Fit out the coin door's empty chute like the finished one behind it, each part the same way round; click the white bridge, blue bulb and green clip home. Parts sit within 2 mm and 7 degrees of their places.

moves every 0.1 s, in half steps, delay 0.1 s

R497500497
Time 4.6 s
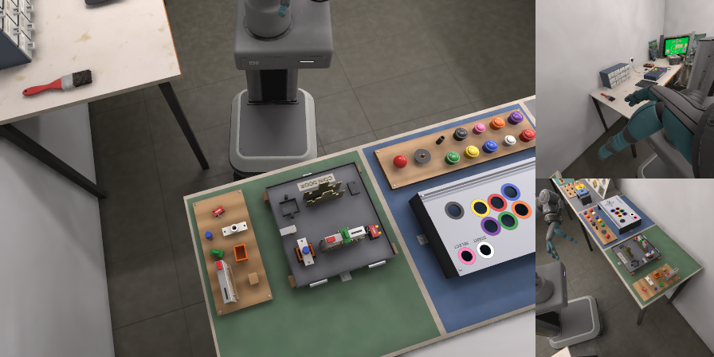C568 R498614385437560451439500579081t513490603i518589604m503590605e559629454

B503503503
B511510509
R500500497 B523520518
B534530527
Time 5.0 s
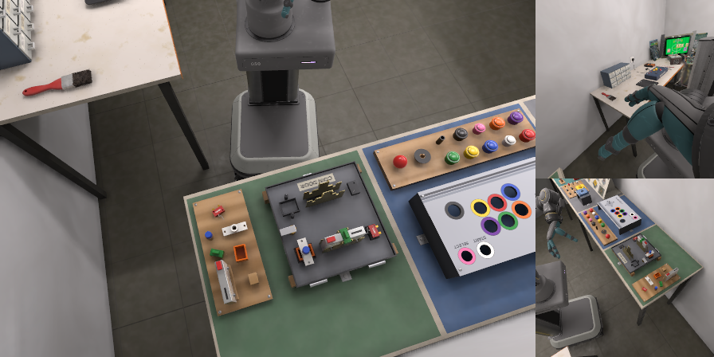C568 R500614383438560450437501578081t513490603i518589604m503590605e561629453

B541538533
B545543537
B547544539
B546542538
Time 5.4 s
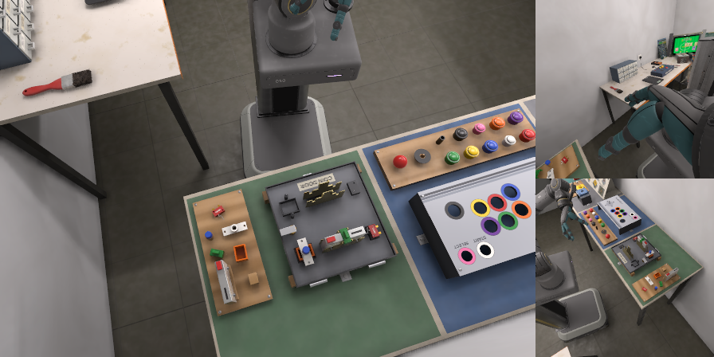C568 R527614365443560444430500571081t513490603i518589604m503590605e580629441

B541537534
B532530527
B522520518
B511510508
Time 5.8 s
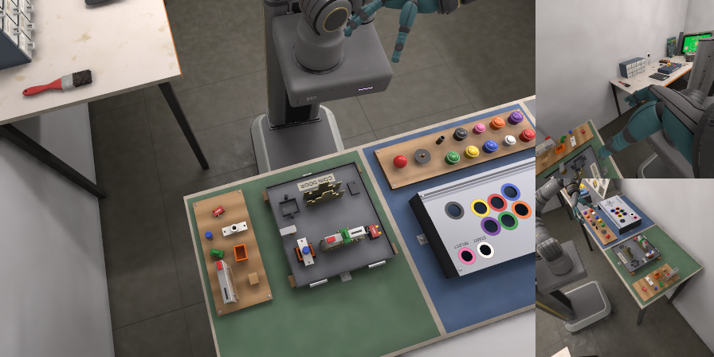C568 R546615354448560440425500566081t513490603i518589604m503590605e592629434

hold
hold
hold
hold
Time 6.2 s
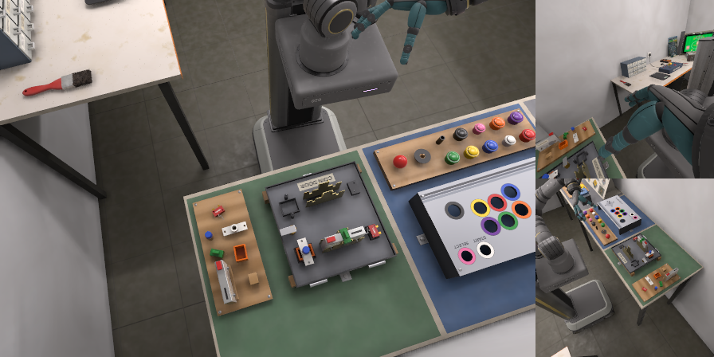C568 R548614354448560439424500565081t513490603i518589604m503590605e595629433

hold
hold
R483502483505502504500t500502501i500498501m500498500
R466504466508502509500t500507501i500493501m500492500
R439508439513504516500t500511501i500489501m500488500
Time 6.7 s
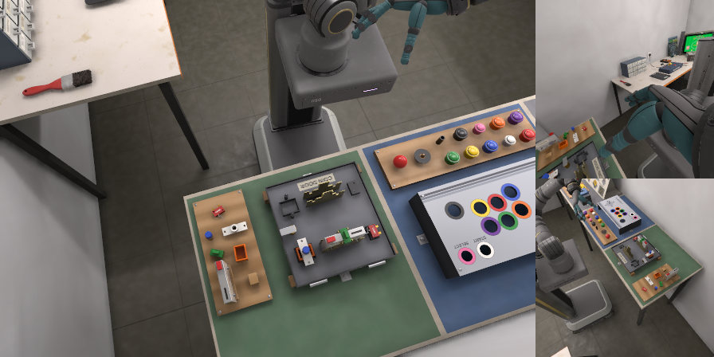C568 R548615353448560439424500565081t513490603i518589604m503589605e595629433

R417512418517506523500t500513500i500488500m500488500
R400518405520506525500t500507500i500495500m500497500
R392522401525504527500t500511501i500494501m500496500
R388528403526500522500t500503500i500498500
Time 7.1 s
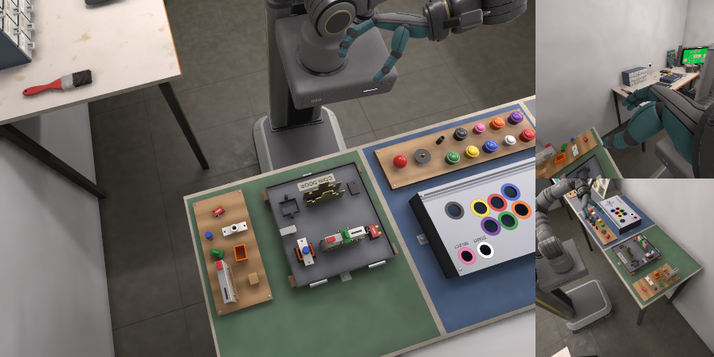C568 R537616343440559446427487567061t513503604i518576605m503577605e597627422

R386534409527496521500t500502500i500497500m500495500
R383542412527494515500m500496500
R382548416526492512500t500512499i500494500m500495500
R382554422528488508500t500500499i500499500m500499500e472484407
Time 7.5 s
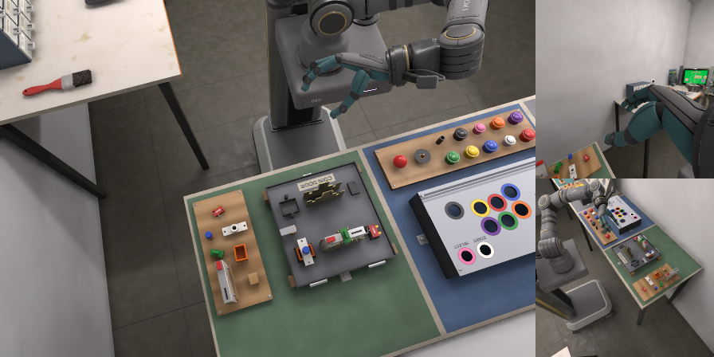C568 R517622327433559455429467562054t513507605i518573606m503573605e595625401

R381556426527486505500t500498500e465480412
R377554431527482499500m500501500
R374548431528478495500
R370540433526474488500
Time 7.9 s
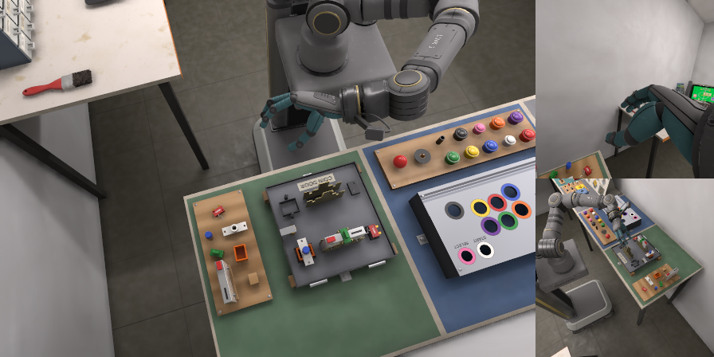C568 R500630317434563460427457553052t513508604i518572606m503572605e591623390

R369536434524470484500
R375536440520466477500
R387540444514462472500
R406542450506460468500
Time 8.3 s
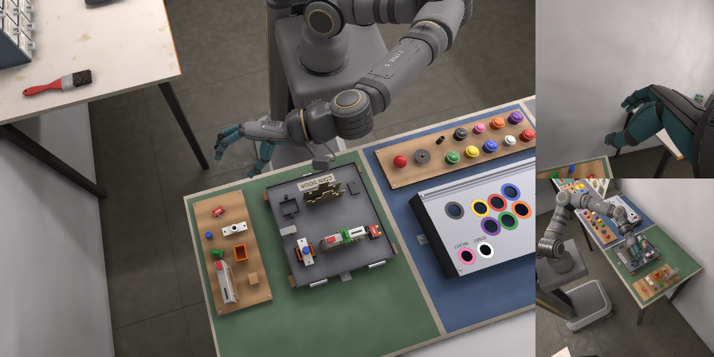C568 R481637307445574461417457536053t513506605i518572606m503572605e579615378

R422544456499460467500
R439542458492460467500
R453542459488460468500
R467540461482462469500
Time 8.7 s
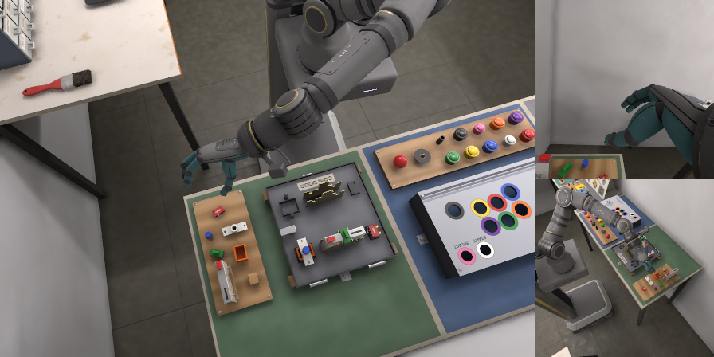C568 R468644299467582454405472516053t513506605i518572606m503572605e562602374

R476540463478462470500
R483538464474464472500
R489538467471464475500
R495532469471468478500
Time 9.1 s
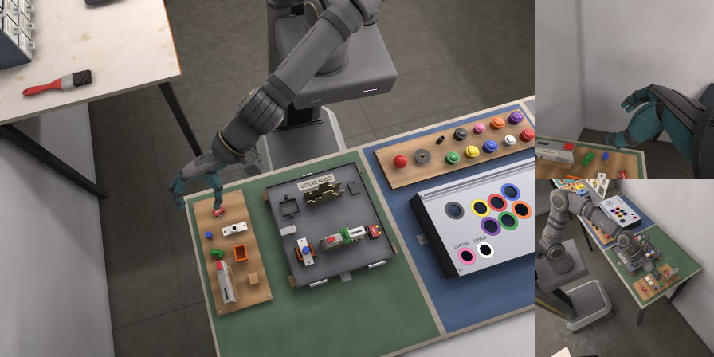C568 R463652292495580440401491496053t513506605i518572606m503572605e539591378

R498528475470470482500
R501530474471472485500
R506546468471472488500
R510560461472474489500
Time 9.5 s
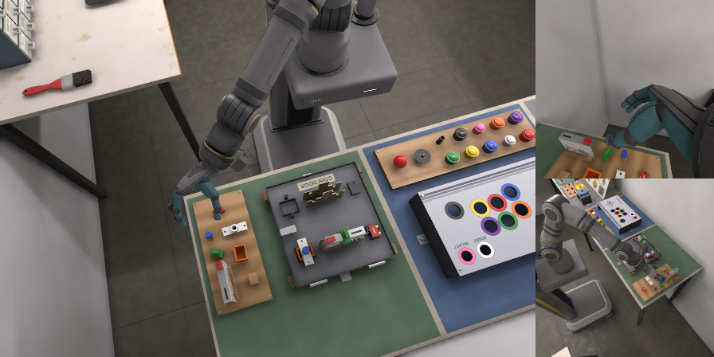C568 R463658288512569429402498481053t513506605i518572606m503572605e520590384

R514572456478482492500e422540477
R513572461
R513560469
R510544479498498499500
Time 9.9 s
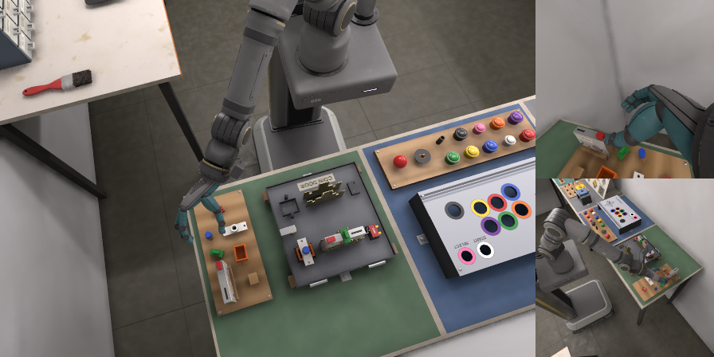C568 R465668281522560423404500472053t513506605i518572606m503572605e510596379

R505524488
hold
hold
hold
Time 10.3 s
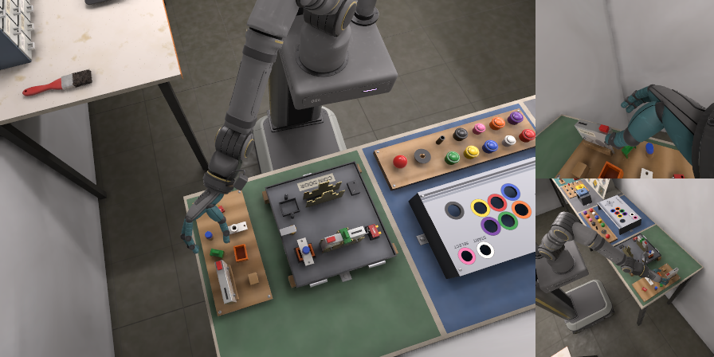C568 R466673279523560423404500472053t513506605i518572606m503572605e509597378

R504512493
R506522484t500503500i500498500m500497500
R511532475t500508500i500493500m500492500
R509536471t500503500i500496500m500495500
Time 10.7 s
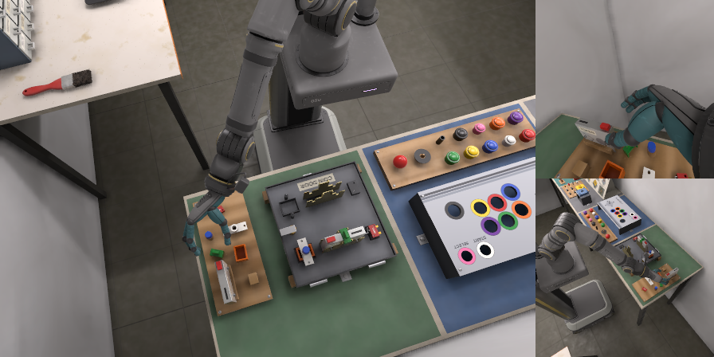C568 R467675278523560424404500472051t513508605i518571606m504571605e509598376

R513538469t500506500i500497500m500498500
R511538469t500501500i500498500m500498500
R512534471t500504500i500495500m500495500
R511530472t500504500i500495500
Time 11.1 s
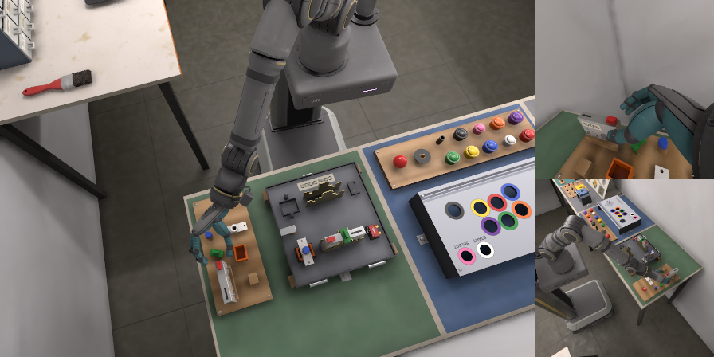C568 R468681273523560424404500472041t513513605i518566606m504566605e509603371

R508524475t500504500i500496500m500496500
R506518481t500505499i500496499
R505512485t500501500i500496500m500498500
R502508491t500504500i500494500m500495500
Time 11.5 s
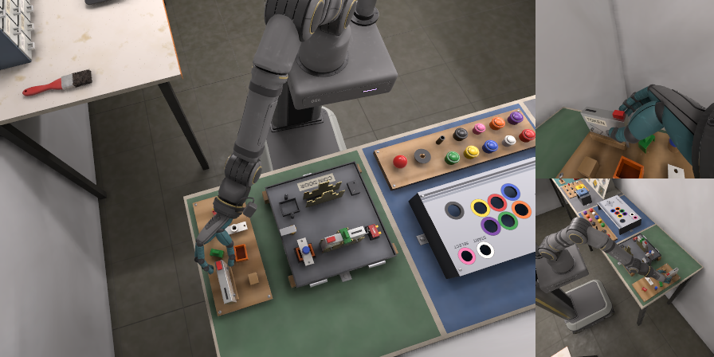C568 R470684269523560423404500472031t513518604i518561605m504561605e510607367

Rt500504500m500495500
Ri500495500m500495500
Rt500505500m500496500
Ri500495500m500495500
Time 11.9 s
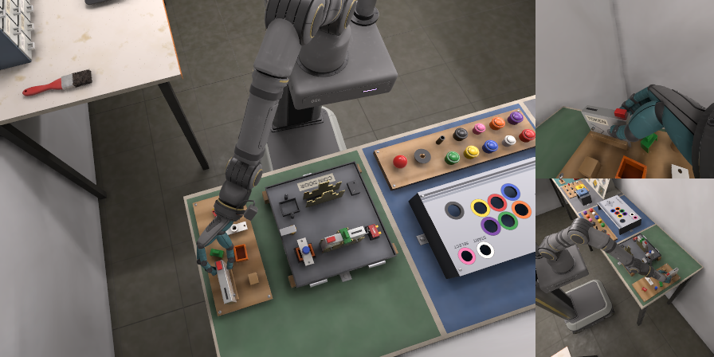C568 R470685269523560423404500472021t513521604i518555606m504556605e510608366

Rt500504500i500494500m500495500
Rt500504500i500494500m500494500
Rt500503499i500497499m500499499
Rt501511497i500494497m500498498
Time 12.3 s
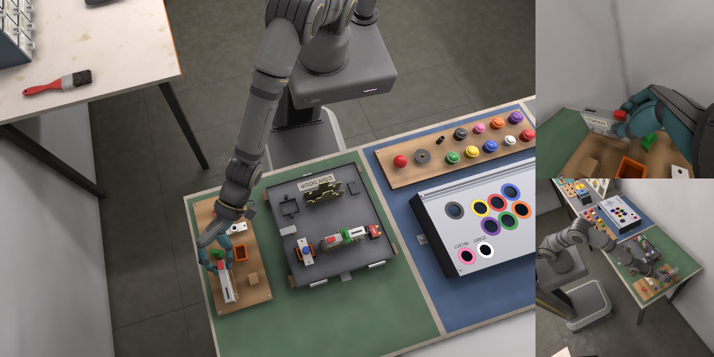C568 R470685269523560423404500472015t513523605i518551606m504552606e510608366

Rt501517494i499490495m500496497
Rt501519493i499488495m500494497
Rt501518494m500494498
hold
hold
Rt502517494
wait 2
R500488500
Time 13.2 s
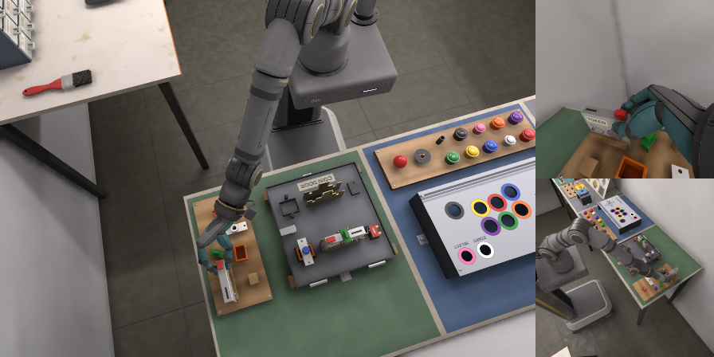C568 R470685269523560423404500472013t513526604i517551605m503551605e510608366

R500474500
R502452501
R505434504500496500500
R515422513500486500500
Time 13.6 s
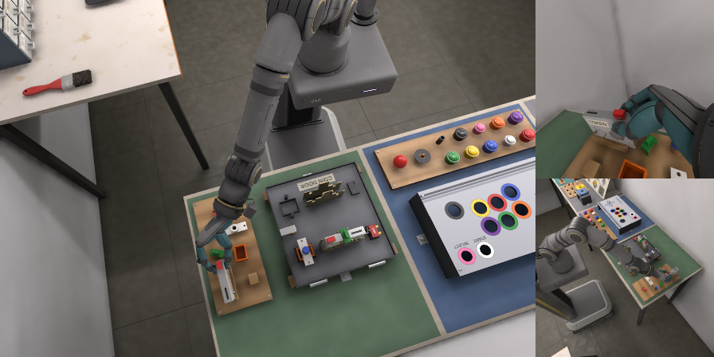C568 R470681269523560424404500472013t513526604i517551605m503551605e511606367

R529422525500472497500
R541438535500460497500
R550456540500454497500
R553470540500450497500
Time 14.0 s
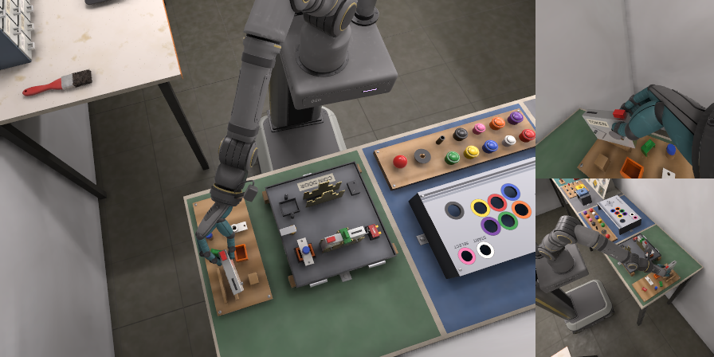C568 R476670273536560429410501456013t513526604i517551605m503551605e503599380

R555478540498450496500
R555482540498448496500
R553478540497450497500
R548472539494450498500e370646607
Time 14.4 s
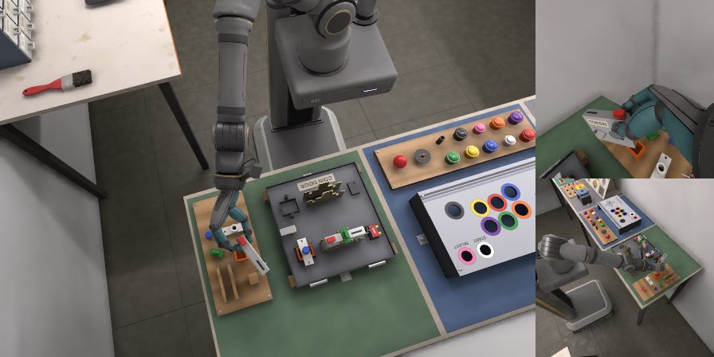C568 R486668280555560442426504433013t513526604i517551605m503551605e485606396

R544466541494452498500e393662590
R544468541495452496500
R547472541495450496500
R553478540495450496500
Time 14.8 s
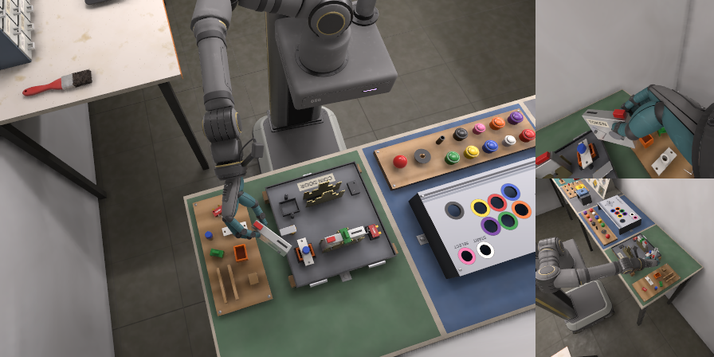C568 R493664286567559455443503418013t513526604i517551605m503551605e473624406

R555480540498448496500
R555482540498450496500
R555482540498450496500
R557484538498450496500
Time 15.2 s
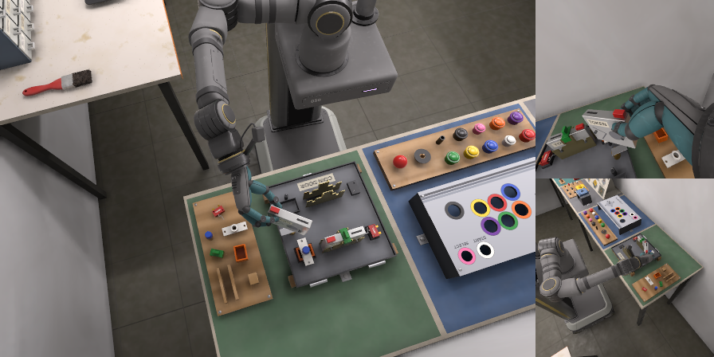C568 R502661294579557476470502405013t513526604i517551605m503551605e469641408

R557482538498450496500
R557482538498450496500e502538476
R557482538500450497500e505532467
R557482538500450497500
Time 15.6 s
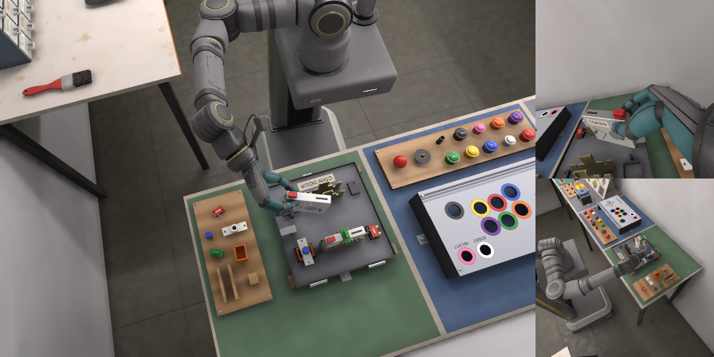C568 R511658301583556498496502400013t513526604i517551605m503551605e469647405

R555484537500452497500
R551488533500456497500
R543492527500464497500
R531502519500474497500
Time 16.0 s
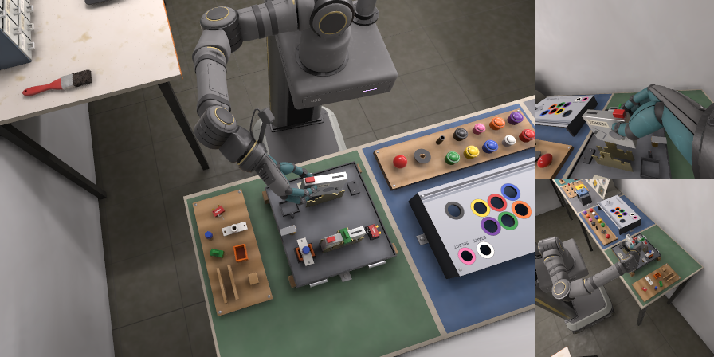C568 R519656306582555516519501402013t513526604i517551605m503551605e470649401

R519510511501484498500
R509512505
R504510501500496500500
hold
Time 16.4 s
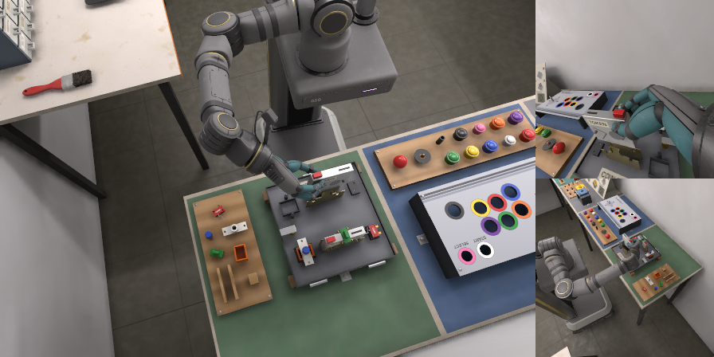C568 R522658309580554524528502404013t513526604i517551605m503551605e471651399

hold
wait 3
R498500499
R498502499
R497502500500502503500
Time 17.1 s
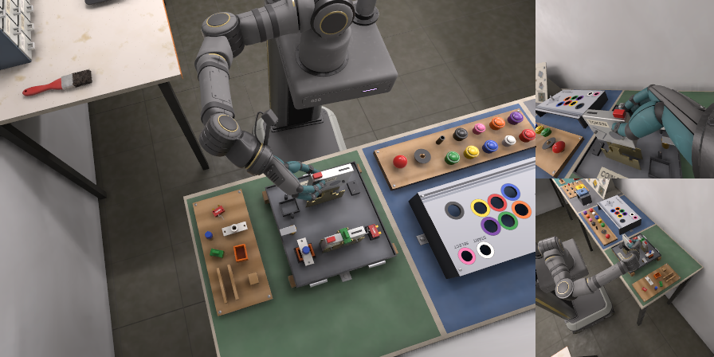C568 R522658309580554524528501404013t513526604i517551605m503551605e471651398

R497504500
R500508500
R500512500
R501514498
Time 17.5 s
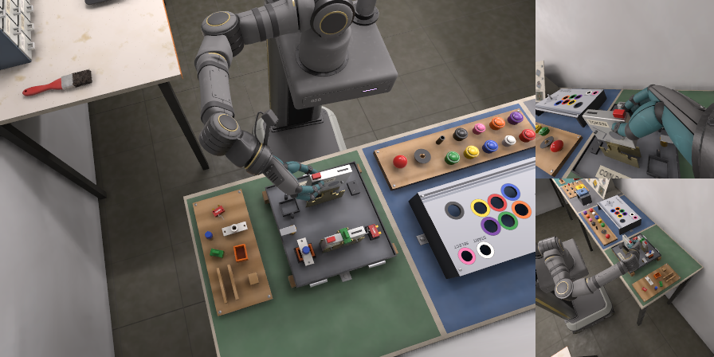C568 R522659309580555524527502404013t513526604i517551605m503551605e471651399

R500514500
R501514498
R501514498
R501514498
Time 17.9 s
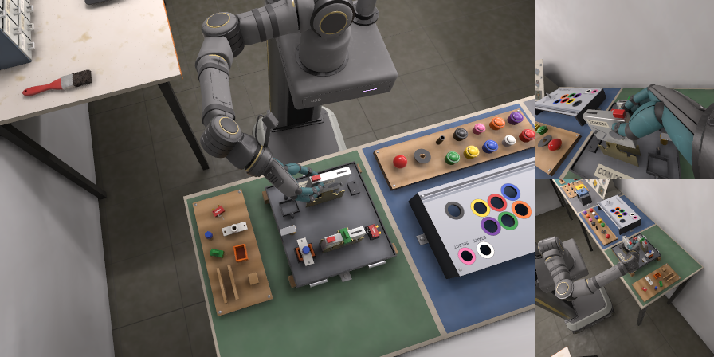C568 R522662309580556524527501404013t513526604i517551605m503551605e471652399

R500514500
R500514500
R500514500
R500514500
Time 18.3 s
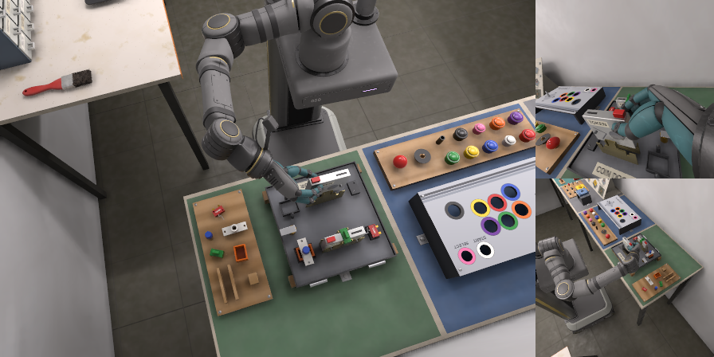C568 R522664309580556524527502404013t513526604i517551605m503551605e471653399

R500514500
R500514500
R501514498
R501514498e502514501
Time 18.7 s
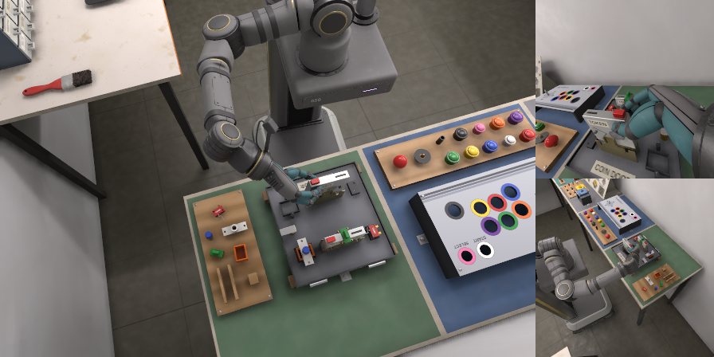C568 R522667309580556524528502404013t513526604i517551605m503551605e471654400

R501514498
R500512500
R500512500
R500514500500500497500
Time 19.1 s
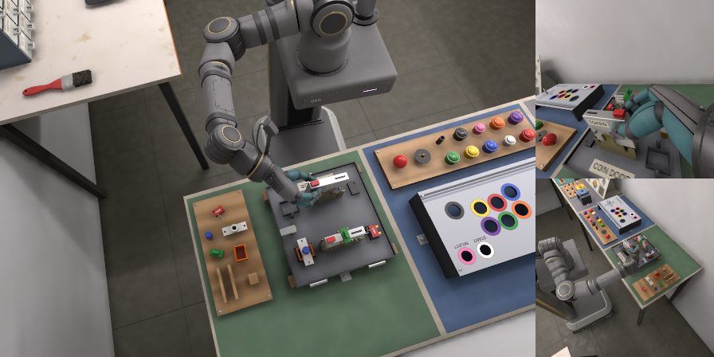C568 R522669309580556524528502404013t513526604i517551605m503551605e471656400

R500514500501500496500
R498514499
R498514499502500494500
R500516497502500494500
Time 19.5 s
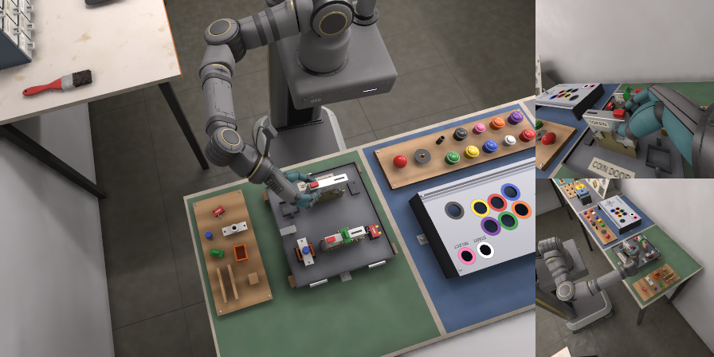C568 R521671309581554524528501404013t513526604i517551605m503551605e471657400

R501516498502500494500
R501516498502500494500
R500514500e500502500
R500514500501500496500e499496502
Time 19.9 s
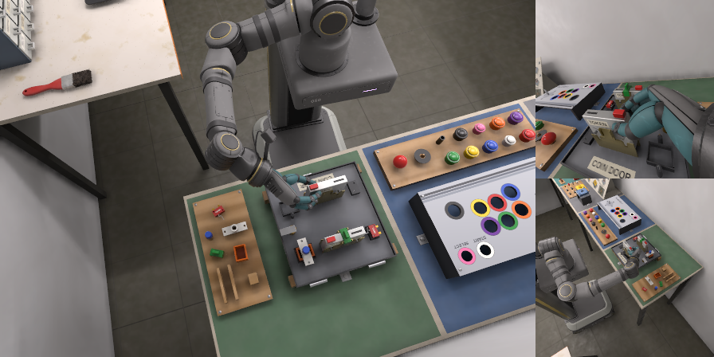C568 R522674309582551525528502404013t513526604i517551605m503551605e472659400

R500514500e499494502
R500514500e500500500
R500514500e501506498
R500514500e501506498
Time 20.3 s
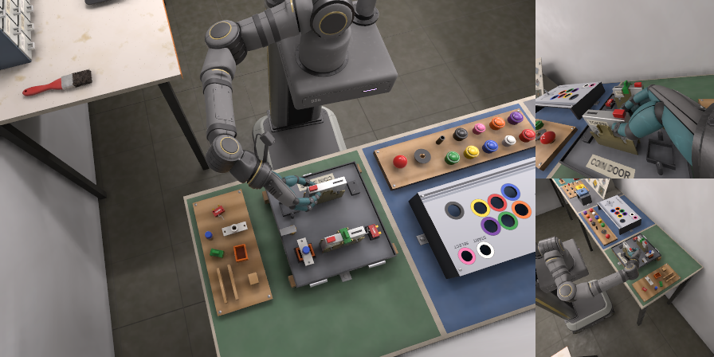C568 R522676309583550525528501404013t513526604i517551605m503551605e471659400

R500514500e501506498
R500514500e501506498
R500514500e502508501
R501514498e501506498
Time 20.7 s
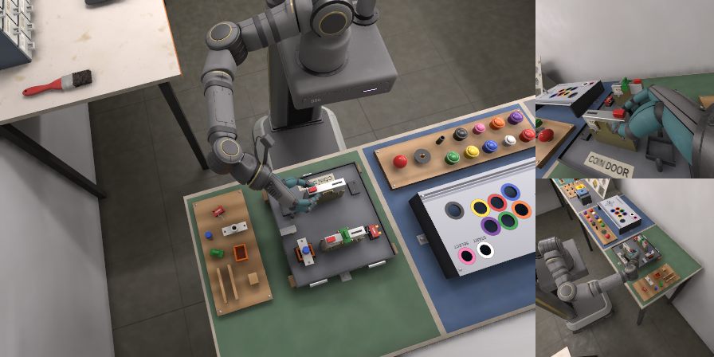C568 R522679309583550525528501404013t513526604i517551605m503551605e472660400

R501512498
hold
hold
hold
R501502498t500509497i500494498m500497499
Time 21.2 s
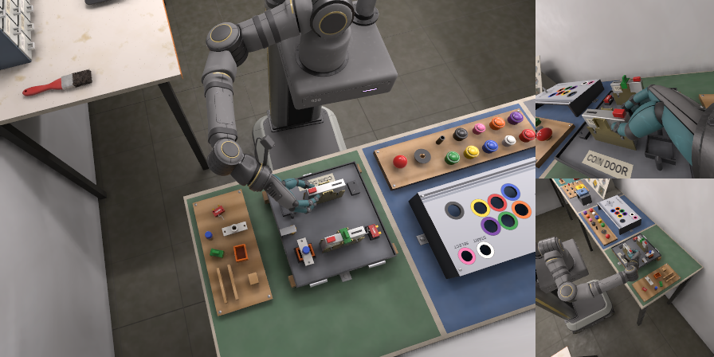C568 R522680309583550525528501404014t513525604i517551605m503551605e472661400

Rt499500500i499500500m500499500
R501500498t500499500i500501500m500501500
R500498500t500499500i500502500m500502500
R500492500t500499500i500502500m500503500
R500482500t500498500i500503500m500503500
R501466498t500498500
R501454498i500503500m500502500
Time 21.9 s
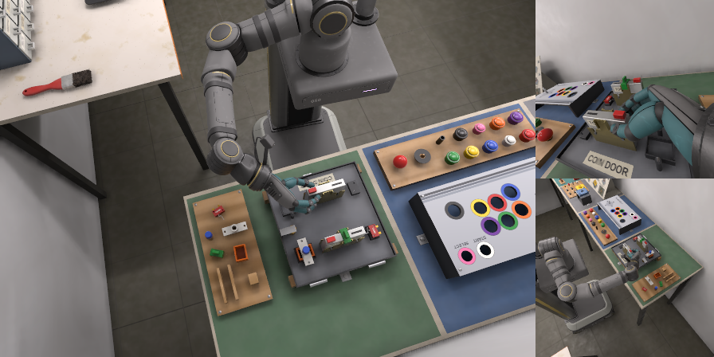C568 R521679309583550525528501404019t513522604i517554605m503555605e472660400

R501454498m500502500
R500464500
R500478500
hold
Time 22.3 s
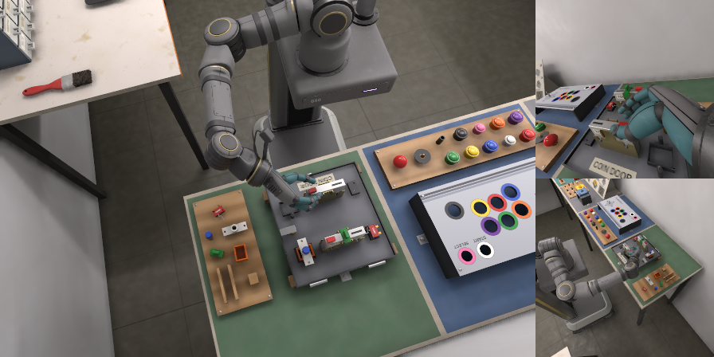C568 R521672309583550525528502404023t513521604i517556605m503557605e471657400

hold
hold
R501500498
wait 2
Ri500501500
Rt499497501i500505501m500497498
Rt499487502i499516502m501486488
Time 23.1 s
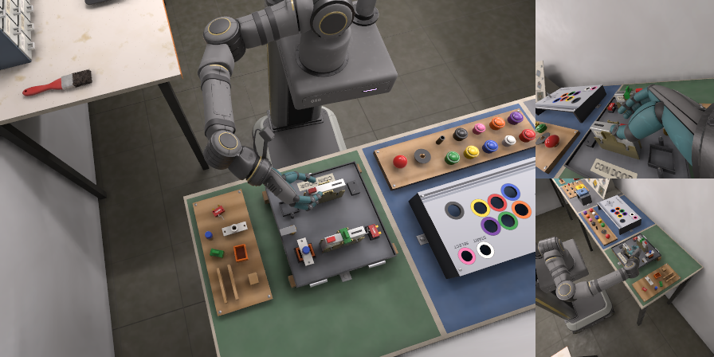C568 R522671309583550525528501404023t513521604i517557605m503557605e471656400

Rt500476501i497525500m501479472
Rt500473498i496526497m502484463
Rt500479497m501495473
Rm501499487
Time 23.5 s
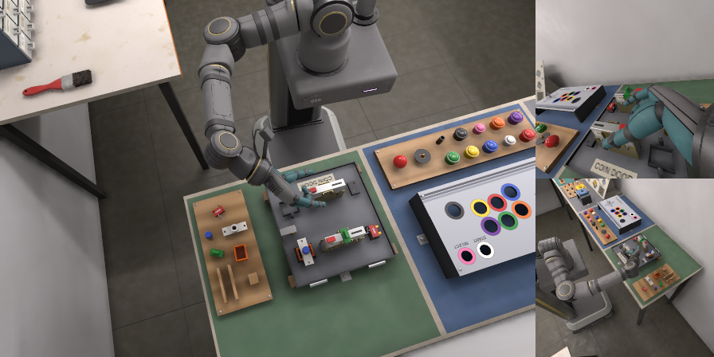C568 R522671309583550525528501404050t513497605i514583605m505536573e471656400

Ri499503499m500499495
Rm500499496
hold
hold
hold
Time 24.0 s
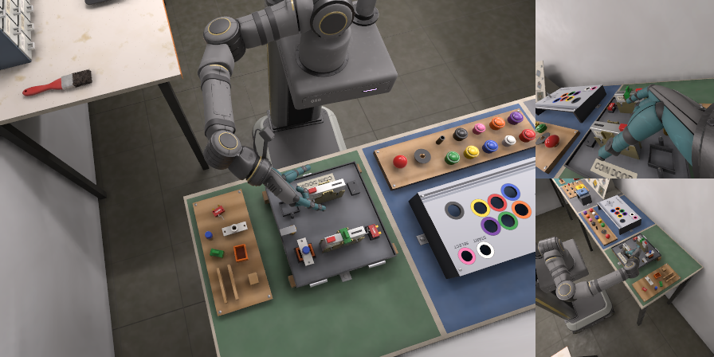C568 R522671309583550525528501404061t512489603i513589604m505536562e471656400

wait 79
R497496495497506500500t501510502i500489502
R491492489494514500500t501516502i500483502
R483488480490526496500t500515501i500484501
R477486475488536492500t500510500i500488500
R471486472489542488500t500508499i500496500e497520540
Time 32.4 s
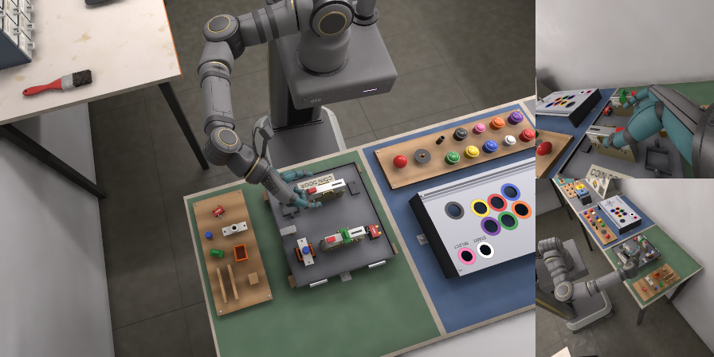C568 R520670307585550516520498402038t513504605i513572605m505536562e471656402

R467488471491546487500t500504500i500495500
R463492473493548486500t500504500
R460494473495548488500t499500500i500499500
R458498475498550490500t500506500i500495500m500500499
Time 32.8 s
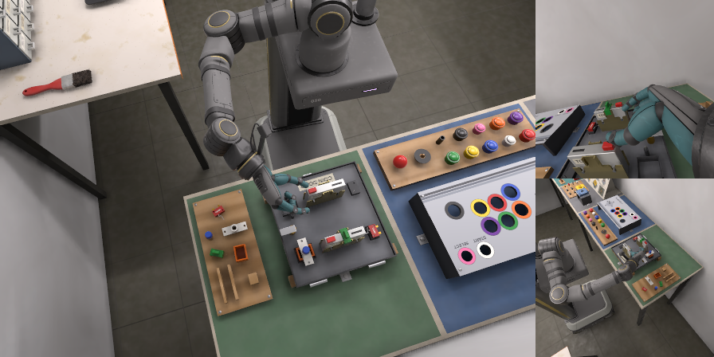C568 R515668301589544492495493400029t513510605i513567605m505536562e470658408

R457500476499550492500t500501500i500499500m500501500
R457502479502550494500t500503500i500496500
R455504482504550495500i500502500
R453506484505550497500
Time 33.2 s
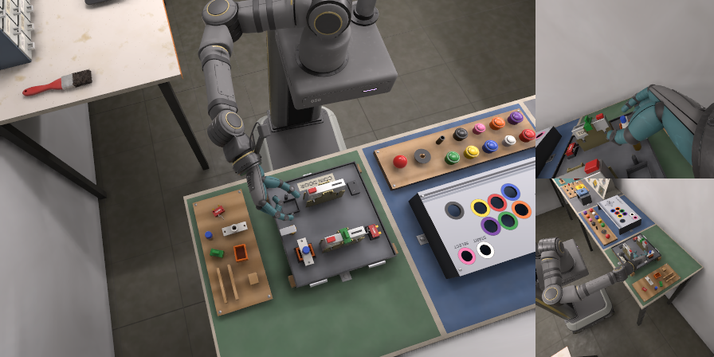C568 R508668297586540468468493405026t513512605i513564605m505537562e469655414

R452508485507550498500i500502500m500499500
R452508488507550501500
R451510489507550501500
R451510492509548502500
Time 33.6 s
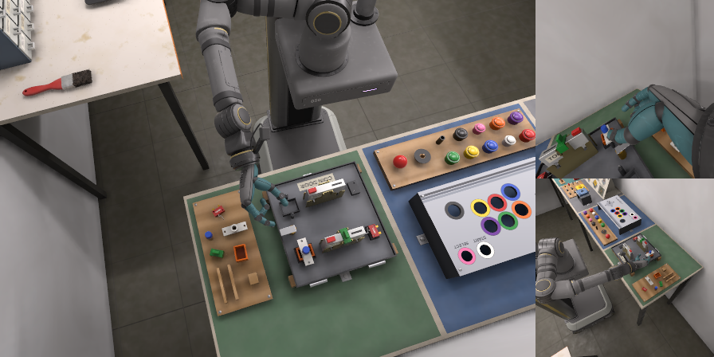C568 R500669294575541448444497417026t513513605i513566605m505536562e469638417

R449510495510548504500
R447510497513550506500
R448510500515550507500
R446510501516550509500
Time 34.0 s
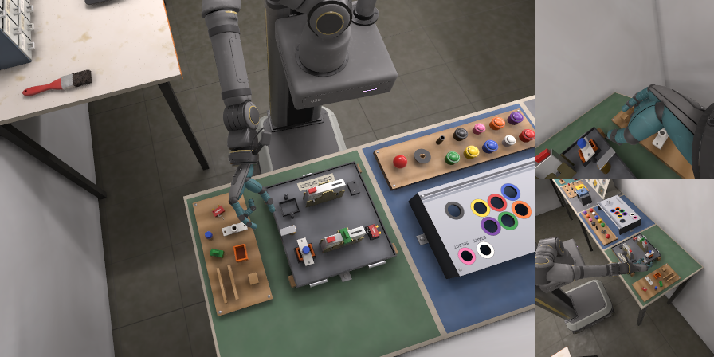C568 R492672293559545433424501435025t513513605i513566605m505536562e477613410

R446510504516548509500
R449510507518548510500t500499500
R451514508518546510500
R456528502519544511500
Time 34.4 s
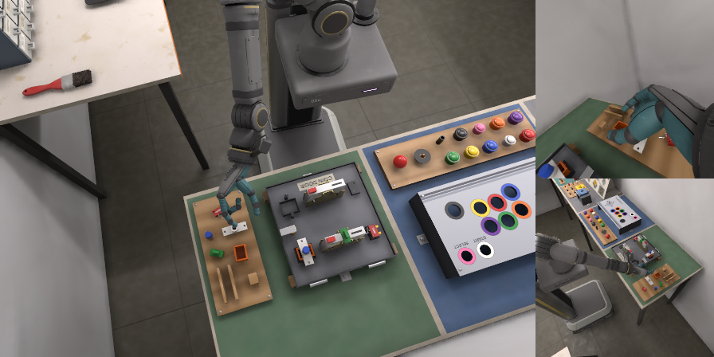C568 R482674294535555424409502460026t513513605i513566605m505536562e494596398

R463546494518540510500
R477564480515528507500
R492574472509518505500
R502566473
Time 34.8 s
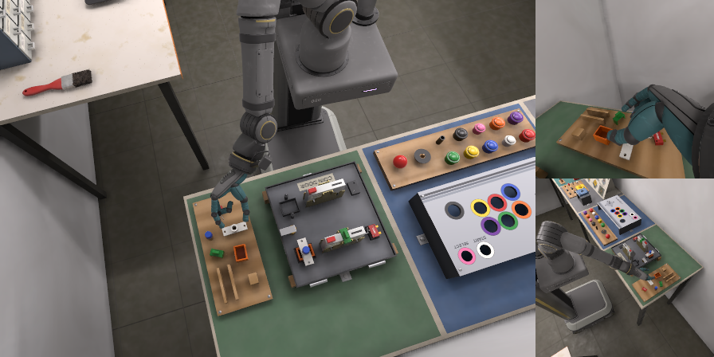C568 R476682292519562424403500477026t513512605i513566605m505536562e499597387

R506550478
R503530487
hold
hold
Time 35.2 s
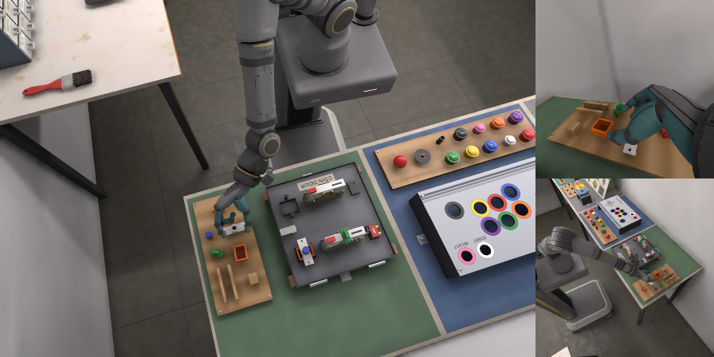C568 R477689289517563424402500478026t513512605i513566605m505536562e497602383

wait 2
R502508491
R504516483
R507526474
R508530470
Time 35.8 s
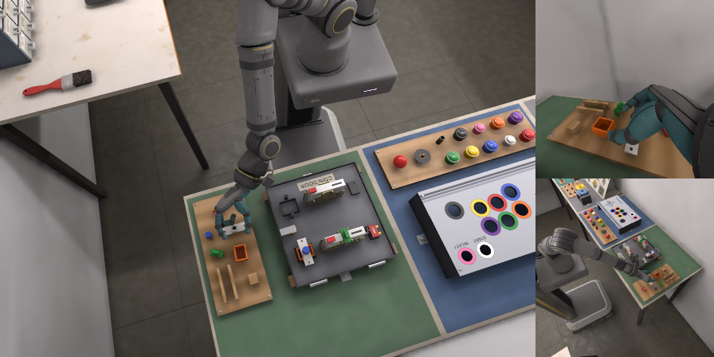C568 R477690288517562424402500478026t513512605i513566605m505536562e496603382

R506530471
R507526474t500503500i500497500
R506520481t500505500i500495500
R505512485t500505500i500495500
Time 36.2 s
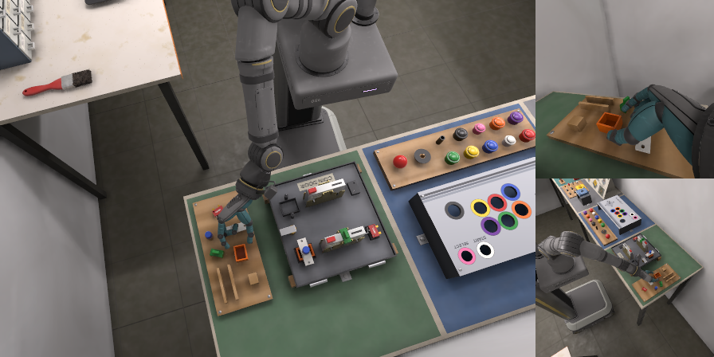C568 R478695284517563424402500478026t513513605i513566605m505536562e495608377

Rt500505500i500495500
Rt500502500i500498500
Rt500507499i500493499m500500499
R500500500t500504500i500496500m500501500
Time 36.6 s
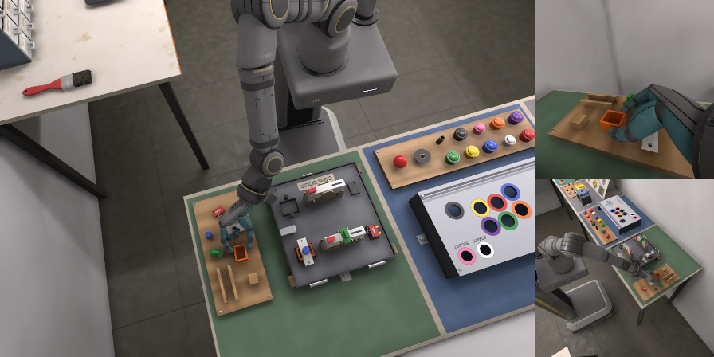C568 R478696282517563424402500478018t513518605i513560605m505536562e495610376

Rt500505500i500495500
Rt500504499i500496499
Rt500510497i501490497m500500498
Rt501516495i502485495m500500497
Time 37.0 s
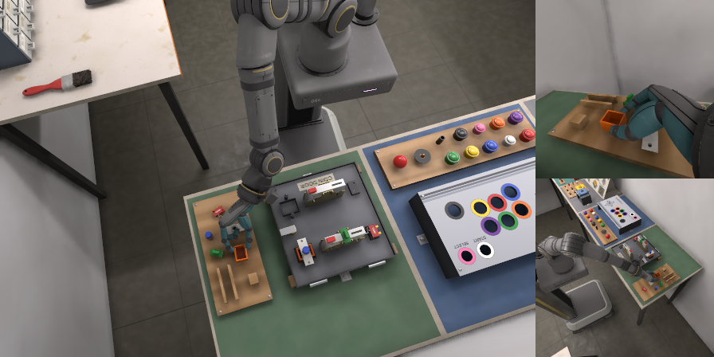C568 R478696282517563424402500478014t513521604i513557605m505537562e495610376

hold
Rt501516496i502484496m500500497
hold
Rm500500497
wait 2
R501490498m500500498
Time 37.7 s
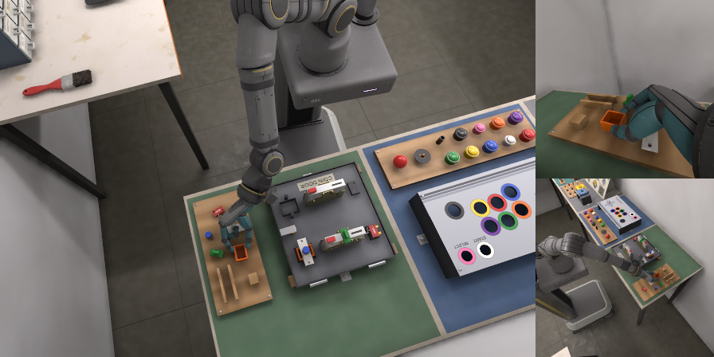C568 R478696282517563424402500478013t513521604i512556605m505537557e495610376

R502480501500498500500
R505468504500490500500
R509462508500482500500i503484495m500500498
R515460513501470498500
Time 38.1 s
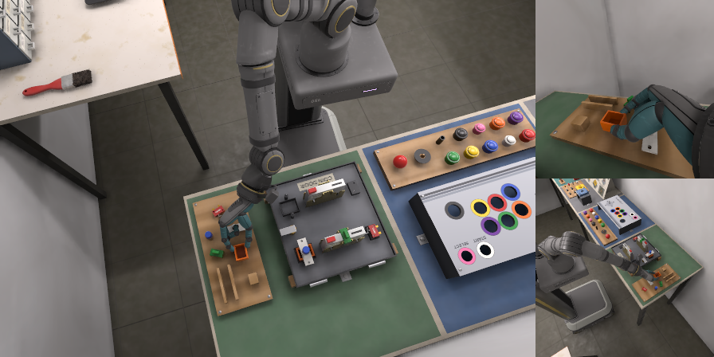C568 R479693282519563424403500476013t513521604i512556605m505537555e496607378

R520460517501460498500
R520462520501454498500
R521464521500450500500
R523468520500450500500
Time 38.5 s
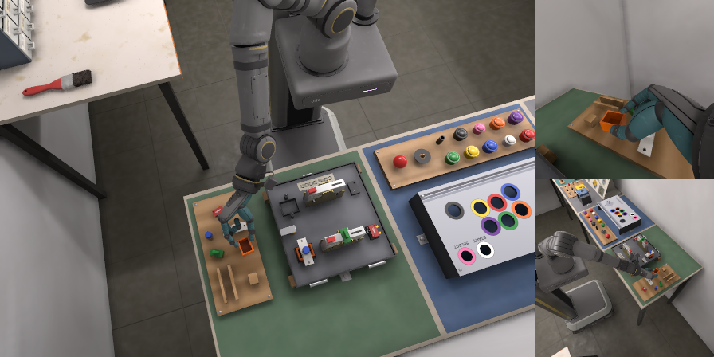C568 R482688285532563429409500459013t512521604i513556605m505537553e493604384

R524472521500450500500
R524476521500450500500
R523480520500452500500
R521484518500452500500
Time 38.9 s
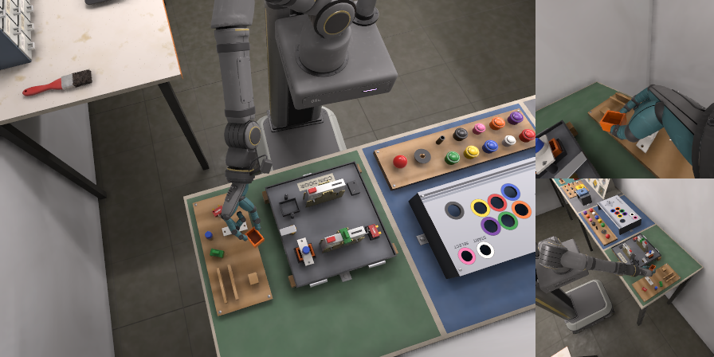C568 R486683288550563440423501436013t512521604i513556605m505537553e484607396

R521488518500452500500
R521492518500450500500
R521494518500450500500
R522496517500450500500
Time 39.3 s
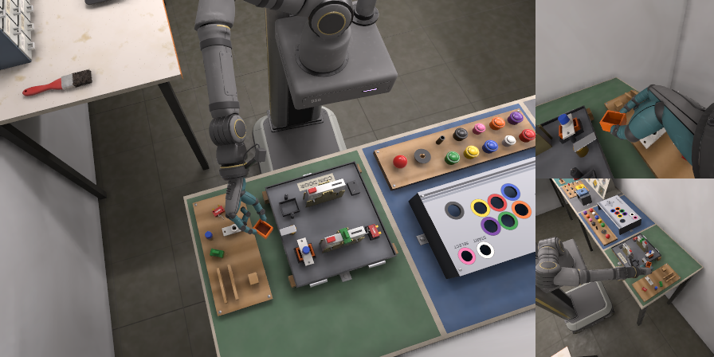C568 R491681292563564456442501419013t512521604i513556605m505537553e474621406

R524498518500452500500t503516496i502485495m500501499
R527498518500452500500
R528498519498452499500
R528498519501450498500
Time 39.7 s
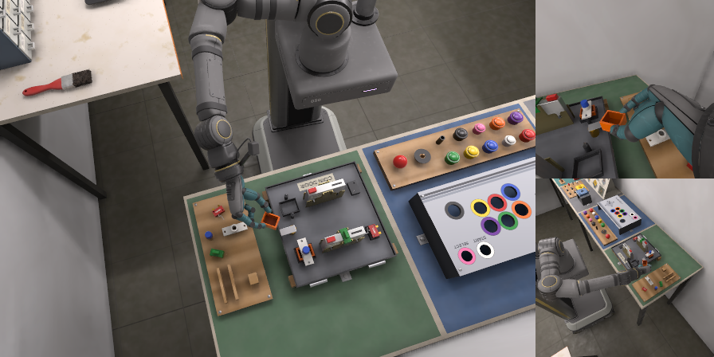C568 R494681295572564474465501406013t513521604i514556605m505538552e469637410

R528500519501450498500
R528500516500450500500
R528500516500452500500
R528502516500452500500
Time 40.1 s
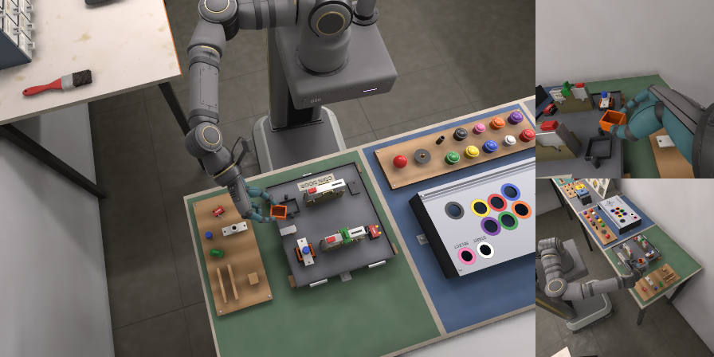C568 R499681299577564494492501400013t514521604i514556605m505538552e469645406

R528504516500452500500
R527512515500456500500
R522520511500464500500
R516528509502476501500
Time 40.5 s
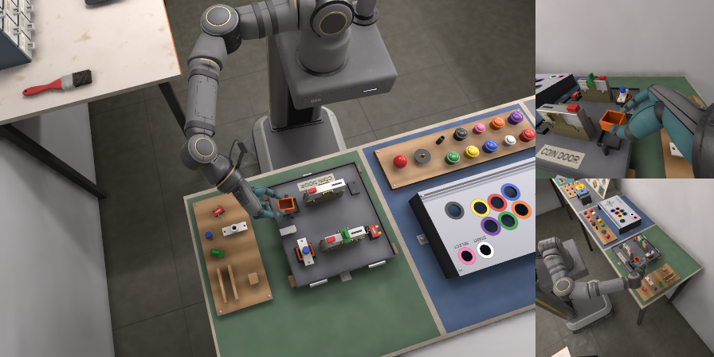C568 R503681303576564514518500402013t514521604i514556605m505538552e470648399

R509528505502486501500
R504522501
hold
hold
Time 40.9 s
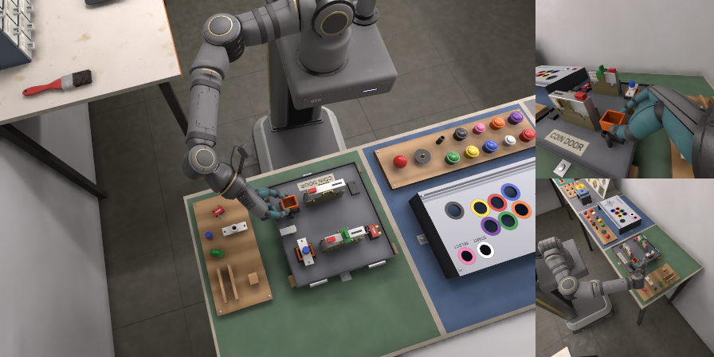C568 R505686304574564522528501404013t514521604i514556605m505538552e471650395

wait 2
R500500500
R500502500
R500506500497502500500
R500510500e499512507
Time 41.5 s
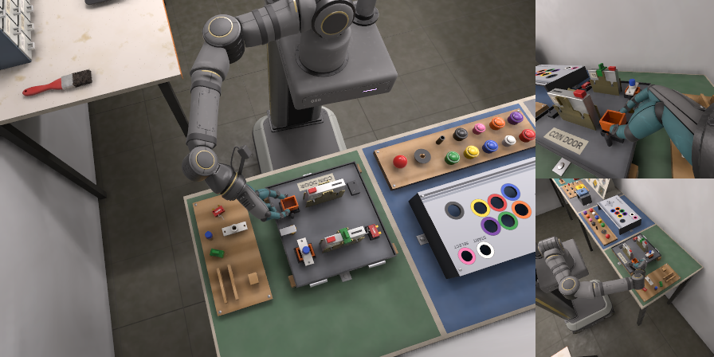C568 R505687304573564522529501404013t514521604i514556605m505538552e472650395

R500512500e500518506
R500512500e500512503
R501512498e501510498
R501512498
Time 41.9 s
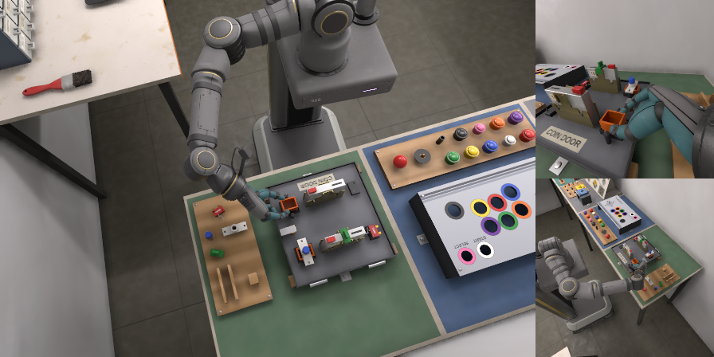C568 R505689304574564521528500404013t514521604i514556605m505538552e472652396

R501510498
R500512500
R500512500
hold
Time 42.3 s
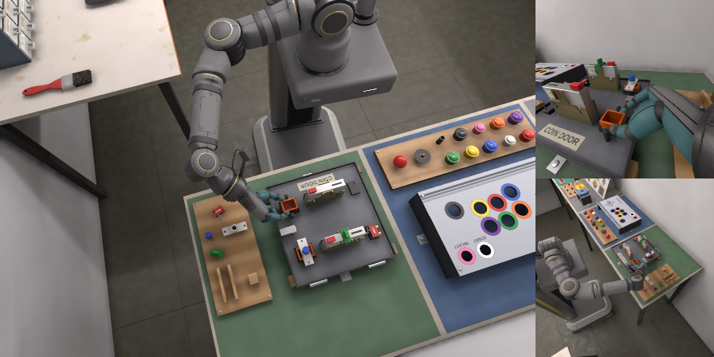C568 R505690304574564521528500404013t514521604i514556605m505538552e472653396

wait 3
Rt500508498i500492498
Rt499500500i500499500
Rt500499500i500501500
Rt500498500i500502500
Rt500498500i500502500
Rt500497500i500502500
Rt500496500i500503500
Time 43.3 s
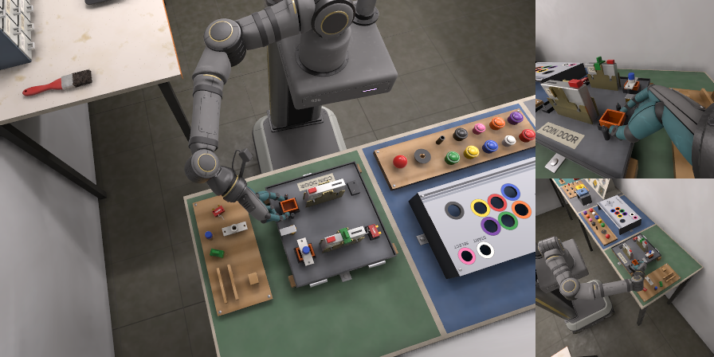C568 R505691304574564521528500404017t514519604i513559606m505538552e472654396

Rt500495500i500502500
hold
Rt501496500
hold
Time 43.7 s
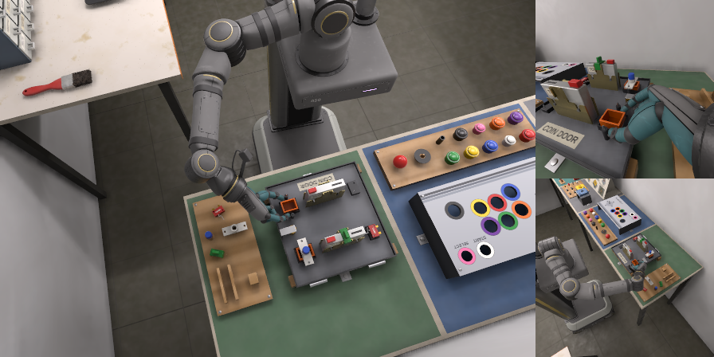C568 R505691304574564521528500404022t513515604i513562606m505538552e472654396

Rt500501500
R497494497i501500500
R488488495
R477482493500504500500
R466480494500514500500i499500500m500499504
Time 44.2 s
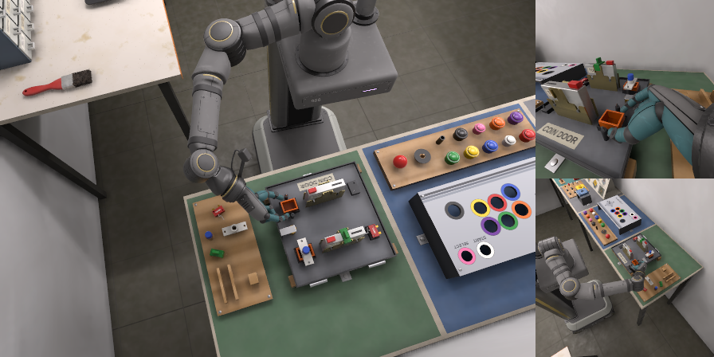C568 R504690304574564521528500404021t514516604i514562606m505538552e472653395

R457482495500526500500t499501500m500498506
R453488496499538502500m500499507
R452492498500544500500m500500506
R452496501500548500500
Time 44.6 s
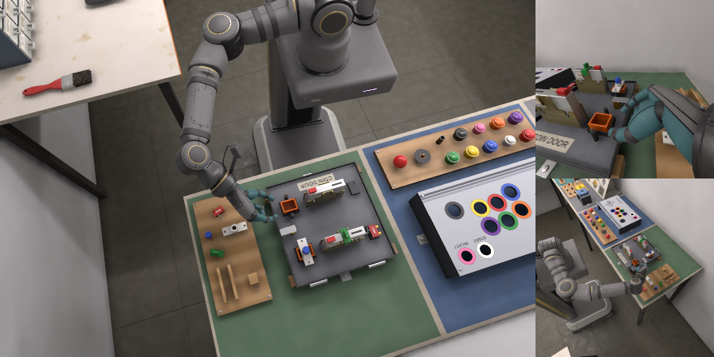C568 R497688303576565511514500401020t513516604i513562606m505536559e471651398

R452498501500550500500m500500503
R452498501500552500500
R453498499500552500500e496478557
R453498499500552500500
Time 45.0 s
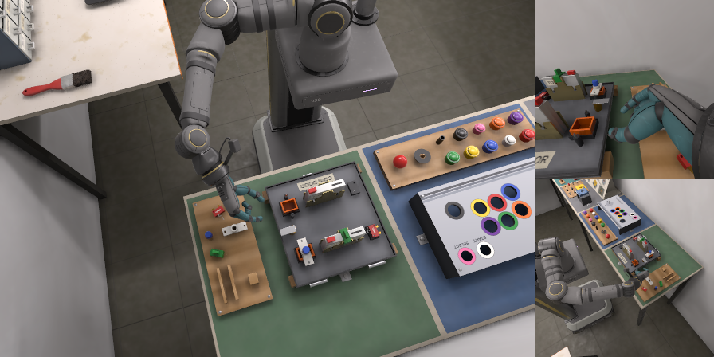C568 R489687302576564490487500401020t513517604i513562606m505536562e469649408

R455498500500552500500
R455498500500550500500
R456496499500550500500
R456496499500550500500
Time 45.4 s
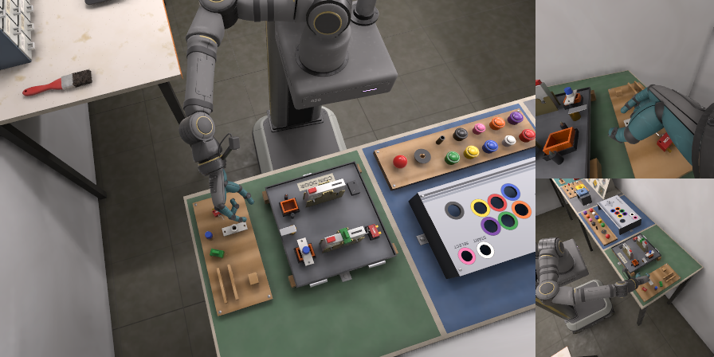C568 R481687301569564467457500410020t513517604i513562606m505536562e469641417

R456498499500552500500
R456498499500552500500
R460500497502548501500
R466500497502542501500
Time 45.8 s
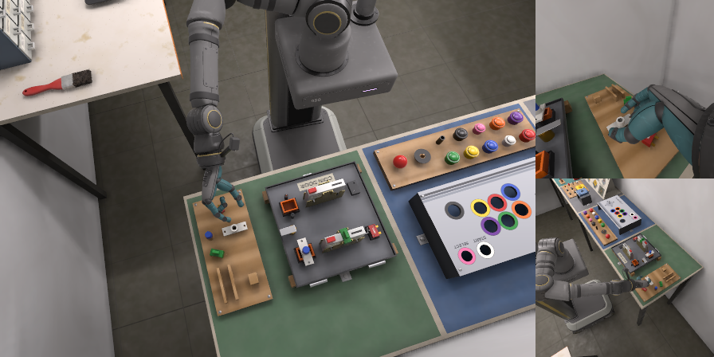C568 R475687301559564451436500423020t513517604i513562606m505536562e471631417

R474506496500532503500
R484512494499522502500
R494514492500514500500
R500512494
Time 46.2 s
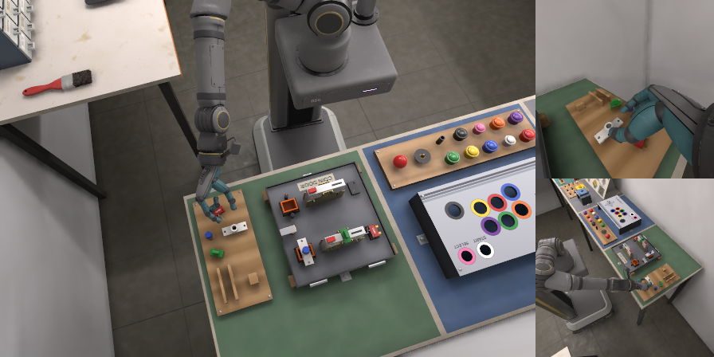C568 R470688300549564441423500436020t513517604i513562606m505536562e475618411

hold
hold
hold
R505508491
R510516485
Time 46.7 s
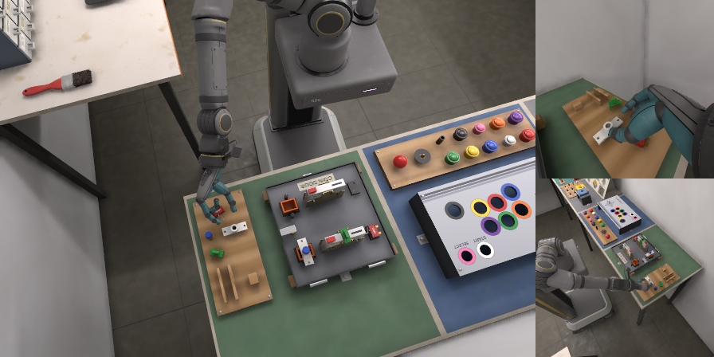C568 R470689299548564441422501437020t513517604i513562606m505536562e476617409

R515526479
R520530477
R520530477
R518526479t500502500i500497500
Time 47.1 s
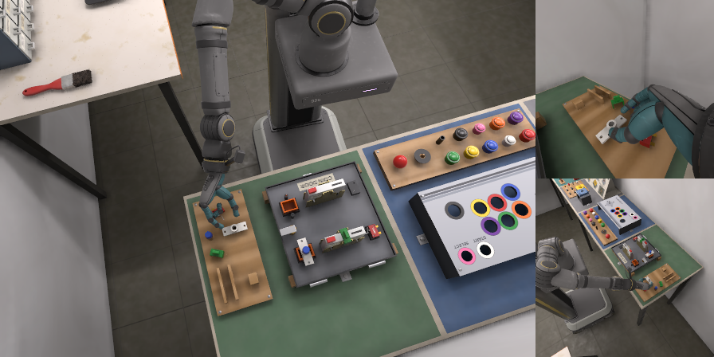C568 R472692297548564441422500437020t513517604i513562606m505536562e476618405

R513520485t500505500i500494500
R509512489
Rt500504500i500495500
R503502497t500504500
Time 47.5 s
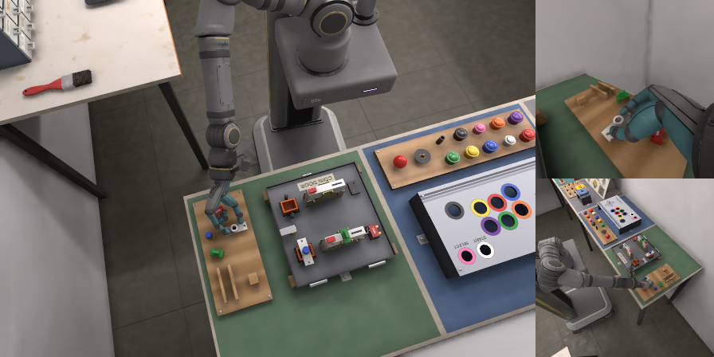C568 R474696294548564441422501437014t513520604i513557606m505536562e476619401

Rt500502500
Rt500504499i500495498
Rt500501500i500497500
R501500498t499504500i500495500
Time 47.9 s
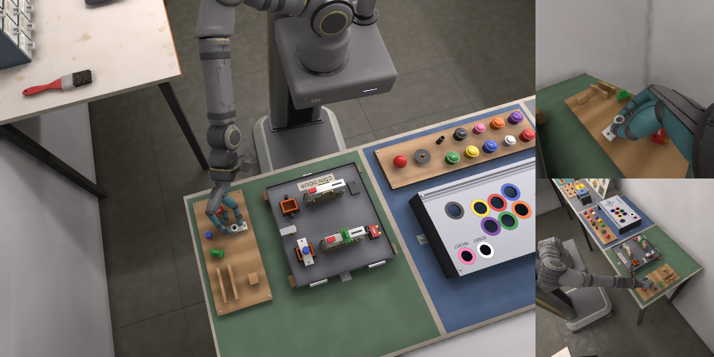C568 R475696294548564441422501437008t513524604i513552605m505536562e476619401

Ri500497501
Rt499500500i500498500
Rt501505498i501493497m500500499
Rt501512496i502488495m500500497
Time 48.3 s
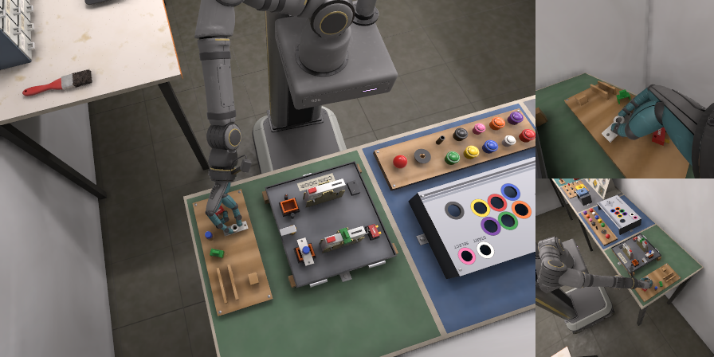C568 R475696294548564441422501437007t513524605i513551606m505536562e476619401

Rt502516495i503485494
Rm500500497
Rt501513496i501489496m500500497
Rt501508498i500493498
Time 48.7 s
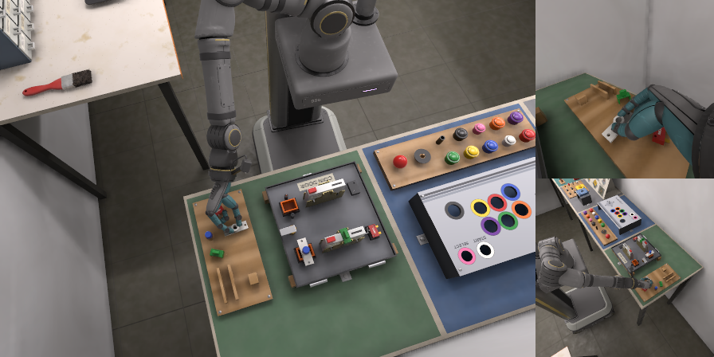C568 R475696294548564441422501437005t513526604i515549605m505536559e476619401

Rt501506498i500495498m500500497
hold
Ri501494498m500500497
hold
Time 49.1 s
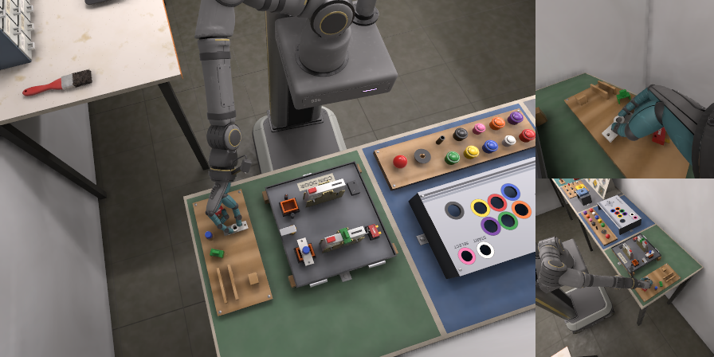C568 R475696294548564441422501437006t513525604i514550605m506537556e476619401

R500494500
R501484498
R506476500500494500500
R511474502500486500500
R519478503500474500500
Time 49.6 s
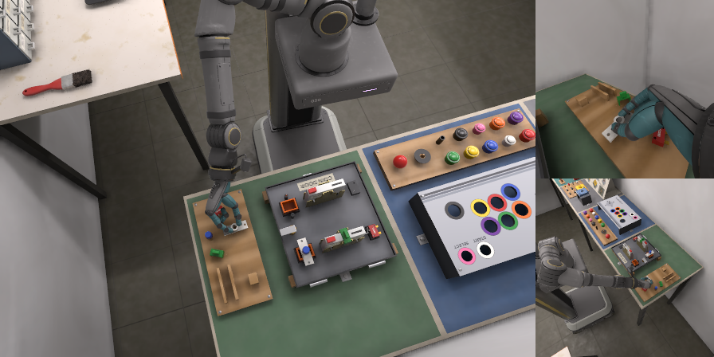C568 R475694294549564441422501437005t513525604i514550605m506537554e476618401

R524482505500462500500
R529486506500456500500m500501499
R530486508500452500500t501508498i501492497
R533486508499452502500t501509498i501490497
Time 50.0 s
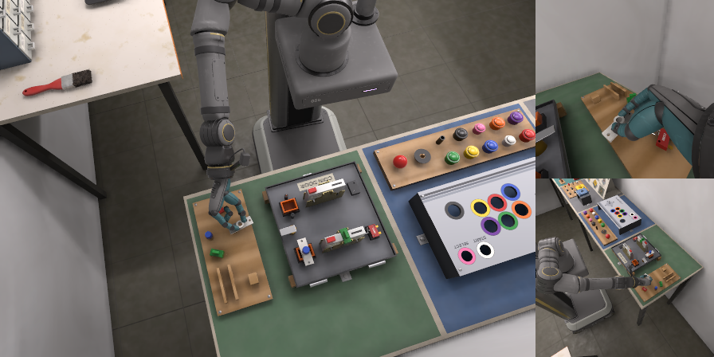C568 R479691295558565450434501425006t513525604i514550605m506537554e472627408

R533486508497450500500t501511497i501489496e486600517
R533486508498450499500t501513497i502488496e492588501
R534486506498450499500t501511497i502489496
R536486507498450499500t501509498i502491497m500500499
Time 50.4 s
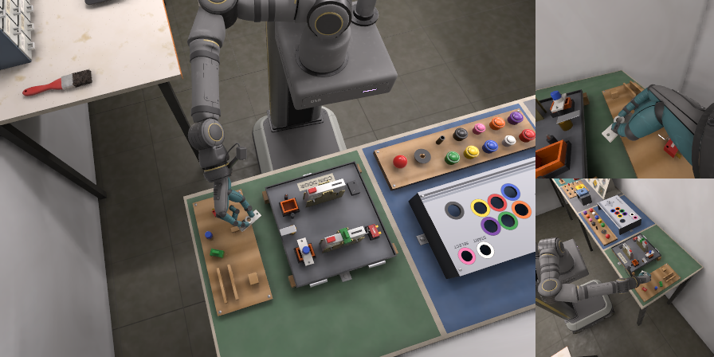C568 R484689297569565467457500410005t513526604i513550605m506538553e469642412

R536488507498450499500t501506498i501494498
R539488507498450499500
R537488506500452500500m500500501
R539488507500452500500
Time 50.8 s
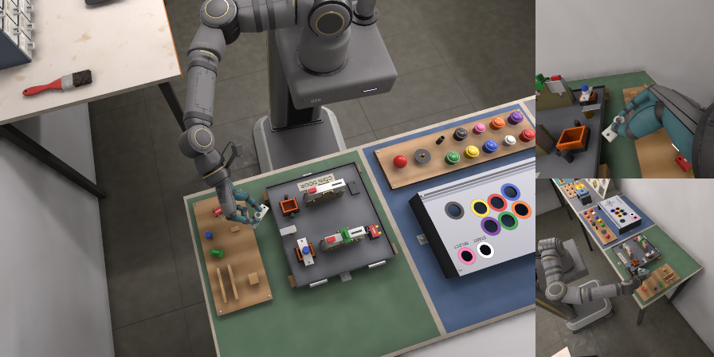C568 R490687299575564486482499402006t513525604i514550605m506538552e469650408

R537486506500452500500e510516445
R537486506500450500500
R539486504500450500500
R540488506500450500500
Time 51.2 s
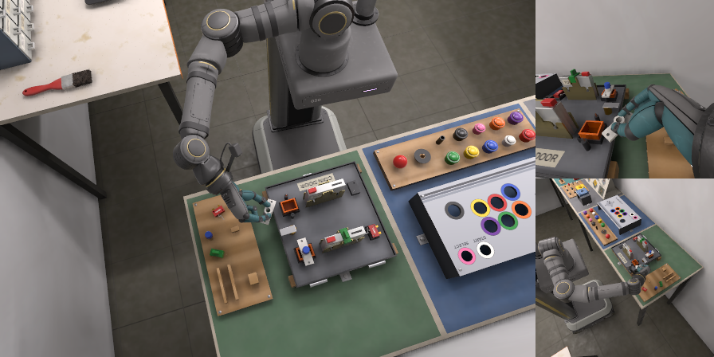C568 R496685301576564509512499401006t514525604i513550605m506538553e471652398

R540488506500450500500
R539486507500450500500
R539486507500452500500
R539488507500454500500
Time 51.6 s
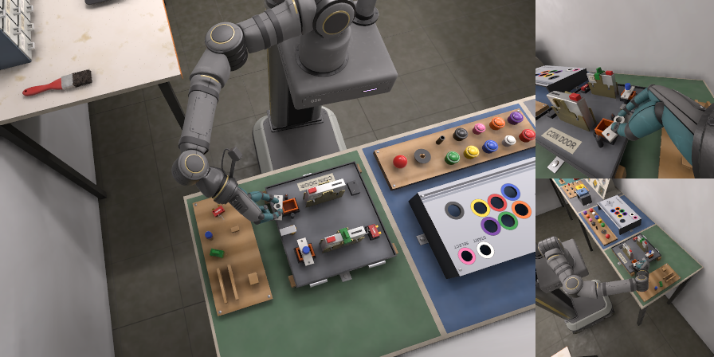C568 R502683302572564527536499407006t514525604i513550605m506538553e474652390

R534494506500460500500
R527500505500468500500
R519510503500478500500
R510514501
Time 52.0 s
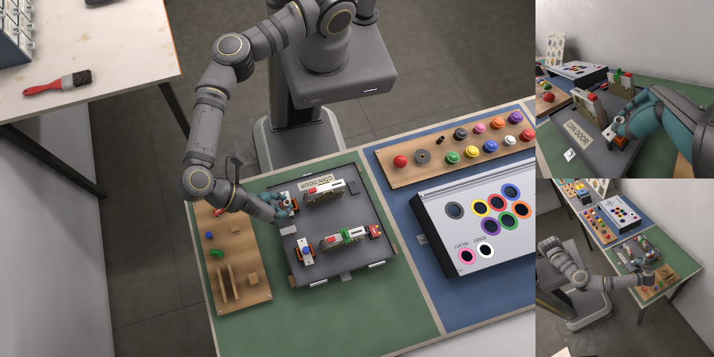C568 R507682304564564542556499417006t514525604i513550605m506538553e478651381

hold
hold
hold
hold
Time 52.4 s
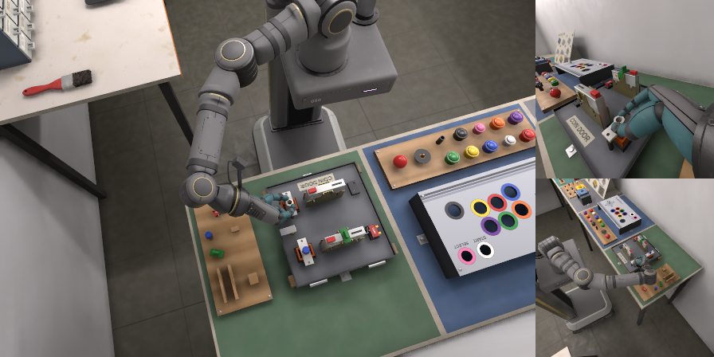C568 R508684304561564546560499420006t514525604i513550605m506538553e479651378

hold
R500504500502498501500
R502508501
R502510501
R500510500
R500510500
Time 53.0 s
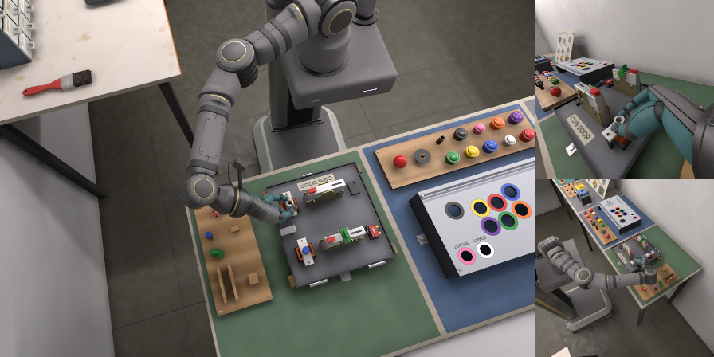C568 R508685304561564547561500421006t514525604i513550605m506538553e480652378

R500510500
R500510500
R500510500
hold
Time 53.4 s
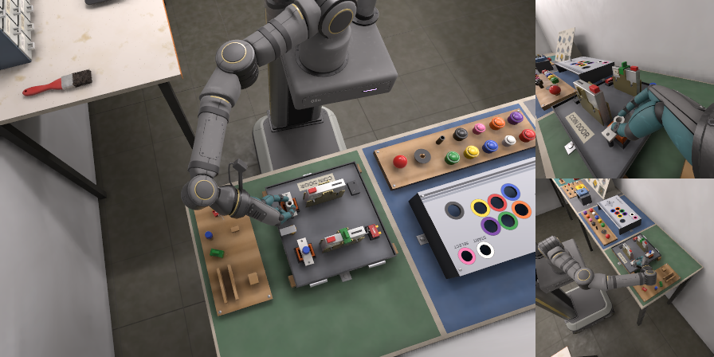C568 R508687304561564547561500421006t514525604i513550605m506538553e480652378

Rt500507498i501493498
Rt499509498i501491498
Rt499510497i501490497m500500499
Rt499512497i501488496
Rt500514496i502487495
R500508500t501521492i504480491
R500514500t501525490i504477489
R500518500502500501500t501526489i505476488
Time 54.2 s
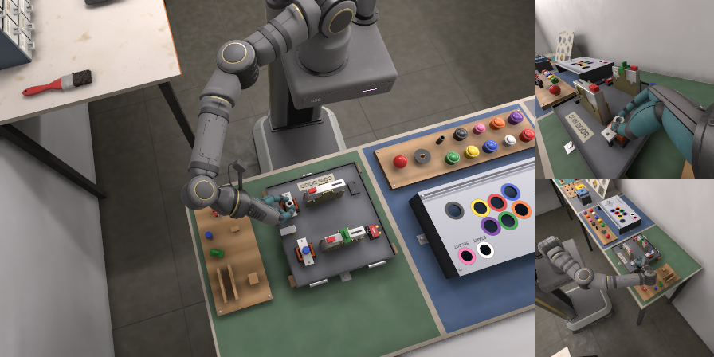C568 R508687304561564546561499421005t514526604i513549605m506538553e480653378

R500524500
R501526498
R500526500
R500522500
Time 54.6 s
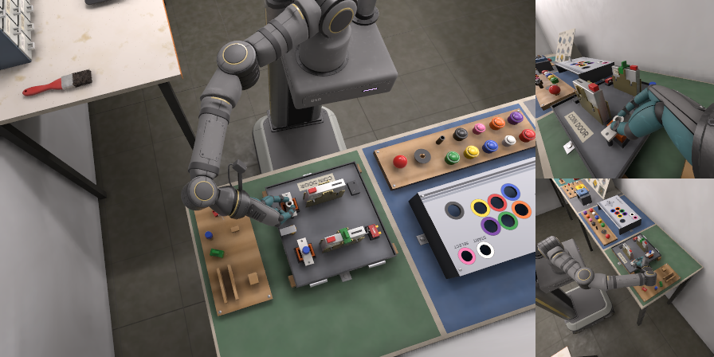C568 R508687304561564546561499421005t515526604i514549605m506538553e480653377

R502514501
R502506501e496506505
R502498501
R502496501
R500496500
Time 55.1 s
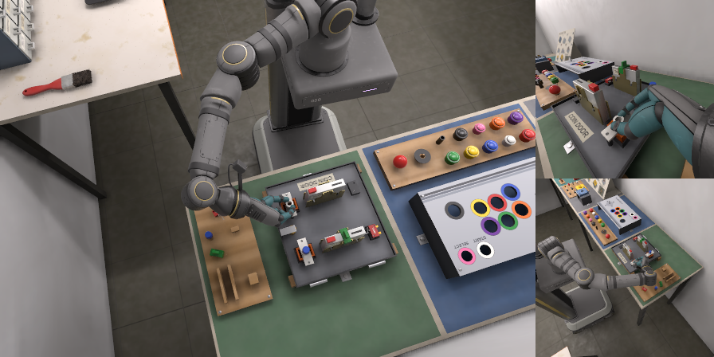C568 R508687304561564547561499421004t514526604i513549605m506537553e480653378

hold
hold
Rt502518493i503482492
Rt502515495i503485494
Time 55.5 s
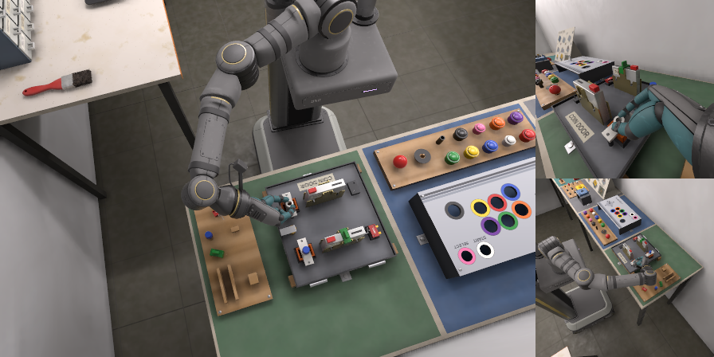C568 R508687304561564547561500421004t513526604i513549605m506537552e480653378

Rt502512496i501488495
Rt500504499i496499499
R501504496t500499500i497505501
R500506494t500498500i498506501
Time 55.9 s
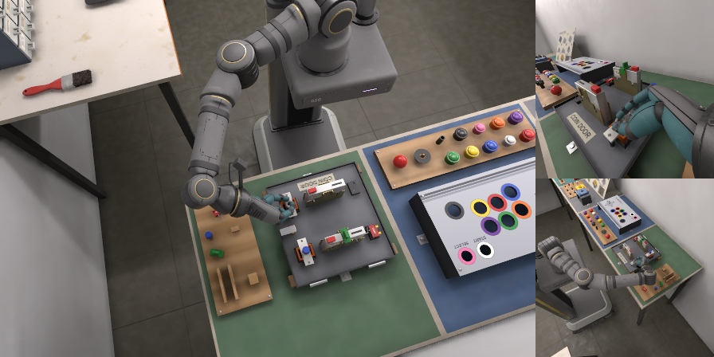C568 R508686305561564547561500421003t513526604i516545604m506537552e480653378

R497506495t501497500i499507501
R491500489t501497500i499508502
R483494486t500496500i498510502
R469488481500508500500t500497500i498511502
R455484482500518500500i498507500m500500501
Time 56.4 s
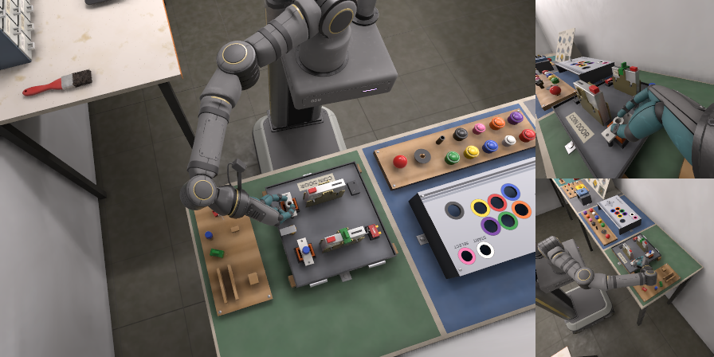C568 R507686303561564547561500421011t513522604i514553605m506537552e481652376

R437486485500532500500t500497500i499505500m500499505
R424494487500542500500m500499507
R418500490500546500500m500499507
R418502490501550498500m500500505
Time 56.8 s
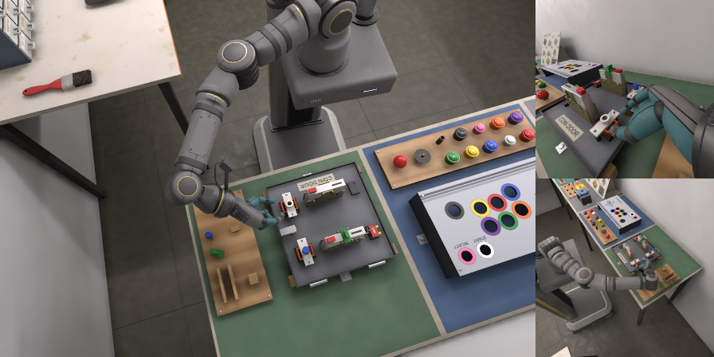C568 R499684301566564538550500413016t513519604i513559605m506536557e480651378

R418502490500550500500
R418502490500552500500e474510552
R417502492500552500500m500500501e477510551
R418502490500550500500
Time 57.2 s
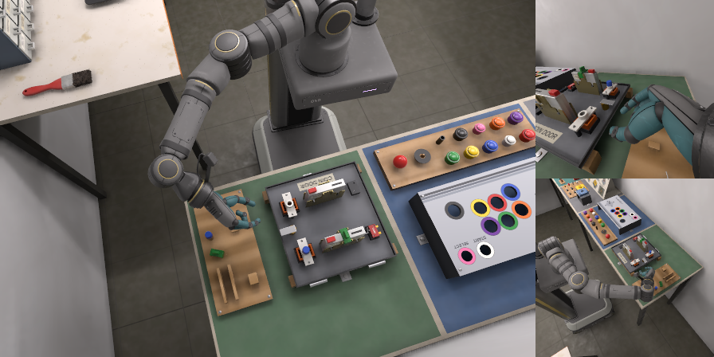C568 R486684299575564519525500403017t513519604i513560605m506536561e475651385

R418502490500550500500
R418502490500550500500
R418502490498552499500
R420502492498552499500
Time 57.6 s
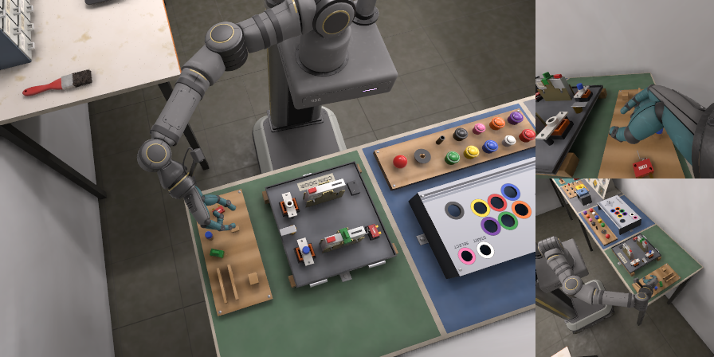C568 R473685297577564498498500400017t513519604i513560605m506536562e473652392

R421502490500552500500
R424502490500550500500
R431502491500544500500
R444506491500538500500
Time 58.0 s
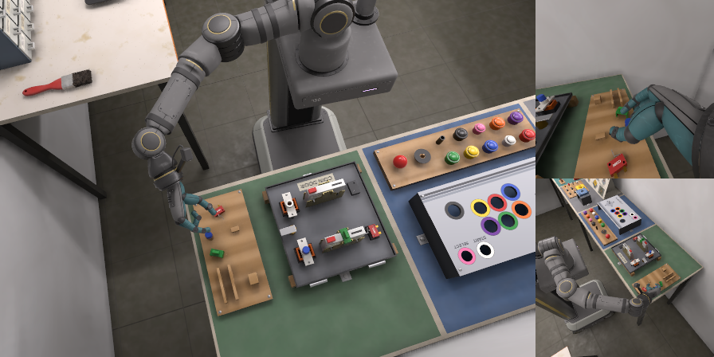C568 R459685294573563474467500406017t513519604i513560605m506536562e470651400

R464512493500526500500
R482518493500518500500
R497516495
hold
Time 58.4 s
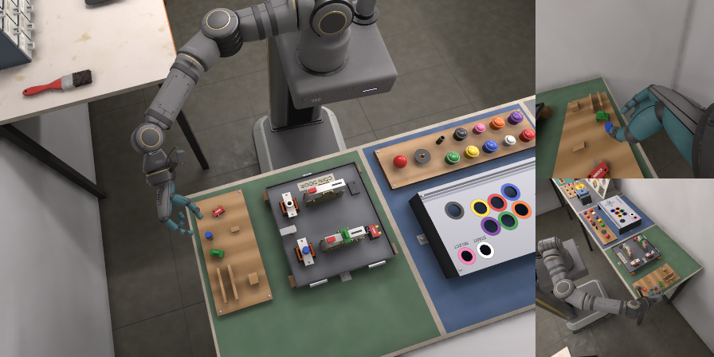C568 R453686293569563464454500411017t513519604i513560605m506536562e470651401

hold
R501502498
hold
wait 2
R510506495
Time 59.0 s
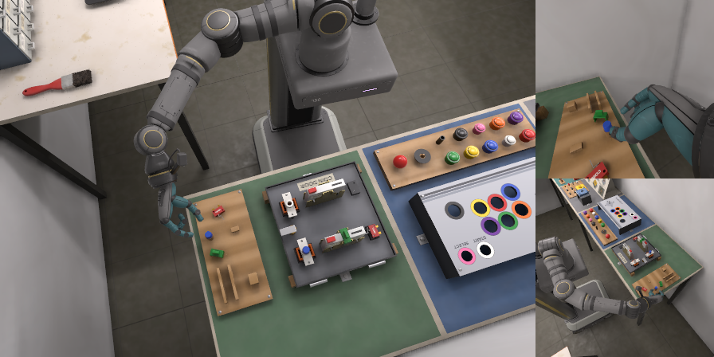C568 R453688293568563463452500412017t513519604i513560605m506536562e470652401

R516514490
R525524487
R527528484
R526528485
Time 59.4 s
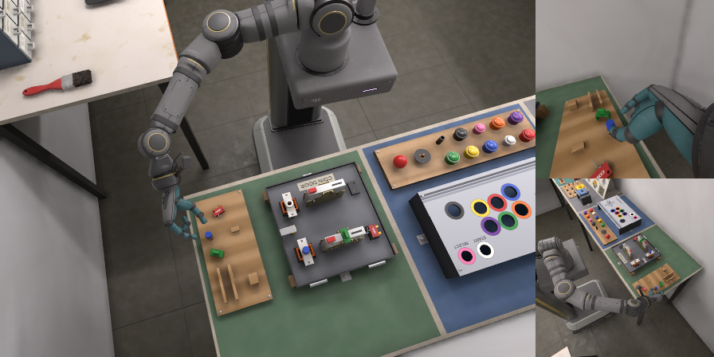C568 R455691291568563463452500412017t513519604i513560605m506536562e470653401

R525524487t500501500i500498500
R519518490t500503500i500496500
R514512493
Rt500503501i500496500
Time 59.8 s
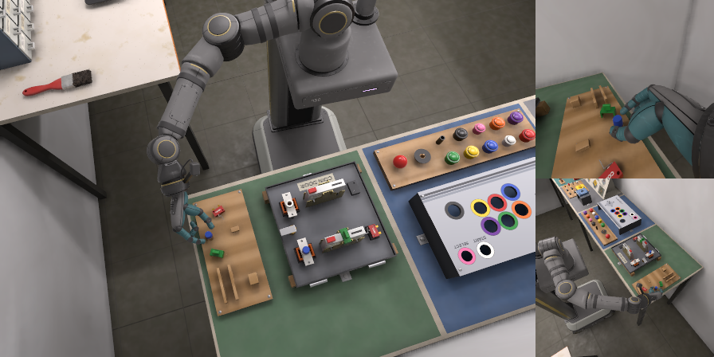C568 R459694289568563463452500412014t513520604i513558605m506536562e471654400

Rt500503501i500496500
Rt500503500
Rt500505500i500496500
Rt500505500i500496500
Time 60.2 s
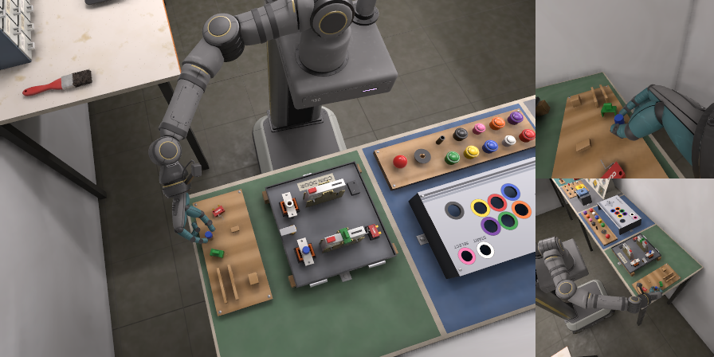C568 R459694289568563463452500412008t513524604i513553605m506536562e471654400

Ri500495500
R501500498t500501500i500499500
Rt500506498i501494498
Rt501513495i502488495m500500498
Rt501516494i503485494m500500497
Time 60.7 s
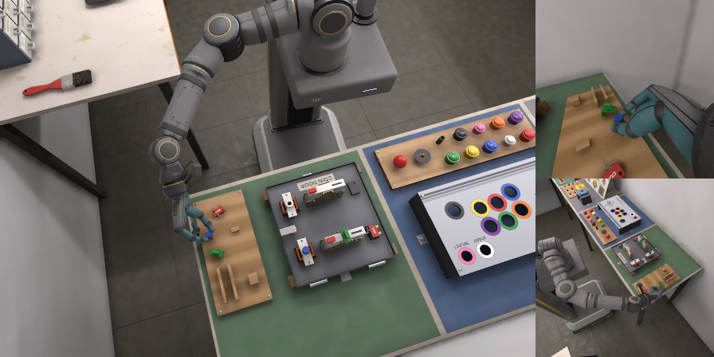C568 R459694289568563463452500412005t513526605i513551606m506536562e471654400

hold
Rt501516495i502485494m500500497
Rt501515495i502485494m500500497
hold
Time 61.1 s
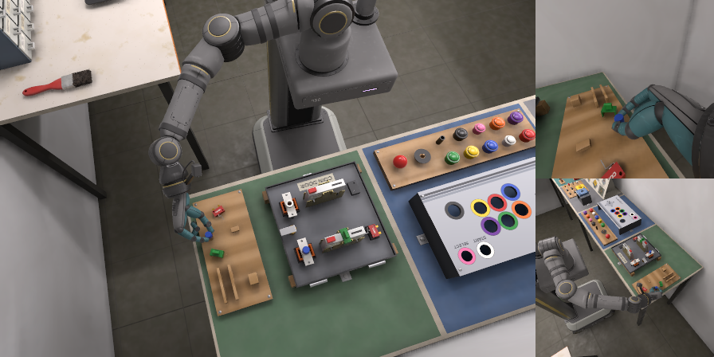C568 R459695289568563463452500412003t513527604i514550605m506536559e471654400

hold
R500488500t502515495m500500497e499502502
R500476500
R503452500
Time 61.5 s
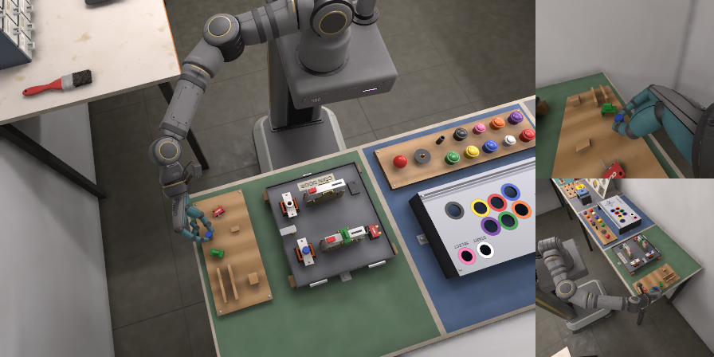C568 R459694289568563463452500412003t513527604i514550605m506536556e471654400

R509434502
R535420509m500501499
R567422521
R599438533
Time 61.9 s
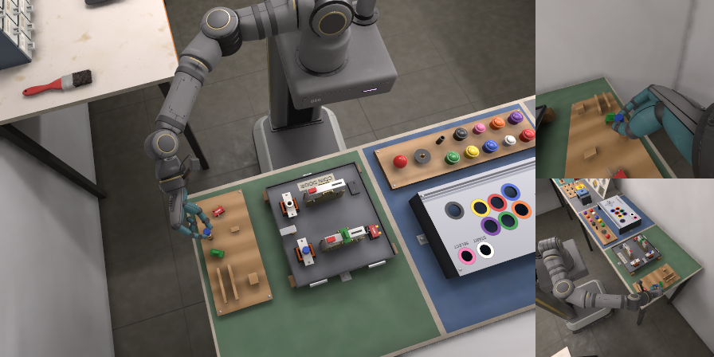C568 R461684290568563463452500412004t513527604i514550605m506537554e469647404

R621460541e498434570
R632478546
R637484547
R640486547
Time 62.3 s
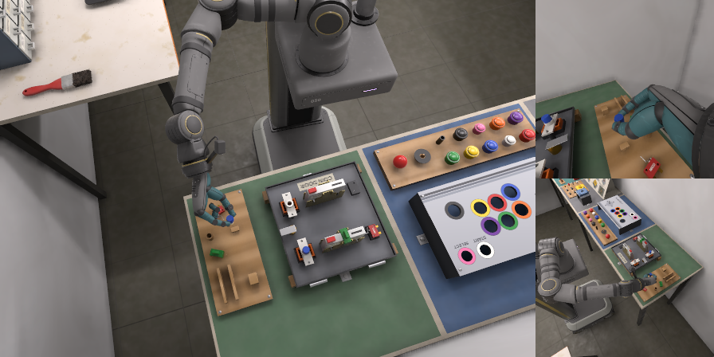C568 R477677295568563462452500412004t513527604i514550605m506537553e469638413

R637486547
R625490542
R605494535
R571504525
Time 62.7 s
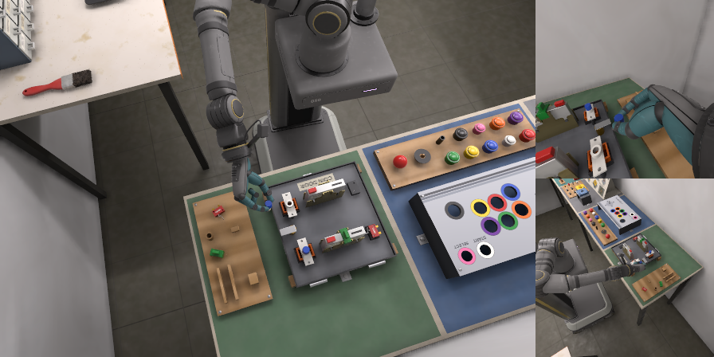C568 R500675303568563463452500412004t513527604i514550605m506537553e474620418

R541514514t503515495m500500499
R519516506
hold
hold
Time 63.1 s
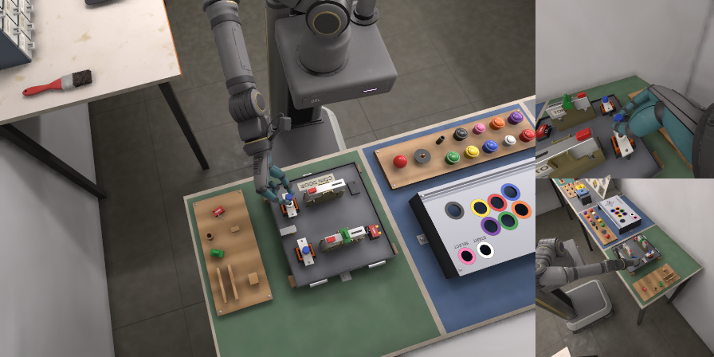C568 R507676306568563463452500412004t514527604i514550605m506538553e476617417

hold
hold
R501502498
R501506498502500501500
R501510498
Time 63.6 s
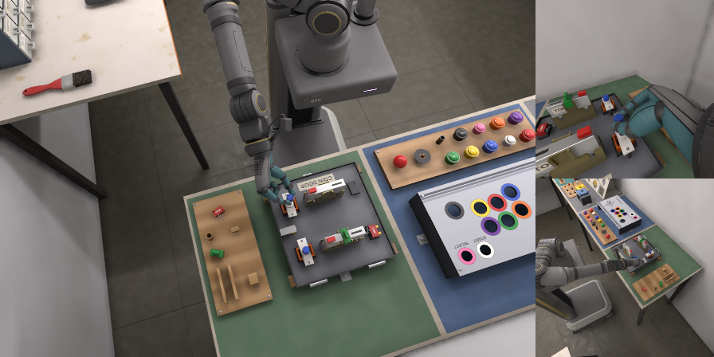C568 R508677306568563463452500412004t514527604i514550605m506537553e476617417

R501512498
R501514498
R501514498
R501514498
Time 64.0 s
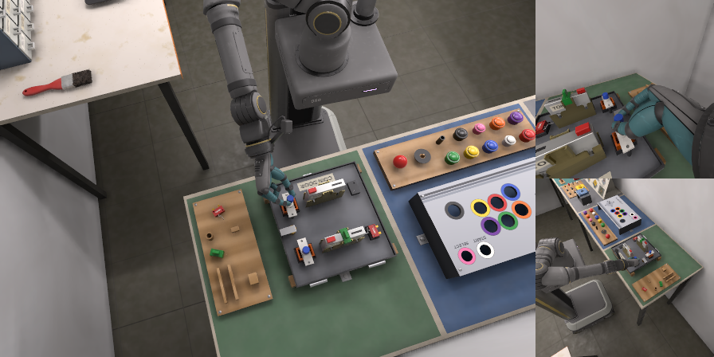C568 R508679306568563463452500412004t514527604i514550605m506537553e476617416

R501514498
R501514498
R501516498
R500516500
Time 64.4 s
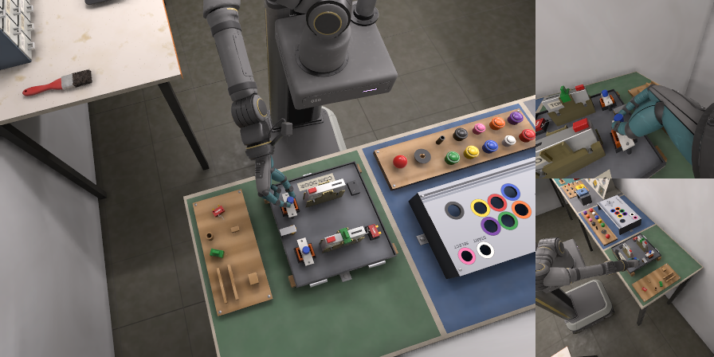C568 R508681305568563463452500412004t514527604i514550605m506537553e475618415

R500516500
R500514500
R501514498
R501512498
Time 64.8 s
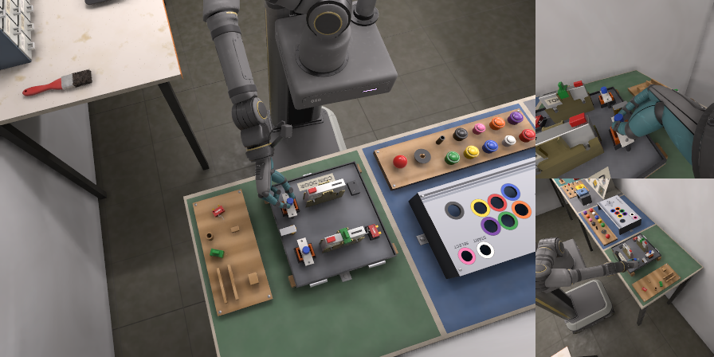C568 R508684306568563463452500412004t514527604i514550605m506537553e475619414

hold
hold
hold
R501508498t502522491i503479490
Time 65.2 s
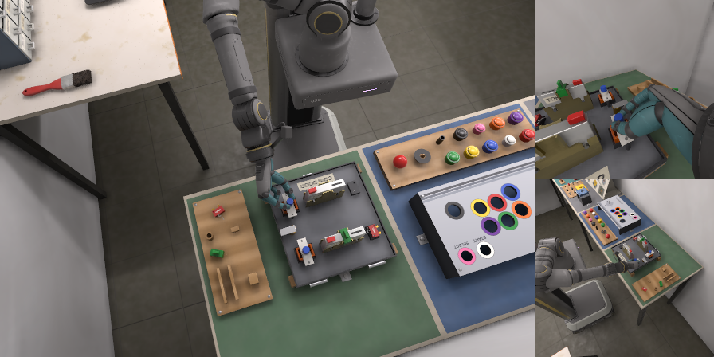C568 R508685306568563463452500412004t515527604i514550605m506537553e474619414

R501514498t503525489i504476488
R501520498
R501522498
R501522498
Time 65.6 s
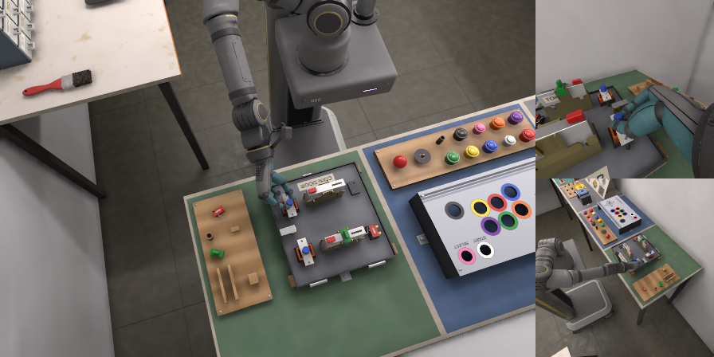C568 R507686305568563463452499412003t517528604i513549604m506537553e474620414

R503520500t499525489
R503512500
R503504500
R504496498
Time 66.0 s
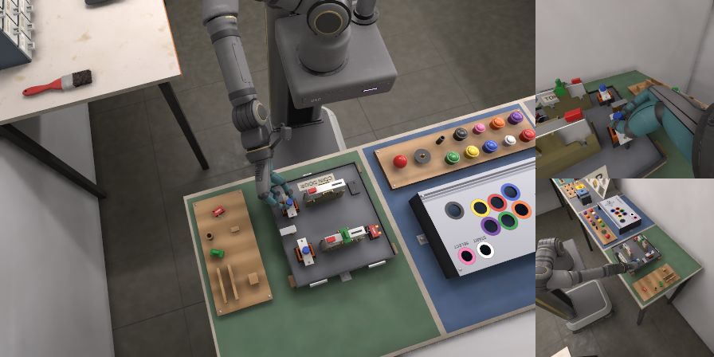C568 R507686305568563463452499412003t518528604i513549604m506537553e474621414

R504492498
R503492500
hold
hold
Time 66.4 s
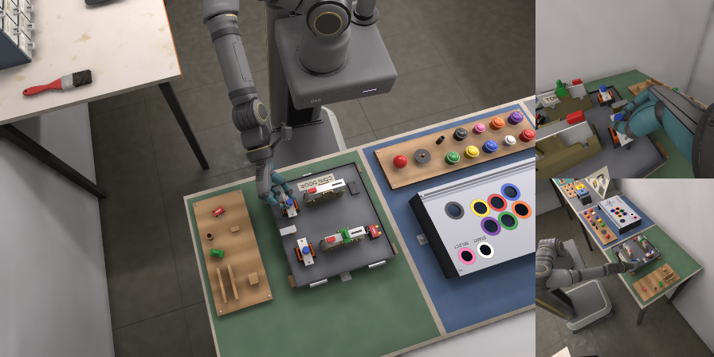C568 R508685305568564463452500412003t515528604i513550605m506537553e474619414

Rt503525489
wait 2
R501498498t501513496i502487496
R501500498t499500500i500499500
Rt500499500i500501500
R500500500t500499500i500501500
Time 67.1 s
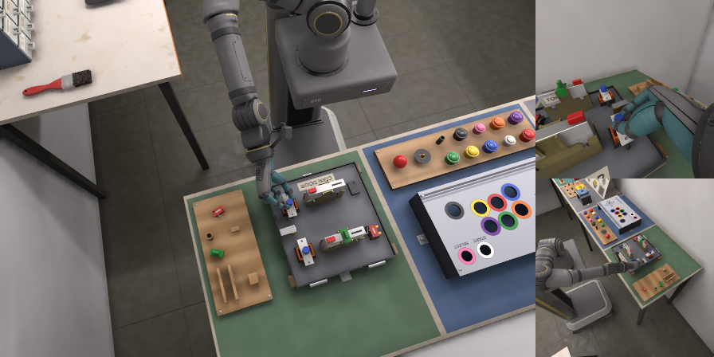C568 R508685305568564463452500412004t514527604i513551605m506537553e474619414

R495494503t500499499i500502499
R483488507t500498500i500502500
R467484511503504503500t500497500i500502500
R448484511508510507500t500496500i500503500m500500501
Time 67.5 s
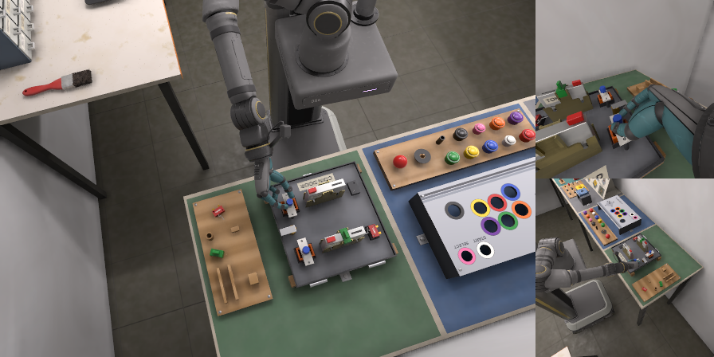C568 R506684306568564463452500412008t514525604i513553605m506537553e474620415

R428492509512518513500t500491500i500509500m500499505
R414500505518526519500t499490500i500511500m500499507
R404506504520530523500m499499507
R401508502522534524500t499495500i500505500m499500505
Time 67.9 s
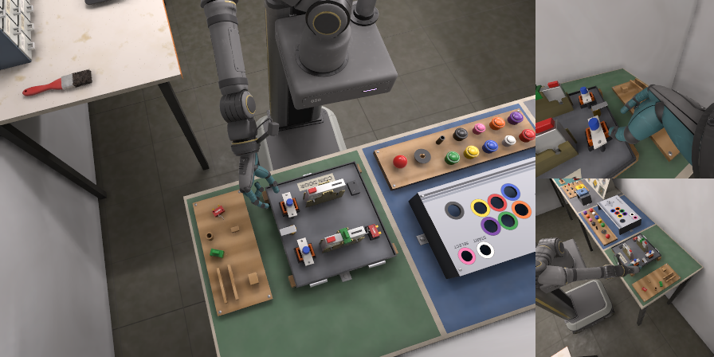C568 R495683308560570462444503417021t513516604i513563605m506536558e477614417

R398506502520534525500
R398506502522534524500
R398506502520534525500m500500501
R401506502522534524500
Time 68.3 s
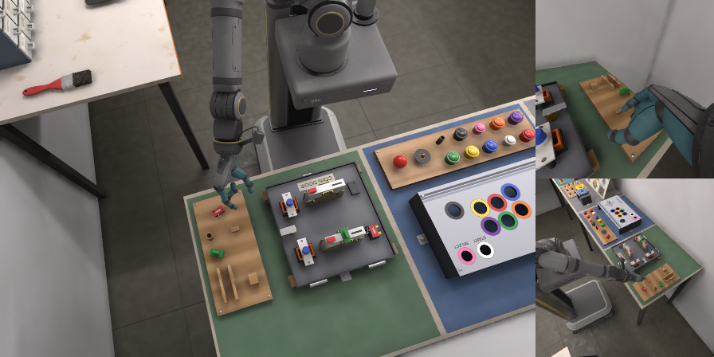C568 R476685308541583462428504431026t513513604i513566605m505536562e489599406

R411506499517530523500
R425506498516526519500
R449512498511518515500
R471518496
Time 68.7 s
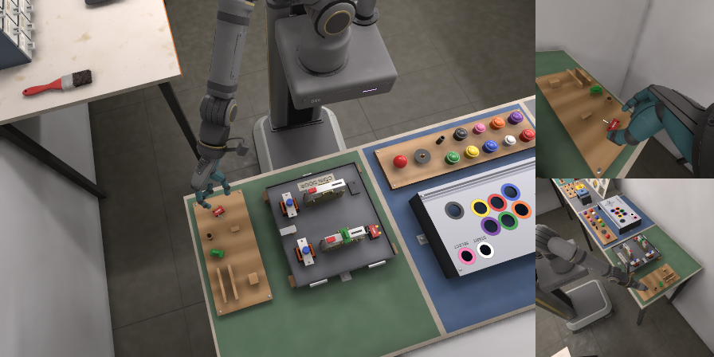C568 R464687308528589464419501442026t513513604i513566605m505536562e497595397

R489516498
R497512497
hold
hold
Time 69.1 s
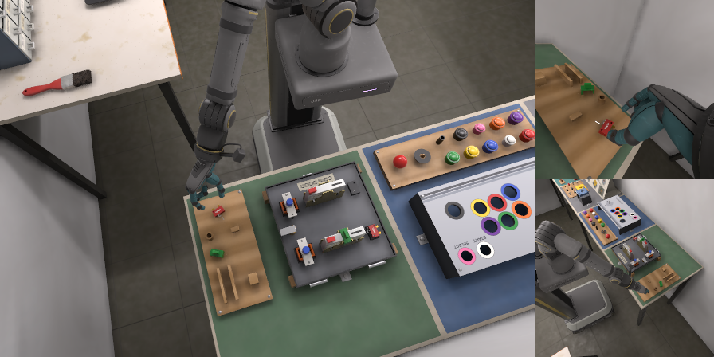C568 R462689308524591465417500444026t513512604i513566605m505536562e499595392

hold
hold
R504512495
R507522492
R508534488
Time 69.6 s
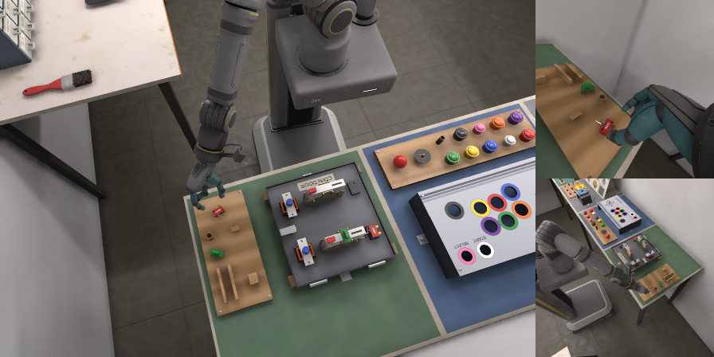C568 R462689308524591465417500444026t513512604i513566605m505536562e499595392

R509540487
R509540487
R509536487t500503500i500497500
R506526490t500505500i500495500
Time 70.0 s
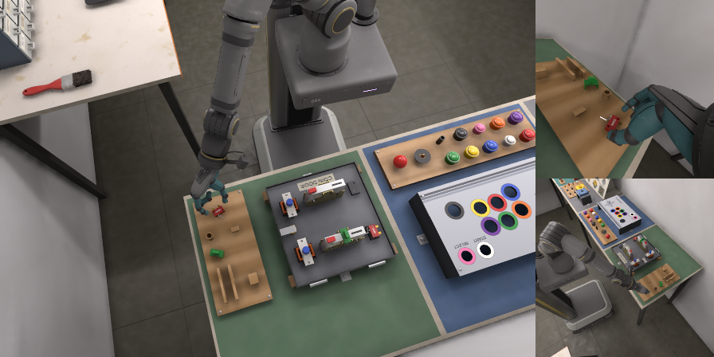C568 R463695306524591465417500444026t513512604i513566605m505536562e499598387

R504516493t500505500
R503508497t500504500i500495500
R501504498t500501500i500499500
Rt500503500i500496500
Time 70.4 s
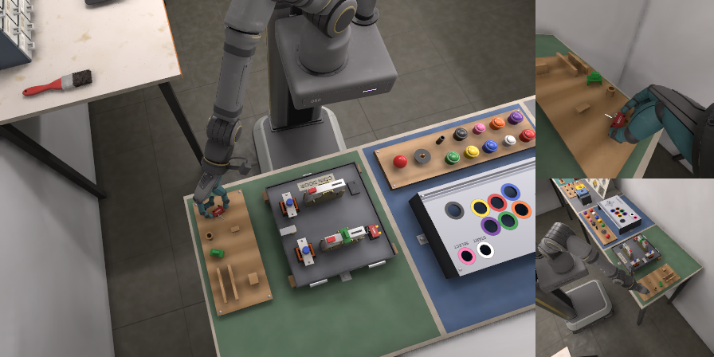C568 R464699305524591465417500444019t513517604i513561605m505536562e499599384

Rt500501500i500499500
Rt500504500i500496500
Rt500504500i500496500
Rt500504500
Rt500502499i500498499
Rt500507498i501493498m500500499
Rt500513497i501488497m500500497
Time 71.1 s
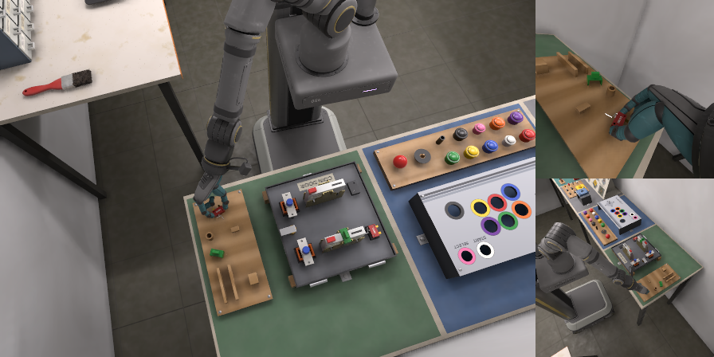C568 R464699305524591465417500444014t513520604i513557605m505536562e499599384

Rt500509498i501492498
Rt500505499i500496499m500500497
Rm500500497
hold
Ri501495499m500500497
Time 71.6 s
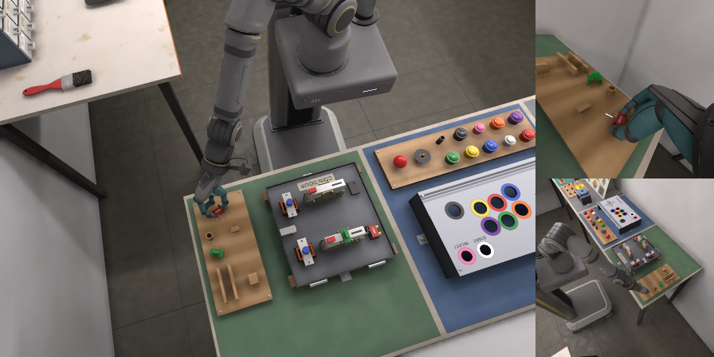C568 R464699305524591465417500444014t513520604i513557605m505536557e499599384

hold
hold
R500488500
R503476500500502500500
R514456502500510500500
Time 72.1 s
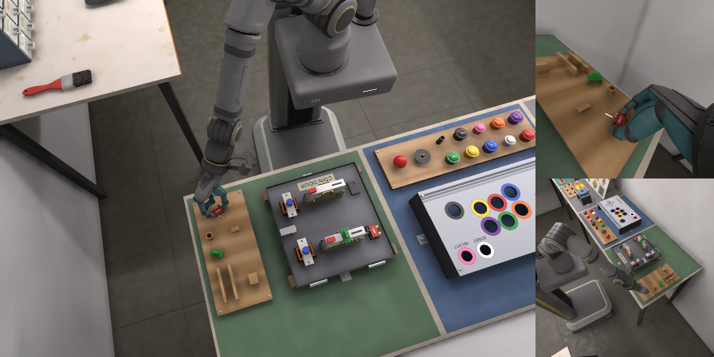C568 R464698305524591465417500444014t513520604i513557605m505536555e500599384

R529442504500518500500
R543430505500524500500
R549428508500528500500
R552426508500530500500i500494499m500501499
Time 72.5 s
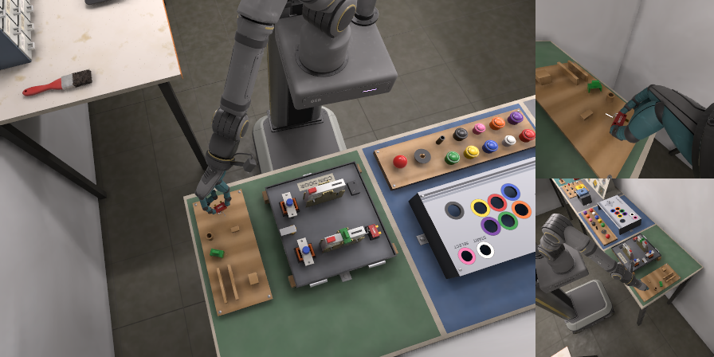C568 R467691306521591464413500450014t513520604i513557605m505536555e508594384

R550428506499532502500t500506499i500493498
R550430506500532500500t501508499i501492498m500501499
R549430505500530500500t501509498i502490497m500501499
R550430506500532500500t501511498i502490498e622496515
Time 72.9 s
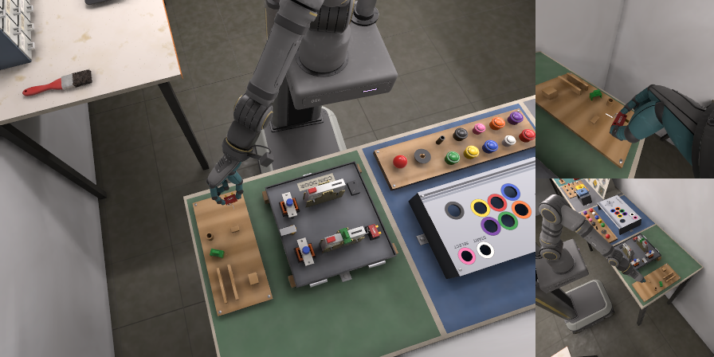C568 R475680307515591460406500465014t513520604i513556605m505537554e529588384

R559430506499536502500t501513497i502488497m500500499e625504521
R567428508499542502500e631514523
R574432509499546502500t501513497i501487497e635528524
R582438510499550502500e631540523
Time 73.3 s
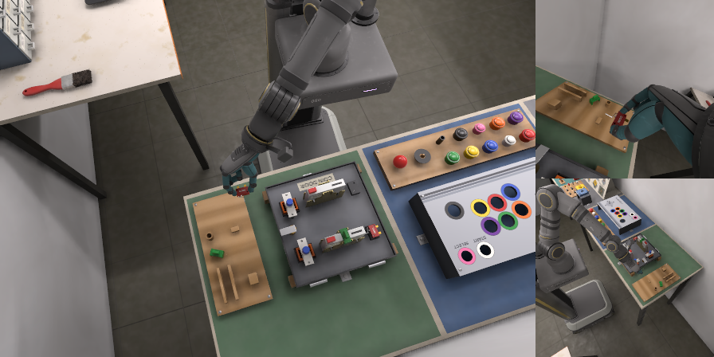C568 R485668308506590458401501486014t513521604i514556605m505538553e553589388

R584448509500552503500i501487496e622550521
R587460509500552503500
R587470509500552503500
R584482509500552503500
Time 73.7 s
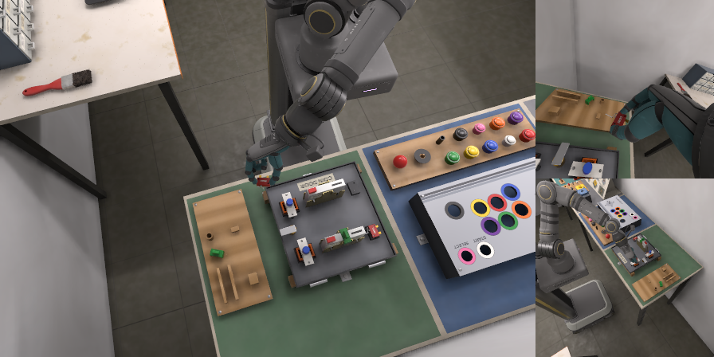C568 R496661310495590457401500511013t513521604i513556605m505538553e567594390

R584490509502552501500
R584498509502552501500
R584502509500552500500
R584504509500552500500
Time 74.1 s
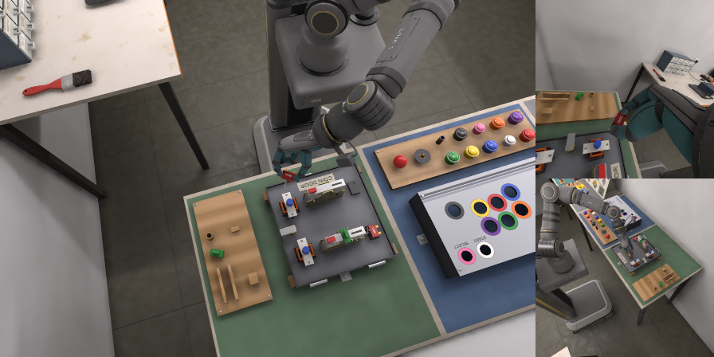C568 R509658312483590460408499538014t513521604i513556605m505538553e579603391

R582506510500552500500
R582510510500552500500
R582514510502552501500
R582518510500552500500
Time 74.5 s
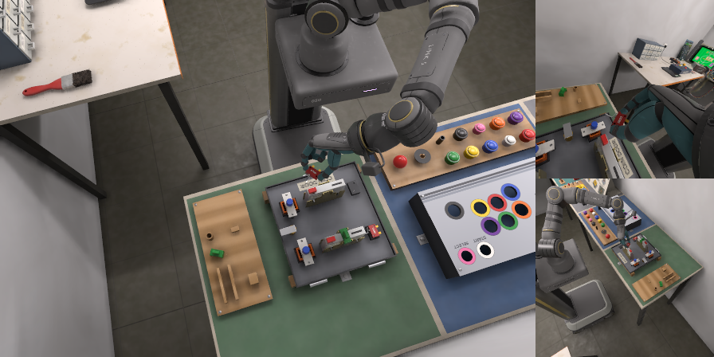C568 R523659314470590467425499566014t513521604i513556605m505538553e585613387

R580522508501550498500
R580526508501550498500
R580534508501552498500
R577546509500552500500
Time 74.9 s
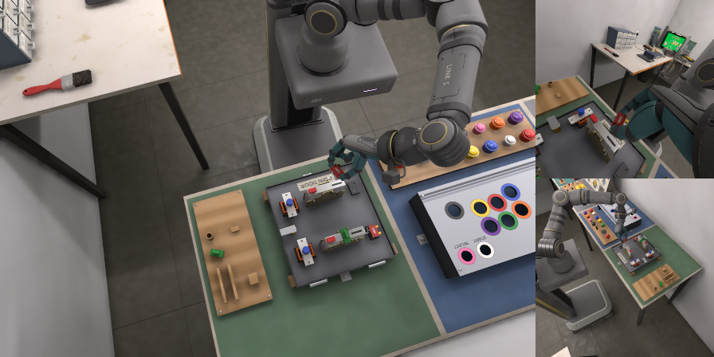C568 R535662315463589475443499582014t513521604i513556605m505538553e585618383

R570572508500546500500
R559596506500538500500
R537606503501524498500e505564476
R517600502501514498500
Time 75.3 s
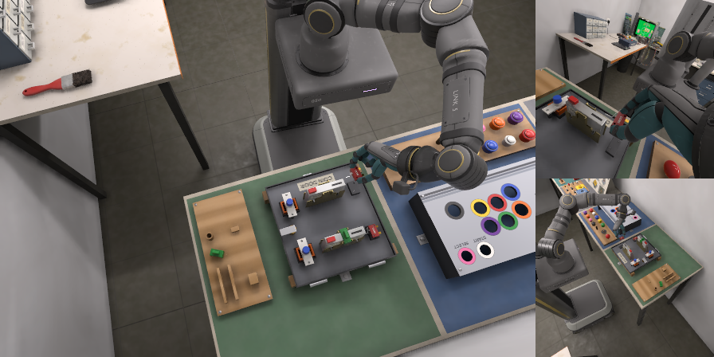C568 R546671317457589485466499594014t513521604i513556605m505538553e585625377

R504578501
R500556500t501512497i501490497
R497532500t501507499i501494499
Rt500506499i500495499
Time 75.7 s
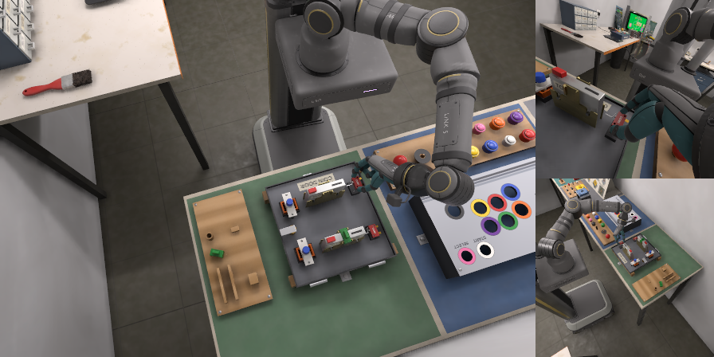C568 R549686317456589489472498596014t513521604i513556605m505538553e586634375

Rm500500501
R498500499
Ri501494499
hold
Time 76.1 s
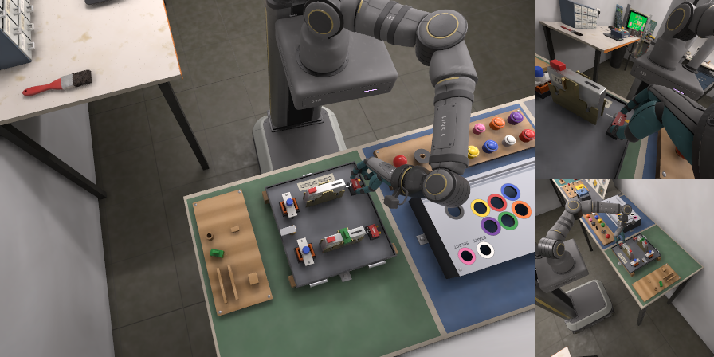C568 R549687317457589489472499596014t513520604i512557605m505538554e586634375

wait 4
R497498500
hold
hold
hold
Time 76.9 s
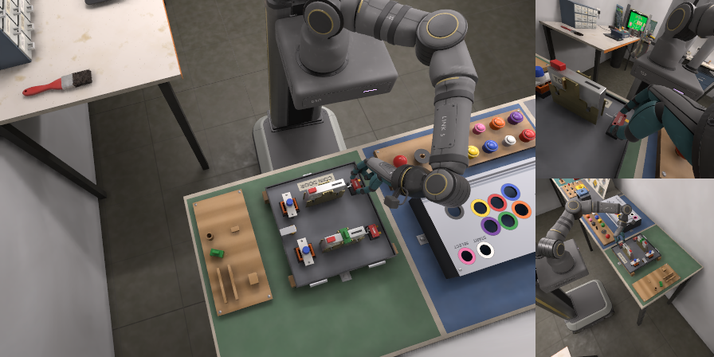C568 R549687317457589488472499596014t513521604i513557605m505538554e586634375

hold
R496502499502500501500
R494506500
R494510500502502504500
R497512500
R498512499
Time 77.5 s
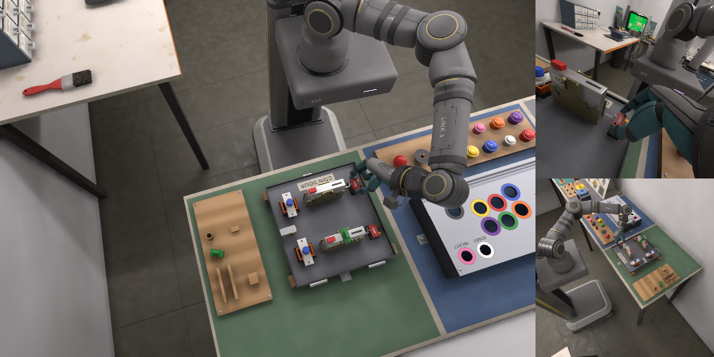C568 R548688317456589489472498596014t513521604i513557605m505538554e586634375

R498512499500500500500
R498514499i501493498m500500501
R498516499t500507499i501491498
Rt500509498i502490497m500500499
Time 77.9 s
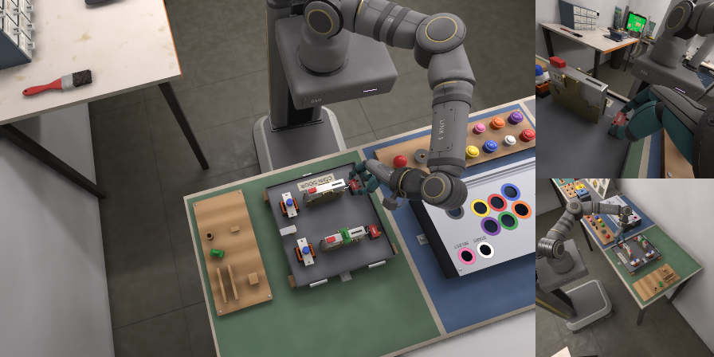C568 R548690317455589489472498596014t513521604i513557605m505538554e586636374

Rt499510498i501488497
Rt499511497i501487496
Rt499512497i501486496
Ri502486496
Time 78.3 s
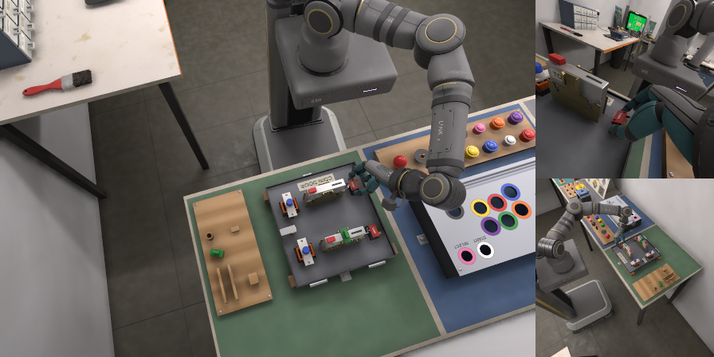C568 R548691317455589489472498596013t514521604i513557605m505538553e586636374

Rt501509498i502491498
R497498500t500505499i501494499
R497494500m500500501
R497488500
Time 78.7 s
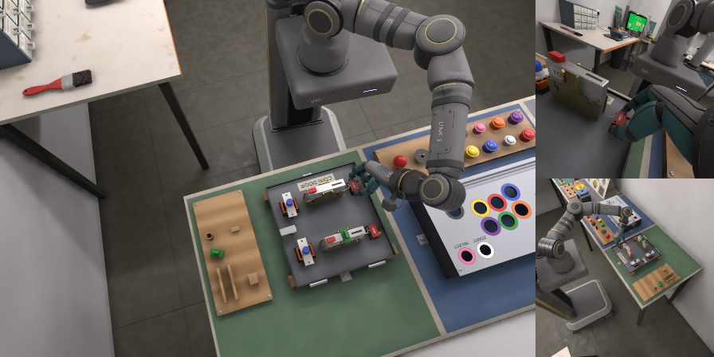C568 R548691317455589489472497596014t513521604i513557605m505538553e586636374

R497480500
R500476500
R500478500
R500484500
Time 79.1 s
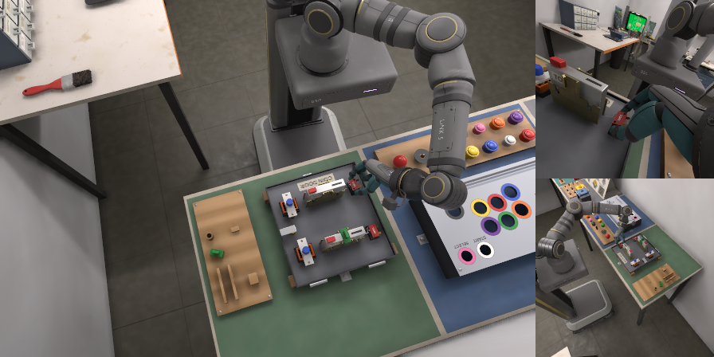C568 R548689317455589489472497596014t512520604i513557605m505537554e586635374

hold
hold
hold
hold
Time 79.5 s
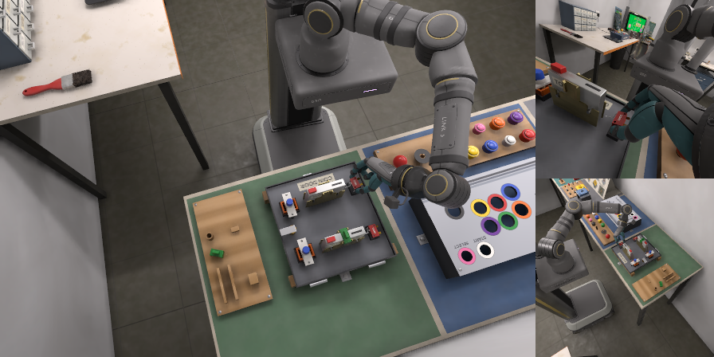C568 R548687317455589489472497596014t512520604i513557605m505537554e586634375

R498500493
R500500487
R502500476
R504502464502500501500
R502506452
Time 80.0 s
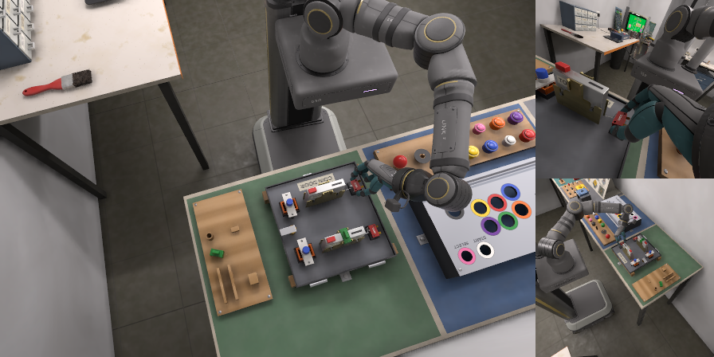C568 R549687315455589490472497596014t512520604i513557605m505537554e584635372

R500510445502498501500
R495518445502498501500
R490522454
R488524465
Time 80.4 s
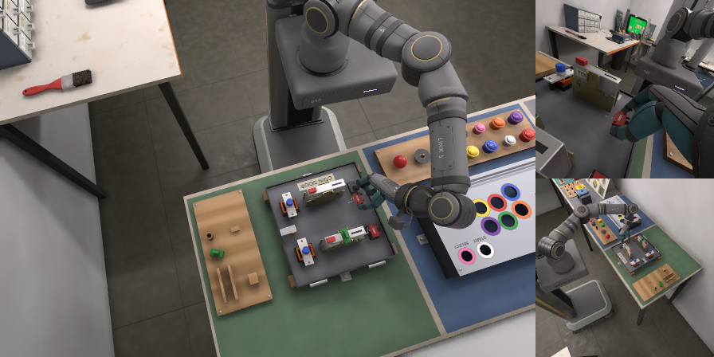C568 R549689307454588490472496596014t512520604i513557605m505537554e578638365

R489524480
R492518488
R495514496
R498510499
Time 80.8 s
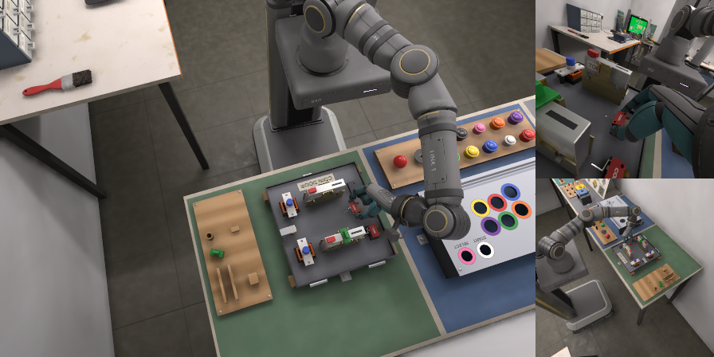C568 R547692303454588490472496596014t512520604i513557605m505537554e573642361

Rt501505499i501496499
Rt500502500i500498500
Rt500499500i500501500
Rt499498500i500501500
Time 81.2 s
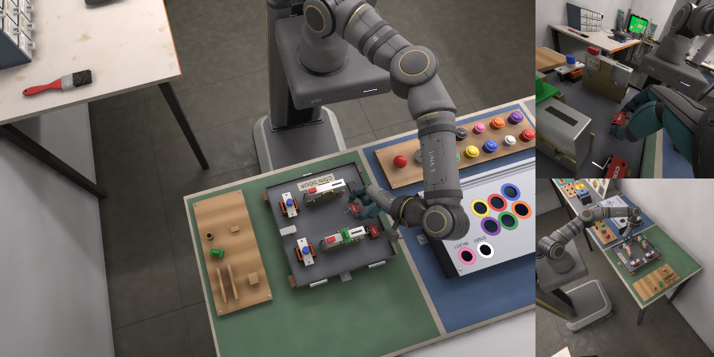C568 R547693304454588490472496596015t513520604i512558605m505538554e573643361

Rt499497500i500502500
Rt499496500i500502500
R498502499t499493500i500506500m500500501
Rt499490500i500506500m500499504
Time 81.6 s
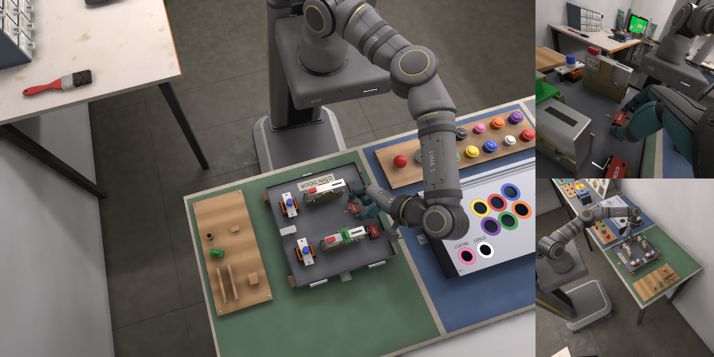C568 R547693304454588490472496596017t513519604i512560605m505538554e573643361

Rt499490500m500499506
Rt499491500m500499506
Rm500500504
hold
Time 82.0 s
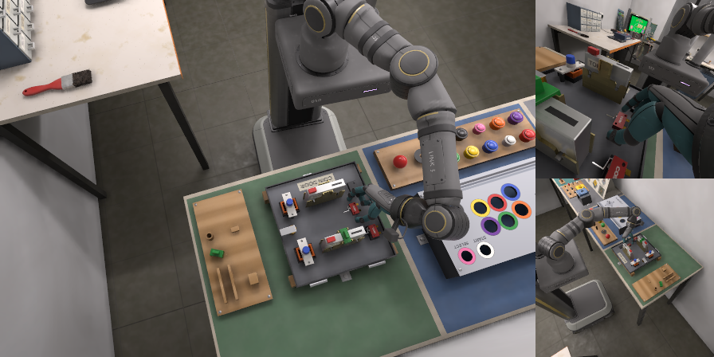C568 R547693303454588490472496596027t514511604i512566605m505536560e573643361

Rm500500502
R498498499500498497500m500500501
R500494500498496493500t497498501
R501492498496494489500
R501490498496496489500t498501501
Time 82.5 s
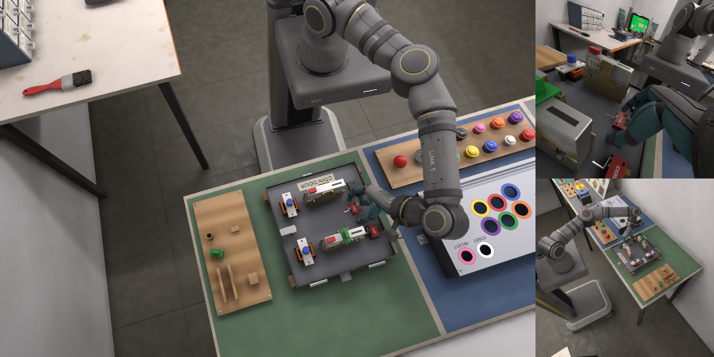C568 R547693303456589489470497595030t512508605i512566605m505536562e573642361

Rt501504500
hold
Rt501503499
R500498500
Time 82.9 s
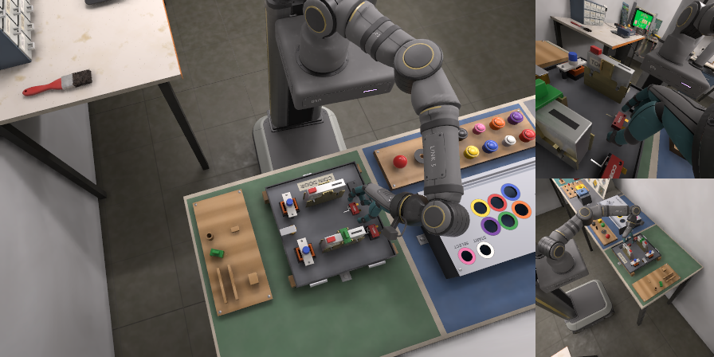C568 R548692303460591487469500595026t512512604i512566605m505536562e574640362

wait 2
R499500502
R497502503
R497506503500498500500
R497506503
R497506503
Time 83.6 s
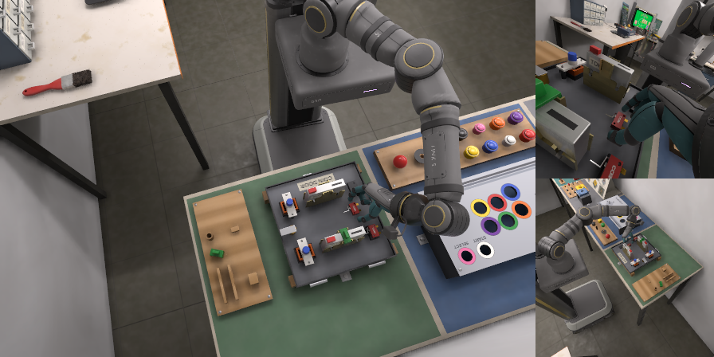C568 R548692303460591487469500595026t512512604i512566605m505536562e575640362

R496504502
hold
R497502500
hold
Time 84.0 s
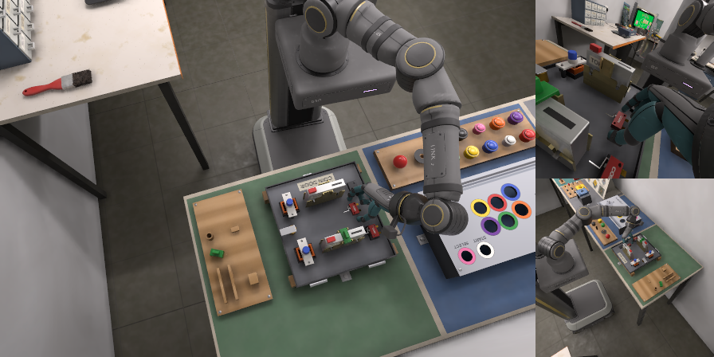C568 R548693304460591487468500595026t512512604i512566605m505536562e575640363

Rt500505500i500494500
hold
hold
Rt500504500i500496500
Rt500504500
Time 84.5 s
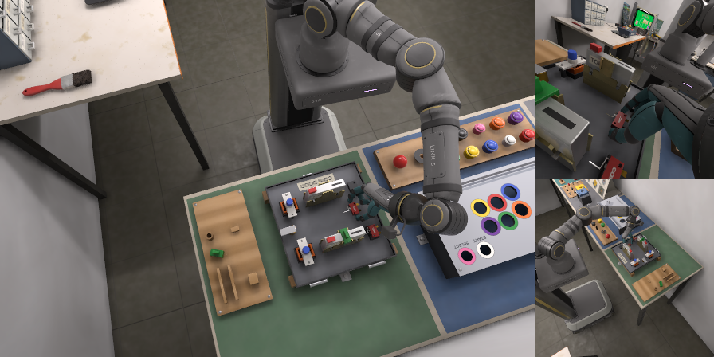C568 R548693304460591487468500595020t513516604i513561606m505536562e575640363

Rt500501500i500497499
Rt501505499i501493498m500500499
R498500499m500500497
Rt500505499i500494499
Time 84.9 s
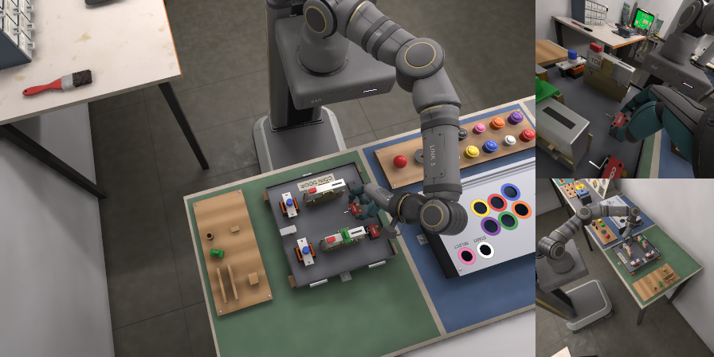C568 R548693304460591487468500595016t513519604i513557605m505536562e575640363

Rm500500497
Rm500500497
Rt500505499i501494499
Rt500506499m500500497
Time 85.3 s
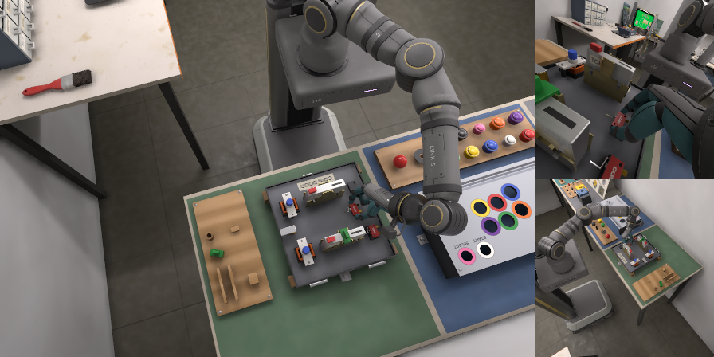C568 R548693304460591487468500595014t513519604i512556605m505536558e575640363

hold
Rt500507499i501493499m500500498
Rm500501498
Rt500508499i501492498
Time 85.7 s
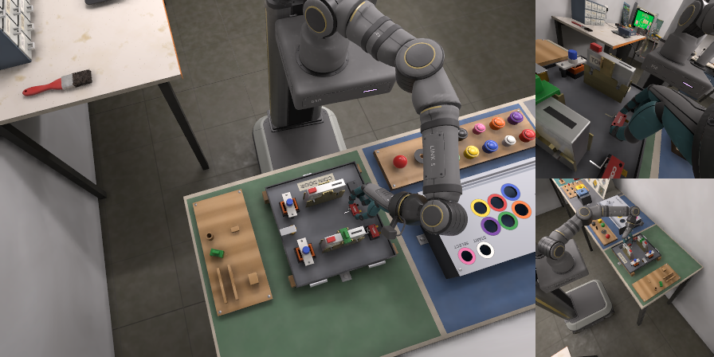C568 R548693304460591487468500595014t513520604i513556605m505536555e575640363

R497496500m500501498
R499490502i501491498
R500478503t500509498
R503470508500502500500
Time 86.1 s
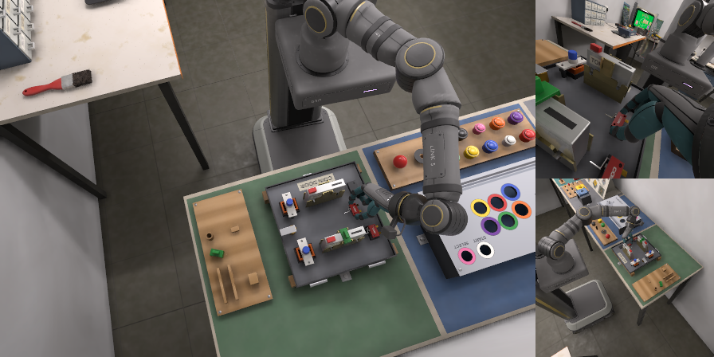C568 R547693304460591487468500595015t513519604i513556605m505538553e575640363

R506468518t501510498
R508470531501504498500i501491497
R508478546i501490497e540480542
R504486556501504498500t501510498e545482549
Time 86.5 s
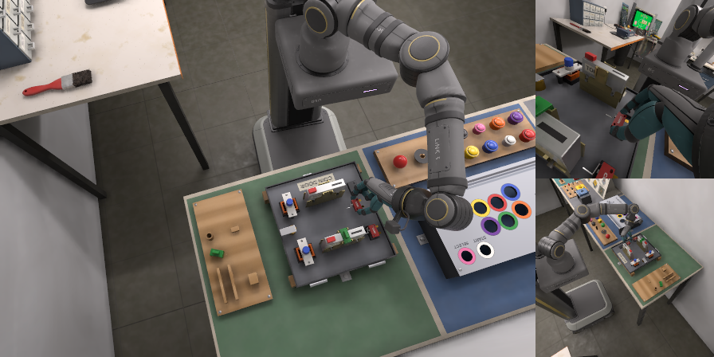C568 R548689306460591487469500595014t513520604i513556605m505538553e577637365

R500496558e543484551
R494502553t501511498
R491504537i502490497
R493502523i502489497
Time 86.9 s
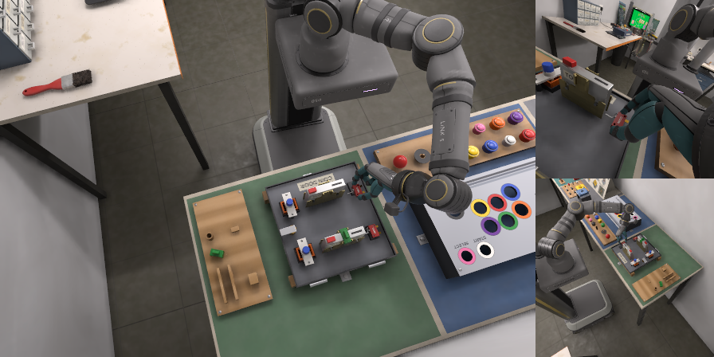C568 R549687315460591488471500596014t513520604i512556605m505538553e585633374

R495502512
Rt501512497
hold
Ri502488497
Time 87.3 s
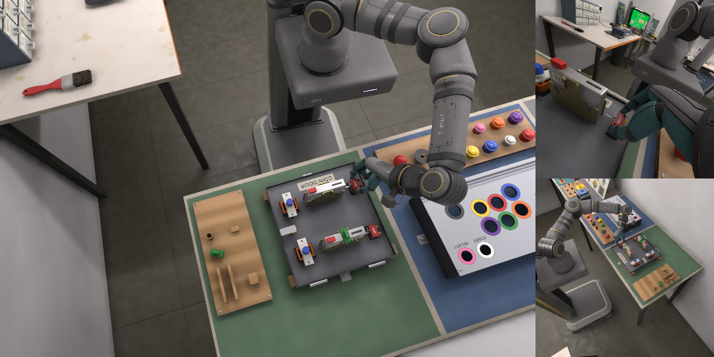C568 R548688318460591488471500596014t513520604i513555605m505538553e586633375

Rt501512497
hold
R498500499499502502500t501513497i501487496
R500502497496502505500
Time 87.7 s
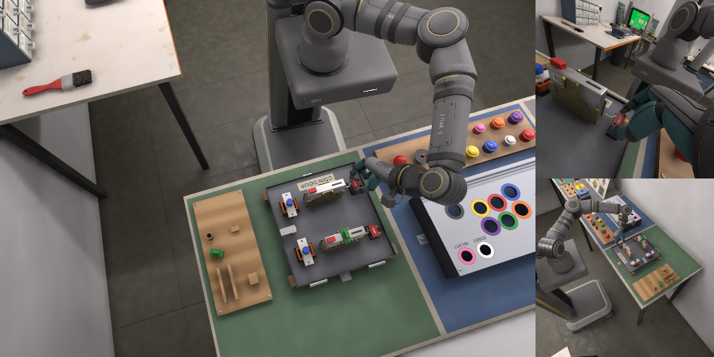C568 R548688318460591488471499596014t513520604i513556605m505538553e586633375

R500504497495502503500
hold
R498504499
R498506499
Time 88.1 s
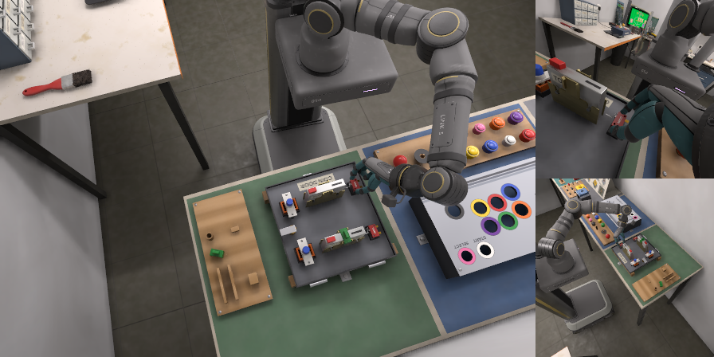C568 R548688317458590487472501596014t513520604i512556605m505538553e586633375

hold
R500506500
R499504502
hold
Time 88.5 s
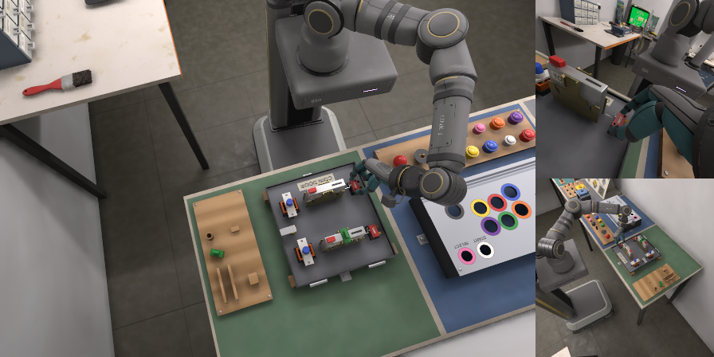C568 R548689317458590487472501596014t513520604i512556605m505538553e586634375

hold
R498500499
hold
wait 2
R497502500
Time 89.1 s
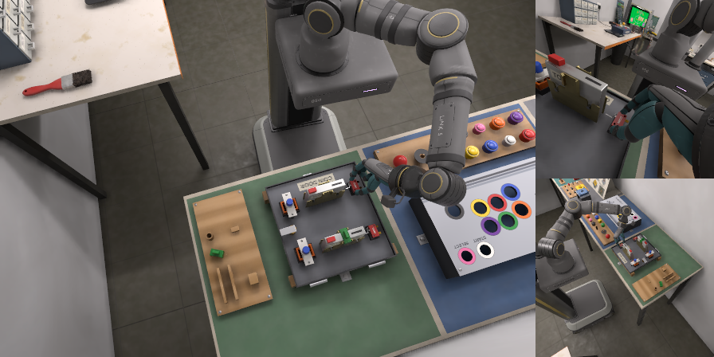C568 R548690317458590487472501596014t513520604i512556605m505538553e586634375

R497506500
R497510500
R498510499
hold
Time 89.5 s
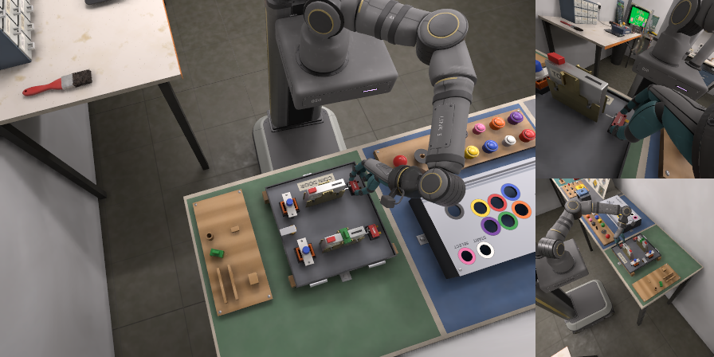C568 R548690317458590486472501596014t513520604i512556605m505538553e586634375

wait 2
Rt500507499i501493499
R498500499t499500500i500500501
Rt500499500i500501500
R498498499t500498500i500501500
R497488500t500498500i500502499
R497474500t500501500i500499500
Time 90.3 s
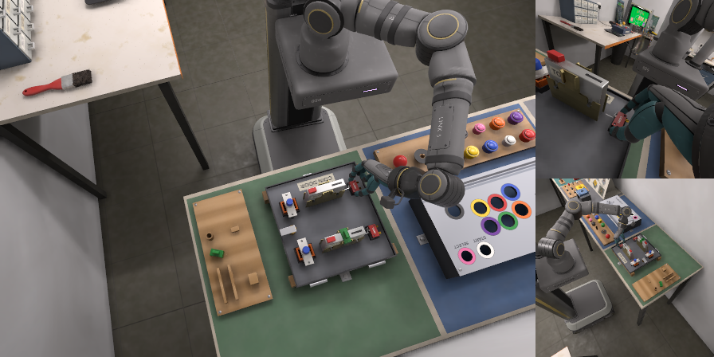C568 R548691317458590487472501596016t512519604i512558606m505538553e586634375

R497452500t500496500i500504500
R491434498500498500500t500493500i500509500m500499504
R466418487500488500500m500500505
R436414476502476501500m500500506
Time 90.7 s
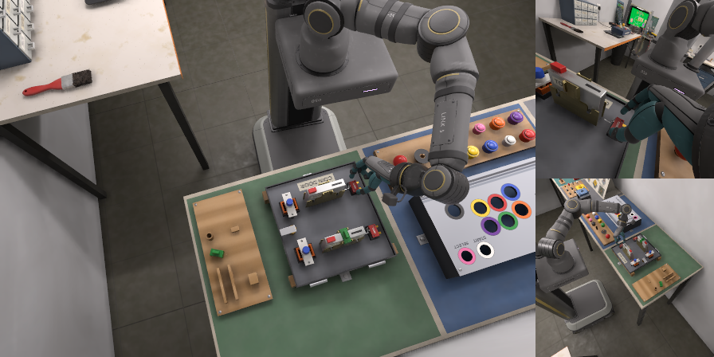C568 R548685317459590486472501596021t512515605i512561606m505537553e586632376

R405422463500464503500m500500505
R385436456500458503500m500500504
R373452451500452503500m500500503
R367464449500450503500m500500502
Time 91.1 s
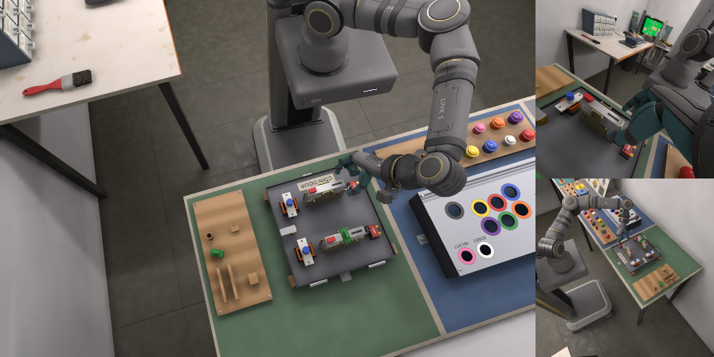C568 R536673312461590480457501590028t512511604i512567605m505537560e584625375

R366474447499450502500e473480479
R364482446499450502500
R363490448499450502500
R363496448499448502500
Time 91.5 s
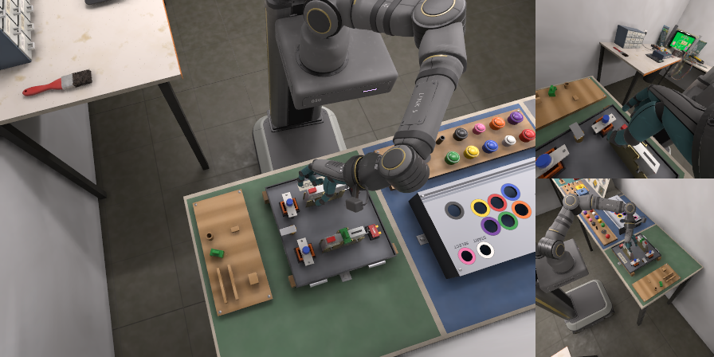C568 R516668304467590471435501576028t512511604i512567605m505537562e579621372

R366506447499448502500
R366516447499448502500
R369532447497450503500
R370546448497452503500
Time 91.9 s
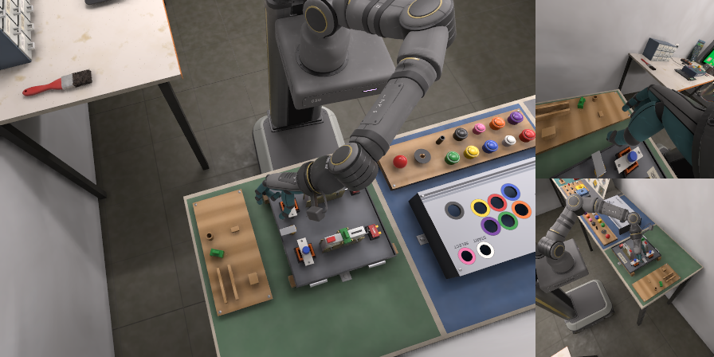C568 R495668296476590463416501555028t512511604i512567605m505537562e571618367

R377564452497454503500
R386576454499458502500
R402578460499464502500
R421570466497470500500
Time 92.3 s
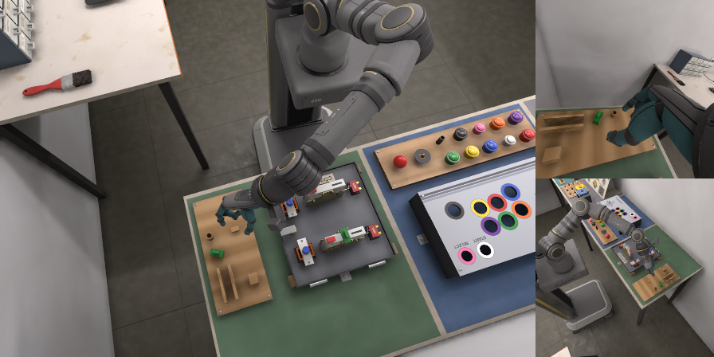C568 R476677288485589458405500532028t512511604i512567605m505537562e558617359

R449558477497480500500
R471544485
R488528492
hold
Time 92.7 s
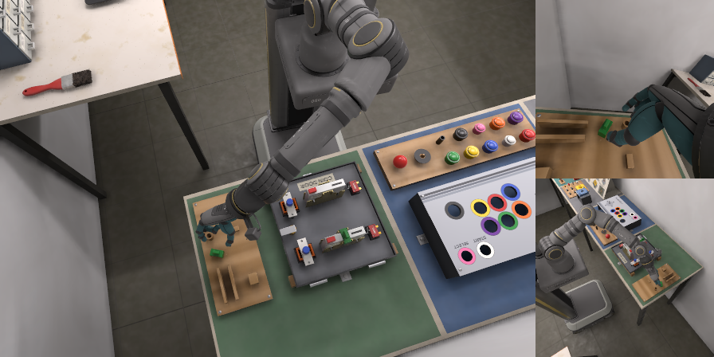C568 R466686283491589456402500519028t512511604i512567605m505537562e548620355

R498506499
hold
hold
hold
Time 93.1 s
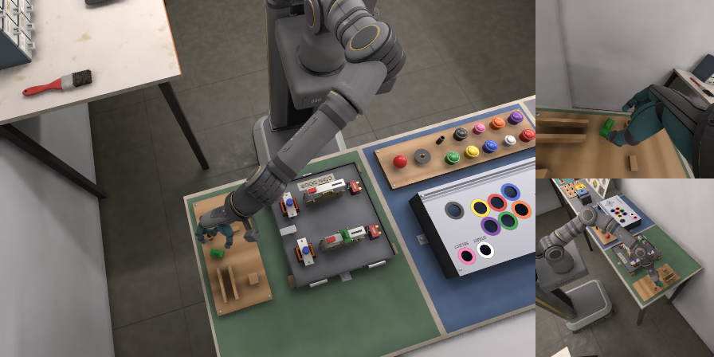C568 R465688283491589455402500519028t512511604i512567605m505537562e547621354

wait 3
R500500500
hold
hold
R500510497
R499522492501498498500
R498534487
R497538485
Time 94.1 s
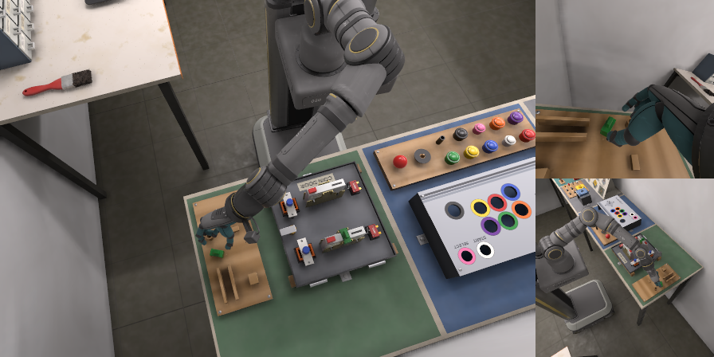C568 R465691282492589456402500519028t512511604i512567605m505537562e546623353

R497536485
R498532487t500503500i500497500
R498524490t500505500i500495500
R499516492i500495500
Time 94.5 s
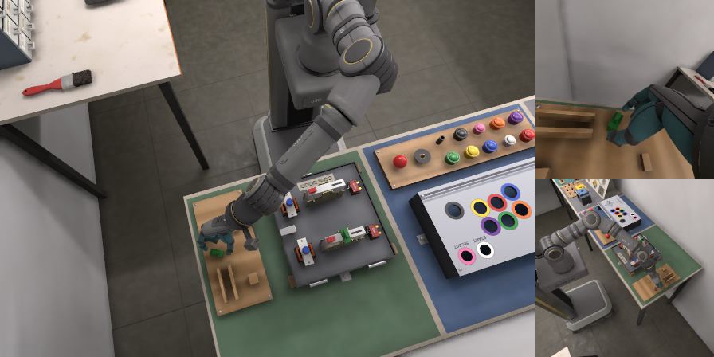C568 R465696280492589456402500518027t512512605i512566605m505537562e545626352

Rt500505500i500495500
R500504497t500501500i500499500
Rt501504499i501495499
Rt500501500i500497500
Rt500504500i500495500
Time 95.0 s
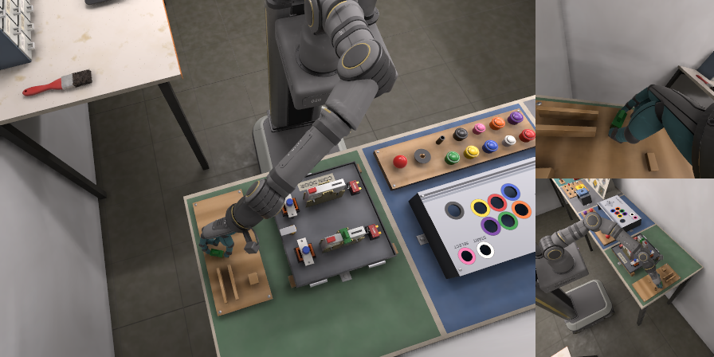C568 R465698279492589456402500518018t513518604i513560605m505537562e544628351

Rt500499500i500501500
Rt501505499i501495499m500500499
Rt501511498i502490498m500500497
Rt501514497i502486497
Rm500500497
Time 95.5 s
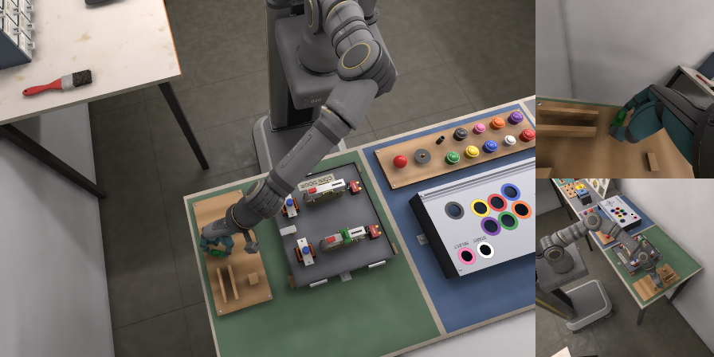C568 R465698279492589456402500518015t513519604i514558605m505537560e544628351

Rt501515497i501486496m500500497
Ri501486496
Rm500500497
hold
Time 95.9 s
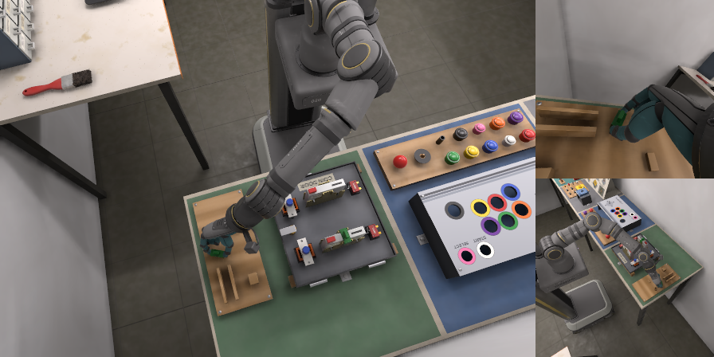C568 R465698279492589456402500518015t513520604i513557605m505537557e544628351

hold
R500488500m500500498
R502476501500498500500
R509458505500490500500
R519446511500482500500m500501498
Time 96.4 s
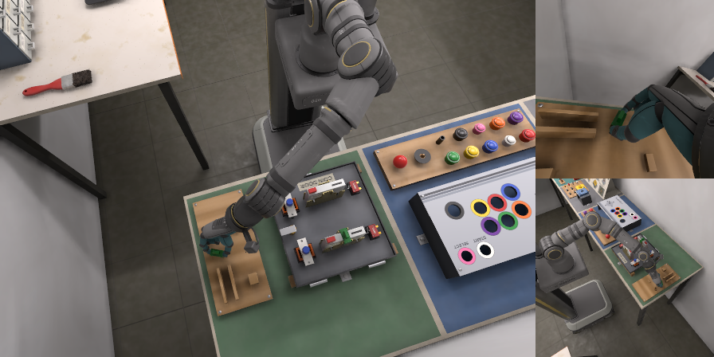C568 R465696279492589456402500518015t513520604i513557605m505537554e544627352

R531434519500468500500
R543424524500458500500
R547418528500452500500
R552416529500450500500
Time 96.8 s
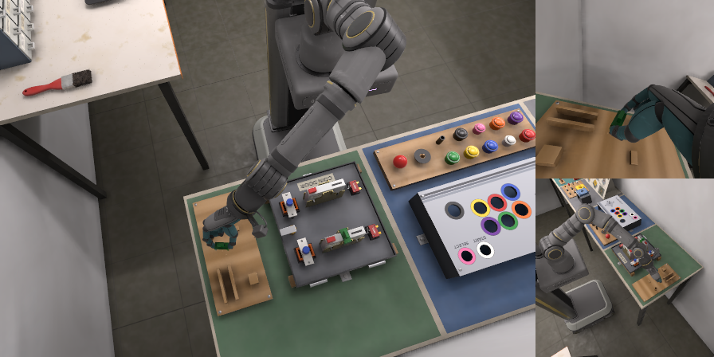C568 R470686282500589455400500501015t513520604i513557605m505538553e545615357

R553422527500450500500
R553430527501448498500
R553440527503448500500
R553450527503448500500
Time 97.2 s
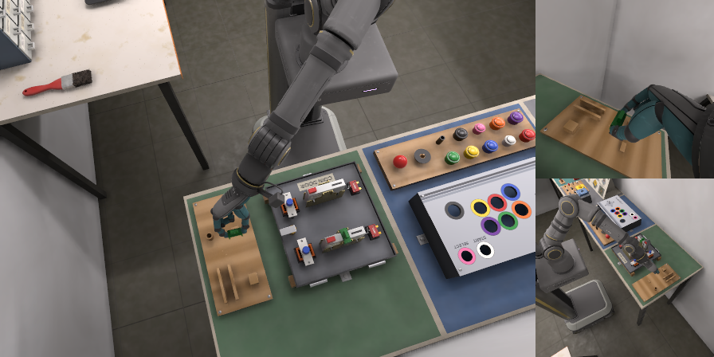C568 R479674286512589457404500474015t513520604i513557605m505538552e541598370

R553458527500448500500
R553466527500448500500
R553472527500448500500
R554476526500448500500
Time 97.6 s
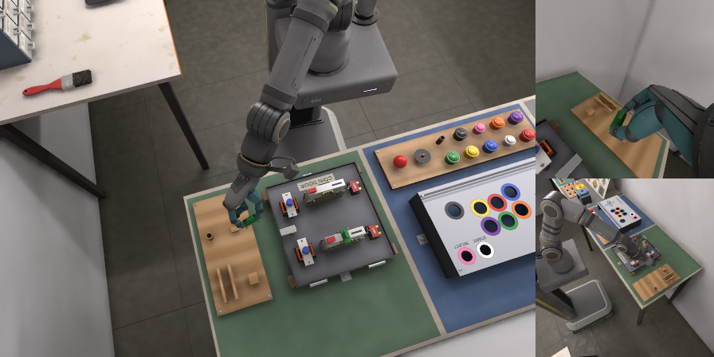C568 R488667291524589462415500448015t513520604i513557605m505538552e531588383

R553484525500448500500
R553488525500448500500
R554494523500448500500
R556496524500448500500
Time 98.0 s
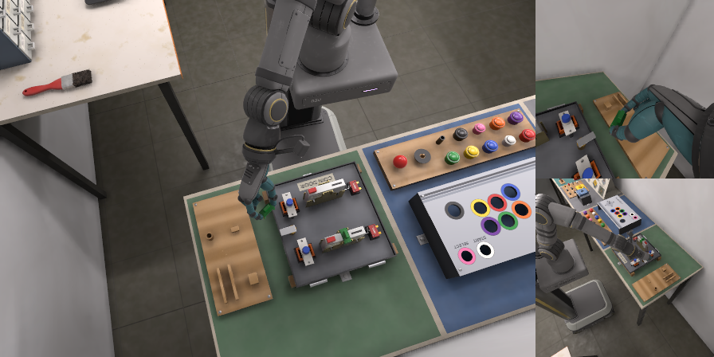C568 R498665296534590471435500424015t513520604i513557605m505538552e522585394

R556500524500448500500
R556500524500448500500
R556502524500448500500
R556504524501446498500
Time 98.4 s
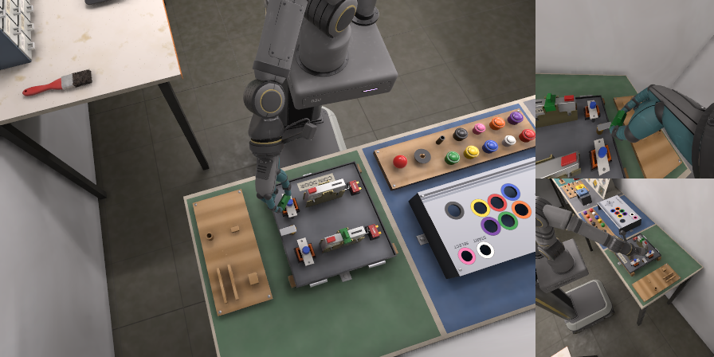C568 R506665300539590480455500410015t513520604i513557605m505538552e520584397

R556506524501448498500
R556508524501448498500
R556510524500448500500e497504492
R556512524500448500500
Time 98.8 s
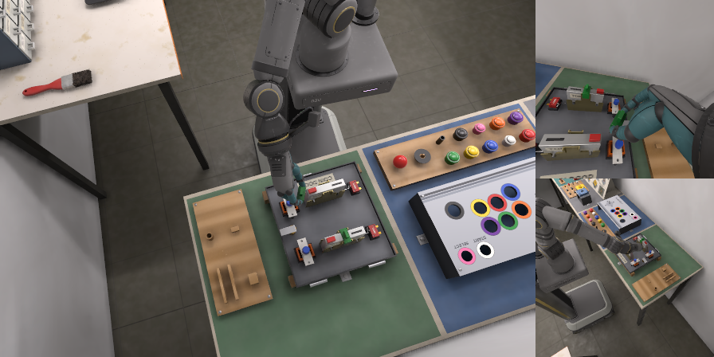C568 R515666304544590492483500402015t513520604i513557605m505538552e519584397

R556514524500448500500
R553516525500450500500
R550518522500454500500
R542518518500462500500
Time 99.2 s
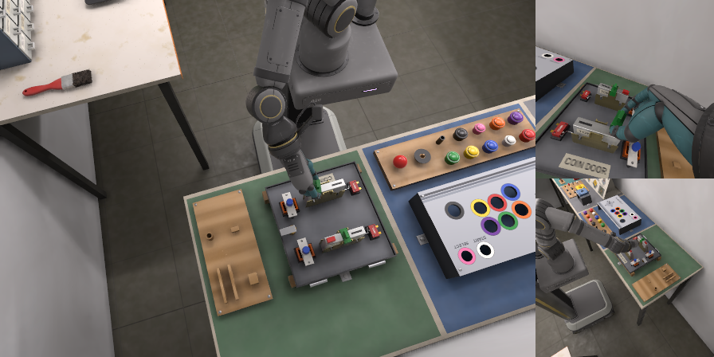C568 R524668309544590506514500401015t513520604i513557605m505538552e517585395

R529520512500472500500
R518522507
R507518504501492498500
R503512500
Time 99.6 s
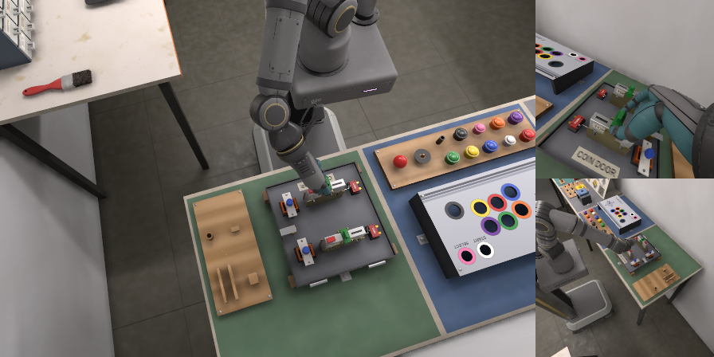C568 R528671311543590511525500403015t513520604i513557605m505538552e516586393

hold
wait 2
R500500500
R500502500500498500500
R500506500500496500500
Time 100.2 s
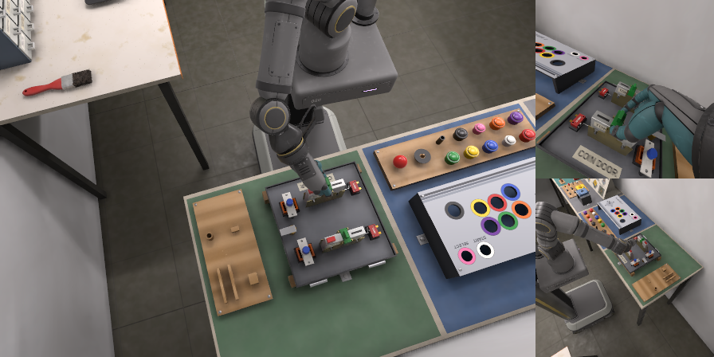C568 R528672311543590512526500404015t513520604i513557605m505538552e515587392

R500510500
R501512498
R501512498
R501512498
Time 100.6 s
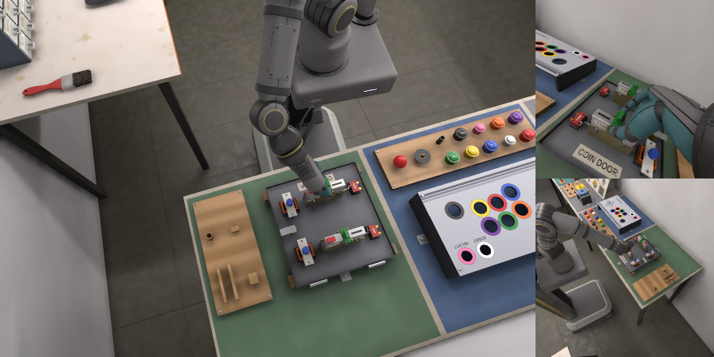C568 R528674311543590512528500404015t513520604i513557605m505538552e514588392

R500512500
R500512500
R500512500
R498512499
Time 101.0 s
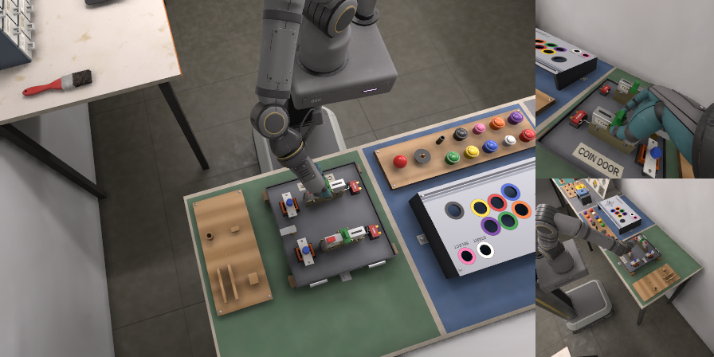C568 R529676311543590512528500404015t513520604i513557605m505538552e513588391

R498510499
hold
hold
hold
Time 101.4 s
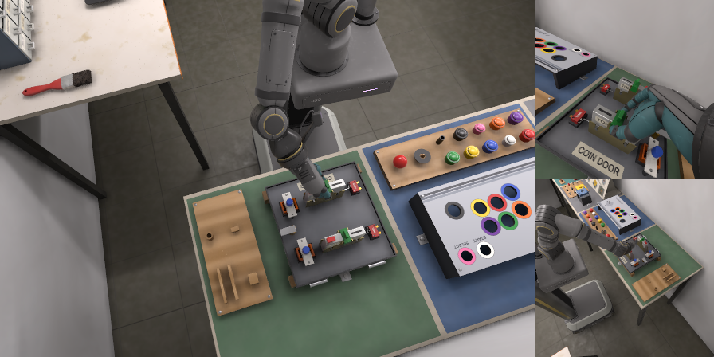C568 R528677311543590512528500404015t514520605i513557605m505538552e512589390

R500510500t502522493i503479493
R500514500t502526491i504476491
R500520500t502527490i504474490
R501522498
R504522498i499473489
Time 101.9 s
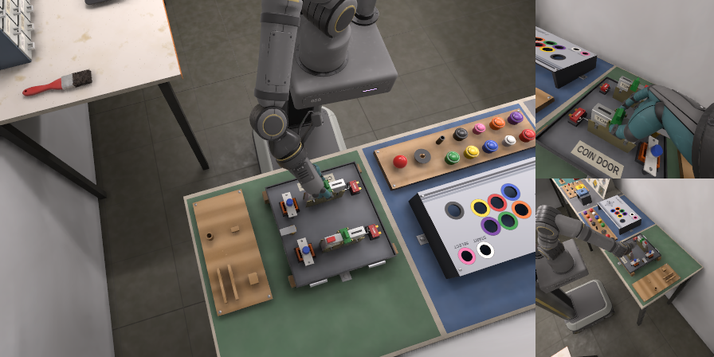C568 R528677311543589512528500404014t515521604i515557605m505538552e512589390

hold
R498514499
R501504498
R503496500
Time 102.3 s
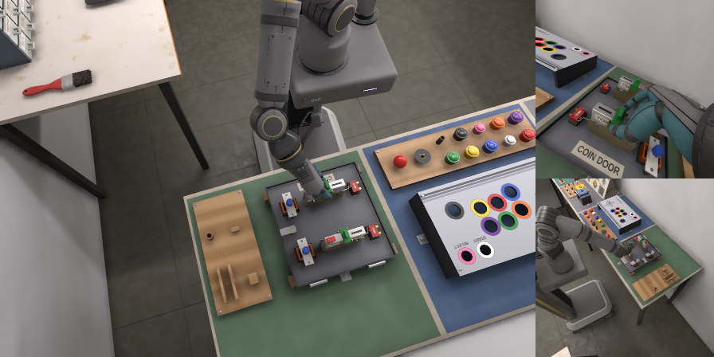C568 R528678311543589512528499404014t515521604i515557605m505538552e511589389

R503492500
R503492500
hold
hold
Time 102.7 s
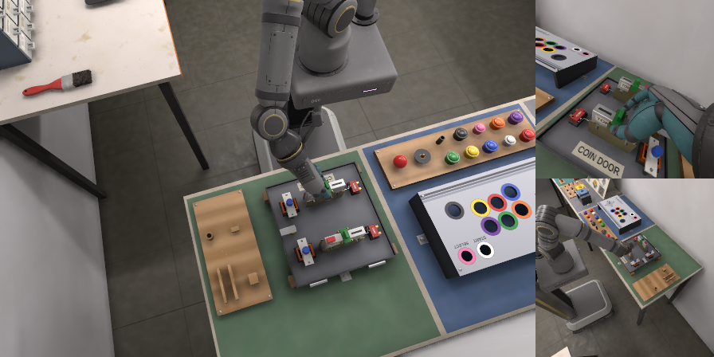C568 R528677311543590513528500404014t513521604i515557605m505538552e512589390

hold
R500498500t502514497i501486496
R500500500t501500500i501500500
Rt500499500i500501500
Rt500499500i500502500
R500492500t500499500i500501500
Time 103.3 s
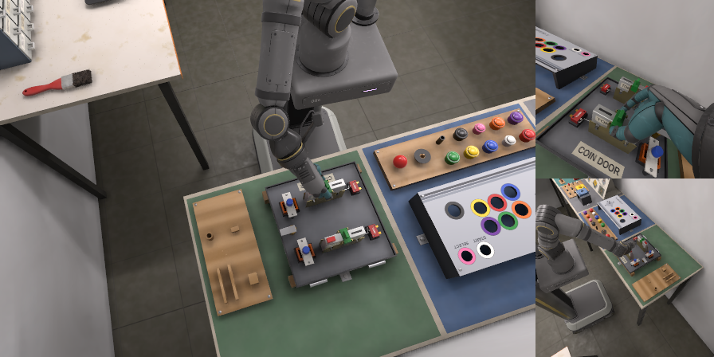C568 R528677311543590512528500404017t513519604i514559606m505538552e512589390

R500482500t500498500i500502500
R499464502t500495500i500504500m500499504
R499450507t500497500i499503500m500499505
R501438527t500493500i499508500m500500505
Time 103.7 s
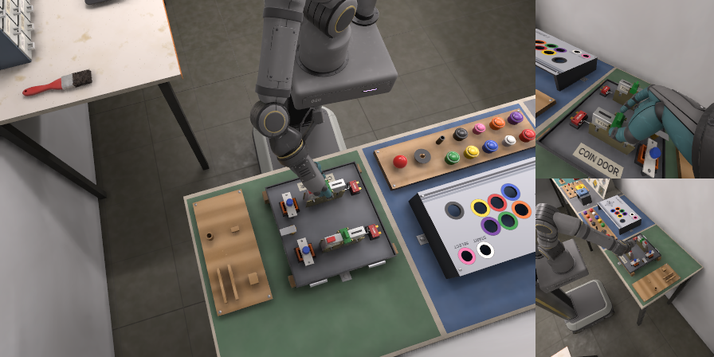C568 R529674311543590512528500404022t513516604i514562606m505537554e514588391

R501432551t500489500i499512500m500500505
R503434574t500484500i499516500m500500505
R502438584m500499504
R501448578
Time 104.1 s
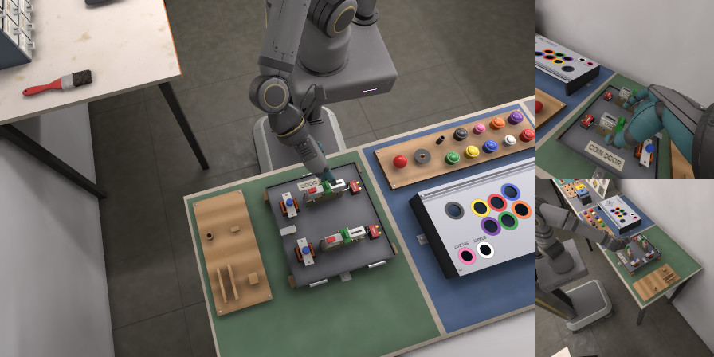C568 R529663319542590512528500404041t513503605i513577606m505537561e522583399

R501458567
R502470547
R501482533
R500490516
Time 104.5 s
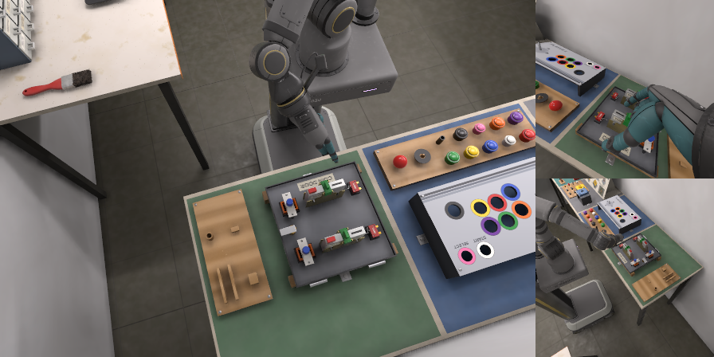C568 R529657329543590512528500404048t513498604i513580606m505536562e533581408

hold
hold
hold
hold
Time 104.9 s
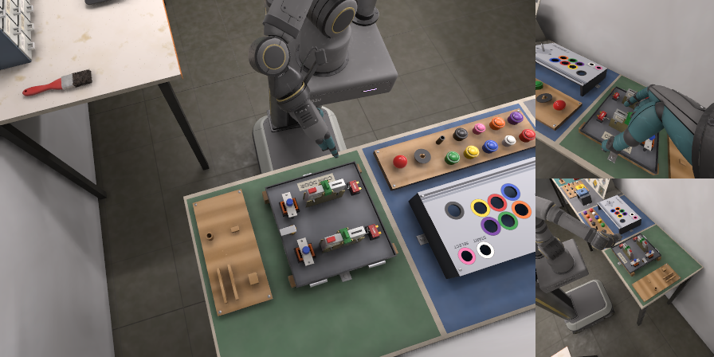C568 R529656331543590512528500404048t513498604i513580606m505536562e535580409

hold
hold
hold
hold
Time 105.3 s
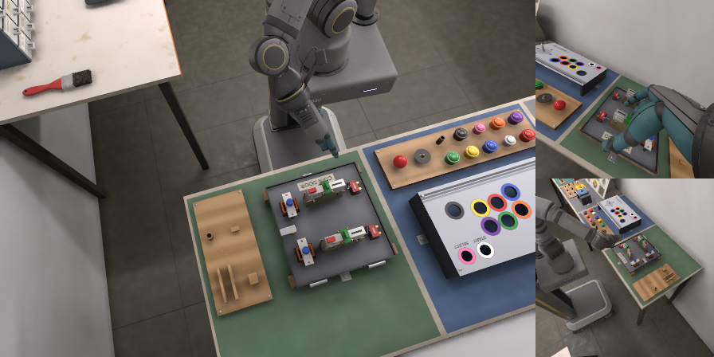C568 R529656331543590512528500404048t513498604i513580606m505536562e535580409

hold
hold
hold
hold
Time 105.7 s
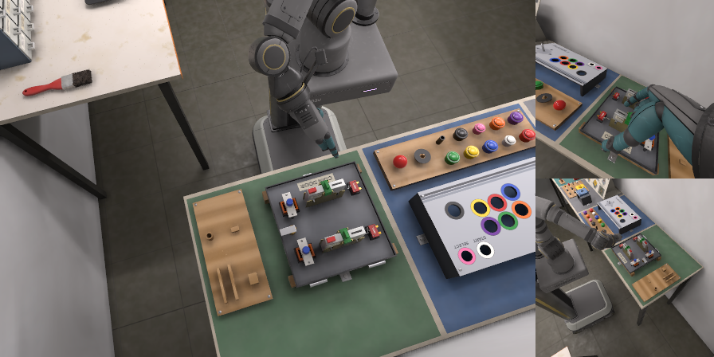C568 R529656331543590512528500404048t513498604i513580606m505536562e535580409

done
